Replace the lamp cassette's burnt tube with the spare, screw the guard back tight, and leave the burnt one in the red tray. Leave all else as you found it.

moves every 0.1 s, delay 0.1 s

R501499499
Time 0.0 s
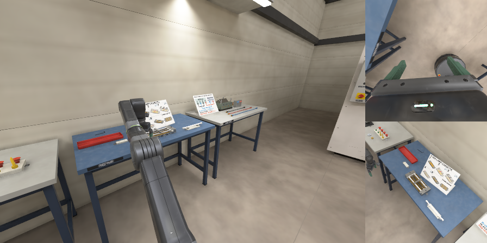C519 R442598447500600500599500484110e472564362 E513518

R501497499e499499501
R501491498e500492500
R501483498e500485500
R501477499e499483502
R501473499e498483503
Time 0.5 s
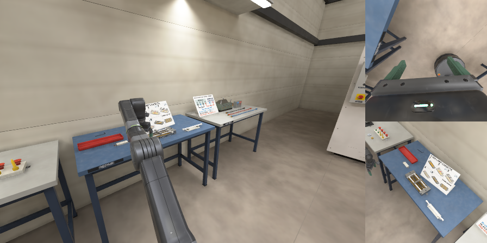C519 R442598447500600500599500484110e472565362 E513518

R501472499e499482502
R501475498e499480500
R500478498e499480501
R500478499e499480501
R501477499e500480501
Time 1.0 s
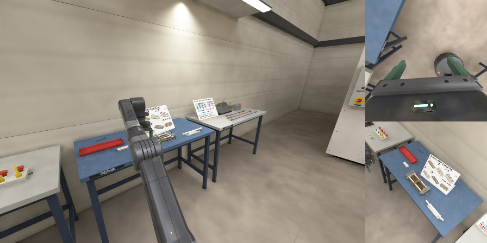C519 R441597447500600500599500484110e471565363 E513518

R501479499e500478500
R501486498e501479498
R501494498e501489499
hold
hold
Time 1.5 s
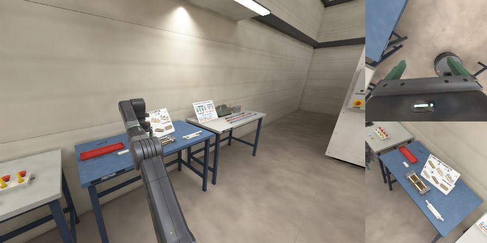C519 R442599447500600500599500484110e472564363 E513518

hold
hold
R511501492501500500500
R521505484502501500500
R528504478502501500500
R535508474503501500500
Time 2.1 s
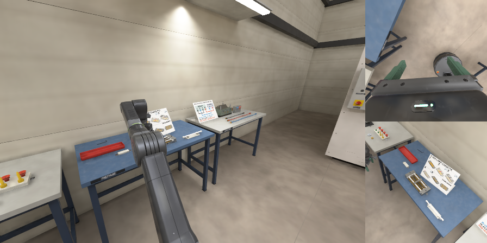C519 R446600444500600501599500484110e477554356 E513518

R543512470503501499500
R548511466503501499500
R547512465503501499500
R547513465503501499500
R547513466503501499500
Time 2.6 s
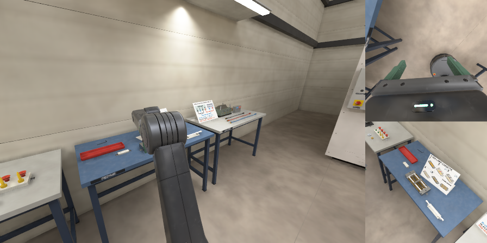C519 R471607426501600507598500482110e495530332 E513518

R548512466503501499500
R547512466503501499500
R547512466503501499500
R547512466503501499500
R547512466504501499500
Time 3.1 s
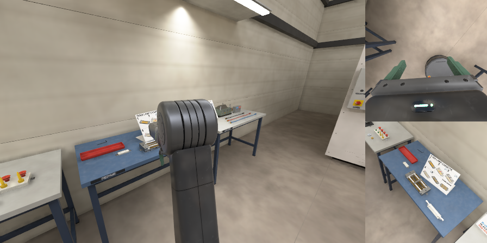C519 R494614410502599513598500480110e505522317 E513518

R547513466504501499500
R547513466503501499500
R547512467503501498500
R547512467503502498500
R545513468503502499500
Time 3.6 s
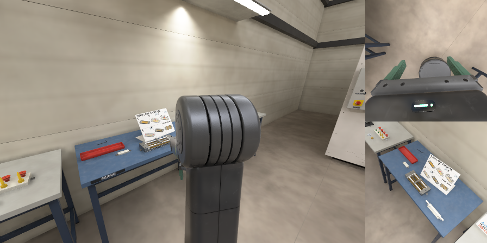C519 R520621392504598520598500479110e514518300 E513518

R540511471502501499500
R532508477502501499500
R518505487
hold
hold
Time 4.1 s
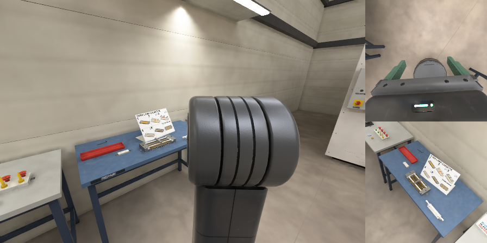C519 R538627378505597524597501476110e517517291 E513518

hold
hold
B503499502
B508498505
B513497508
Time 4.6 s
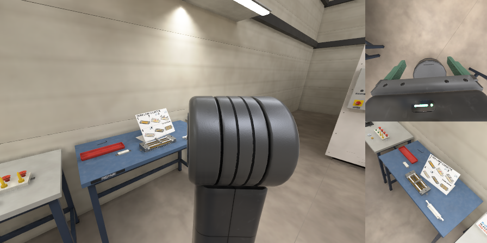C519 R539627378506597524597500476110e517517291 E513518

B518496511
B524495514
B530494518
B534493521
B539492524
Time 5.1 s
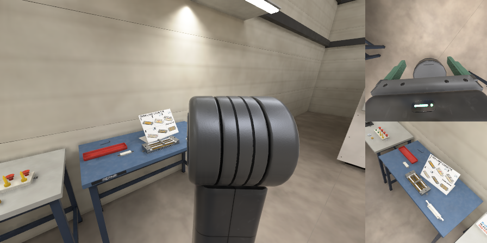C519 R538627378506597524597500476110e517517293 E513518

B543492526
B548491529
B552490531
B555489534
B559489536
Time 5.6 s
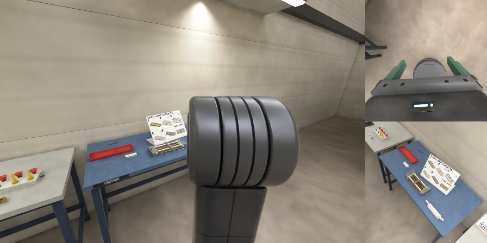C519 R538627378506597524597500476110e518517294 E513518

B562489537
B564488539
B566488541
B569487542
B571487542
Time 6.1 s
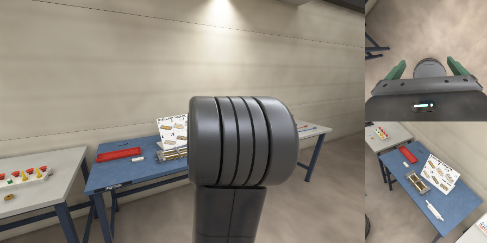C519 R538627378506597524597500476110e518517295 E513518

B571487543
B571487543
B572487543
B572487544
B571487544
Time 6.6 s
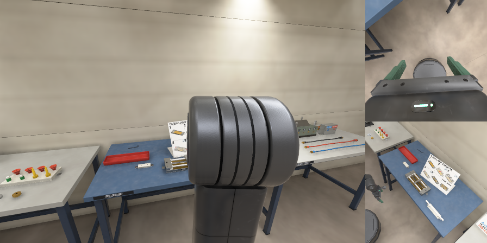C519 R538627378506597524597500476110e518517295 E513518

B570487542
B568488541
B566488540
B564488539
B562488537
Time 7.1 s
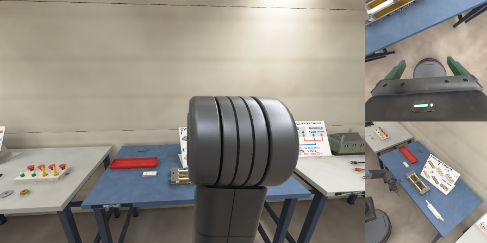C519 R538627378506597524597500476110e518517294 E513518

B559489536
B555490534
B551490531
B547491528
B542492526
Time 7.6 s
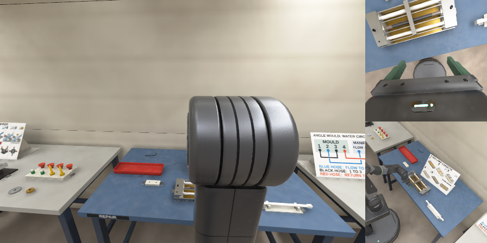C519 R538627378506597524597500476110e517517293 E513518

B538492523
B534493520
B529494517
B523495515
B517496511
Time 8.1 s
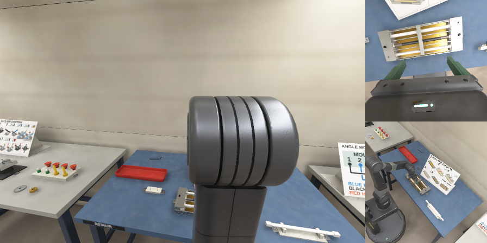C519 R538627378505597524597500476110e516517291 E513518

B512497508
B507499504
hold
hold
hold
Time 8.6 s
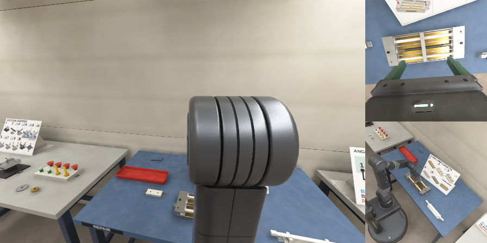C519 R538627378506597524597500476110e517517291 E513518

hold
hold
E497505
E487526
E471556
E458582
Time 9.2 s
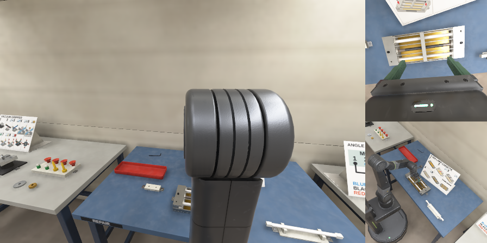C524 R531625380504597524598500481110e514515292 E511524

E454590
E461576
hold
hold
hold
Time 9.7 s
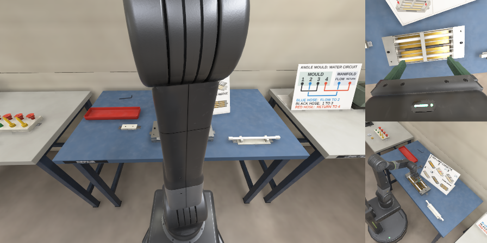C544 R504618386500597525600500499110e502508296 E500544

hold
hold
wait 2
R510505503498521504500
R520509505497542509500
R523512507497549510500
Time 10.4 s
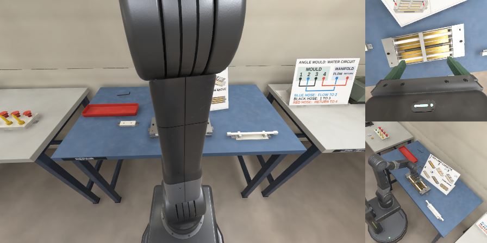C545 R506619387501597523597504477110e502508300 E500545

R523511506497550509479
R523511506497550508500
R523511506497550508460
R523511506497550507460
R523511506497551507460
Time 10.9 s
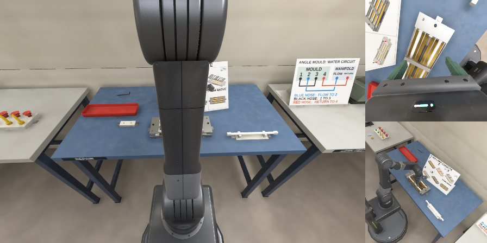C545 R519626390502599515536513408080e503510312 E500545

R523511506497551506468
R523511506497550505469
R522511506498550504500
R522511506498551504500
R522512506497551504500
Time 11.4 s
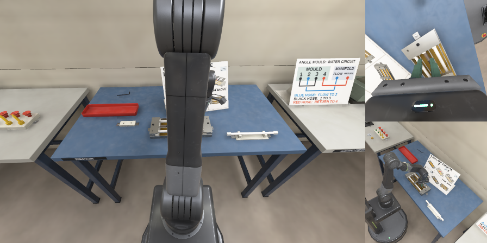C545 R532632394502600507443507418020e507514325 E500545

R520514505497551503500
R514518503497549502500
R509520502497545501500
R504518500498530501500
R501514499500515500500
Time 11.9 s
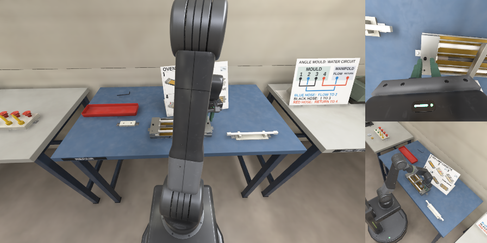C545 R540642396500600500400500494020e512519336 E500545

R500507499
R499502499500501500500
hold
R500499499
hold
hold
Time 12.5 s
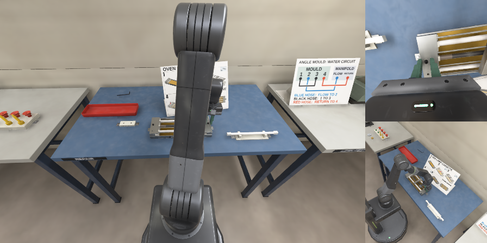C545 R540645396500600500400500502020e512519338 E500545

hold
hold
hold
R499499498
hold
hold
hold
R500499499500500500480
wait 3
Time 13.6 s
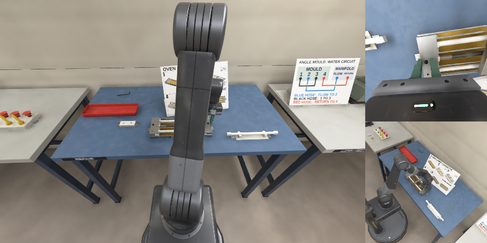C545 R540644396500600500400500502009e512519338 E500545

hold
hold
R500500499500487500500
R500499499500465500500
R499499499500450500500
R499499499500445500500
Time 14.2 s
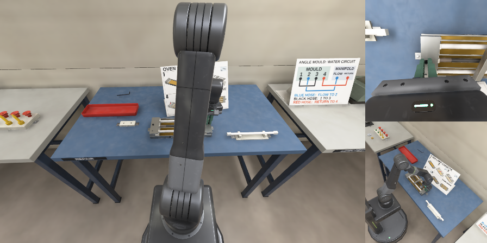C545 R540644396500600500406500467008e512519338 E500545

R499499499500444500500
R499499499500444500500
R499499499500444500500
R499499499500445501500
R499499499500445501500
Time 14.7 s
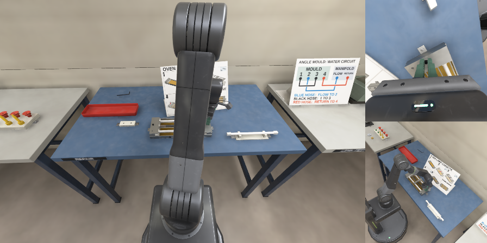C545 R540644396501600500473500404008e512519337 E500545

R499499499500444500500
R499499498500444500500
R499499498500444500500
R499499498500444500500
R499499498499445500500
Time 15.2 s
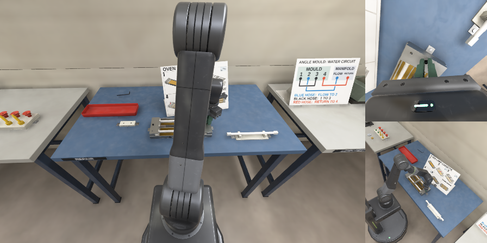C545 R540644396500600501578500437008e512519337 E500545

R499499498499445500500
R499499498499444500500
R499499498500444500500
R499499498500444500500
R499499498499444500500
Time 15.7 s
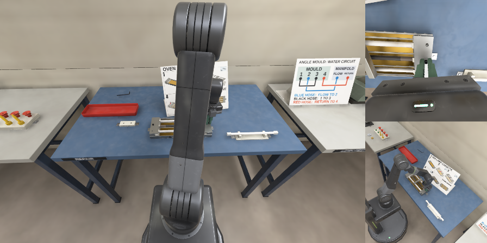C545 R540644396500600501593500537008e512519337 E500545

R499499498499445500500
R500499498500445500500
R500499498500444500500
R500499498500444500500
R500499498500444500500
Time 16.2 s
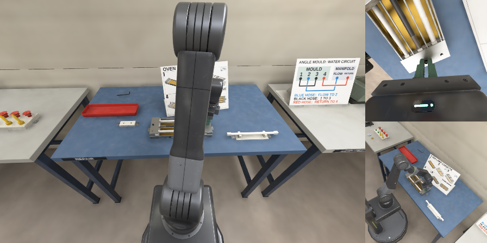C545 R540644396500600500513500599008e512519337 E500545

R500499498500444500500
R500499498500445500500
R500499499500445500500
R500499499500444500500
R500499499500457500510
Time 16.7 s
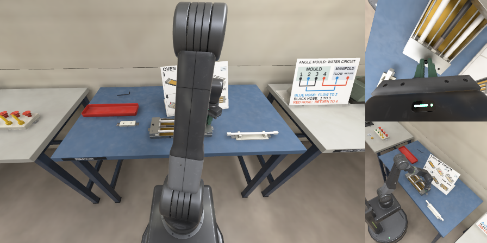C545 R540644396500600500420500559008e512519337 E500545

R500499499500480500508
R499499499500495500500
hold
hold
hold
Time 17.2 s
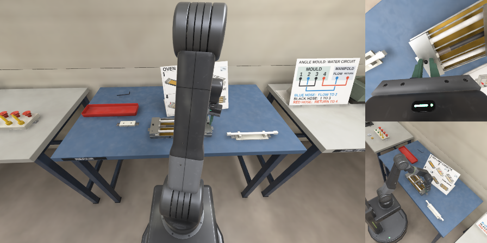C545 R540644396500600500406500534016e512519337 E500545

hold
hold
R500499499500525500500
R500499499500550500500
R500500499500558500500
R500500499500558499500
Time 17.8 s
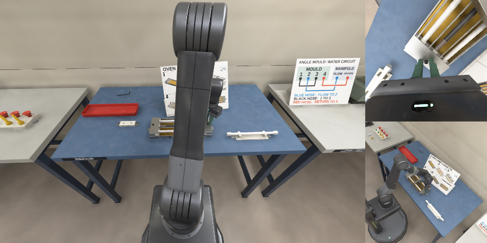C545 R540644396500600500441500581016e512519337 E500545

R500499499500559499500
R499499499500559500500
R500500499500559500500
R500500499500559500500
R499499500500559500500
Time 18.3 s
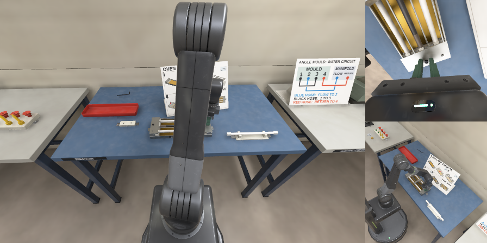C545 R540644396500600500547500588016e512519337 E500545

R499499499500558500500
R500499499500558500500
R500499499500559500500
R500499499500559499500
R500500499500559499500
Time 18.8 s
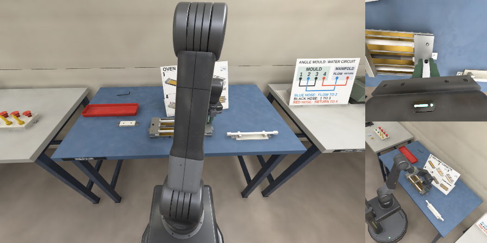C545 R540644396500600500600500507016e512519337 E500545

R499500499500559500500
R499499499500559500500
R500499500501559500500
R500499500501558500500
R500500499500558500500
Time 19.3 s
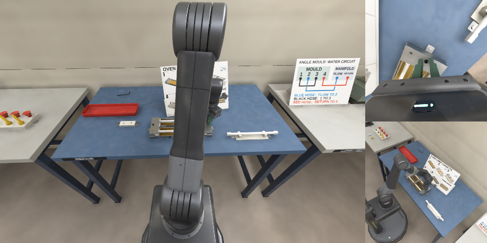C545 R540644396500600500540500408016e512519337 E500545

R500500499500559500500
R499499499500559500500
R499499499500559500500
R500499499501559500500
R500500499501555500484
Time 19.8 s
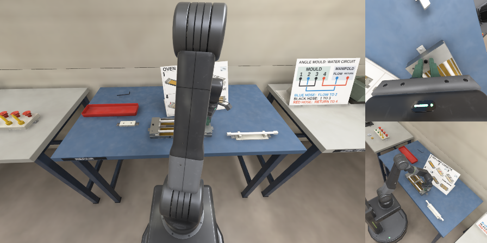C545 R540644396500600500434500424016e512519337 E500545

R500499499500534500500
hold
hold
R499500499500500500500
hold
hold
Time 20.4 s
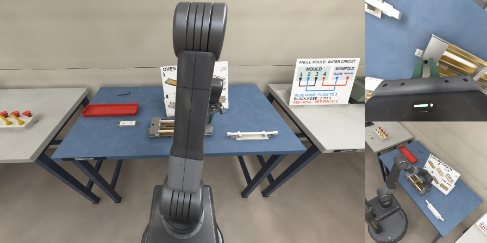C545 R540644396500600500415500447016e512519337 E500545

hold
hold
hold
R499499499500496500500
R499499499500475500500
R499499499500453500500
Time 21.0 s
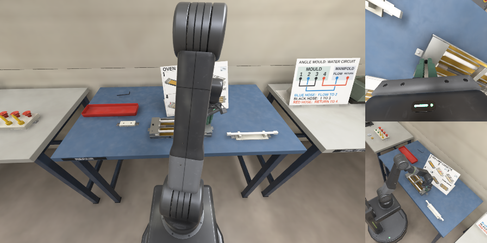C545 R540644396500600500425500434008e512519337 E500545

R499499499500443500500
R499499499500442500500
R499499499500442500500
R499499499500441500500
R499499499500441500500
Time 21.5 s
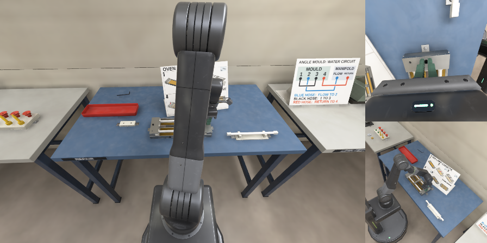C545 R540644396500600500525500403008e512519337 E500545

R499499499500441500500
R499499499500441500500
R499499499499441500500
R499499499499441500500
R499499499500442500500
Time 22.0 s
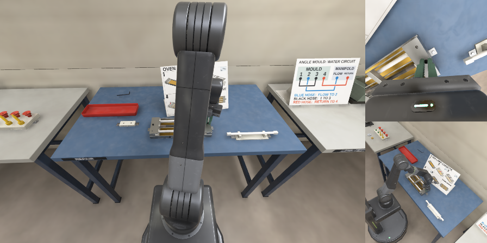C545 R540644396500600500598500480008e512519337 E500545

R499499499500442500500
R499499499500441500500
R499499499500441500500
R499499499500441500500
R499499499500441500500
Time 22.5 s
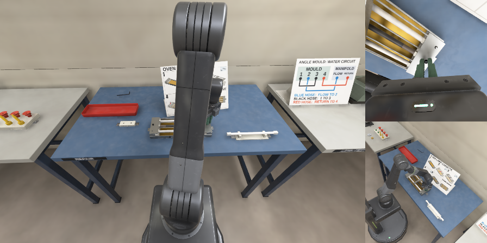C545 R540644396500600500569500572008e512519337 E500545

R499499499500441500500
R499499499499441500500
R499499499500446500510
R499499499500466500508
hold
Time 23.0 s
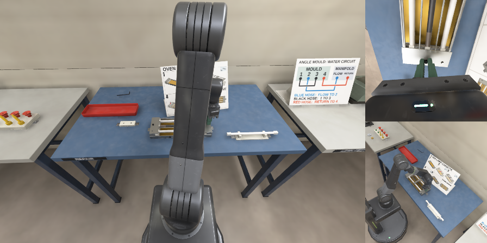C545 R540644396500600500472500596008e512519337 E500545

hold
hold
R500500499
hold
hold
hold
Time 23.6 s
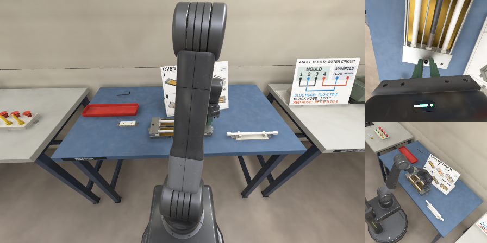C545 R540644396500600500468500595016e512519337 E500545

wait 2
R500499499500524500500
R500499499500549500500
R500499499500558500500
R499500499500559500500
R499500499500559500500
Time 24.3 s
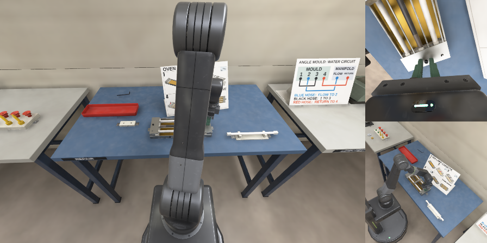C545 R540644396500600500537500593016e512519337 E500545

R500499499500559500500
R500499499500559500500
R500499499501559500500
R499500499500559500500
R499499499500559500500
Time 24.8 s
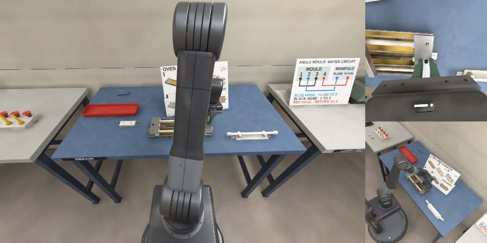C545 R540644396500600500600500496016e512519337 E500545

R500499500500559500500
R500499499500558500500
R500500499500558500500
R499500499500559500500
R499499499500559500500
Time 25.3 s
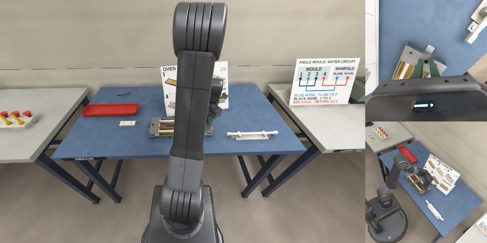C545 R540644396500600500540500408016e512519337 E500545

R500499499500559500500
R500499499500559500500
R500500499500559499500
R499500499500559499500
R499499499501558500500
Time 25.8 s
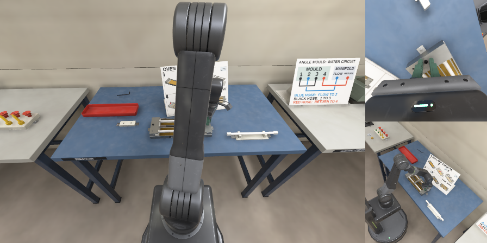C545 R540644396500600499434500425016e512519337 E500545

R500499499501558500500
R500499499500555500484
R500500500500534500500
R500500500500512500500
hold
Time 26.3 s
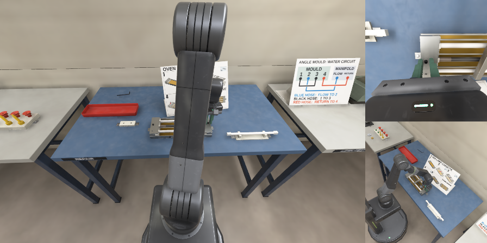C545 R540644396500600500401500490012e512519337 E500545

hold
hold
R499499499500496500500
R499499499500475500500
R499499499500453500500
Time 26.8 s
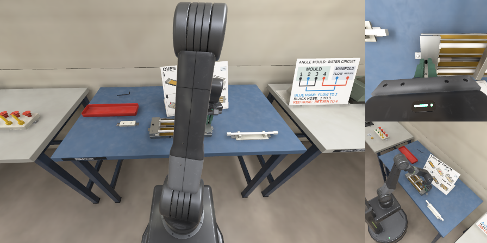C545 R540644396500600500403500474008e512519337 E500545

R499499499500443500500
R499499499500441500500
R499499499500441500500
R500499499500441500500
R500499499500441500500
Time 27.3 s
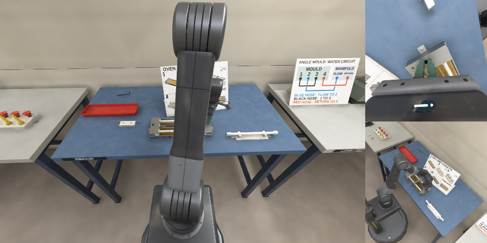C545 R540644396500600500469500405008e512519337 E500545

R499499499500441500500
R499499499500442500500
R499499499500442501500
R499499499500441501500
R499499499500441500500
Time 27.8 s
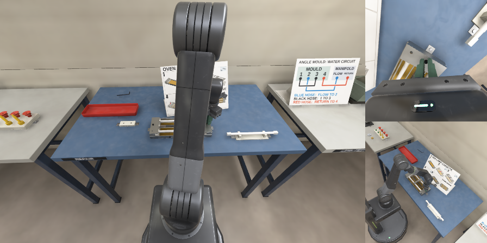C545 R540644396500600500580500439008e512519337 E500545

R499499499500441500500
R499499499500441500500
R499499499500441500500
R499499499500441500500
R499499499500441500500
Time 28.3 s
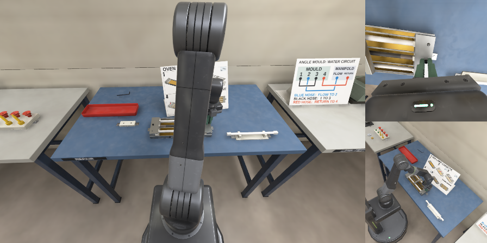C545 R540644396500600500589500546008e512519337 E500545

R499499499500442500500
R499499499500442500500
R499499499500441500500
R499499499500441500500
R499499499500445500510
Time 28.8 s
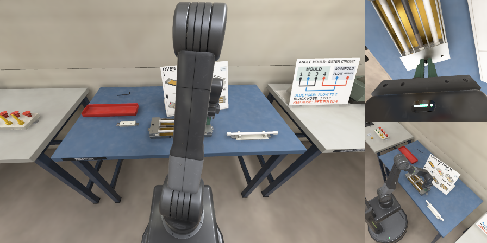C545 R540644396500600500498500600008e512519337 E500545

R499499499500466500508
R499499499500488500500
hold
hold
hold
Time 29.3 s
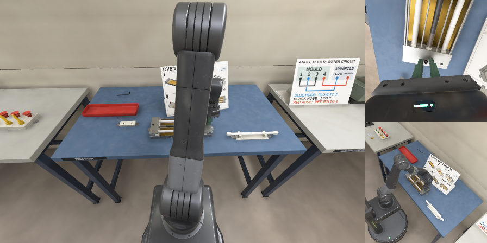C545 R540644396500600500468501595016e512519337 E500545

hold
hold
R500499499501525500500
R500499499501550500500
R500499499500558500500
R500500499500559500500
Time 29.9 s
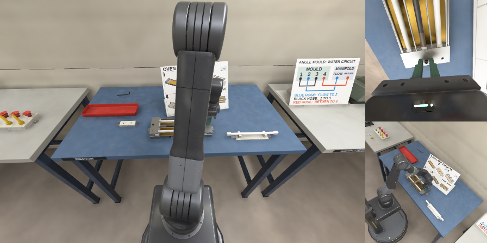C545 R540644396500600500526500596016e512519337 E500545

R499500499500559500500
R499499499500559500500
R500499499500559500500
R500499499500559500500
R500500499500559500500
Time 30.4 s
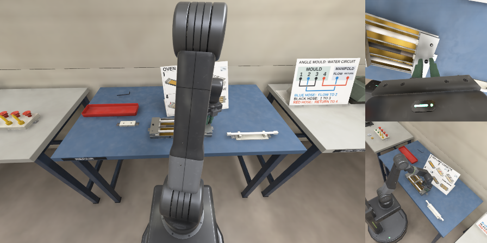C545 R540644396500600500598500518016e512519337 E500545

R499500499500558500500
R499499499500558500500
R500499499500559500500
R500499499501559500500
R500500499501559500500
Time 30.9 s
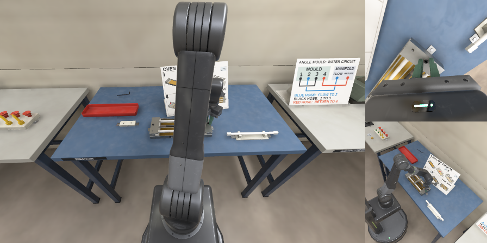C545 R540644396500600500559500419016e512519337 E500545

R499499499500559500500
R499499500500559500500
R500499500500559500500
R500500499500558500500
R500500499500558500500
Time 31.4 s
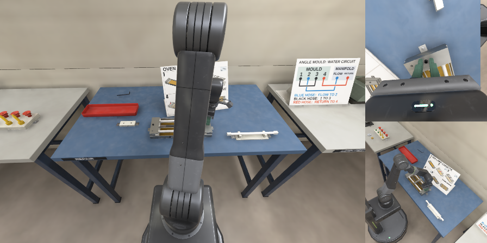C545 R540644396500600500463500407016e512519337 E500545

R499499499500559500500
R499499499500559500500
R500499499500555500484
R500500499500534499500
R500500499500512499500
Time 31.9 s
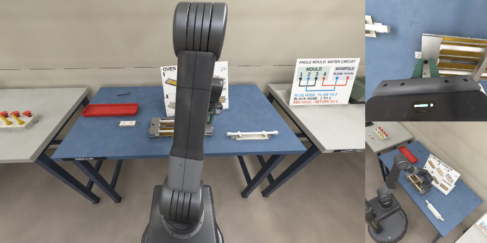C545 R540644396500600500401500486016e512519337 E500545

hold
hold
hold
R499499499500495500500
R499499499500475500500
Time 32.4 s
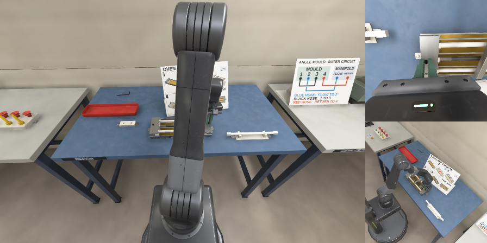C545 R540644396500600500401500489009e512519337 E500545

R499499499500453500500
R499499499500443501500
R499499499500441501500
R499499499500441500500
R499499499500441500500
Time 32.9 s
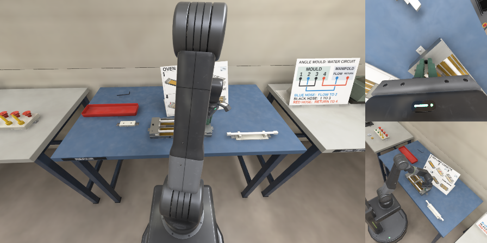C545 R540644396500600500449500414009e512519337 E500545

R499499499500442500500
R499499499500442500500
R499499499500441500500
R499499499500441501500
R499499499499441500500
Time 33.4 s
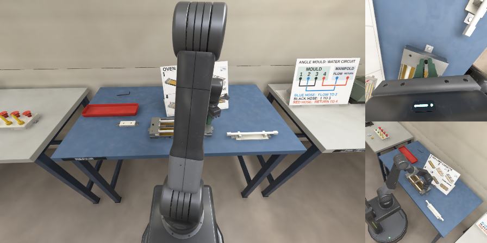C545 R540644396500600500555500417009e512519337 E500545

R499499499500441500500
R499499499500441500500
R499499499500441500500
R499499499500441500500
R499499499500442500500
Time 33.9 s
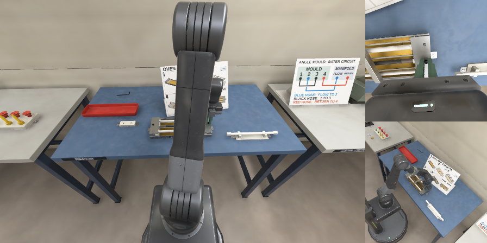C545 R540644396500600500597500525009e512519337 E500545

R499499499500442500500
R499499499500441500500
R499499499500441500500
R499499499500441500500
R499499499500441500500
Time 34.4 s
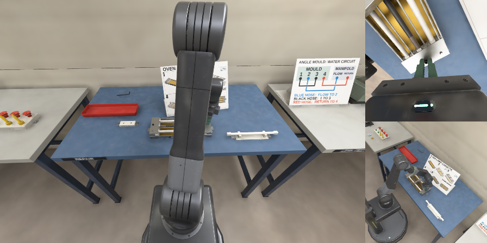C545 R540644396500600500520500598009e512519337 E500545

R499499499500445500510
R499499499500466500507
hold
hold
R500499499500500500500
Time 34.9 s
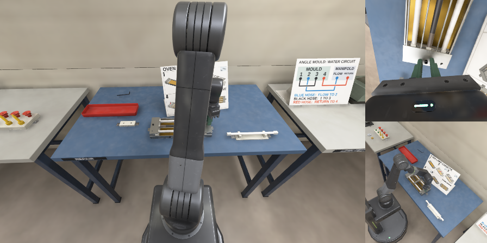C545 R540644396500600500468500595017e512519337 E500545

hold
hold
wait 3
R500500499500525500500
R500500499500550500500
R499499499500558500500
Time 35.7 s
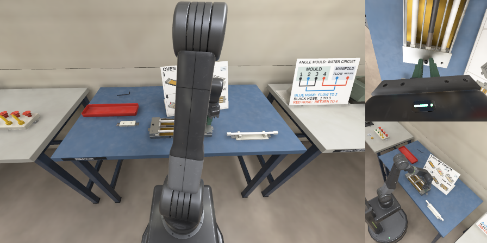C545 R540644396500600500493500600016e512519337 E500545

R499499499500559500500
R500499499500559500500
R500500499500559500500
R500499499500559500500
R499499499500559500500
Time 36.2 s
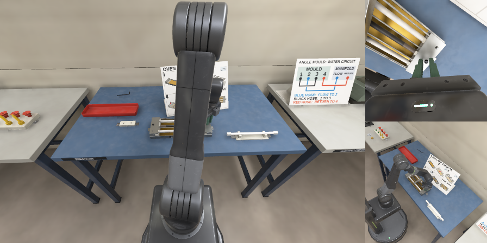C545 R540644396500600500587500549016e512519337 E500545

R499499499500559500500
R500500499500558500500
R500500499500558500500
R500499500500559500500
R500499500500559500500
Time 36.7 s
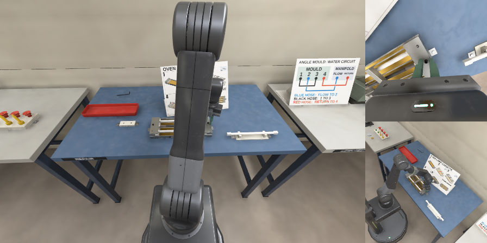C545 R540644396500600500583500443016e512519337 E500545

R500499499500559500500
R499500499500559500500
R499500499500559500500
R500499499500559500500
R500499499500559500500
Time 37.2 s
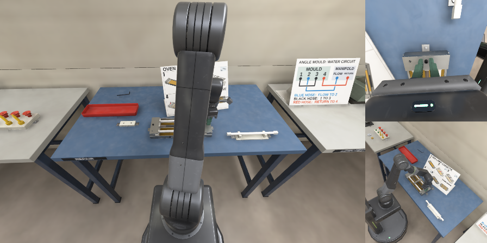C545 R540644396500600500484499401016e512519337 E500545

R500499499501558499500
R499500499500558499500
R499499499500559500500
R500499499501555500484
R500499499501534500500
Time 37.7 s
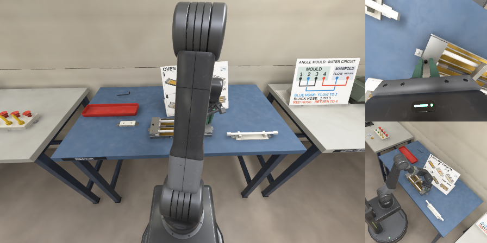C545 R540644396500600500405500470016e512519337 E500545

R500500499500512500500
hold
hold
hold
hold
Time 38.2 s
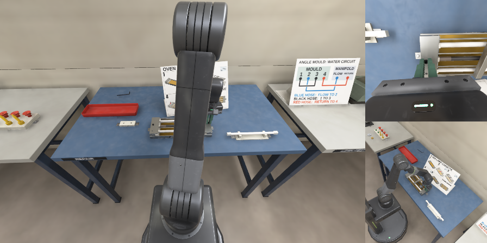C545 R540644396500600500401500490009e512519337 E500545

hold
R499500499500475500500
R499500499500450500500
R499500499500442500500
R499500499500441500500
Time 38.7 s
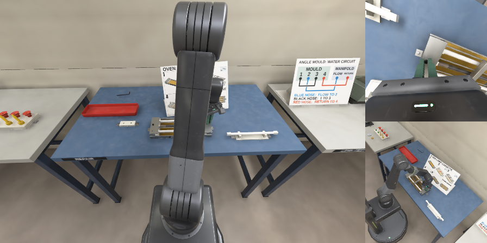C545 R540644396500600500423500436008e512519337 E500545

R499500499500441500500
R499500499500442500500
R499500499500441500500
R499500499500441500500
R499500499499441500500
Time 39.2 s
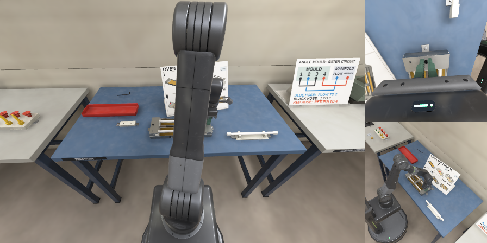C545 R540644396500600500525500403008e512519337 E500545

R499500499499441500500
R499500499500441500500
R499500499500442500500
R499500499500442500500
R499500499500441500500
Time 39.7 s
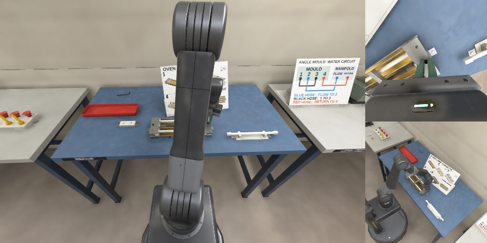C545 R540643396500600500598500480008e512519337 E500545

R499500499499441500500
R499500499499441500500
R499500499500441500500
R499500499500441500500
R499500499500441500500
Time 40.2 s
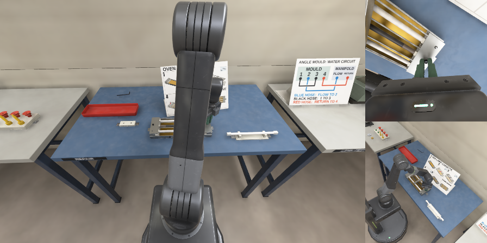C545 R540643396500600500560500580008e512519337 E500545

R500500499500442500500
R500500499500442500500
R500500499500441500500
R499500499500441500500
R499500499500441500500
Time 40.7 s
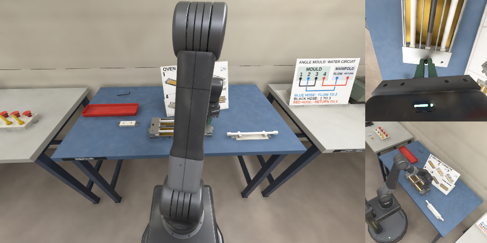C545 R540643396500600500465500594008e512519337 E500545

R500500499500441500500
R500500499500445500500
R500499499500466500500
R499498499
hold
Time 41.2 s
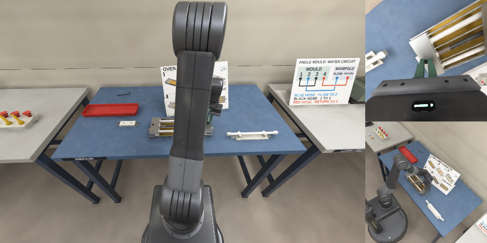C545 R540643396500600500406500534008e512519337 E500545

R500498499500500500500
hold
hold
R499501500
R499502500500500500512
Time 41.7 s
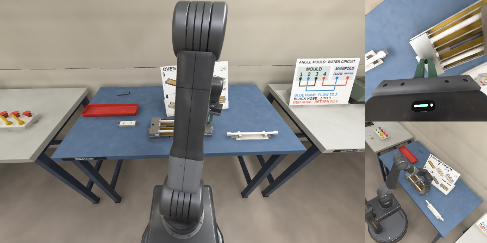C545 R540643396500600500406500534008e512519337 E500545

R500501499
hold
hold
hold
hold
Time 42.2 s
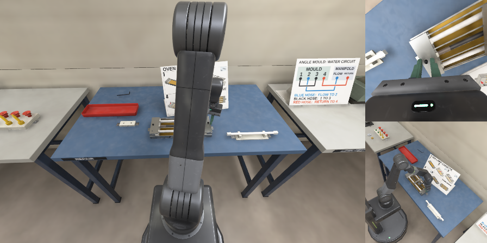C545 R540644396500600500406500534020e512519337 E500545

R499498499500502500500
R497488499500513500500
R493479499500526500500
R484481499501539500500
R475489499500549500500
R470496498500553500500
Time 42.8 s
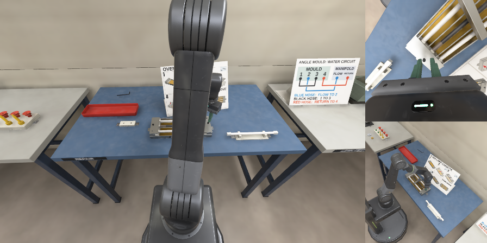C545 R535637396500600500432500573020e508516331 E500545

R470499498500554500500
R470499498500554500500
R470500498500554500500
R469500498500555500500
R469499498500555501500
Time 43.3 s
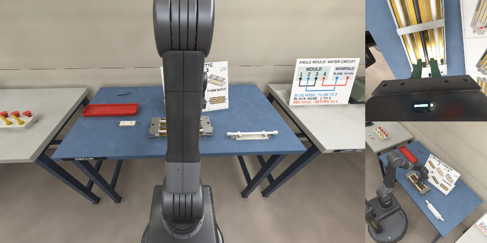C545 R518636395501600500527500596020e502515328 E500545

R470499499500554501500
R470500499500554500500
R470500498500554500500
R470499498501554500500
R470499498501555500500
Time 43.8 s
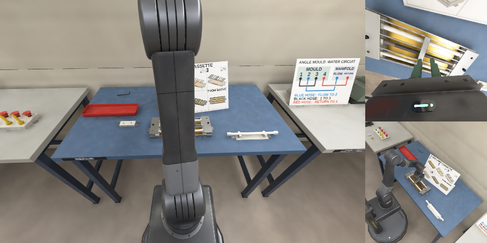C545 R503636395501600500593500536020e497515327 E500545

R470500498500555501500
R470500498500554501500
R470499498500554501500
R470499498501554501500
R471500499501555500500
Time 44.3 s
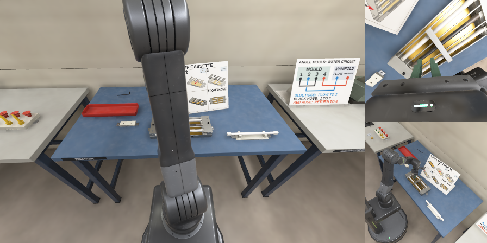C545 R485636394500600500572500430020e490515326 E500545

R471500498500555500500
R470500498500554501500
R470500498500554501500
R471502498500554501500
R477509499501552500500
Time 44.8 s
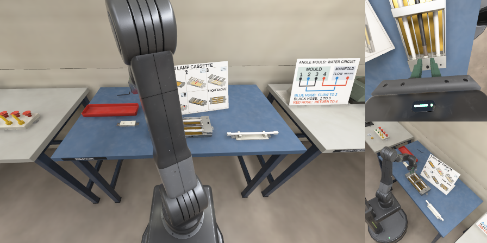C545 R470636394500600500487500401020e485516327 E500545

R483516499500548500500
R491518499500533501500
R498514499501518501500
R501508499
R500502499500502500500
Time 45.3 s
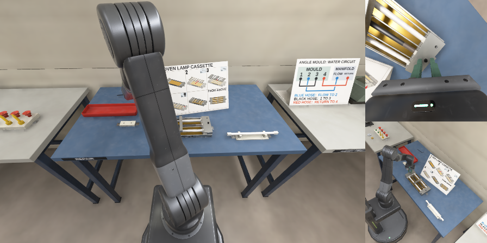C545 R462644393500600500424500434020e480519331 E500545

hold
hold
hold
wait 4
R502499499
hold
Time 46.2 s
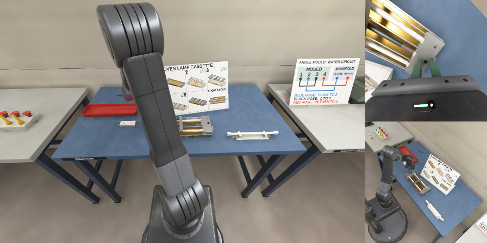C545 R462645393500600500423500436020e479519332 E500545

hold
hold
R501500500500500500480
hold
hold
R500499499
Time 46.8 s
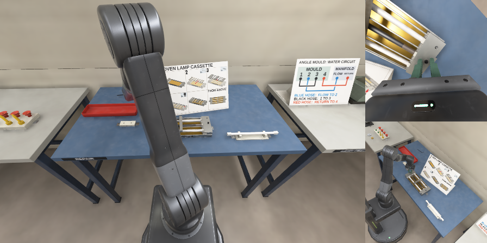C545 R462645393500600500423500436010e479519332 E500545

hold
hold
R501499499500487500500
R501499499500464500500
R501499499500449500500
R501499499500445500500
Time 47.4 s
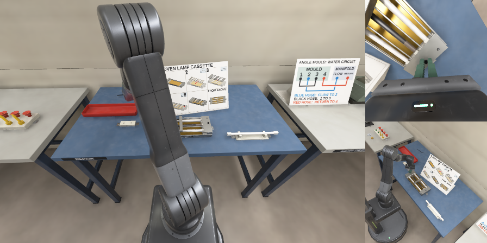C545 R462645393500600500451500413009e479519332 E500545

R501499499500445500500
R501499499500445500500
R501499499500444500500
R501499500500444500500
R501499500500444500500
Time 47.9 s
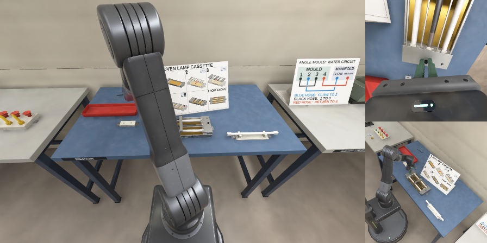C545 R462645393500600500552500414009e479519331 E500545

R501499500500444500500
R501499500500445500500
R501499500500445500500
R501499500500444500500
R501499500500444500500
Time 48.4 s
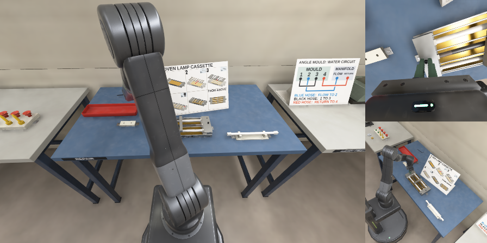C545 R462645393500600500600500493009e480519332 E500545

R500499500500444500500
R500499500500444500500
R500499500501444500500
R500499500501445500500
R500499500500445500500
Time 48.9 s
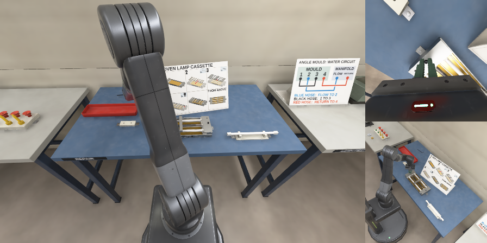C545 R462644393500600500545500589009e479519332 E500545

R500499500500444500500
R500499500500444500500
R500499499501444500500
R500499499501444501500
R500499499500444500500
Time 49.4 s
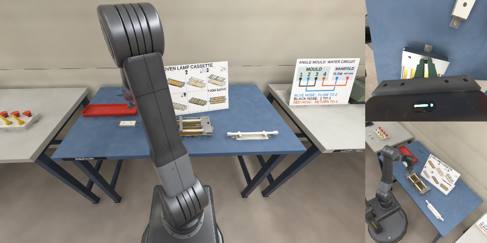C545 R462644393501600500454500589009e479519331 E500545

R500499499500445500500
R501499499500445500500
R501499499500444500500
R501499499500444500500
R501499499500457500510
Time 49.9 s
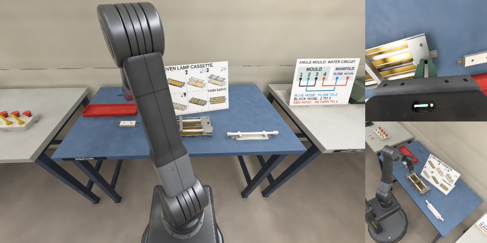C545 R462644393500600500400500492009e480519331 E500545

R501499499500480500507
R501499499500495500500
hold
hold
hold
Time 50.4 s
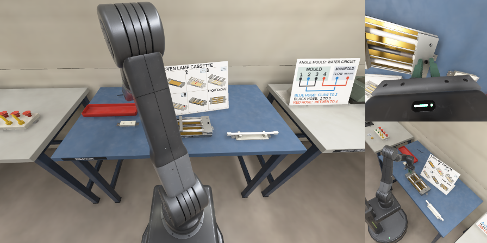C545 R462644393500600500407500464016e480519331 E500545

hold
hold
R500499499500525500500
R500499499500550500500
R500499500500558500500
R501500500500558500500
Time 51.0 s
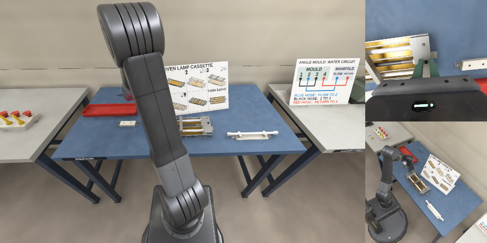C545 R462644393500600500403500522016e479519331 E500545

R501500499500559500500
R501499499500559500500
R500499499500559500500
R500499499500559500500
R501500499500559500500
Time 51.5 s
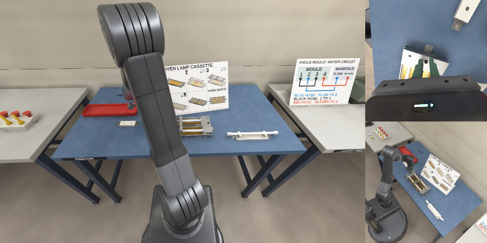C545 R462644393500600500478500598016e479519331 E500545

R501500499501559500500
R501500499501559500500
R500499499500558500500
R501499500500558500500
R501499500500559500500
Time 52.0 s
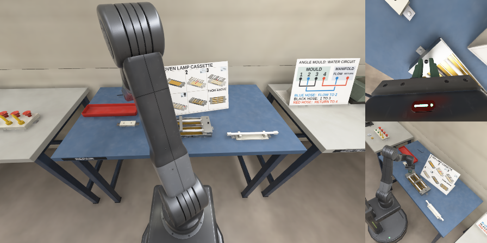C545 R462644393501600500578499563016e479519331 E500545

R501499499500559501500
R500499499500559501500
R500500499500559500500
R500500499500559500500
R501499499500559500500
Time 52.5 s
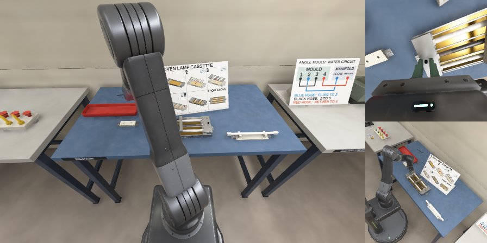C545 R462644393500600500590500457016e479519331 E500545

R501499499500559500500
R501499500501558500500
R501500500501558500500
R500499499500559500500
R500499499500555500484
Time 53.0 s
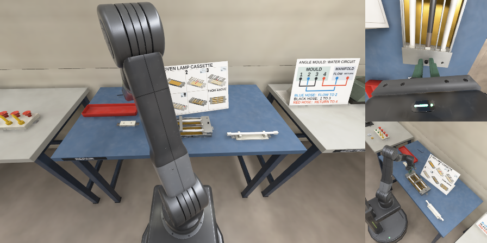C545 R462644393500600500512500401016e479519331 E500545

R501500499500534500500
R501500499
R501499499500502500500
hold
hold
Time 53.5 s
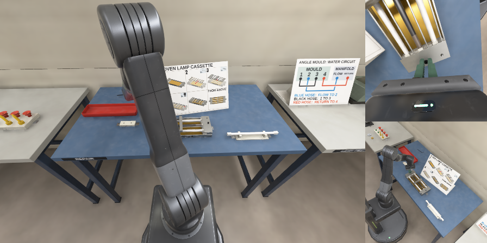C545 R462644393500600500470500405009e479519331 E500545

R500499499501495500500
R500499499500475500500
R500499499500453500500
R500499499500443501500
R500499499500441501500
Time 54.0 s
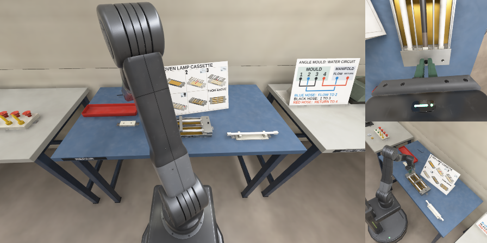C545 R462644393500600500529500404009e479519331 E500545

R501499499500441500500
R501499499500442500500
R501499499500442500500
R501499499500441500500
R501499499500441499500
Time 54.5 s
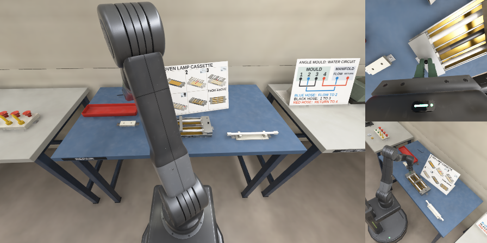C545 R462644393500600500596500473009e480519331 E500545

R501499499500441499500
R501499499500441500500
R501499499500441500500
R501499499500441499500
R501499499500441499500
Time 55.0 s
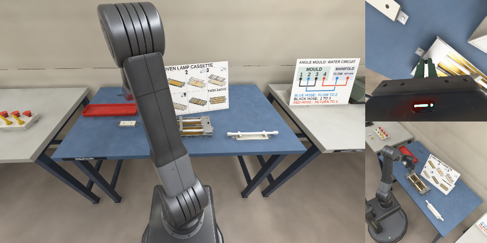C545 R462644393500600500566500575009e480519331 E500545

R501499499500441500500
R501499499500441500500
R501499499500442500500
R501499499500442500500
R501499499500441500500
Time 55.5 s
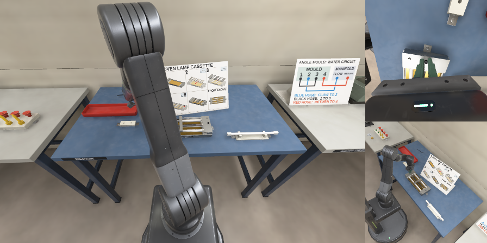C545 R462644393500600500451500587009e480519331 E500545

R501499500500445500510
R501499500500466500507
R501499500500488500500
hold
hold
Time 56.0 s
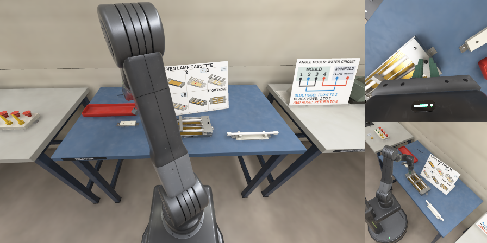C545 R462644394500600500413500550016e480519331 E500545

hold
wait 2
R501499499500525500500
R501499499501550500500
R500500499501558500500
R500500499500559500500
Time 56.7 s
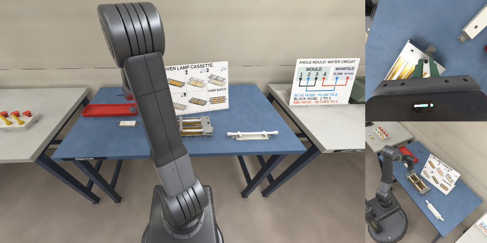C545 R462644393500600500447500585016e480519331 E500545

R501499499500559500500
R501499499500559500500
R500499499500559500500
R500499500500559500500
R501500500500558500500
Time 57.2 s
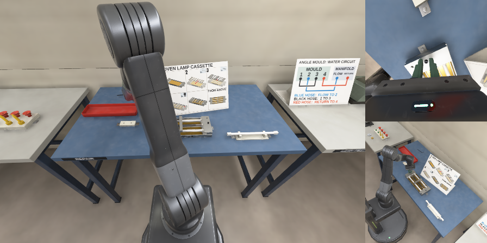C545 R462644393500600500553500585016e479519331 E500545

R501500499500558500500
R501499499501559500500
R500499499501559500500
R500499499500559501500
R501500499500559501500
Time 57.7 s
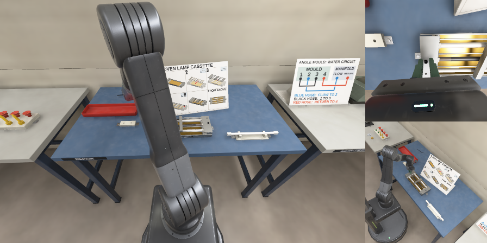C545 R462644393501600500600499500016e479519331 E500545

R501500499500559500500
R500499499500559500500
R500499500500559500500
R501499500501558500500
R501500499501558500500
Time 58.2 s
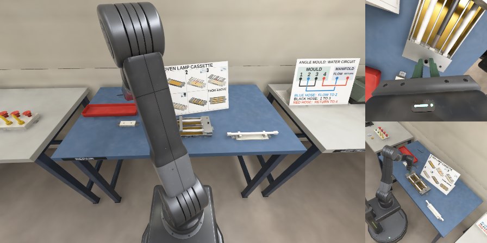C545 R462644394500600500533500406016e480519331 E500545

R501499499500559500500
R500499499500559500500
R500500499501555500484
R501500499501534500500
R501499500500512501500
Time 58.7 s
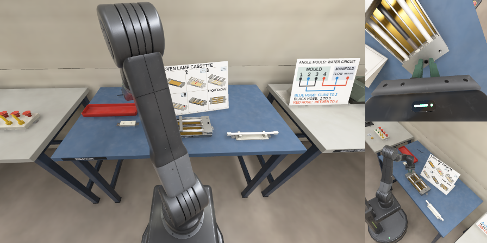C545 R462644393501600500440500420016e479519331 E500545

hold
hold
hold
R501499499500495500500
R501499499500475500500
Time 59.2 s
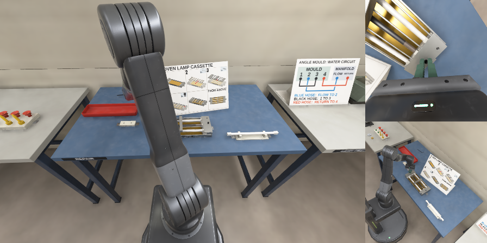C545 R462644393500600500431500427008e480519331 E500545

R501499499500453500500
R501499499500443500500
R501499499500441500500
R501499499500441500500
R501499499500441500500
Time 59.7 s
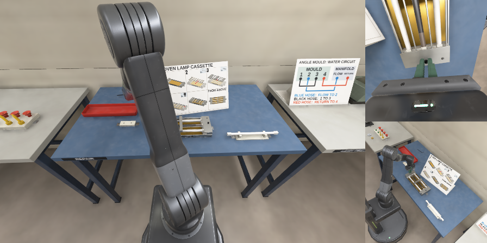C545 R462644393500600500518500402008e480519331 E500545

R501499500500442500500
R501499500500442500500
R501499500501441500500
R501499500501441500500
R501499500500441500500
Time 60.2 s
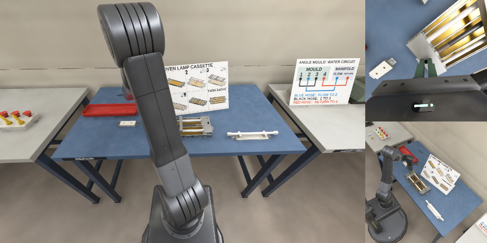C545 R462644393500600500593500463008e480519331 E500545

R501499500500441500500
R501499500500441500500
R501499500500441500500
R501499500500441500500
R501499500500441500500
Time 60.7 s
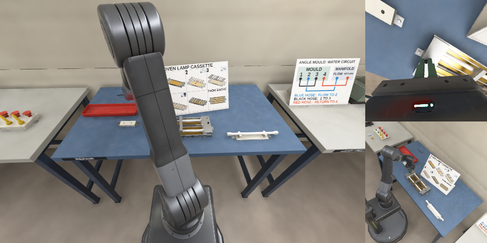C545 R462644393500600500566500575008e480519331 E500545

R501499500501442500500
R501499499501442500500
R501499499500441500500
R501499499500441500500
R501499499500441500500
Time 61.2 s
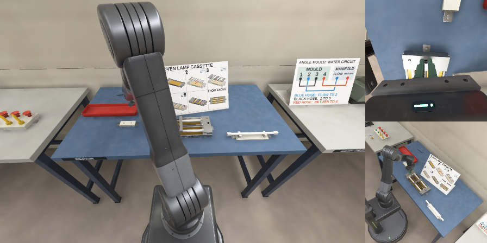C545 R462644393500600500461500592008e480519331 E500545

R501499499500445500510
R501499499500466500508
R501499499500488500500
hold
hold
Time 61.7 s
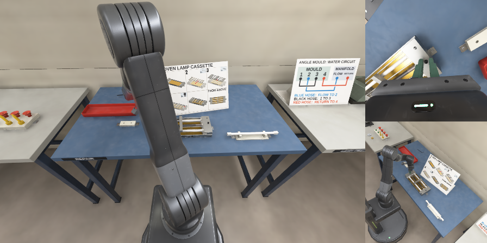C545 R462644393500600500413500550018e480519331 E500545

hold
hold
hold
R500500500500525500500
R500500500500550500500
R501499499500558500500
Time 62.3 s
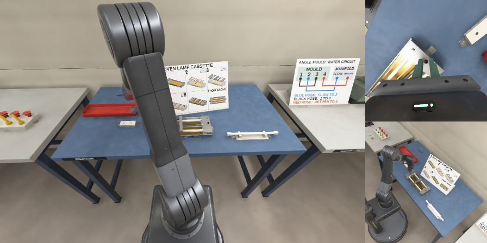C545 R462644394500600500438500578016e480519331 E500545

R501499499501559500500
R501499499501559500500
R500499499500559500500
R500499499500559500500
R500500500500559500500
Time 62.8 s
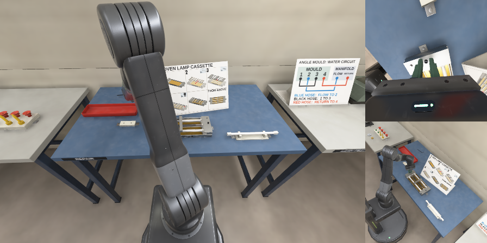C545 R462644393500600500543500590016e480519331 E500545

R501500499500559500500
R501499499500559500500
R501499499500558501500
R500499500500558501500
R501500499500559500500
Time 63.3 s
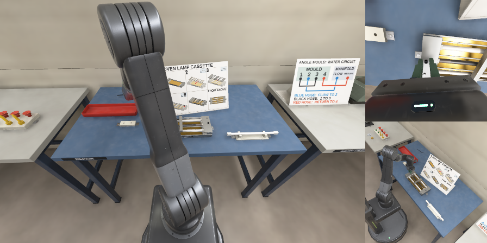C545 R462644394500600500600500500016e480519331 E500545

R501500499500559500500
R500499499500559500500
R500499499500559500500
R501500499501559500500
R501500499501559500500
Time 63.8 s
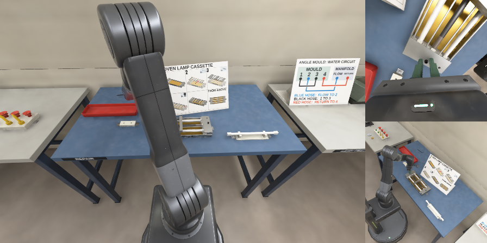C545 R462644393500600500553500415016e480519331 E500545

R500499500500558500500
R500499500500558500500
R501499499500559500500
R501499499500555500484
R501499499501534500500
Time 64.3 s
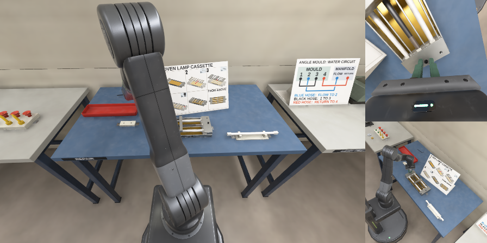C545 R462644394500600500440500420016e480519331 E500545

R501500499501512500500
hold
hold
hold
R500499500500496500500
R500499500500475500500
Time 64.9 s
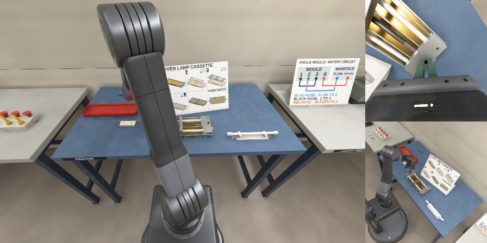C545 R462644393500600500432501427008e480519331 E500545

R500499500500452500500
R500499500500443500500
R500499500500442500500
R500499499500441500500
R500499499500441500500
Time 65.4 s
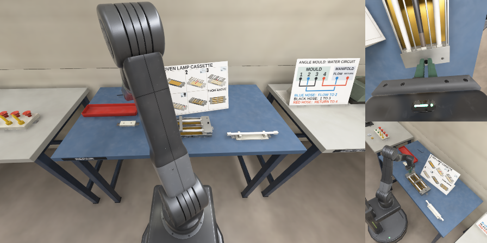C545 R462644393501600500518500402008e480519331 E500545

R500499499499441500500
R500499499499441500500
R501499499500441500500
R501499499500441500500
R501499499500441500500
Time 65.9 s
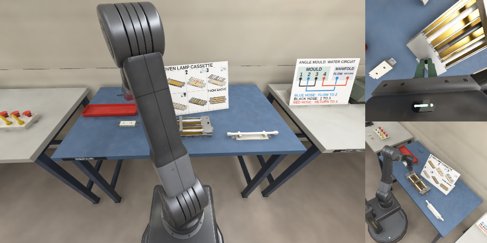C545 R462644393500600500596500474008e480519331 E500545

R501499499499442500500
R501499499499442500500
R501499499500441500500
R501499499500441500500
R501499499500441500500
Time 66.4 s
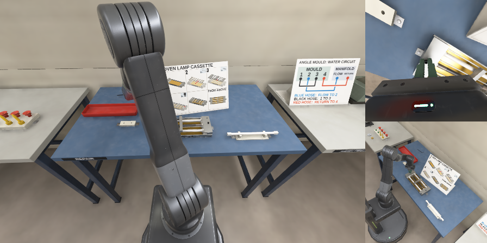C545 R462644393500600500566500575008e480519331 E500545

R501499499500441500500
R501499499500441500500
R501499499500441500500
R501499499500441500500
R501499499500441500500
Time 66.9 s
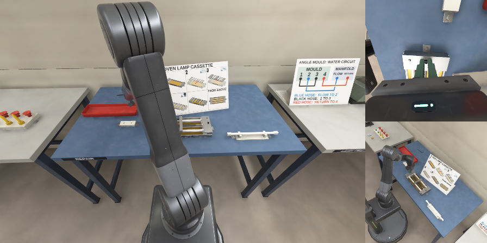C545 R462644393500600500471500596008e480519331 E500545

R501499500500446500510
R501499500500466500508
hold
hold
hold
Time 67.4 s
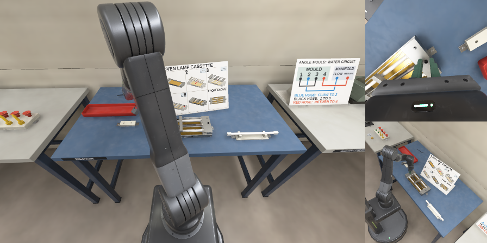C545 R462644394500600500414500550018e480519331 E500545

hold
hold
hold
R501500499500525500500
R501500499500550500500
R500499499500558500500
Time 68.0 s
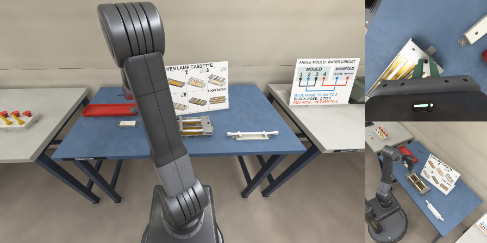C545 R462644393500600500438500579016e480519331 E500545

R500499499500558500500
R501499499500559500500
R501500499500559500500
R501500499500559500500
R500499499500559500500
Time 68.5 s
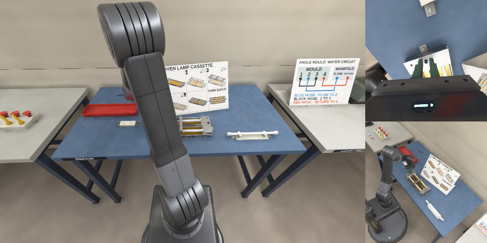C545 R462644393500600500544500590016e480519331 E500545

R500499500500559500500
R500499500500558500500
R501500499500558500500
R501499499500559500500
R501499499500559500500
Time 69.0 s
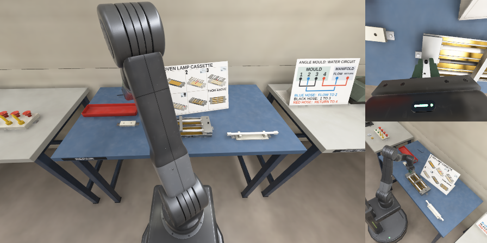C545 R462644393500600500599500511016e480519331 E500545

R501499499500559500500
R501500499500559500500
R500500499501559500500
R500499499501559500500
R501499499500558500500
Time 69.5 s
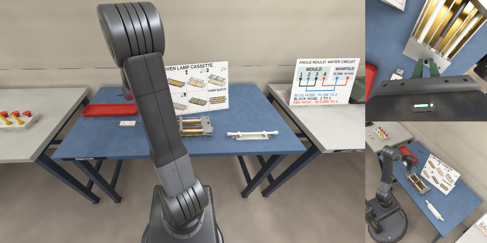C545 R462644393500600500543500410016e480519331 E500545

R501499500500558500500
R500500500500559500500
R500500499501559500500
R501499499501555500484
R501499499500534500500
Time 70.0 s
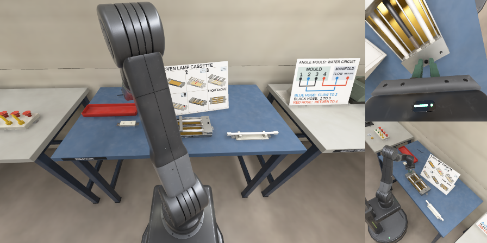C545 R462644393501600500448500415016e480519331 E500545

R501499500500512500500
hold
hold
hold
hold
hold
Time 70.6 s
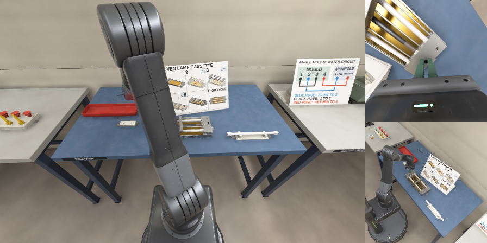C545 R462644393501600500432500427009e480519331 E500545

R501499499500475500500
R501499499500450500500
R501499499500442500500
R501499499500441500500
R501499499500441500500
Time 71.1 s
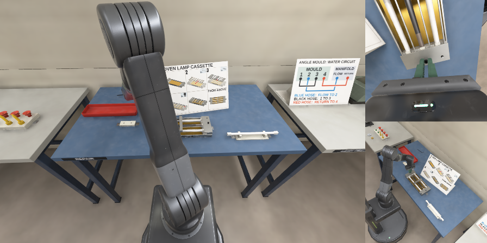C545 R462644393500600500507500400009e480519331 E500545

R501499499500441500500
R501499500499441500500
R501500500499441500500
R501500500500442500500
R501500500500442500500
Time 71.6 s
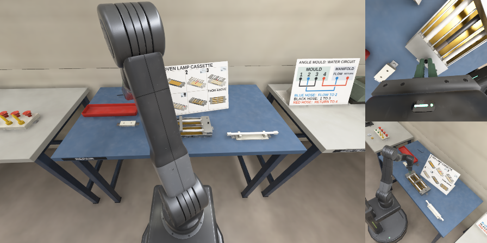C545 R462644393500600500588500453009e480519331 E500545

R501500500500441500500
R501500500501441500500
R501500500501441500500
R501500500500441500500
R501500500500441500500
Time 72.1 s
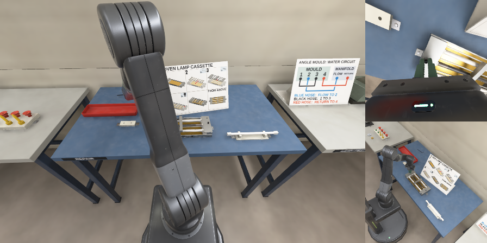C545 R462643393500600500581500559009e480519331 E500545

R501500500500441500500
R500500500500441500500
R500500499500441500500
R500500499500441500500
R501500499500442500500
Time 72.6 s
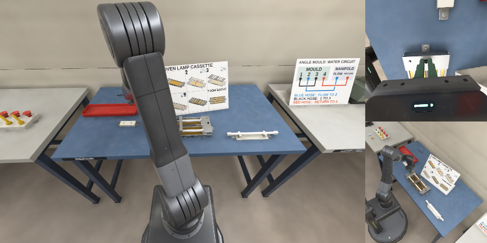C545 R462643393500600500471500596009e480519331 E500545

R501500499500442500500
R501500499500441500500
R501500499500441500500
R501500499500441500500
R500500499500441500500
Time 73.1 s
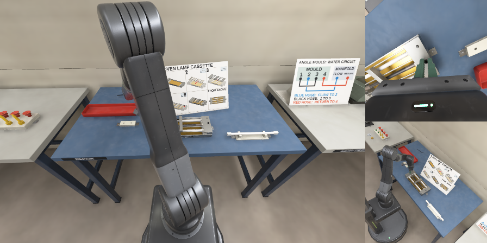C545 R462643393500600500404500527009e480519331 E500545

R500499499500445500500
R501498500500466500500
R501497500
hold
R500499499500500500500
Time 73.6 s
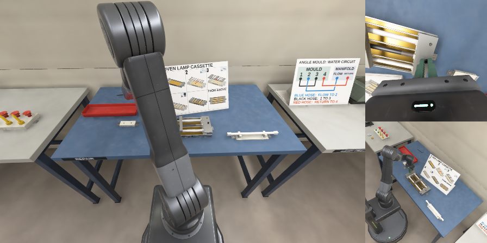C545 R462643394500600500407500464009e480519331 E500545

hold
hold
R501501499
R501502499500500500511
hold
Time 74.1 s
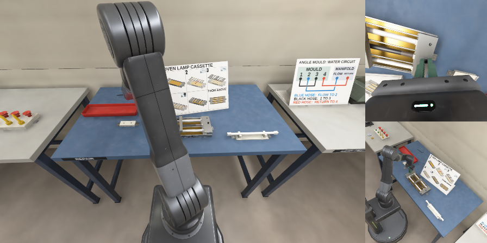C545 R462643393500600500407500464009e480519331 E500545

hold
hold
hold
hold
R501498499501502501500
R502489500501510501500
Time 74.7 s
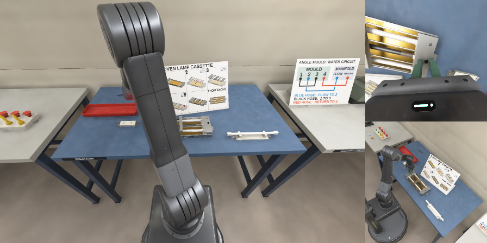C545 R462643393500600500407500464020e480519331 E500545

R503481500502522501500
R508481499504536501500
R515486498505546502504
R520492499505550503500
R522497499505551504506
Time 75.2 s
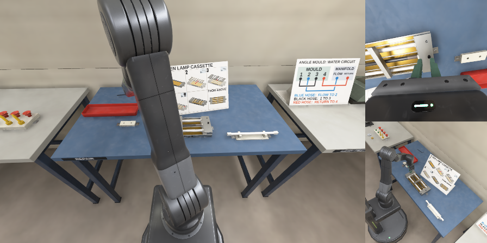C545 R467636393499600507403498524020e486514323 E500545

R522499498505551505500
R522500498504550506500
R522500498504550507500
R523500499505551508504
R523499499505551509500
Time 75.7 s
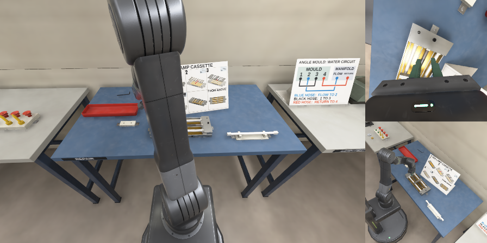C545 R479636393499599516466484593030e491512318 E500545

R522499498504550510500
R522500498504550511500
R523500498505550512504
R523499499505550512500
R522500499504549513500
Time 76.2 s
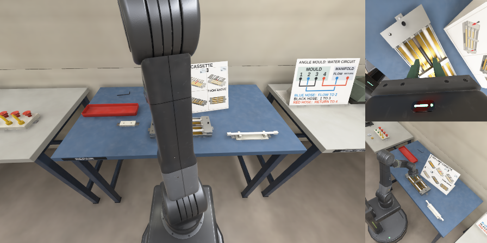C545 R490636392498597525551479583034e495511315 E500545

R521503499504549515500
R520507501504547515500
R514512503503536512500
R507515505502523508503
R503515505501512504500
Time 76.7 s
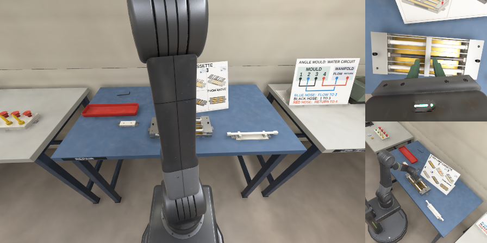C545 R501640393499594534600498510034e497512318 E500545

R501512504501504501473
R500507502
hold
hold
hold
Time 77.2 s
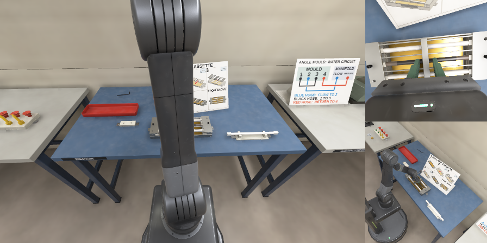C545 R501644395499594535600500503034e496513322 E500545

hold
hold
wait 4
R500497500
R500493500
R500488500
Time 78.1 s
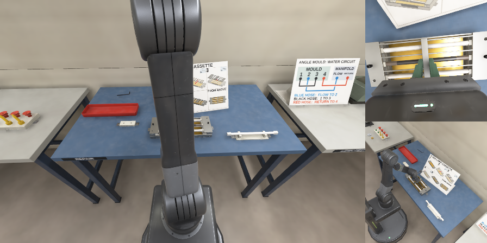C545 R501644395499594535600500503015e496513322 E500545

R500485499
R500482499
R500481499
R500487499
hold
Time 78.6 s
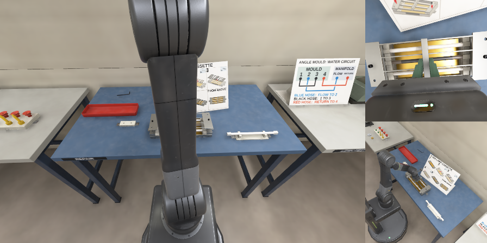C545 R501635395499594535600500503015e498511314 E500545

hold
hold
hold
R482499496
R462500493
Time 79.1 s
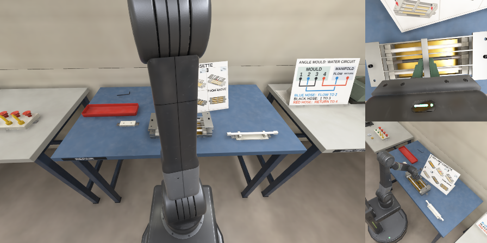C545 R501635395499594535600500503015e498511314 E500545

R449500491
R443500489
R441500488
R441500489
R440499489
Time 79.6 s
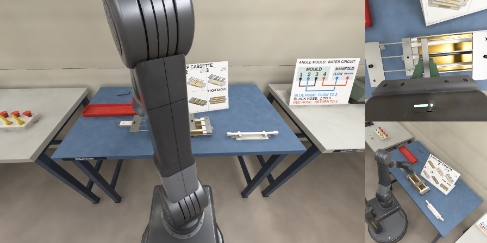C545 R471635389500594535600499502015e488511312 E500545

R440500489
R441500489
R441500489
R441500489
R441500489
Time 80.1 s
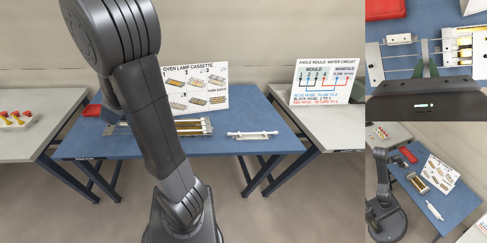C545 R438636384500594535600499503015e475514313 E500545

R441500489
R442501490
R448507491
R457515492
R475524495
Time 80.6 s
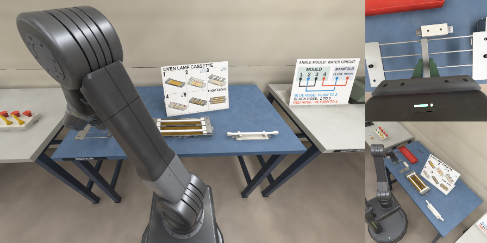C545 R410637379500594535600499503015e461520314 E500545

R491529498
R499528499
R501522499
R502513500
R502505500500500500521
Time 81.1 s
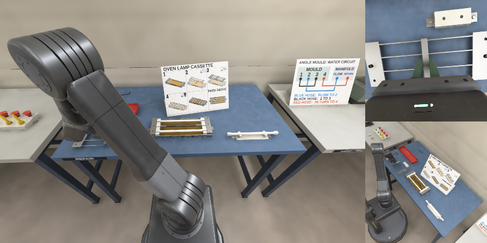C545 R403652378499594535600500503015e449527318 E500545

R501501500
hold
hold
hold
hold
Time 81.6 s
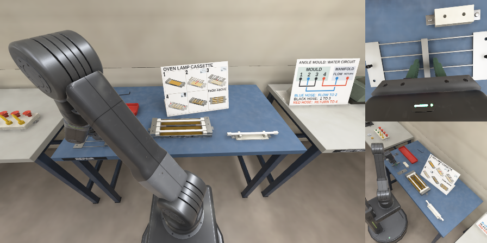C545 R403653378499594535600500503036e448528319 E500545

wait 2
R501489497
R501478495500499500500
R502473494499496499500
R505474495497493497500
R518477498496488495500
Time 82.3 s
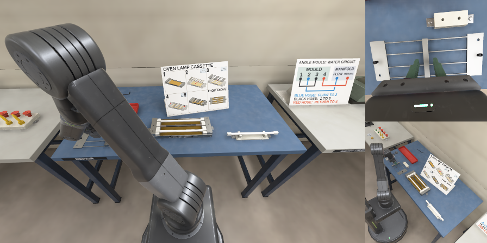C545 R403646376499594534600499506036e453524316 E500545

R534481501495483493497
R548488504494478493500
R556494507494476494500
R559497509495475495500
R559498508496474497500
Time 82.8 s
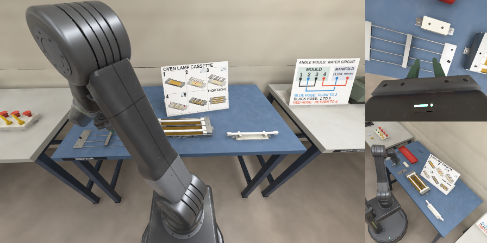C545 R423638377499597524591491540033e468517314 E500545

R559498508497474498500
R560498509499474498496
R559498509501474499500
R559498509502474499500
R559497510504475499500
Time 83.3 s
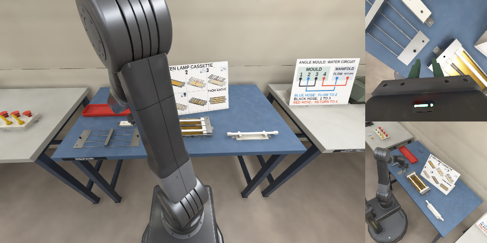C545 R455637382491598518561491578029e485512313 E500545

R559497510506475499500
R559497510507475498500
R558498511508475497497
R556501512509476496500
R551504512510479496500
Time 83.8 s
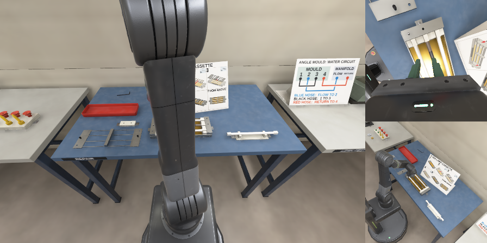C545 R490636388482596524514478597029e499510313 E500545

R534512511506487497500
R516520510502495498500
R504520508
R500516506501500499500
R498514504
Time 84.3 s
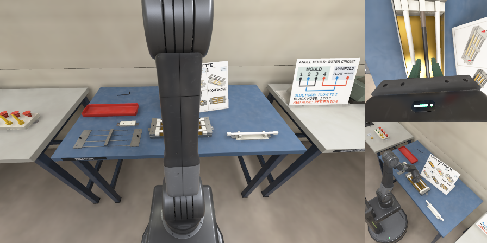C545 R502644393481594528497471596026e501513324 E500545

R497513503
R498508502
R499504501500500500482
hold
hold
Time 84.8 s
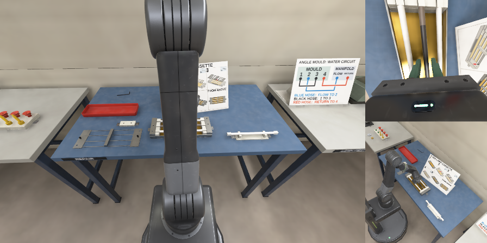C545 R501649395482594528497471596026e500515329 E500545

hold
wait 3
R500499499500500500496
hold
hold
R500494500
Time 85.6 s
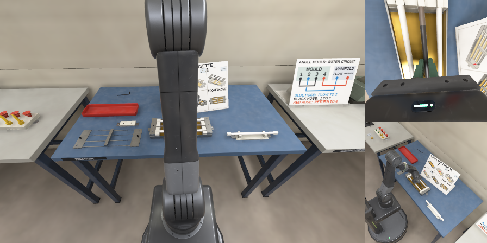C545 R501648395482594528497471596012e500515329 E500545

R500488500
R500483499
R498479500
R488475503
R476475508499500500500
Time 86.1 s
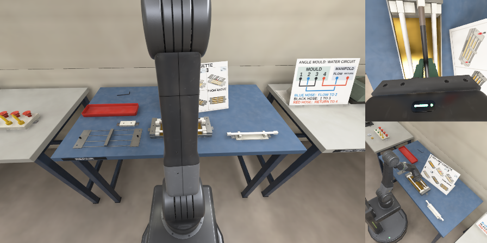C545 R499639396482594528497471596012e500512320 E500545

R460485514
R448497518498500500500
R442503520497500500500
R441503520
R442503520498500501500
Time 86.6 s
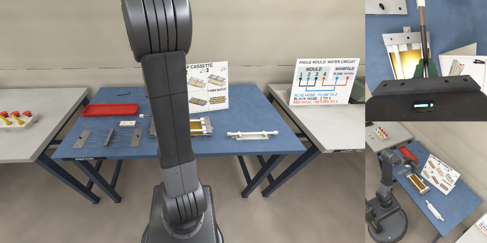C545 R472636405483595524497475597012e490515325 E500545

R442503520497500501500
R442503520
R442503520498499501500
R443502520498499501500
R443502520498500501500
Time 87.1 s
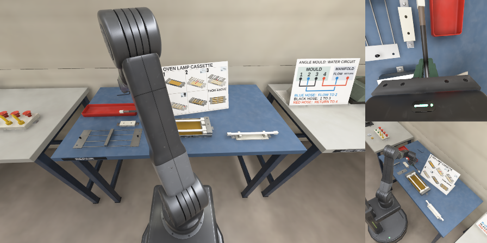C545 R440638417482597519496480598012e474523337 E500545

R443502520498500500500
R443503520497500500500
R443502519497500501500
R443502519498500501500
R444502519498499501500
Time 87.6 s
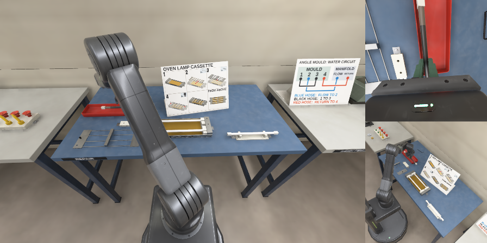C545 R411639427483597515496485599012e460534346 E500545

R445502519498499501500
R453501517
R463501512499500500500
R481499506
R495499501
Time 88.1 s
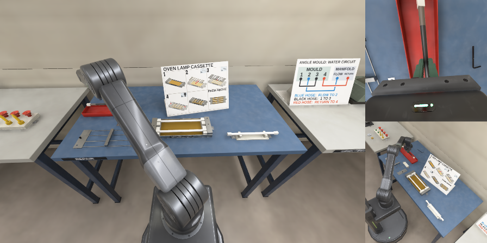C545 R386641436483598511495488599012e443555355 E500545

hold
hold
hold
R501507496500501501500
R501514492
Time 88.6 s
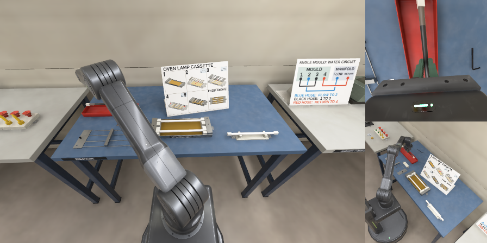C545 R385641436482598511496488599012e443554355 E500545

R501517493
R501516497
R501515499
R501513499
R501508499
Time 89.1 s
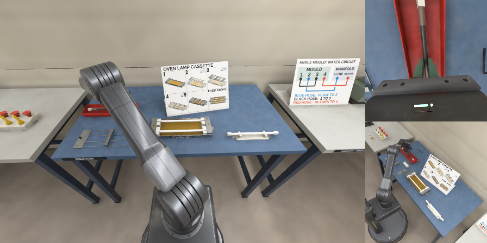C545 R385651434482598511497488599012e442556355 E500545

R501504499500500500510
R501500499500500500508
hold
R501499499
hold
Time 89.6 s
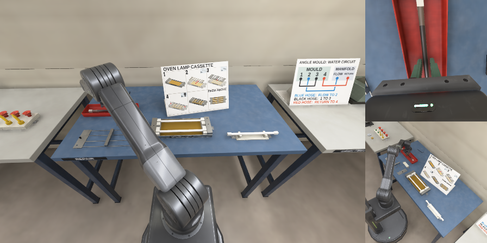C545 R385653434482598511497488599020e441557356 E500545

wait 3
R503487498
R506475496
R511468495
R517469493500500499500
R530473490501501498500
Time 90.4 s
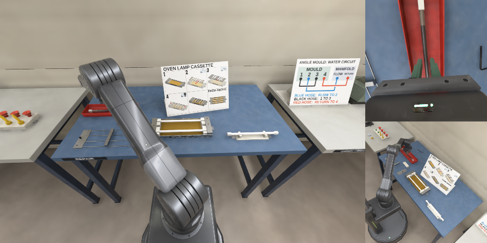C545 R389643433482598511497488599020e446549352 E500545

R543480488501501497500
R555489486501500497500
R561497486501500497500
R563499485501501497500
R563500484501501496500
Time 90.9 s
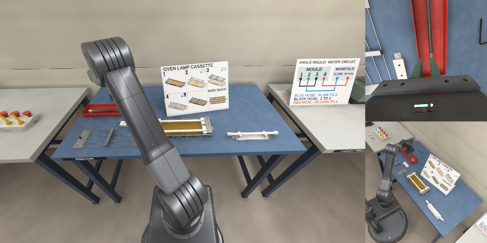C545 R415636426487598513497486599020e462533345 E500545

R564500484501501496500
R564500485501501496500
R564500485501500496500
R563500485501500496503
R563499485501501497500
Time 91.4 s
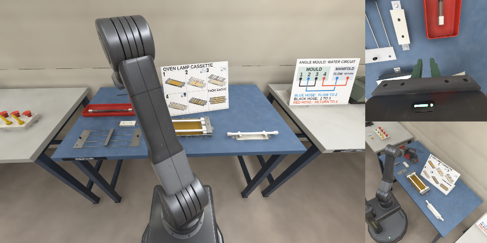C545 R447637419493599515497484599020e474524339 E500545

R564500484501501497500
R564500484501501496500
R563500485501501496500
R563500485501501496500
R564500485501500496500
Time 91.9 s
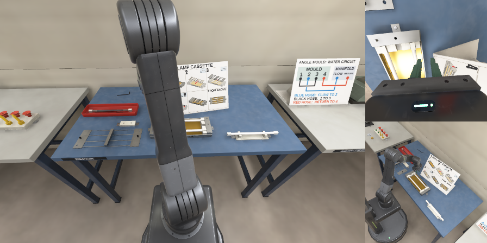C545 R485637410499598518498482598023e491516330 E500545

R563500485501500496500
R563500485501501496500
R563500486501501496500
R564500486501501496500
R564500486501501496500
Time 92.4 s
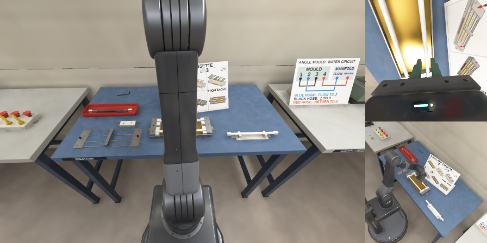C545 R519637401505598519497481598023e503514326 E500545

R563500485501501496500
R563500486501501496500
R563500486501501496500
R564500486501501496500
R564500486501501496503
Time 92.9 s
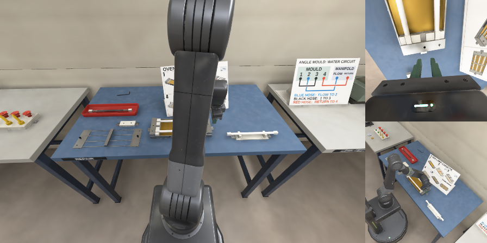C545 R554638393511597521498479598023e515515326 E500545

R564500486501500496500
R564499486501500496500
R563500486501501496500
R563500486501501495500
R564500486501501495500
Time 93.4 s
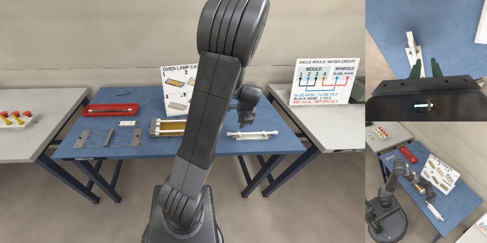C545 R585638386517596523497477597026e526517327 E500545

R562499486501501496500
R553499488501501497500
R541500491501501497500
R522500495
R507499499
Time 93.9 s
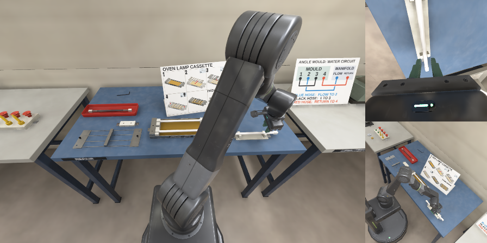C545 R615638379523594524497476597026e541522328 E500545

hold
R499499500
hold
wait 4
R498499500
hold
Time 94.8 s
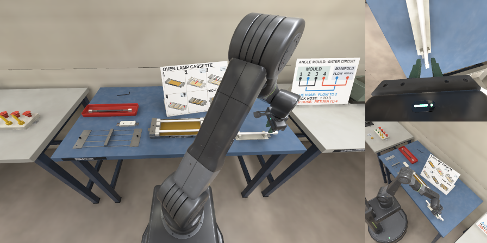C545 R616638379523594524497476597026e542523328 E500545

R498499500
hold
hold
R485503499
R471506500
R465507500
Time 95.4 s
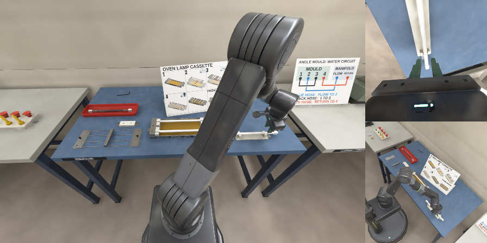C545 R614639379523594524497476597026e540522328 E500545

R467509500
R475513501
R484516503
R492516504
R497514503
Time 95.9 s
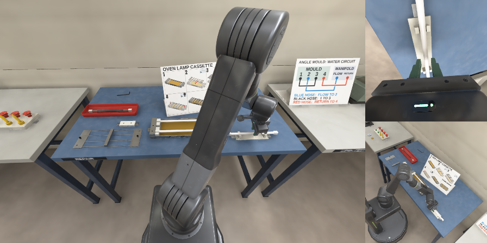C545 R599646380524594524497476597026e536522331 E500545

R499509501
R499503500
R499500500
R499500500500500500483
hold
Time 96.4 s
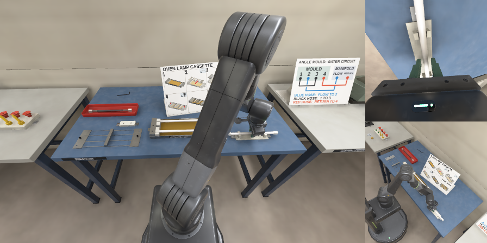C545 R599650381523594524497476597026e537523333 E500545

hold
hold
hold
hold
hold
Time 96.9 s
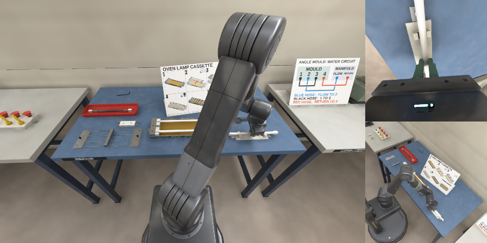C545 R599650381523594524497476597012e537523333 E500545

R499499499500500500496
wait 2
R499493499
R499486499
R498479500
R495474500
R480475502
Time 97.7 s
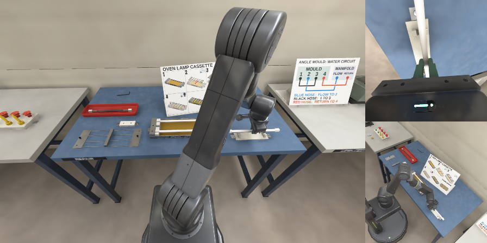C545 R598643381523594524497476597012e535521330 E500545

R462481505
R448491507
R441498508
R439502508
R439503508
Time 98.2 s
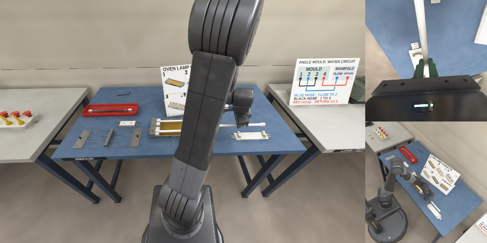C545 R574637384524594524497476597012e521515324 E500545

R439503508
R438502508
R438503508
R439503508
R439503508
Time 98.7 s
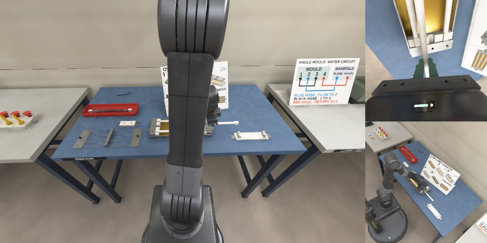C545 R541639389524594524497476597012e508513321 E500545

R439503508
R439503508
R440503508
R448502507
R460502506
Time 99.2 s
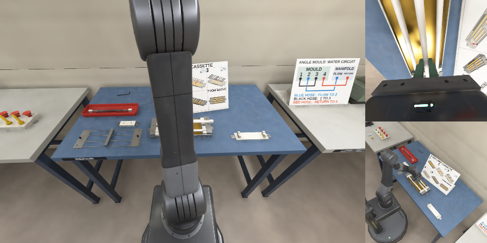C545 R508640394524594524497476597012e496513323 E500545

R478501503
hold
hold
hold
hold
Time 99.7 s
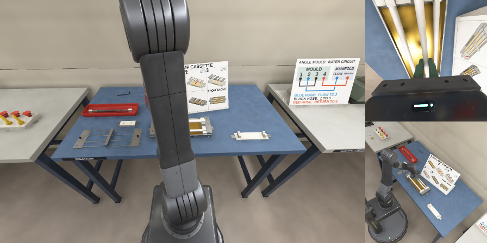C545 R500641395523594524497476597012e492514324 E500545

hold
hold
R501500499
hold
R501500500
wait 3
R500503499500500501500
R500507499500500503500
R501509499500500503500
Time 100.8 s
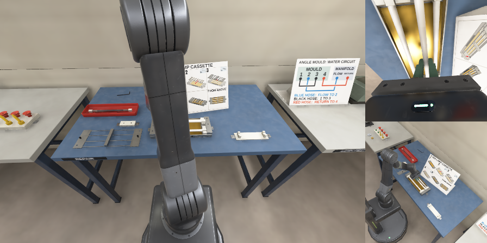C545 R501642395522594524497476597012e492514326 E500545

R501508499500500502500
R500506499
R500505499
R501503499
R502502499
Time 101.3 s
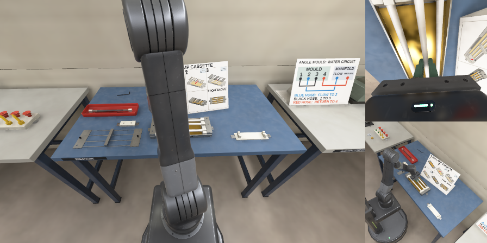C545 R501646395520595524498476597012e491516328 E500545

R502501500
R502501500
R502501499500500499500
R501502499500500498500
R501503499500500498500
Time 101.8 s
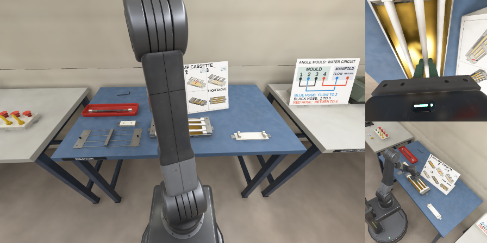C545 R502647395521595524498476597012e491516330 E500545

R501503499500500498500
R501503499
R500502499500500499500
R500502499
R500502500
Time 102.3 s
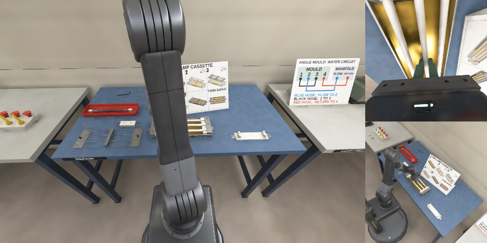C545 R501649395523594524497476597012e490517331 E500545

hold
hold
R500500499501500500513
hold
R501500499500500500500
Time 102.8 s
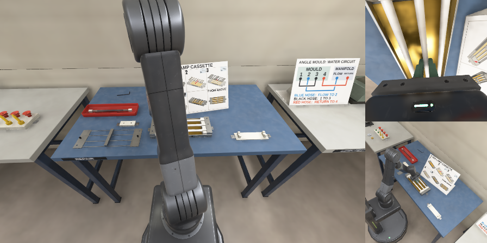C545 R501649395523594525497475597012e490517332 E500545

hold
R500497499
R497489497
R494480494
R491475492501502501500
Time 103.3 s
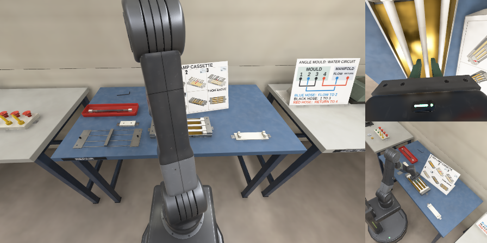C545 R501647394523594524497476597025e490516330 E500545

R485474491502505502500
R472478489504511504500
R458484487506518507503
R447492487508524510500
R440499487509526512505
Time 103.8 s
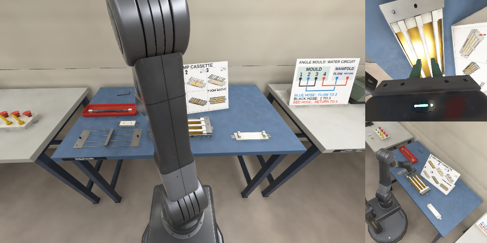C545 R485635389521594527520469593025e489512314 E500545

R437502487508526513500
R437502487507526514500
R437502487506527515500
R437502487506527516503
R437502487505526516500
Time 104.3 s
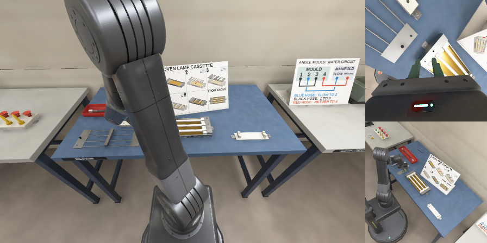C545 R454635383514594532565467569030e480513313 E500545

R437502486504526516500
R437502486502526516500
R437502487501526516503
R441506489501525515500
R448512493501522514500
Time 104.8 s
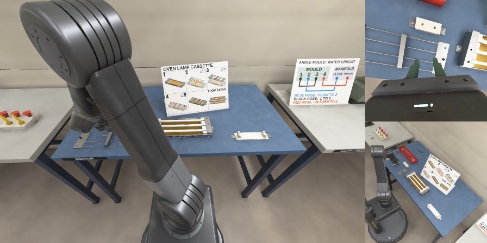C545 R416637375503594534597489521036e462518312 E500545

R465519500500514509500
R483523505499506504500
R494516505
R500506502500500501500
hold
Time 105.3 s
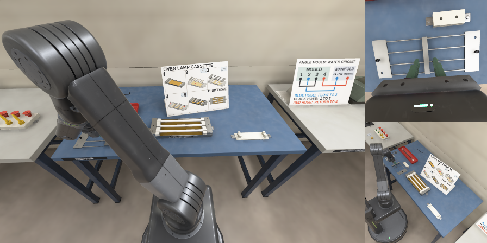C545 R403645375500594534600499503036e453524315 E500545

hold
hold
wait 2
R500504501
R500510503
R501512505
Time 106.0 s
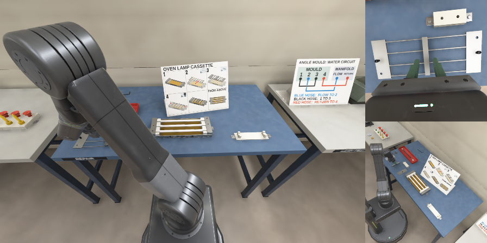C545 R403648376499594534600500503036e451525316 E500545

R501512505
R501511504
R501510504
R500506502
hold
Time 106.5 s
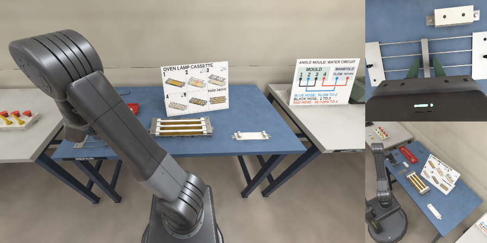C545 R403653378499594534600500503036e448528319 E500545

R501499499
R501499499500500500471
R501499500
hold
hold
hold
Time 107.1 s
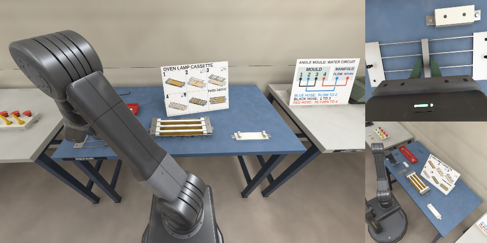C545 R403653378499594534600500503015e448528319 E500545

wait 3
R501488499
R501476499
R501469500
R504469500
R516472503
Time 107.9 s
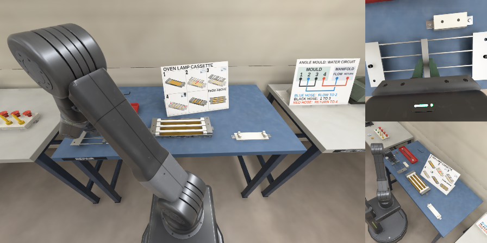C545 R403643378499594534600500503015e455523316 E500545

R530477505
R544486507
R552495508
R555499509
R556499510
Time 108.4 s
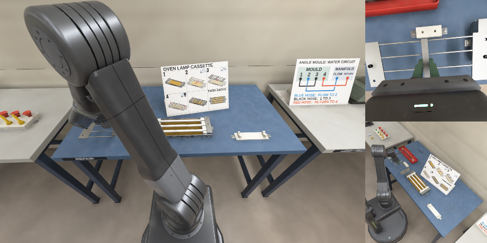C545 R424636381499594534600500503015e471516314 E500545

R556499509
R556499509
R556499509
R556499509
R556499509
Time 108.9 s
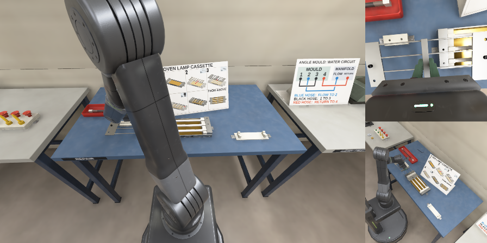C545 R451636386499594534600500503015e482513313 E500545

R555499509
R555499509
R556499509
R556499510
R554500510
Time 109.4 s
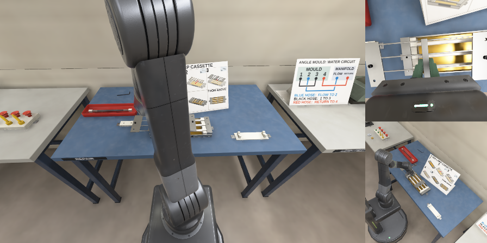C545 R482636391498594534600500504015e493511313 E500545

R542506507
R528511505
R514508503
hold
hold
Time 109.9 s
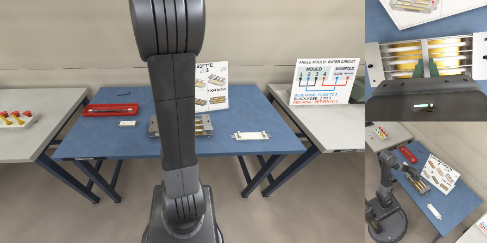C545 R501640395499594534600500503015e497512318 E500545

hold
hold
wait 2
R500501499
R500503499
R501504499
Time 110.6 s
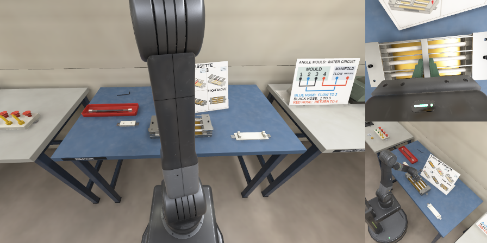C545 R501641395499594534600500503015e497512319 E500545

R501504499
R500503499
R500502500
R500502500
R500503499
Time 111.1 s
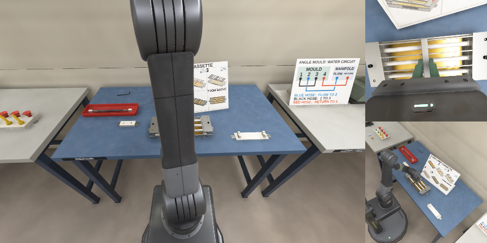C545 R501643395499594534600500503015e497513322 E500545

R500503499
R500502499
hold
hold
R500501500500500500517
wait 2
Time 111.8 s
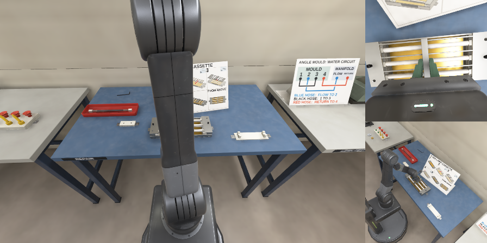C545 R501644395499594534600500503015e496513323 E500545

hold
hold
hold
R500497499500499500500
R501489499500494498500
R502480499499487494496
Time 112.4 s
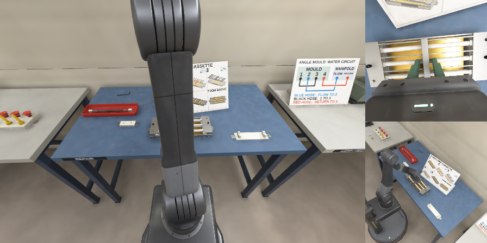C545 R501644395499594534600499505032e497513321 E500545

R509478499496474489500
R517482500494461484494
R524490501493455484500
R528496501492453485500
R530499501492452486500
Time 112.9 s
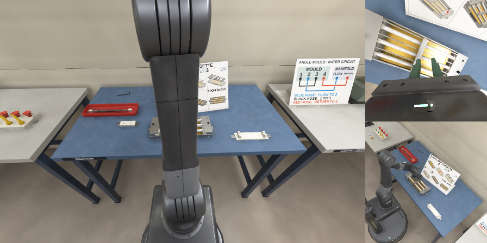C545 R509635395503597526575481564026e500511318 E500545

R529500501492452487496
R529500501492451489500
R529500500491451491500
R529500500492451493500
R528500501492451495500
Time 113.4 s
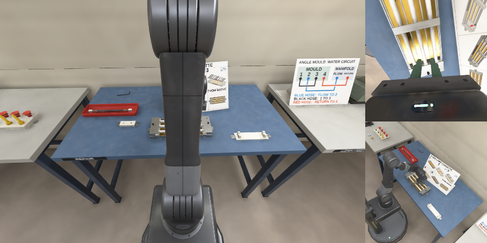C545 R524635395504599514499486599022e504513323 E500545

R528501501492451496500
R527504501493451498497
R521510500494453500500
R514516499495458500500
R506517499497471500500
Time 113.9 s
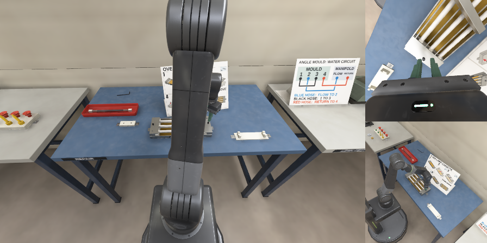C545 R539638396501600502415499553019e511517334 E500545

R502514499498485501500
R500507499
R499501499500499500500
R499499499
hold
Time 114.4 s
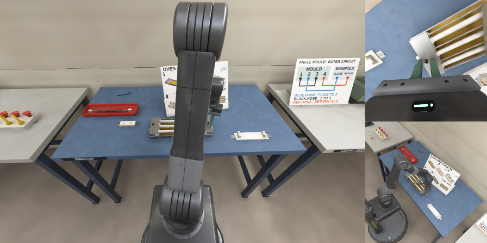C545 R540643396500600500406500534019e512519337 E500545

hold
R500500499500500500481
hold
hold
R499499499
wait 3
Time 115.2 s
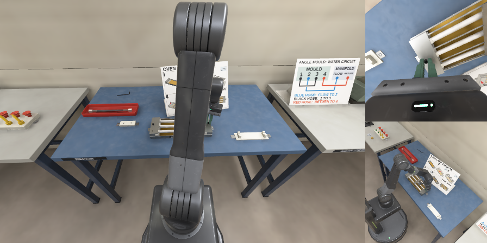C545 R540644396500600500406500534009e512519337 E500545

hold
R500499499500513499500
R500499499500536499500
R500499499500550500500
R500499499500555500500
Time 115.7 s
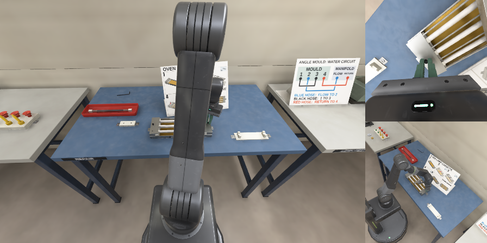C545 R540644396500600500424500565008e512519337 E500545

R500499499500556500500
R500499499500556499500
R500499499500555499500
R500499499500555500500
R500499499500556500500
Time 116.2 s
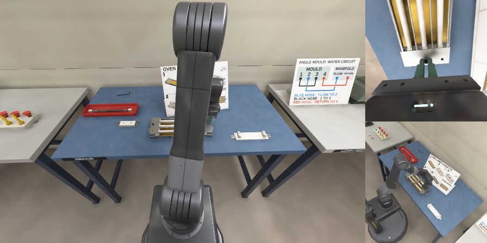C545 R540644396500600500519500598008e512519337 E500545

R500499499500556500500
R500499500500556500500
R500499500500556500500
R500499500500555500500
R500499500500555500500
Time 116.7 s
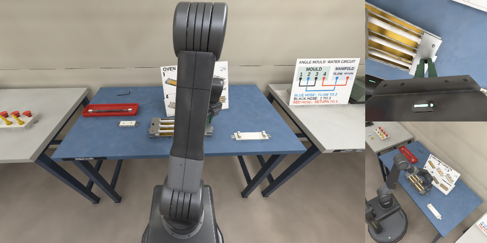C545 R540644396500600500591500541008e512519337 E500545

R500499500500556500500
R500499500500556499500
R500499500500556499500
R500499500500556500500
R501499500500555500500
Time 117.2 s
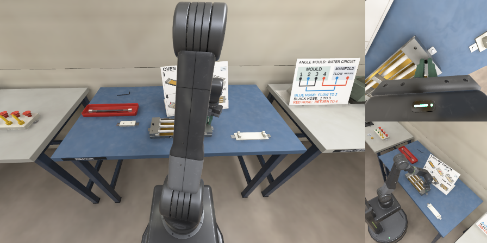C545 R540644396500600499573500432008e512519337 E500545

R501499500500555500500
R501499500501556499500
R501499500500556499500
R501499499500556500500
R501499499500556499500
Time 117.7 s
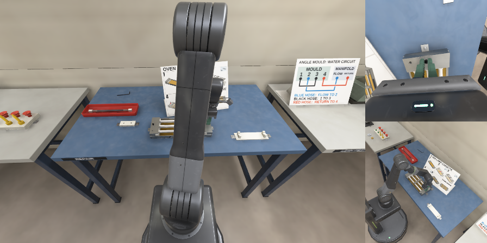C545 R540644396500600499487499401008e512519337 E500545

R501499499500555499500
R501499499500555499500
R501499499500556500500
R500499499500556499500
R500499499500543499510
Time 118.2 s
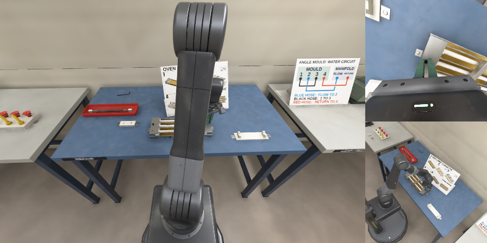C545 R540644396499600500404499473008e512519337 E500545

R500499499500520500508
R500499499500505500500
hold
hold
hold
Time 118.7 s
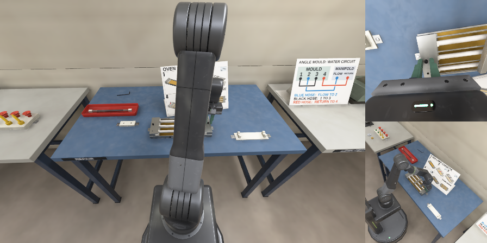C545 R540644396500600500400500502017e512519337 E500545

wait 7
R499499498
hold
hold
hold
R500500499500475500500
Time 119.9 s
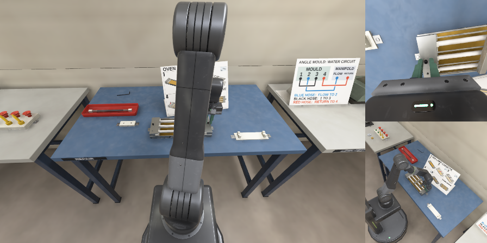C545 R540644396500600500400500501016e512519337 E500545

R500500499500450500500
R500499499501442500500
R499499499501442500500
R500499499500441500500
R500499500500441500500
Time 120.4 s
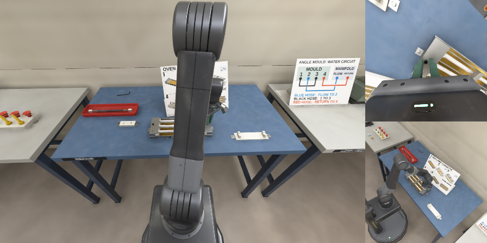C545 R540644396500600500430500428016e512519337 E500545

R500499500500441500500
R499500499500441500500
R499500499500442500500
R500499499500442500500
R500499499500441500500
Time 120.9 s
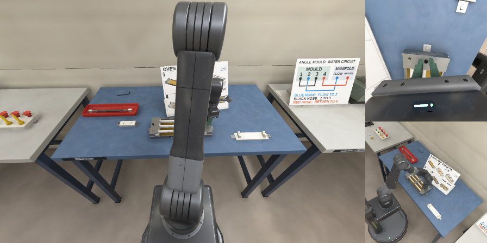C545 R540644396500600500545500410016e512519337 E500545

R500499499500441500500
R500500499500441500500
R500500499500441500500
R499499499500441500500
R499499499500441500500
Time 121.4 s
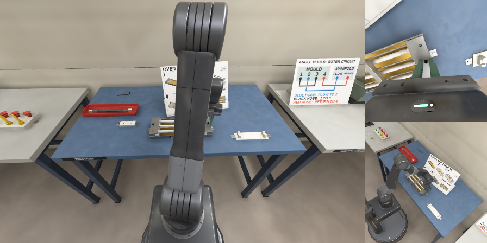C545 R540644396500600500600500490016e512519337 E500545

R500499499500441500500
R500499499500442500500
R500500499500442500500
R499500499500441500500
R499499500501441500500
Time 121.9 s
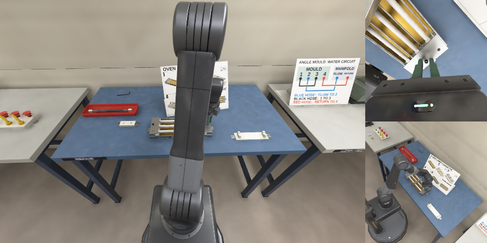C545 R540644396500600500542501591016e512519337 E500545

R500499499501441500500
R500499499500441500500
R500499499500445500484
R500500499500466500500
hold
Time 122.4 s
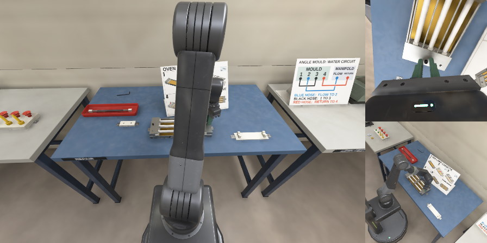C545 R540644396500600500447500585016e512519337 E500545

hold
R499499499500500500500
hold
R500499499500504500500
R500499499500525500500
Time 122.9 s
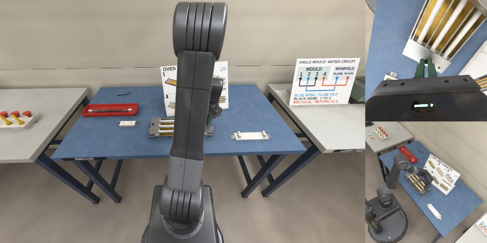C545 R540644396500600500440500580008e512519337 E500545

R500499499500547500500
R500499499500557500500
R500499499500559499500
R500499499500559499500
R500499499500558500500
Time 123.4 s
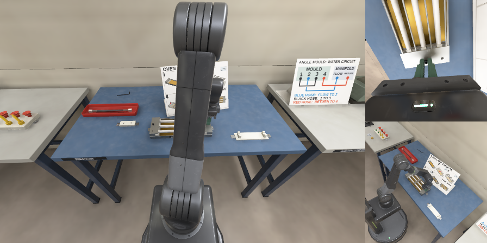C545 R540644396500600500528500596008e512519337 E500545

R500499499500558500500
R500499499500559500500
R500499499500559500500
R500499499500559500500
R499499498500559500500
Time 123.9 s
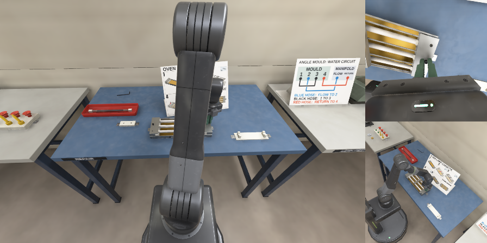C545 R540644396500600500596500528008e512519337 E500545

R499499498500559500500
R499499498500559500500
R499499498500559500500
R499499498500559500500
R499499499500558501500
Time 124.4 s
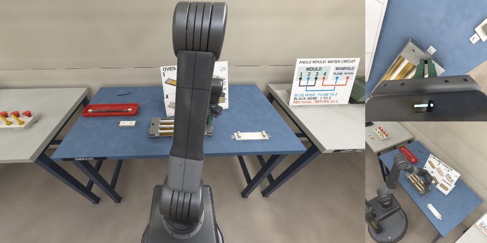C545 R540644396500600500558500419008e512519337 E500545

R499499499500558501500
R499499499500559500500
R499499499500559500500
R499499499500555500510
R499499499500534500508
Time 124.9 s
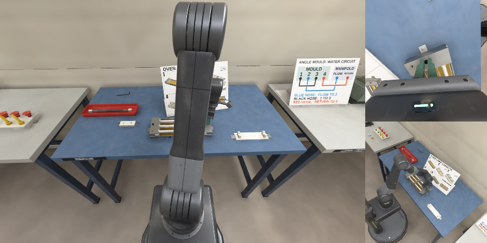C545 R540644396500600500453500412008e512519337 E500545

R499499499500512500500
hold
hold
hold
R500499499500475500500
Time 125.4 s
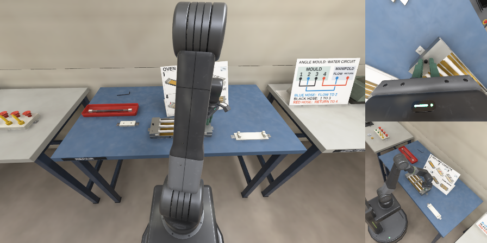C545 R540644396500600500436500423016e512519337 E500545

R500499499500450500500
R500500499500442500500
R500500499500441500500
R500499499500441500500
R499499499500441501500
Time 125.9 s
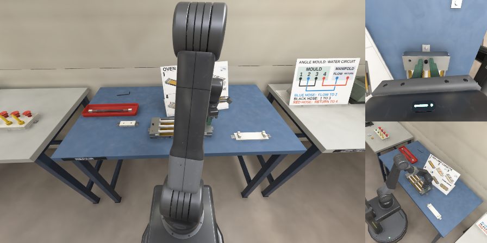C545 R540644396500600500534500406016e512519337 E500545

R499499499500441500500
R500500499500441500500
R500500499500441500500
R500499499500441500500
R499499499500441500500
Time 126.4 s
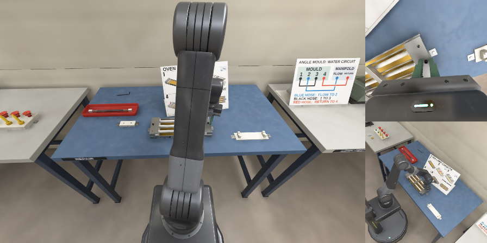C545 R540644396500600500600500491016e512519337 E500545

R499499499500442500500
R500499499500442500500
R500499499500441500500
R500500499500441500500
R500500499500441500500
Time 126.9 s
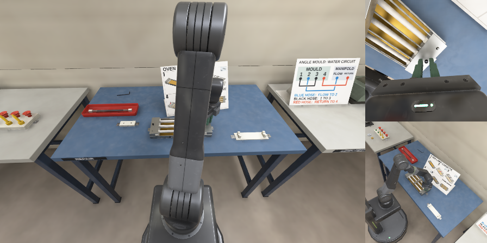C545 R540644396500600500552500585016e512519337 E500545

R500499499500441500500
R499499499501441500500
R499499500501441500500
R500499499500441500500
R500500499500442500500
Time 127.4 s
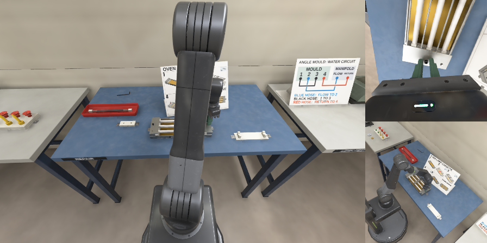C545 R540644396500600500455500589016e512519337 E500545

R500500499500446500484
R500499499500466500500
R499499499500488500500
hold
hold
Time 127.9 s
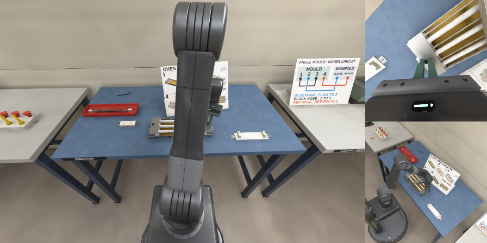C545 R540644396500600500411500545009e512519337 E500545

hold
R500500499500504500500
R500500499500525500500
R500500499500547500500
R500500499500557500500
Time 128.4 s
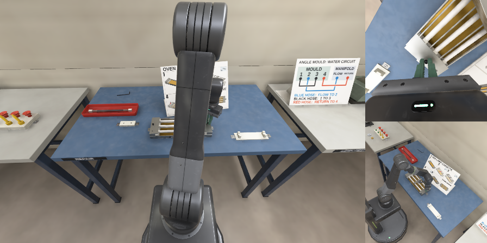C545 R540644396500600500433500574009e512519337 E500545

R500500499500559500500
R500500499500559500500
R500500499500558500500
R500500499500558499500
R500500499500559500500
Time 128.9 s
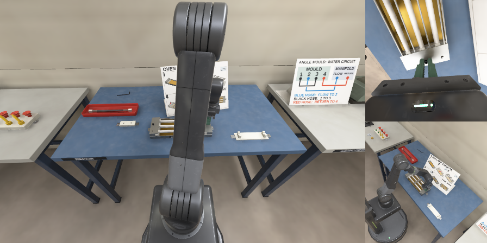C545 R540644396500600500537500593009e512519337 E500545

R500500499500559500500
R500500498500559500500
R500500498499559500500
R500500498499559500500
R500500498500559500500
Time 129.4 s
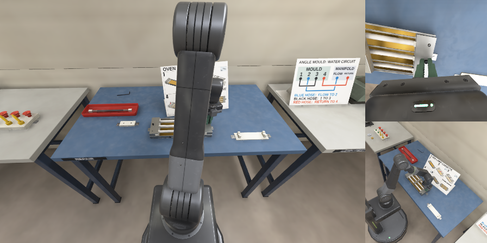C545 R540644396500600500600500506009e512519337 E500545

R499500498500559500500
R499500498500559500500
R499500498500559500500
R499500498500558500500
R499500498500558501500
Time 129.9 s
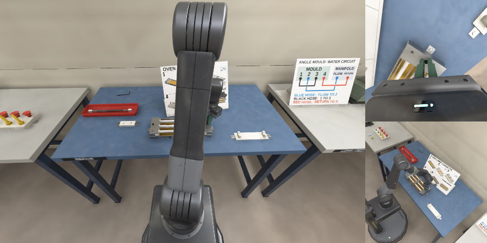C545 R540644396500600500549500413009e512519337 E500545

R499500498500559501500
R499500499500559500500
R499500499500559500500
R499500499500555500510
R499500499500534500507
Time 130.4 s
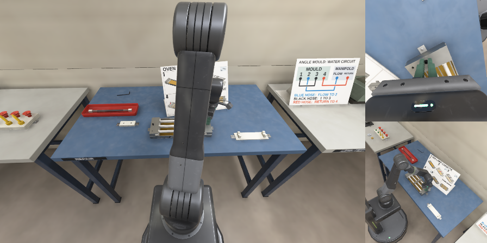C545 R540644396500600500445500417009e512519337 E500545

hold
R499500499500502500500
hold
hold
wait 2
R500499499500475500500
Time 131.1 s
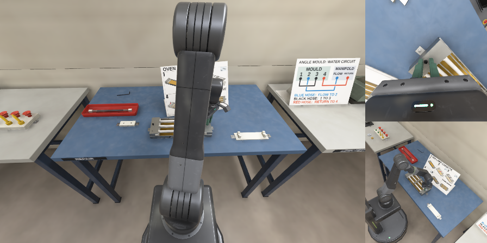C545 R540644396500600500436500423016e512519337 E500545

R500499499500450500500
R500499499500442500500
R499499499500441500500
R499499499500441501500
R500500499500441501500
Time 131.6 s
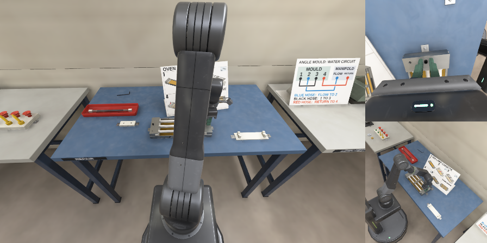C545 R540644396500600500513500401016e512519337 E500545

R500500499500441500500
R500499499500441500500
R499499500500441500500
R500499500500441500500
R500500499500441500500
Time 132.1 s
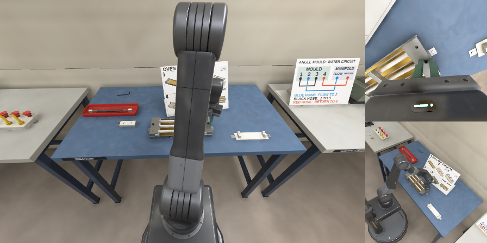C545 R540644396500600500595500468016e512519337 E500545

R500500499500442500500
R499499499501442500500
R499499499501441500500
R500499499500441500500
R500500499500441500500
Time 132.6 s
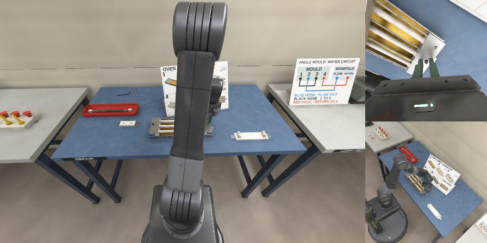C545 R540644396500600500570500572016e512519337 E500545

R500500499500441500500
R500499499500441500500
R500499499500441500500
R499499499500441500500
R499499499501442500500
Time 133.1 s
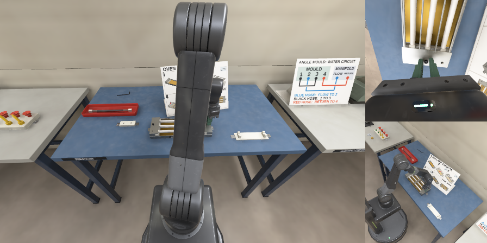C545 R540644396500600499455500589016e512519337 E500545

R500499499501446500484
R500500499500466500500
R500500499500488500500
hold
R500499499500504500500
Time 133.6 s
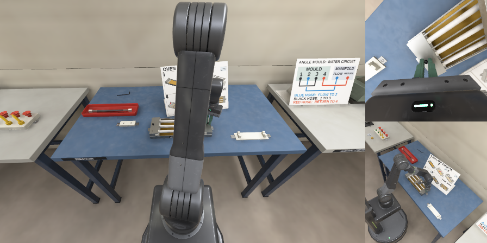C545 R540644396500600500411500545009e512519337 E500545

R500499499500525500500
R500499499500547500500
R500499499500557500500
R500499499500559500500
R500499499500559500500
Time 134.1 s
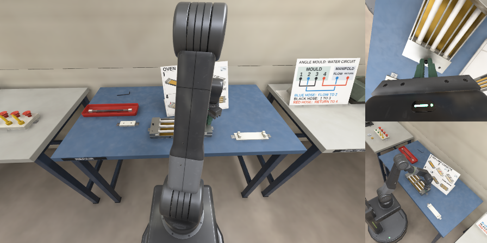C545 R540644396500600500451500587009e512519337 E500545

R500499499500559500500
R500499499500559500500
R500499499500559500500
R500499498499559500500
R500499498499558500500
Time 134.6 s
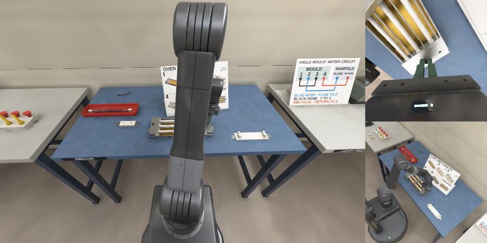C545 R540644396500600500558500582009e512519337 E500545

R500499498500558500500
R500499498500559500500
R500499498499559500500
R499499498499559500500
R499499498500559500500
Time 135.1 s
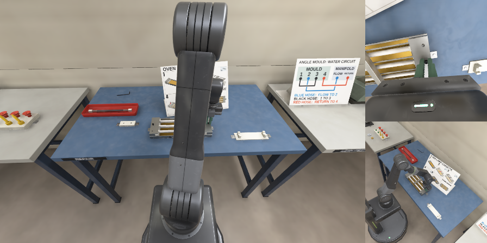C545 R540644396500600500596500473009e512519337 E500545

R499499498500559500500
R499499498500559500500
R499499498500559500500
R499499498500559501500
R499499499500559501500
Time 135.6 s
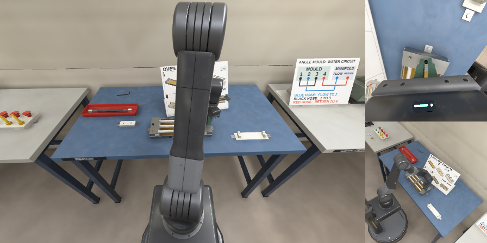C545 R540644396500600500517500401009e512519337 E500545

R499499499500559500500
R499499499500554500510
R499499499500533500507
R499499499500512500500
hold
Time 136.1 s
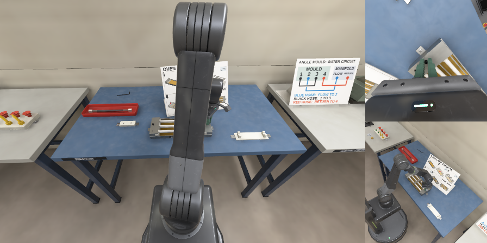C545 R540644396500600500438500422009e512519337 E500545

hold
hold
hold
hold
R500500499500475500500
R500500499500450500500
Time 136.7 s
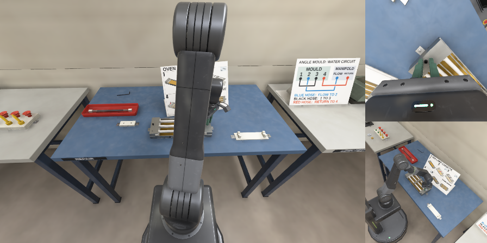C545 R540644396500600500440500420016e512519337 E500545

R500499499500442500500
R499499499500441500500
R499499499500441500500
R500500499500441500500
R500500499500441500500
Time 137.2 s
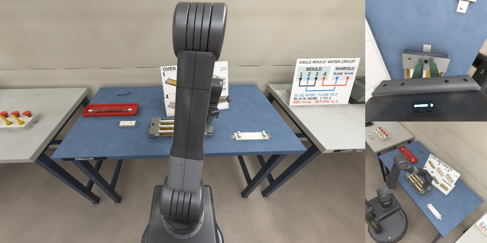C545 R540644396500600500535500406016e512519337 E500545

R500499499500442500500
R500499499500442500500
R500499499500441500500
R499499500500441500500
R499499500500441500500
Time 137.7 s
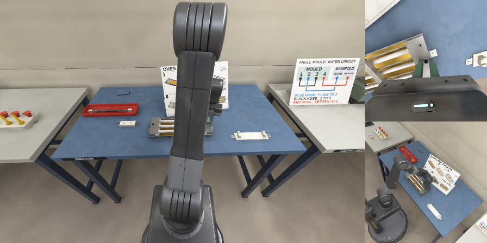C545 R540644396500600500600500490016e512519337 E500545

R500500499500441500500
R500500499500441500500
R500499499500441500500
R499499499500441500500
R499499499500442500500
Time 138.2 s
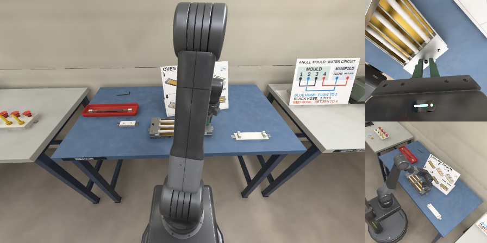C545 R540644396500600500542500591016e512519337 E500545

R500500499500442500500
R500500499501441500500
R500499499501441500500
R500499499500441500500
R500499499500445500492
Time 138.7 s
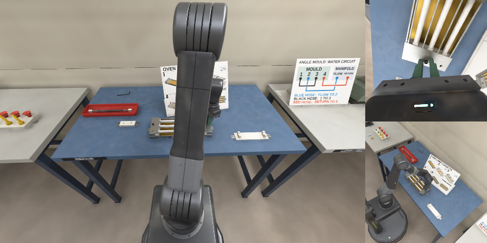C545 R540644396500600500437500577016e512519338 E500545

R499500499500466500500
hold
hold
R500499499500500500500
hold
R500499499501500500497
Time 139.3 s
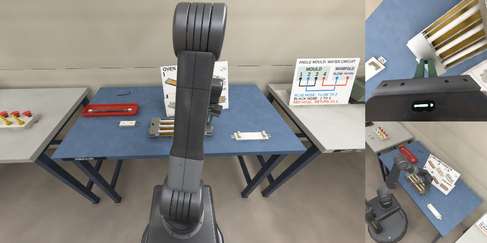C545 R540644396500600499411500545009e512519337 E500545

hold
R500499499500500500500
hold
R500499499500504500500
R500499499500525500500
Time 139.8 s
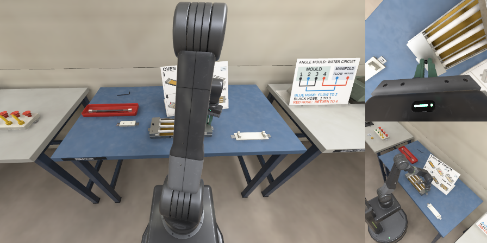C545 R540644396500600500412500547008e512519337 E500545

R500499499500547500500
R500499499500557500500
R500499499500559500500
R500499499500559500500
R500499499500559500500
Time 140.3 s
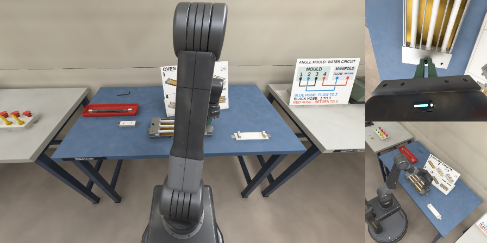C545 R540644396500600500494500600008e512519337 E500545

R500499499500559500500
R500499499500559500500
R500499498499559500500
R500499498499558500500
R500499498500558500500
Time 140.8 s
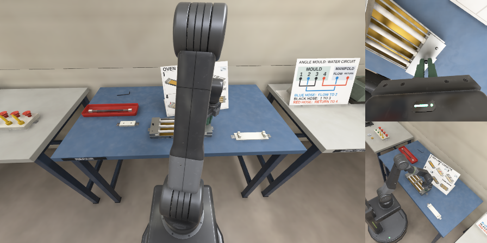C545 R540644396500600500581500558008e512519337 E500545

R500499498500559500500
R500499498499559500500
R499499498499559500500
R499499498500559500500
R499499498500559500500
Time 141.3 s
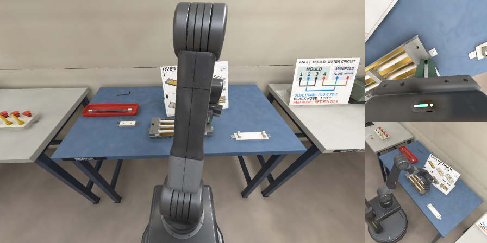C545 R540644396500600501582500443008e512519337 E500545

R499499498499559500500
R499499498499559500500
R499499498500558500500
R499499499500558500500
R499499499500559500500
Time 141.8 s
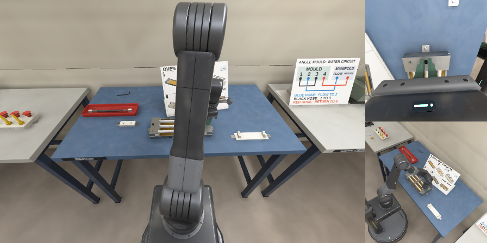C545 R540644396500600500495500400008e512519337 E500545

R499499499500559500500
R499499499500559500500
R499499499501559500500
R499499499501559500500
R499499499500555500511
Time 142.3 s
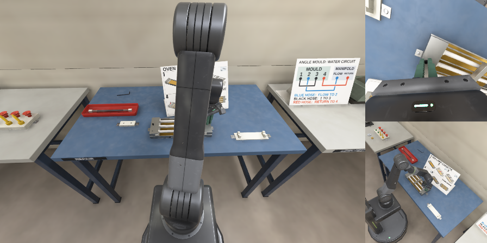C545 R540644396500600500404500471009e512519337 E500545

R499499499500534500500
R499499499500512500500
hold
hold
hold
R500489499500490500500
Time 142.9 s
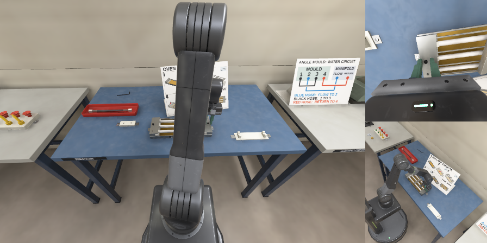C545 R540644396500600500400500502020e512519338 E500545

R498478499500477500500
R492477498500462500500
R485483498500451500500
R480490499500446500500
R476496499500444500500
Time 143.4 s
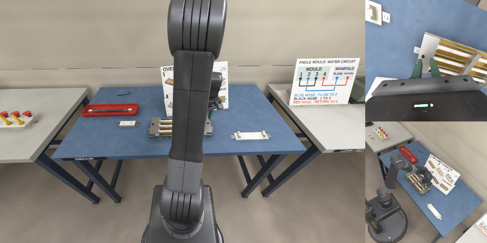C545 R535635396500600500419500442020e508516331 E500545

R475499499500444500500
R475500498500445501500
R475500498500445501500
R475499498500444500500
R475499498500444500500
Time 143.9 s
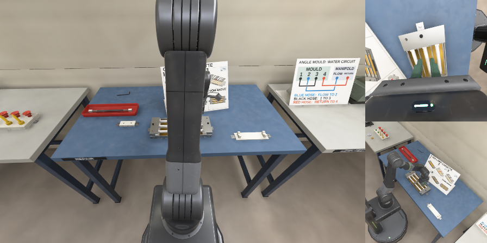C545 R522635395500600500512500401020e503515328 E500545

R475500498500445500500
R476500499500445500500
R476499499500444500500
R476499498500444501500
R475499498500445501500
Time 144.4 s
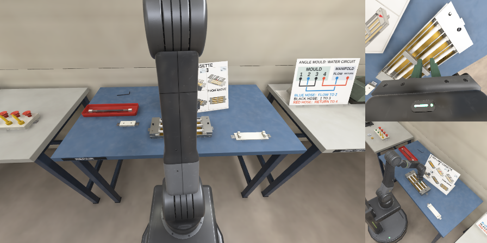C545 R508635395500600500593500462020e499514326 E500545

R475500498500445500500
R475500498500444500500
R476500499500444500500
R476499499500445500500
R476499498500445500500
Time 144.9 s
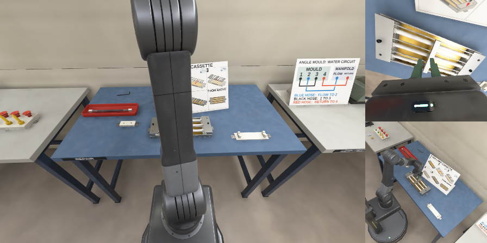C545 R496635394500600500584500554020e495514326 E500545

R475499498500444500500
R475500499500444500500
R476500499500445501500
R476499498500445501500
R476499498500445500500
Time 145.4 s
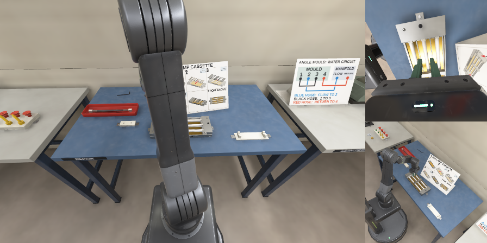C545 R482635394500600500494500600020e490515326 E500545

R476500498500444500500
R476500498500444500500
R476500499500445500500
R477502499500445500500
R481509499500445501500
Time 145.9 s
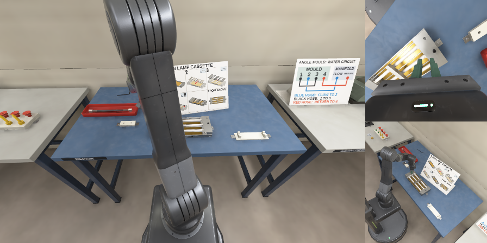C545 R467635394501600500406501534020e484516326 E500545

R486515499500448501500
R493517499500462500500
R498515499500478500500
R500509499500491501500
hold
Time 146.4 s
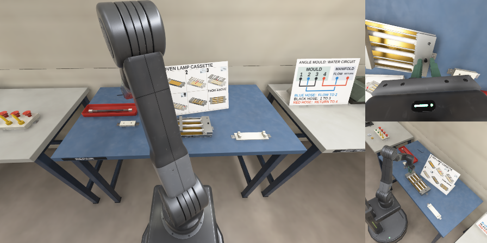C545 R462643393501600500406501466020e480519330 E500545

hold
R501499499500500500500
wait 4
R501499499
hold
hold
R501499499500500500480
hold
hold
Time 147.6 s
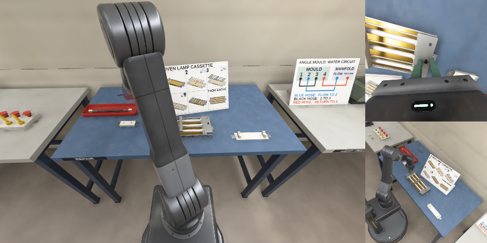C545 R462643393500600500407500464020e480519331 E500545

hold
hold
hold
R500500500500504500500
R500500500500524500500
R500500500501545500500
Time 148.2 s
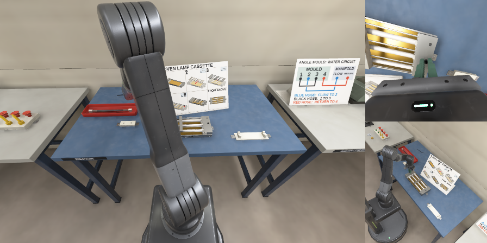C545 R462643393500600499404500471009e480519331 E500545

R500500500501554500500
R500500500500555500500
R501500500500555500500
R501500499500556500500
R501500499500556500500
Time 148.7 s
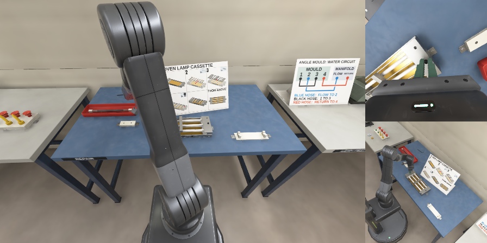C545 R462643393500600500419500558009e480519331 E500545

R501500499500556500500
R501500499500556500500
R501500499500555500500
R501500499500555500500
R501500499500556500500
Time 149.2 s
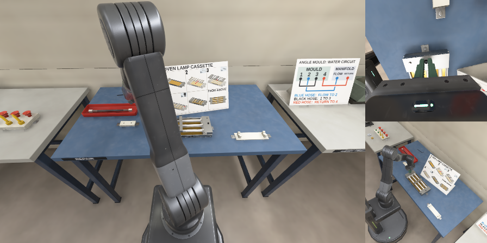C545 R462643393500600500521500598009e480519331 E500545

R501500499500556500500
R501500499500556500500
R501500499500556500500
R501500499500556500500
R501500499500555500500
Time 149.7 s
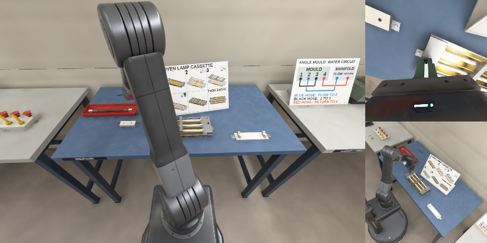C545 R462643393500600500596500528009e480519331 E500545

R501500499500555500500
R501500499500556500500
R500500499500556500500
R500500499500556500500
R500500499500556500500
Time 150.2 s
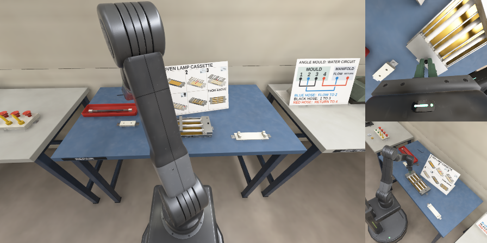C545 R462644393500600500571500430009e480519331 E500545

R500500499500555500500
R500500499500555500500
R500500499500556501500
R500500499500556501500
R500500499500556500500
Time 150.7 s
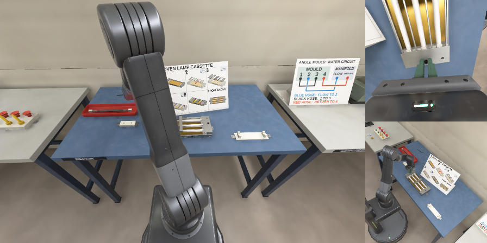C545 R462644393500600500484500401009e480519331 E500545

R500500499500552500510
R500500499500532500507
R500500499500511500500
hold
hold
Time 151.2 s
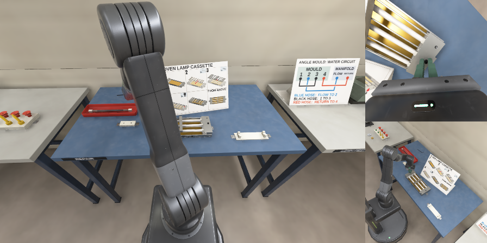C545 R462644393500600500423500436016e480519331 E500545

R501499500
hold
hold
hold
R501499499501475500500
R501499499500450500500
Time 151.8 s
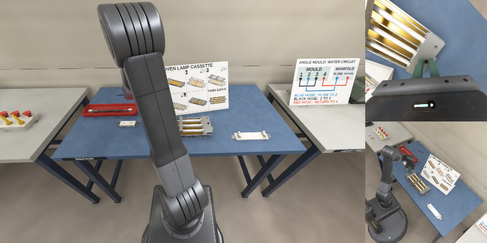C545 R462644393500600500427500432016e480519331 E500545

R500499499500442500500
R500500500500442500500
R501500499500441500500
R501499499500441500500
R501499499500441500500
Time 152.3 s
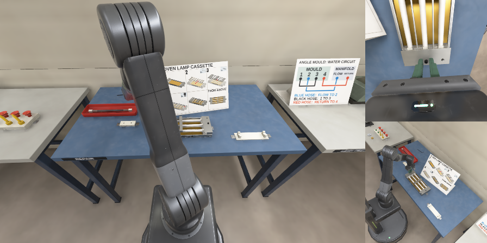C545 R462644393500600500528500404016e480519331 E500545

R500499499500441500500
R500500500500441500500
R500500500500441500500
R501499499500442500500
R501499499500442500500
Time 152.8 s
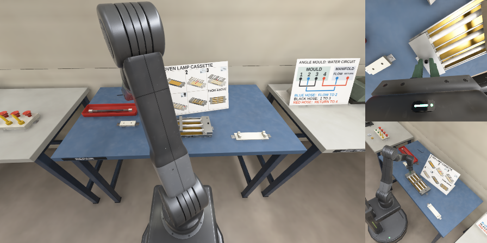C545 R462644393500600500599500483016e480519331 E500545

R501499499500441500500
R500500499500441500500
R500499499500441500500
R501499500500441500500
R501499500500441500500
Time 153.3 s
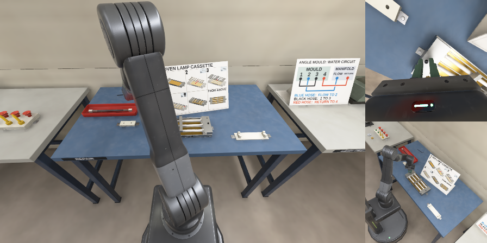C545 R462644393500600500558500582016e480519331 E500545

R501500499500441500500
R500500499500441500500
R501499499500442500500
R501499499501442500500
R501499499501441500500
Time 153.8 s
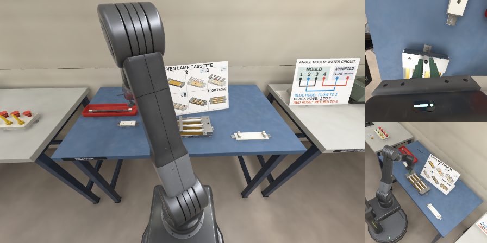C545 R462644393500600500462500592016e480519331 E500545

R500500499500441500500
R500500500500445500484
R501499500500466500500
R501499499500488500500
hold
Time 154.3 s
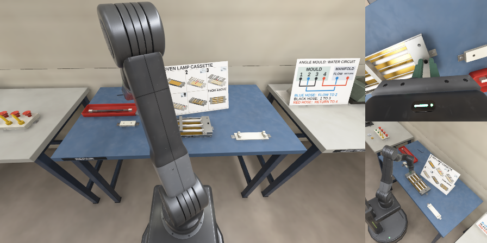C545 R462644393500600500402500520012e480519331 E500545

hold
hold
R500500499500505500500
R500500499500525500500
R500500499500547500500
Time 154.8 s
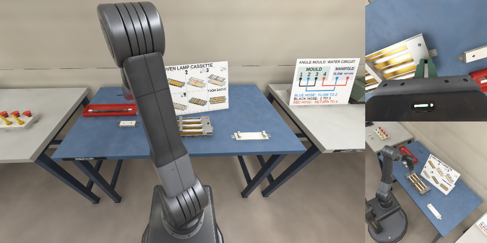C545 R462644393500600500407500536009e480519331 E500545

R500500499500557500500
R500500499500559500500
R500500499500559500500
R500500499500558500500
R500500499500558500500
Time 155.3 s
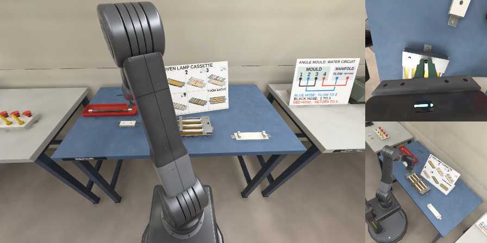C545 R462644393500600500490500599009e480519331 E500545

R500500499500559500500
R500500499500559500500
R500500499500559500500
R500500499500559500500
R500500499500559500500
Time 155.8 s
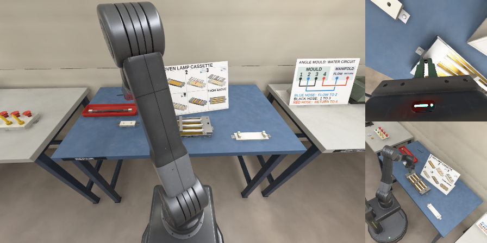C545 R462644393500600500585500552009e480519331 E500545

R500500499501559500500
R500500499501559500500
R500500499500559501500
R501500499500559501500
R501500499500558500500
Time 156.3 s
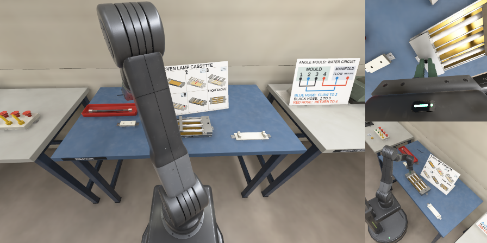C545 R462644393500600500584500446009e480519331 E500545

R501500499500558500500
R501500499500559500500
R501500499500555500510
R501500499500534500507
R501500499500512500500
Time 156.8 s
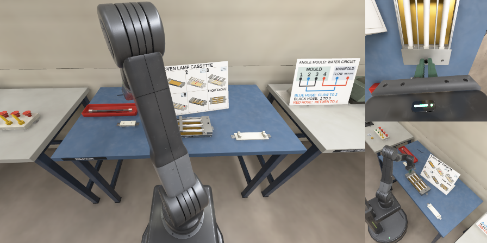C545 R462644393500600500504500400015e480519331 E500545

hold
hold
hold
hold
hold
R500499499500475500500
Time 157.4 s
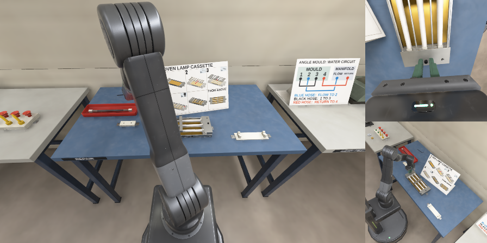C545 R462644393500600500502500400016e480519331 E500545

R500499499500450500500
R501499500500442500500
R501500500500441500500
R501500499500441501500
R500499499500441501500
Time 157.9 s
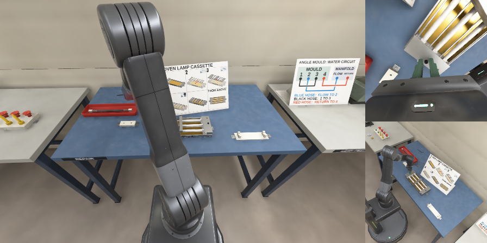C545 R462644393500600500582500442016e480519331 E500545

R501499499500441500500
R501499499500441500500
R500500499500442500500
R500500500500442500500
R501499499500441500500
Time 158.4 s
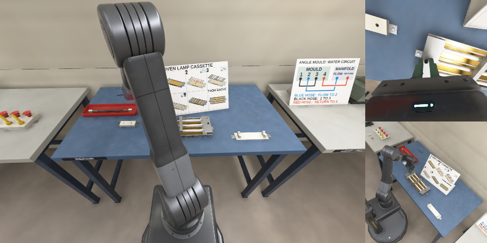C545 R462644393500600500582500558016e480519331 E500545

R501499499500441500500
R501499499501441500500
R500500500500441500500
R500499499500441500500
R501499499500441500500
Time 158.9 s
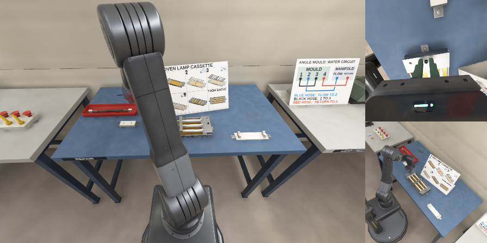C545 R462644393500600500483500599016e480519331 E500545

R501499499500441500500
R501500500500442500500
R500500499500442500500
R501499499500441500500
R501499499500441501500
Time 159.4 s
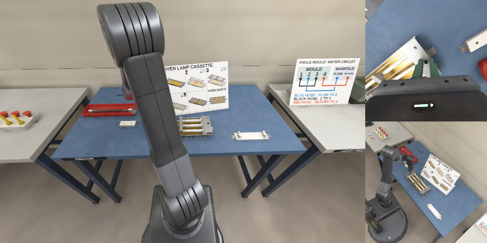C545 R462644393501600500408501539016e480519331 E500545

R501499500500445501484
R500500500500466500500
R500500499
hold
R501499499
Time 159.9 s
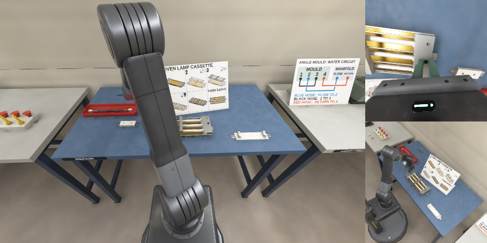C545 R462644393500600500403500476010e480519331 E500545

hold
R501499499500503500500
R501499499500524500500
R500499499501547500500
R500499499501557500500
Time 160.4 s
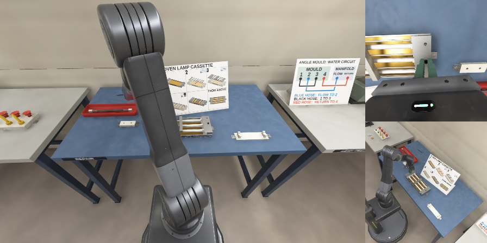C545 R462644393500600500401500512008e480519331 E500545

R500499499500559500500
R501499499500559500500
R501499499500559500500
R501499499500559500500
R500499499500559500500
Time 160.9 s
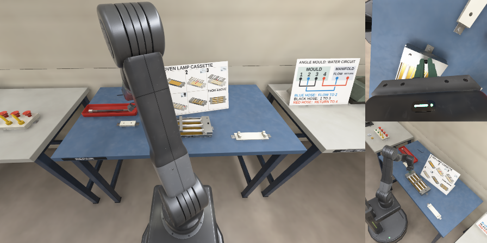C545 R462644393500600500468500595008e480519331 E500545

R500499499500558500500
R500499499500558500500
R501499499500559500500
R501499499500559500500
R501499499500559500500
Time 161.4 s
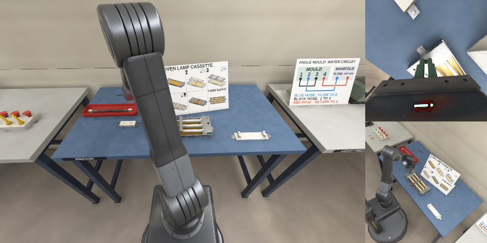C545 R462644393500600500571500570008e480519331 E500545

R500499499501559500500
R500499499501559500500
R500499499500559500500
R501499499500559501500
R501499499500558501500
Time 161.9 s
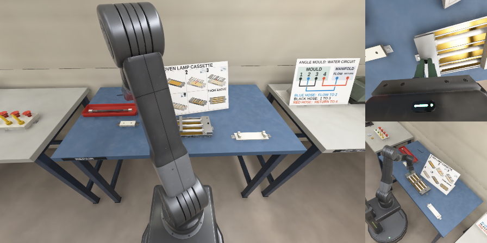C545 R462644393500600500594500466008e480519331 E500545

R501499499500558500500
R500499499500559500500
R500499499500559500500
R500499499500555500510
R500499499500534500508
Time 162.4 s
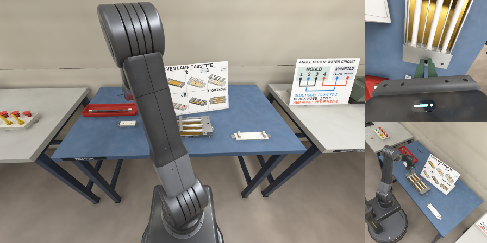C545 R462644393500600500513500401008e480519331 E500545

R500499499500512500500
hold
hold
hold
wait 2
R501499499500475500500
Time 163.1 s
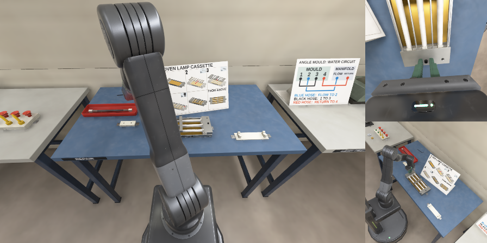C545 R462644393500600500502500400016e480519331 E500545

R501499499500450500500
R501500499500442500500
R501500499500441500500
R501499500500441500500
R500499500500441501500
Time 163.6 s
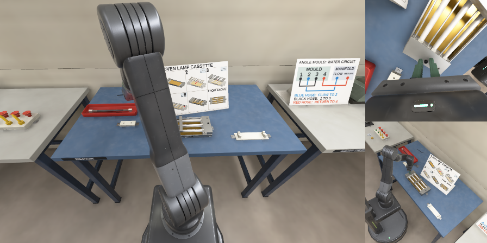C545 R462644393500600500582500442016e480519331 E500545

R500499499500441501500
R501499499500441500500
R501499499500441500500
R500500499500441500500
R501500500500442500500
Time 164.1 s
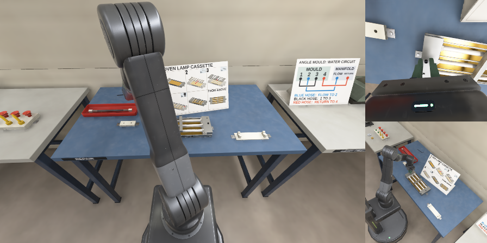C545 R462644393500600500592500539016e480519331 E500545

R501499500500442500500
R501499499501441500500
R500500499501441500500
R500499499500441500500
R501499499500441500500
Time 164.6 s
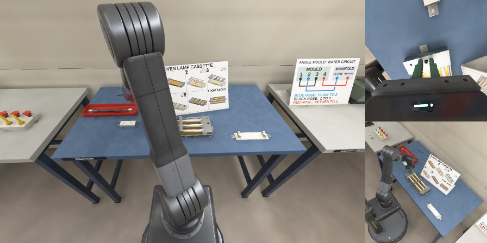C545 R462644393500600500495500600016e480519331 E500545

R501499499500441500500
R501500499500441500500
R500500500500442500500
R500499500500442500500
R501499499500441500500
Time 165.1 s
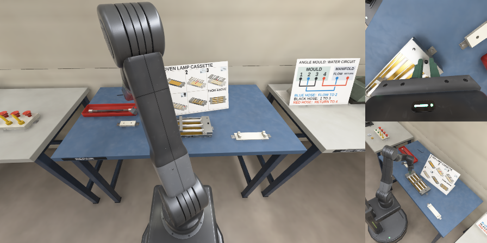C545 R462644393500600500408500539016e479519331 E500545

R501499499500445500484
R501499499500466500500
R500500499500488501500
hold
R501500499500505500500
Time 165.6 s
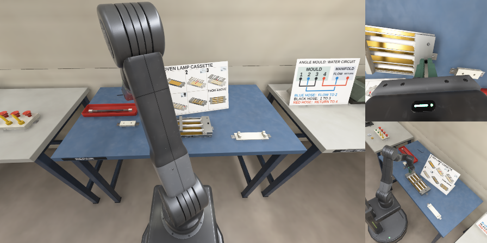C545 R462644393500600500403500475008e480519331 E500545

R501500499500526500500
R501500499500547500500
R500500499500557500500
R500500499500559500500
R500500499500559500500
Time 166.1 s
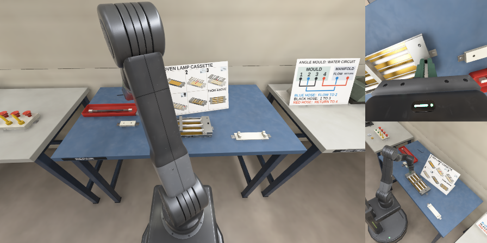C545 R462644393500600500410500545008e480519331 E500545

R501500499500558500500
R501500499500559500500
R501500499500559500500
R500500499500559500500
R500500499500559500500
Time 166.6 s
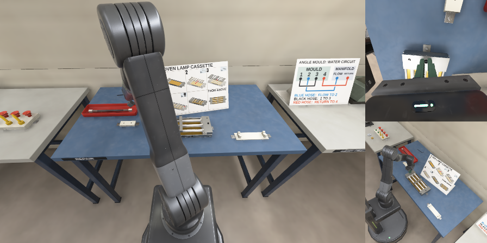C545 R462644393500600500490500599008e480519331 E500545

R500500499500559500500
R501500499500558500500
R501500499500558500500
R501500499500559500500
R500500499500559500500
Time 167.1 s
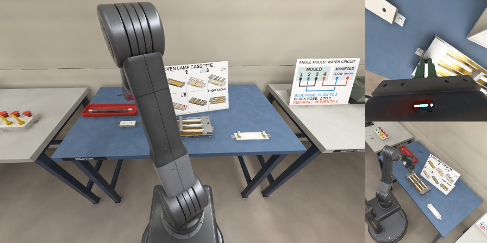C545 R462644393500600500585500553008e480519331 E500545

R500500499500559500500
R500500499500559500500
R501500499500559501500
R501500499501559501500
R501500499500559500500
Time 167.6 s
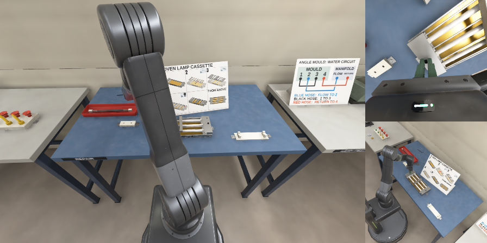C545 R462644393500600500578500437008e480519331 E500545

R500500499500559500500
R500500499500555500510
R500500499500534500508
hold
hold
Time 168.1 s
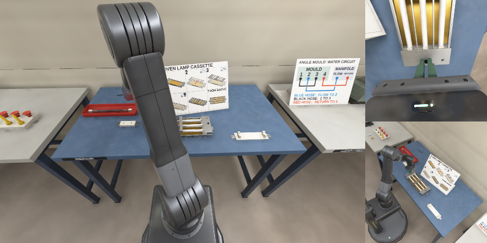C545 R462644393500600500502500400008e479519331 E500545

hold
hold
hold
hold
R501499499500475500500
R501499499500451500500
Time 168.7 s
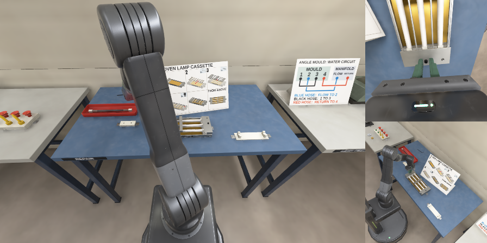C545 R462644393500600500518500402016e479519331 E500545

R501500500500442500500
R501500500500441500500
R501499499500441500500
R500499499500441500500
R500499499500441500500
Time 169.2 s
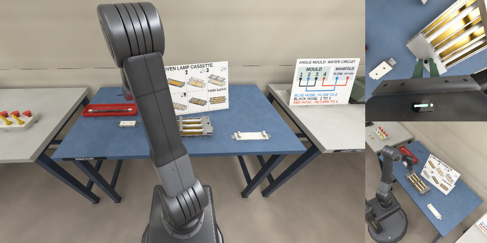C545 R462644393500600500592500462016e479519331 E500545

R501500499500442500500
R501500499500442500500
R501499500500441500500
R500499500500441500500
R500499499500441500500
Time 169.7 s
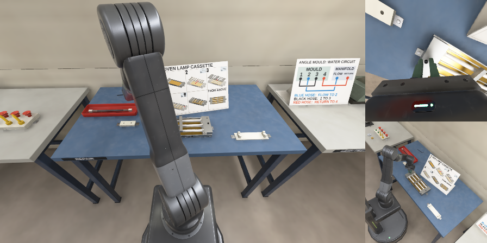C545 R462644393500600500567500574016e480519331 E500545

R501500499500441500500
R501500499500441500500
R501499499500441500500
R500499499500441500500
R500499500500442500500
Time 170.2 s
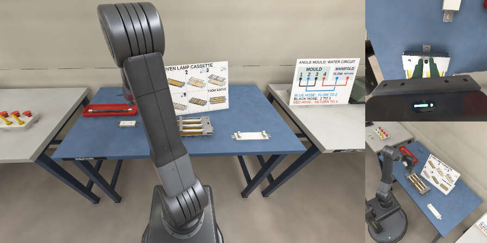C545 R462644393500600500462500592016e480519331 E500545

R501500500500442500500
R501500499500441500500
R501499499500441500500
R500499499500441500500
R500499499500445501492
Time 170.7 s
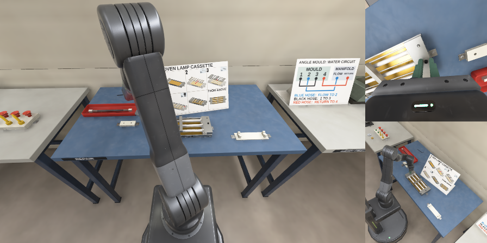C545 R462644393500600500400500506016e479519331 E500545

R501500499500466501500
hold
hold
R500499499500500500500
R500499499500500500497
hold
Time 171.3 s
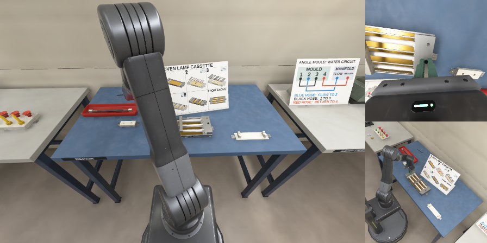C545 R462644393500600500403500476009e479519331 E500545

hold
R501499499501525500500
R501499499501550500500
R501499499500558500500
R500499499500558500500
R500499499500559500500
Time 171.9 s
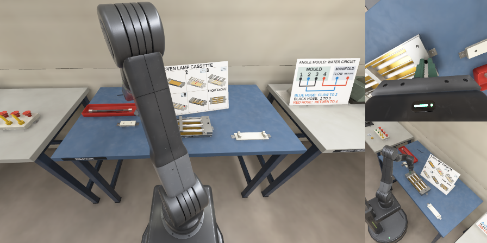C545 R462644393500600500416500554009e480519331 E500545

R500499499500559500500
R501499499500559500500
R501499499500559500500
R501499499500559500500
R501499499500559501500
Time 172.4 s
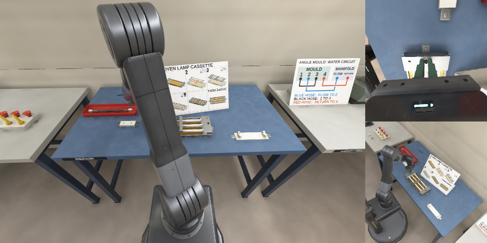C545 R462644393500600500501500600009e479519331 E500545

R501499499500559501500
R501499499500558500500
R501499499500558500500
R500499499500559500500
R500499499500559500500
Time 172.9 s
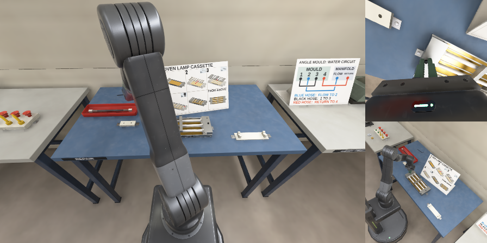C545 R462644393500600500595500532009e480519331 E500545

R500499499500559500500
R501499499500559500500
R501499499500559500500
R501499499500559501500
R500499499500559501500
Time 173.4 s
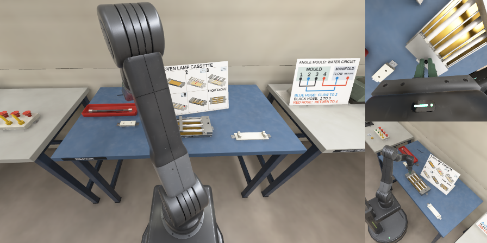C545 R462644393500600500578500437009e479519331 E500545

R500499499500559500500
R500499499500558500500
R500499499500558500500
R500499499500559500500
R501499499500559500500
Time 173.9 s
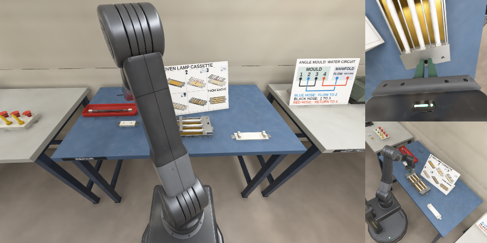C545 R462644393500600500467500406009e479519332 E500545

R501499499500555500511
R501499499501534500500
R500499499501512500500
hold
hold
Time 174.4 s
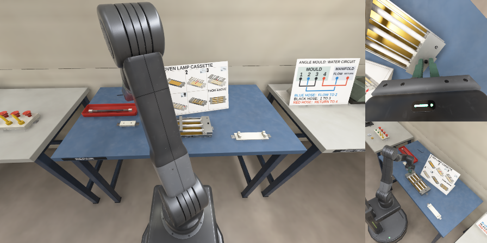C545 R462644393500600500423500436020e479519331 E500545

hold
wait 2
R501486499
R501472499
R501467499
R501471499
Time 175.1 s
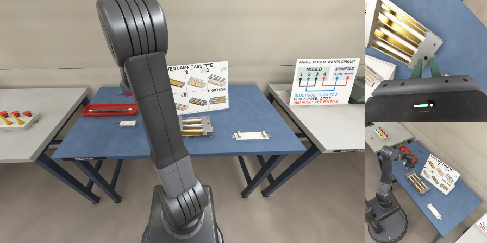C545 R462635393500600501424500436020e483516326 E500545

R501483500
R501495499
hold
R500499499
B500501500
B502506500
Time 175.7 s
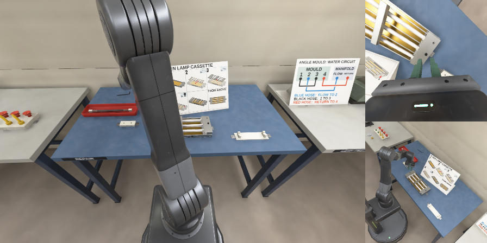C545 R462631393500600500424500436020e484515323 E500545

B505517500
B509529500
B512540500
B514548500
B516554500
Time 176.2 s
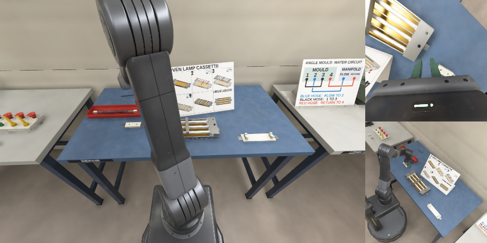C545 R462630393500600500424500436020e483515323 E500545

B518558500
R500500500 B519560500
B518560500
B516556500
B515550500
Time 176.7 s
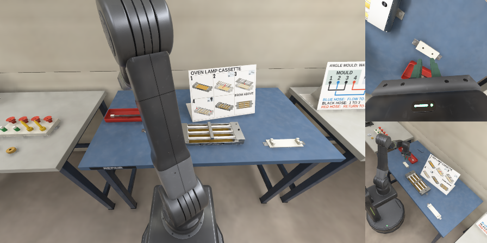C545 R462631393500600500424500436020e481515324 E500545

B513542500
B510532500
B506520500
B502508500
hold
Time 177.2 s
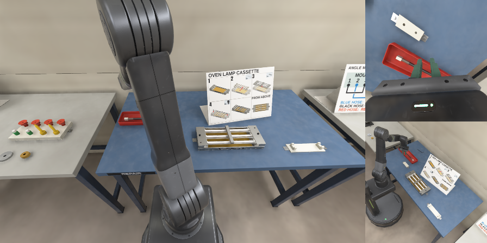C545 R463631393500600500423500436020e485515323 E500545

hold
hold
hold
R501501516501484500503
R502502534502467500505
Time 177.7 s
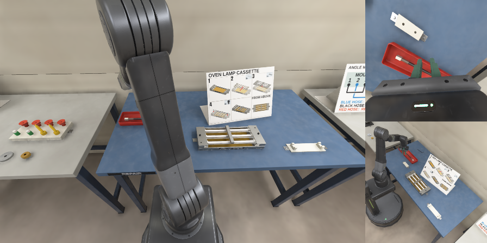C545 R462631393500600500424500436020e484515323 E500545

R502504546503458500500
R502504551504454500508
R502504552504451499500
R501504552504451498503
R501504552504451498500
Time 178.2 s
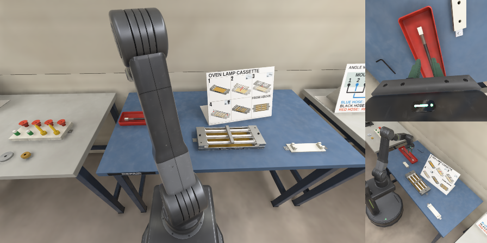C545 R463633418499600505491505400028e481523340 E500545

R502504552505451497503
R502504552505451496500
R502503551505451496503
R502504552505451495500
R502504552505451494503
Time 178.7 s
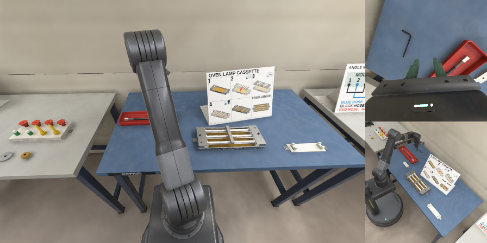C545 R464635450497599511581509442037e478540362 E500545

R502507550505451494500
R502511545505455494500
R502518530504469495500
R501522514503483497500
R500513504502493499500
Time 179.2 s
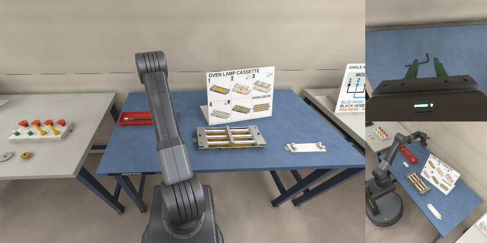C545 R464642471497599516599501511040e477555374 E500545

R500504500501498500500
hold
hold
hold
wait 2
R502509496500499500480
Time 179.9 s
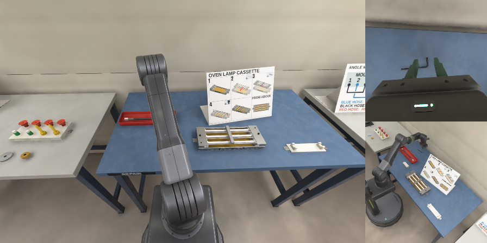C545 R464645473497598517599500517040e476557376 E500545

R503518494500498500500
R503520495
R501515497
R501509498
R501504499
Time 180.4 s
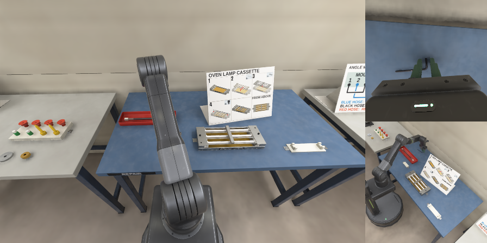C545 R465654471497599517598500519020e476558377 E500545

hold
hold
R500499499500500500487
hold
hold
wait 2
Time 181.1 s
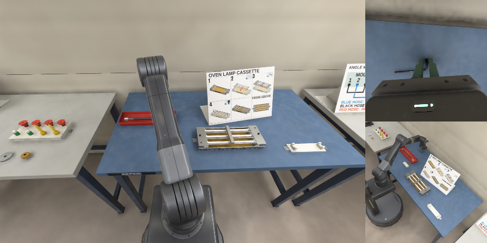C545 R465655471497599517598500519005e476558377 E500545

R501499500501500500497
hold
hold
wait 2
R500499492500501500500
R499499486500502500514
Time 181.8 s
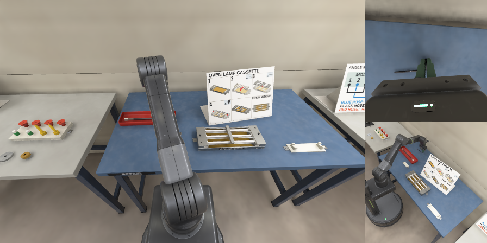C545 R465654471497598518598500519004e476557376 E500545

R499499489
hold
hold
hold
hold
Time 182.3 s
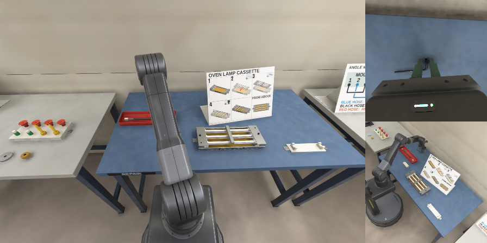C545 R465654468497598518599500517018e476555375 E500545

R501490497499500500503
R501481495497500500528
R502477495490500499500
R502480496484500497500
R501489498489500498500
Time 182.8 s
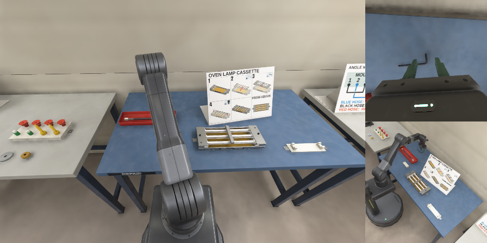C545 R465647467499600507599500517046e476555375 E500545

R500496498496500499500
hold
hold
hold
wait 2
R501510500500500500472
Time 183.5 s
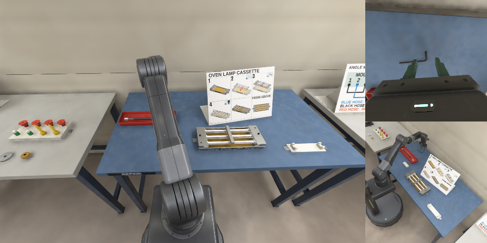C545 R465645466500600500599500517046e476559378 E500545

R501520500
R501522500
R500516499500500501500
R500508499
R501503499
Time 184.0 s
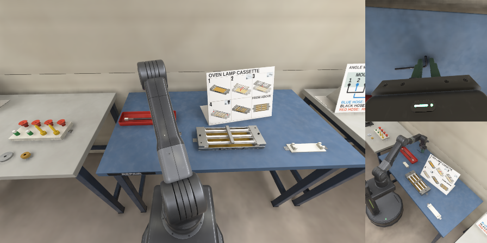C545 R465654466500600500599500517018e475563380 E500545

hold
hold
R500499499500500500482
hold
hold
hold
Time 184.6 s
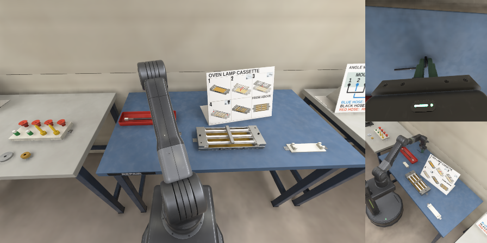C545 R465655466500600500599500517004e475563380 E500545

hold
hold
R501484499500501500500
R501468499500503500500
R502460498501506500500
R504460495500509500500
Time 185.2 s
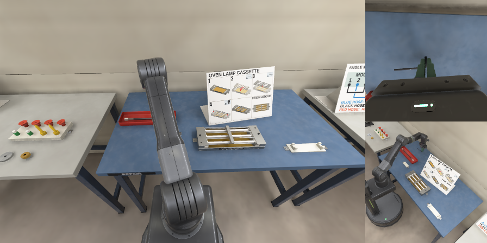C545 R465644466500600500599500512004e476559377 E500545

R510462485500511500500
R518466473500512498500
R529475460499513488500
R537486452498514477500
R539492449496514472500
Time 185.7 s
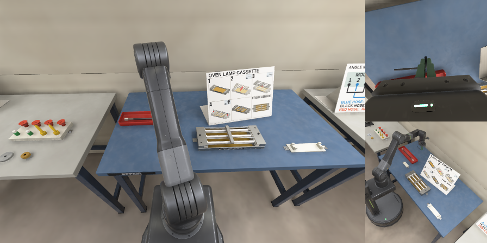C545 R475629453512599499599488491004e479545367 E500545

R539492448495513472500
R539491448493513472500
R538490447492513472500
R538490447491510472500
R538489447490505473500
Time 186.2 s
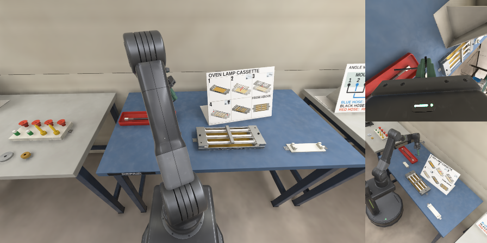C545 R498624421561576478572435474004e478534356 E500545

R538488447490502473500
R537488448490501472500
R537488448489500472500
R536487448489500473500
R535486448490500473500
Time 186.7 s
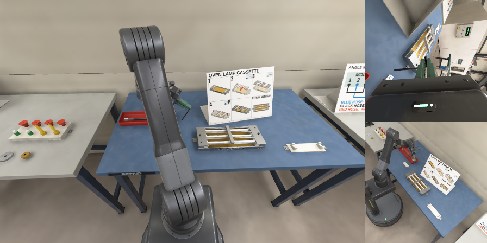C545 R518618393589532467530405488004e478532352 E500545

R533489452490500474500
R524501465492500481500
R514511479495500488500
R505510490
hold
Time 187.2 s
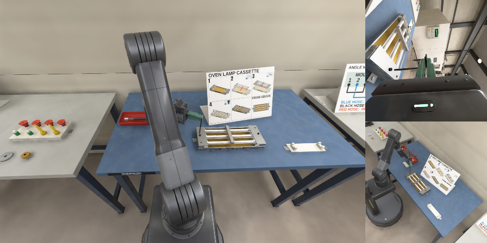C545 R528618377594500465500400500004e477537358 E500545

hold
R501499499
hold
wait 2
R501502500
R501504501
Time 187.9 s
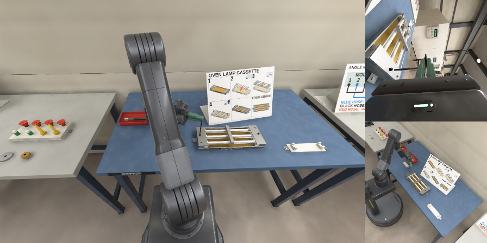C545 R528619377594501465501400500004e477537359 E500545

R501505500
R501504499
R501502499
R500501499500499500500
R499501500500491500500
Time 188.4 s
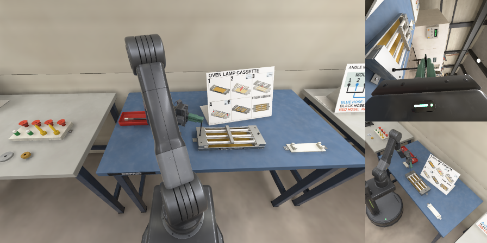C545 R528621378594500465500400500004e477538360 E500545

R498500500500481500500
R497499499501477500500
R497499500500477500500
R497499500499478500500
R497499499500478500500
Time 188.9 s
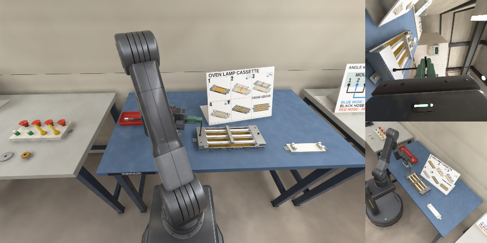C545 R527621378600500501500400500004e472533353 E500545

R497499499500478500500
R497499499500478500500
R498499499500477499500
R498499499500480500500
R499500499500491500500
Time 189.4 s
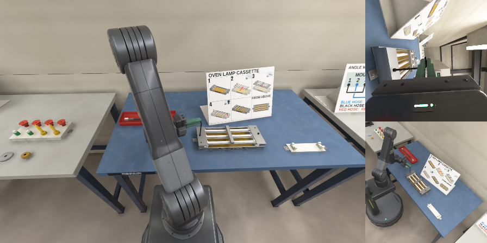C545 R525621378592500539500400499004e473531350 E500545

R501501499500503500500
hold
R501501500
hold
hold
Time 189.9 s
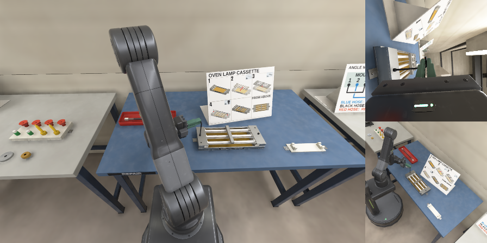C545 R525621378590500543500400500004e473531350 E500545

R499501503496500498500
R497502506492500496530
R498502504494500497500
hold
hold
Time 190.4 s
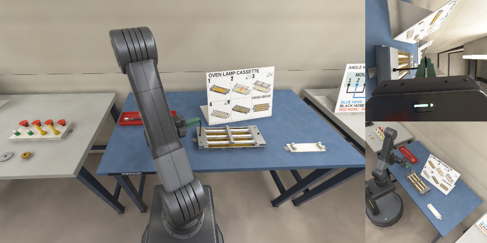C545 R524622380590499543496400508013e473532351 E500545

hold
hold
R501500499499501502500
R501500499495502510500
R501499499491502519500
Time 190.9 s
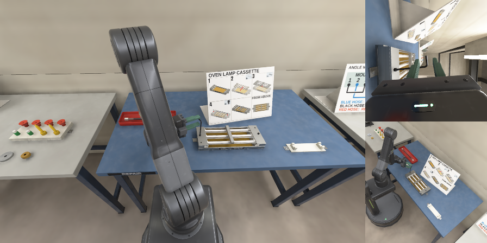C545 R524622380591507542502401511034e475528346 E500545

R502499498489502523500
R502500498488502524500
R501501499489502524500
R500501500489502524500
R500500499489503524500
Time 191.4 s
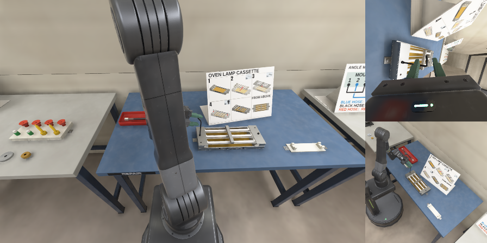C545 R525622380578553532545416530034e491512319 E500545

R500500499489503523500
R500500499489502523500
R500501499489502522500
R500501499489502521500
R499500499489502522500
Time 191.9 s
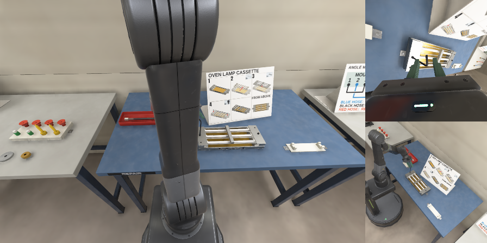C545 R525623379549586514576450541034e499509306 E500545

R499500499489502522500
R499501498489502523500
R499501498489502523500
R499500499489502522500
R499500500493501514500
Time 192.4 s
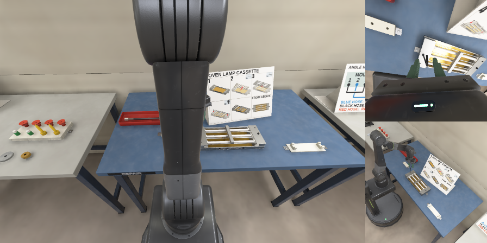C545 R524623379512599496590491544034e502509308 E500545

R499500500498501505466
hold
R500499498500500499500
R500500499
hold
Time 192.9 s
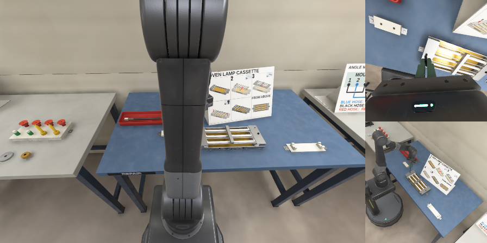C545 R524623379504600492590500543004e504510311 E500545

hold
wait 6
R502500496505500502500
R503500493509503504500
R504501494507517503500
R504502498501531501500
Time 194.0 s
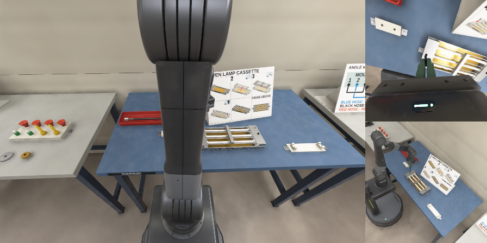C545 R525623378500600501592500538004e504509306 E500545

R504502500499537500500
R505502499499539500500
R505502498500539500500
R504502498499539500500
R504502497499540500500
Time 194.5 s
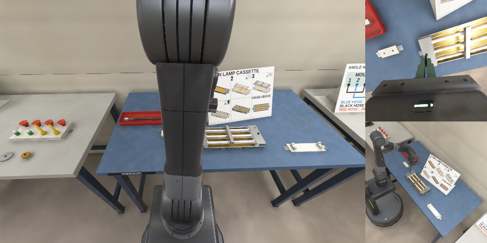C545 R527623377500600501597500476004e505509306 E500545

R504502496499540500500
R503502496500540500500
R502502496500537500500
R501502497499524500500
hold
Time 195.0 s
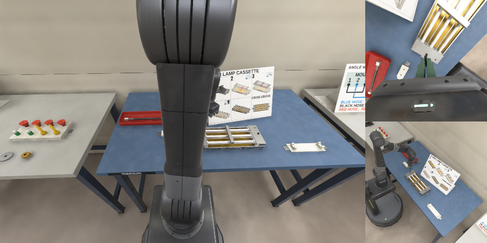C545 R529623376500600501558501418004e505509305 E500545

hold
hold
R501502497500521501500
R502502494500540501500
R501502494500547500500
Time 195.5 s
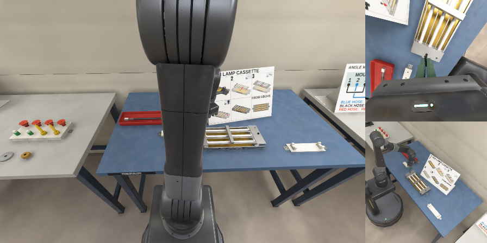C545 R530623375500600501534501406004e505509304 E500545

R500502494499548500500
R500502494499549501500
R499502494500549501500
R498502495500549500500
R498502495499550500500
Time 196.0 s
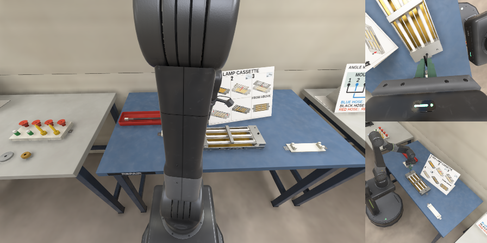C545 R529623373500600501452501412007e505509302 E500545

R498502495499550501500
R497502495500547501500
R498502496500531500500
R499502498500514500500
R499502498
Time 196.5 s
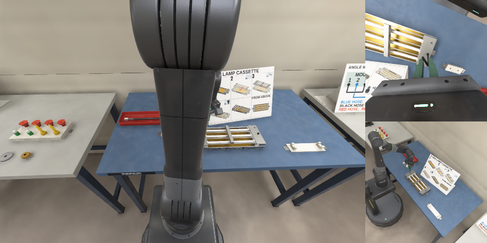C545 R529623371500600500408500461013e504508301 E500545

hold
R499502498500502500500
R499501498500488500500
R499501499500472500500
R500501500500466500500
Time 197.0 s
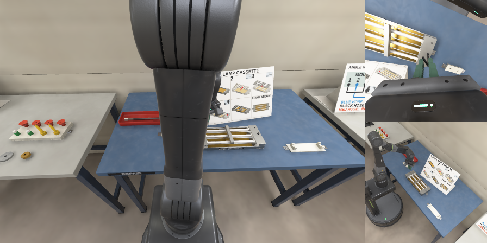C545 R529623371500600501412501453011e504508301 E500545

R500500500499470500500
R500496500499483500500
R502490500500493500500
R510482501500488500500
R520479502500477500500
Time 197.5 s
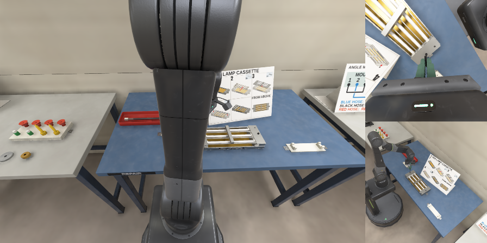C545 R530620372500600500443500418004e504508300 E500545

R535487504500464500500
R548496505500454500500
R554501506500450499500
R555501506500449499500
R555501506500448499500
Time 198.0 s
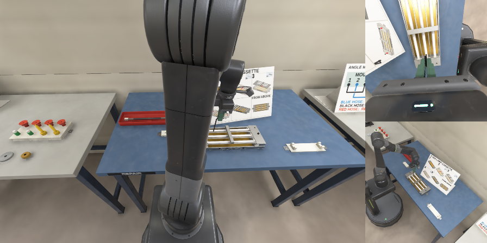C545 R550615374499600501508501400004e509509306 E500545

R556501506500447499500
R557501506500446499500
R557501506500446499500
R557501506500446499500
R556502506500448499500
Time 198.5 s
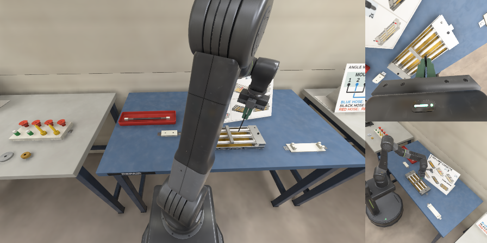C545 R584616377499600500593501462004e526515322 E500545

R543508504501461499500
R525515502501478499500
R510512501500490499500
hold
hold
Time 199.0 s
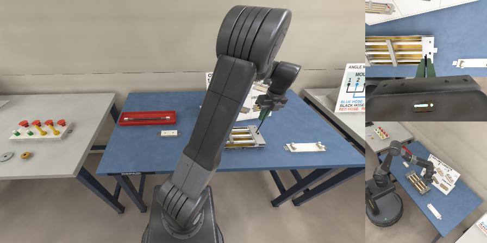C545 R600621379499600500599501512004e535520328 E500545

hold
hold
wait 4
R498498499
hold
hold
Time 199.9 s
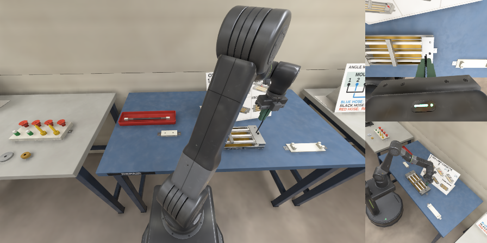C545 R600621379499600500599501512004e535520328 E500545

hold
R506501501
R511502501
R508502501
R502502500
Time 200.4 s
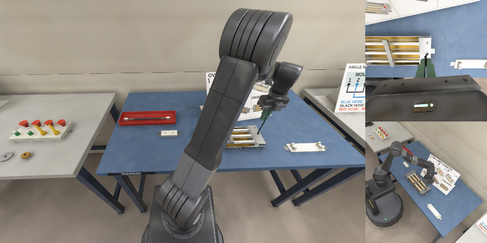C545 R603621380499600500599501512004e537521329 E500545

R499502499
R499502499500498499500
R497502499500487499500
R496502498500476500500
R495502498500471500500
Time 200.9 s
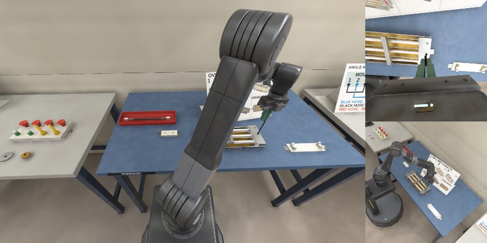C545 R603622380500600500597500525004e537521330 E500545

R495501498500470500500
R495501497500470500500
R496500497500470500500
R496499497500471500500
R497499497500473500500
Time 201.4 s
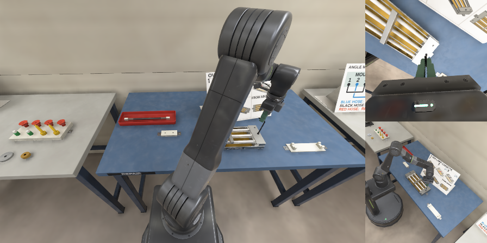C545 R601623379500600500564500577004e536520329 E500545

R498500498500486500500
R499501499500504500500
R500501501500521500500
R502501502500533500500
R503501502500538500500
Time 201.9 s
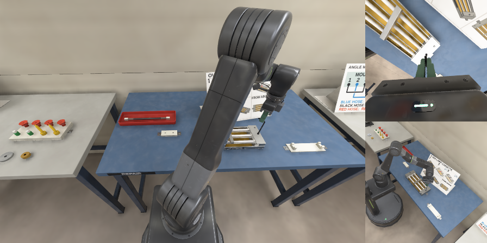C545 R601623379500600500575500566004e536521329 E500545

R503500501500540500500
R504500501500540500500
R504501500500540500500
R504501499500540500500
R504501499500541500500
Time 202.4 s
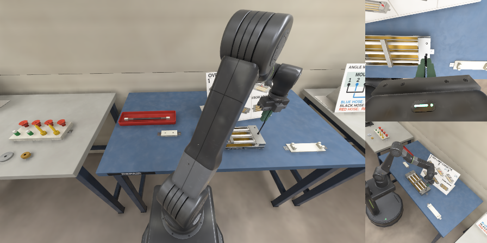C545 R604623380500600500600500499004e538522330 E500545

R504501498500541500500
R503501497500538500500
R501501498500525500500
hold
hold
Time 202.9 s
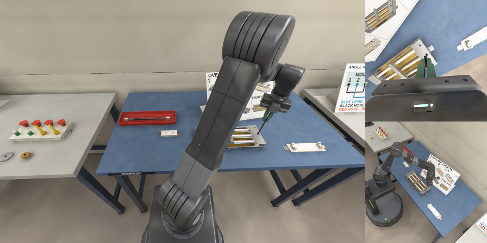C545 R605623379500600501588501453004e539522330 E500545

hold
R500501498500522500500
R502501497500541500500
R501501497500548500500
R501500497500549500500
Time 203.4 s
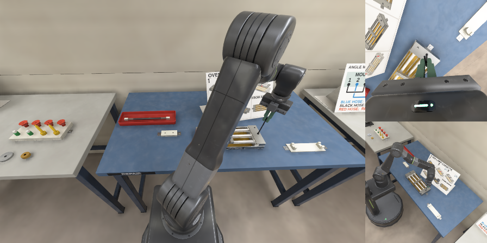C545 R606623379500600501559500419007e539522330 E500545

R501500496500549500500
R501500496500546500500
R500500497500530501500
R499500498500513501500
hold
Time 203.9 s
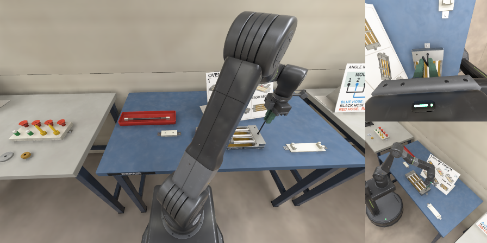C545 R607623378500600500505500400012e540522330 E500545

hold
R499500499500489500500
R499499499500473500500
R499499499500469500500
R499498500501473500500
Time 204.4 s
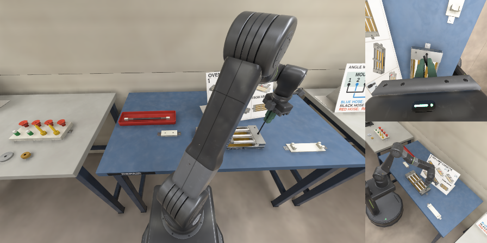C545 R607623378500600500533500406006e540522330 E500545

R499494500501485500500
R497488500
R487483504500498500500
R473481508500495500500
R457487512501491501500
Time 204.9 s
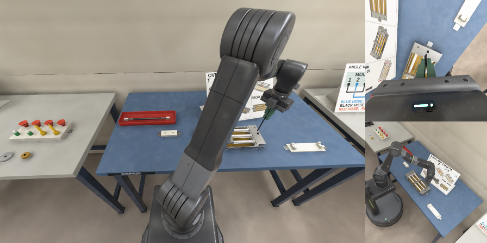C545 R601617380500600500554501416004e534520327 E500545

R445495516501489501500
R440500518501489501500
R440501518501489501500
R440500517501489502500
R440500518502489502500
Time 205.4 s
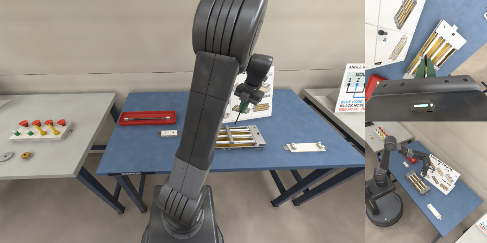C545 R573616389498600502569502428004e523515324 E500545

R440500518502489502500
R440500518501489502500
R441500521501489502500
R442500523501488502500
R443500526501488502500
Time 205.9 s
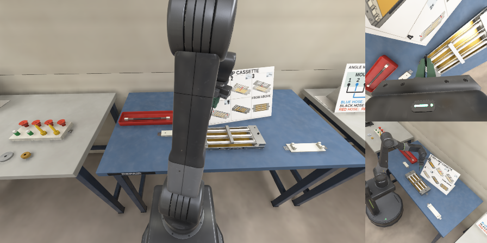C545 R538616401495600503584506446004e510513324 E500545

R445500530501489503500
R447500533501489503500
R448501535501488502500
R448501535501488502500
R448500535501489502500
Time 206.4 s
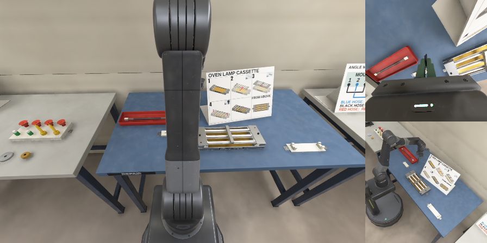C545 R508617419491600502594509466004e501518335 E500545

R449500535501489502500
R449500535501488502500
R449500536501488503500
R449500535501488503500
R450500534501488502500
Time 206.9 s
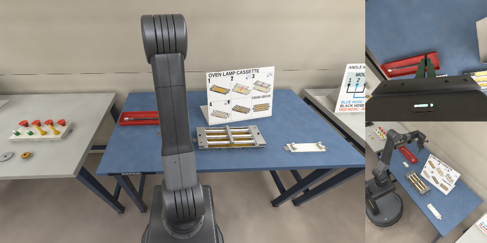C545 R480617439487599501598513488004e490527351 E500545

R450500534501489502500
R450500535501489502500
R450502534501488502500
R454507531500489502500
R461512526500490502500
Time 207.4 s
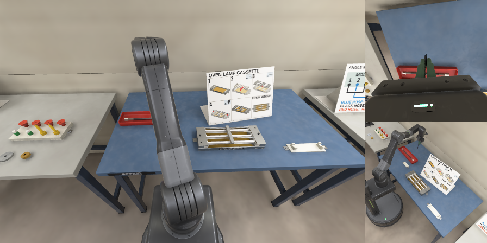C545 R455618456485599498599515508004e479541364 E500545

R476520516501492502500
R490526506501494502500
R499525501
R502522500
R502513499
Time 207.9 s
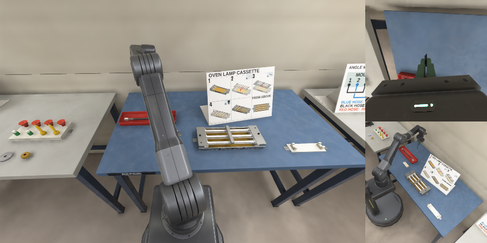C545 R446631462483598497597517519004e472556374 E500545

hold
R501499498
hold
R501499499500500500507
R501501499
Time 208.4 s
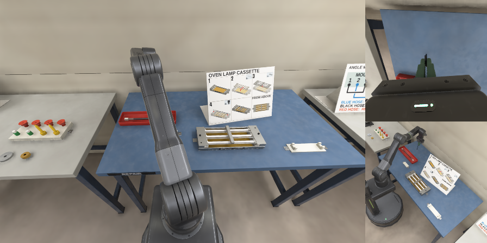C545 R446633462483598497597517519004e472556374 E500545

R502504499
R507504500501499497500
R512502502501499494500
R515504502501500493500
R517507503502501493500
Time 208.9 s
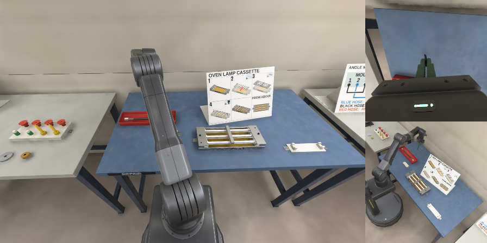C545 R449634463488599497597512520004e472556375 E500545

R519510503502500493500
R519513503501500493507
R518516502501500494500
R516516501501500496507
R514515501
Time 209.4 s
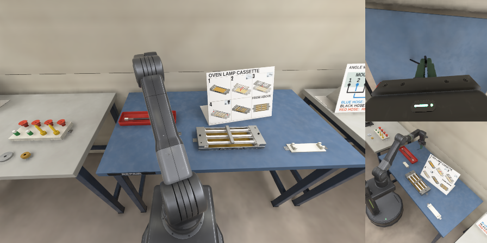C545 R460642465500600500598500519006e474558376 E500545

R512515501
R510515501
R508516501
R506515500
R505514500
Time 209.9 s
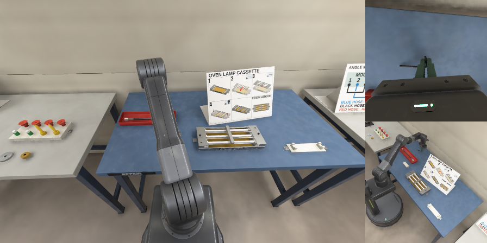C545 R464651466500600500598500519006e475561379 E500545

R503511500
R502509499500500500510
R501504499500500500508
hold
hold
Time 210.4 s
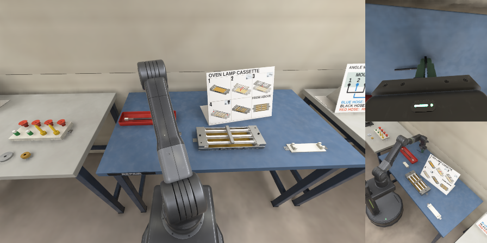C545 R465655466500600500598500519016e475563380 E500545

hold
hold
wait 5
R502499498
hold
R502499499
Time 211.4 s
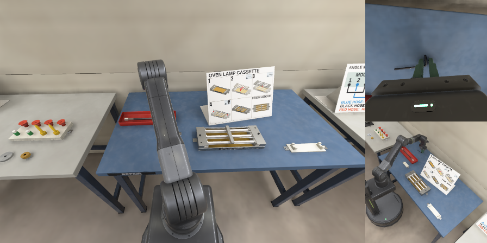C545 R465655466500600500598500519013e475563380 E500545

hold
hold
R500484499
R501469499501500500504
R501460499502500501500
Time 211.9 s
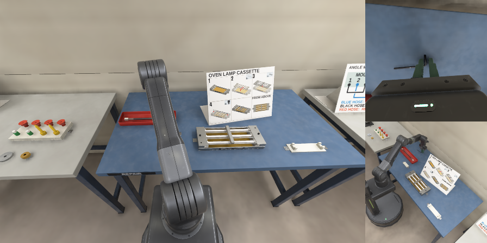C545 R466650466500600500598500519013e476560378 E500545

R502459498503500501539
R504457496507500501500
R507457491510500501540
R513458482512500502539
R518461476512500502536
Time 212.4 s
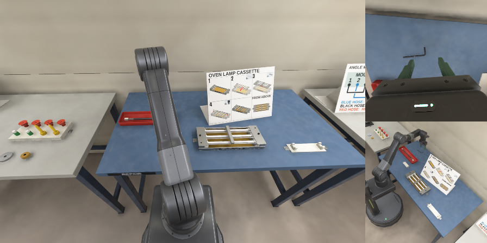C545 R468628463498599513598499519085e481541364 E500545

R519469475510500502500
R516479479508500502500
R510490487505500501500
hold
hold
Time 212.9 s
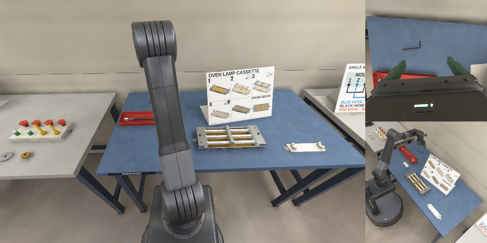C545 R475616454495596528598499519110e486528351 E500545

R500499500
hold
hold
hold
hold
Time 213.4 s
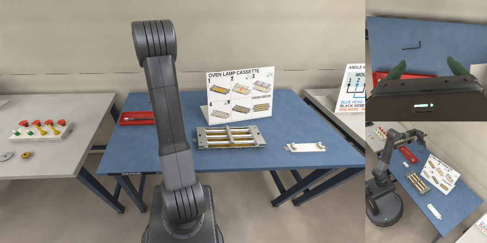C545 R475616454495596527598499519110e486528351 E500545

hold
hold
hold
hold
hold
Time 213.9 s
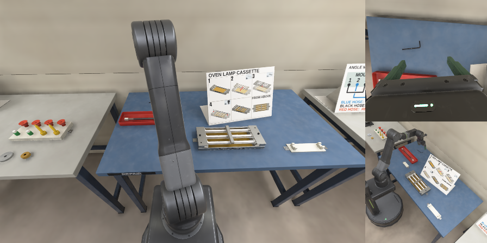C545 R475616454495596527598499519110e486528351 E500545

done
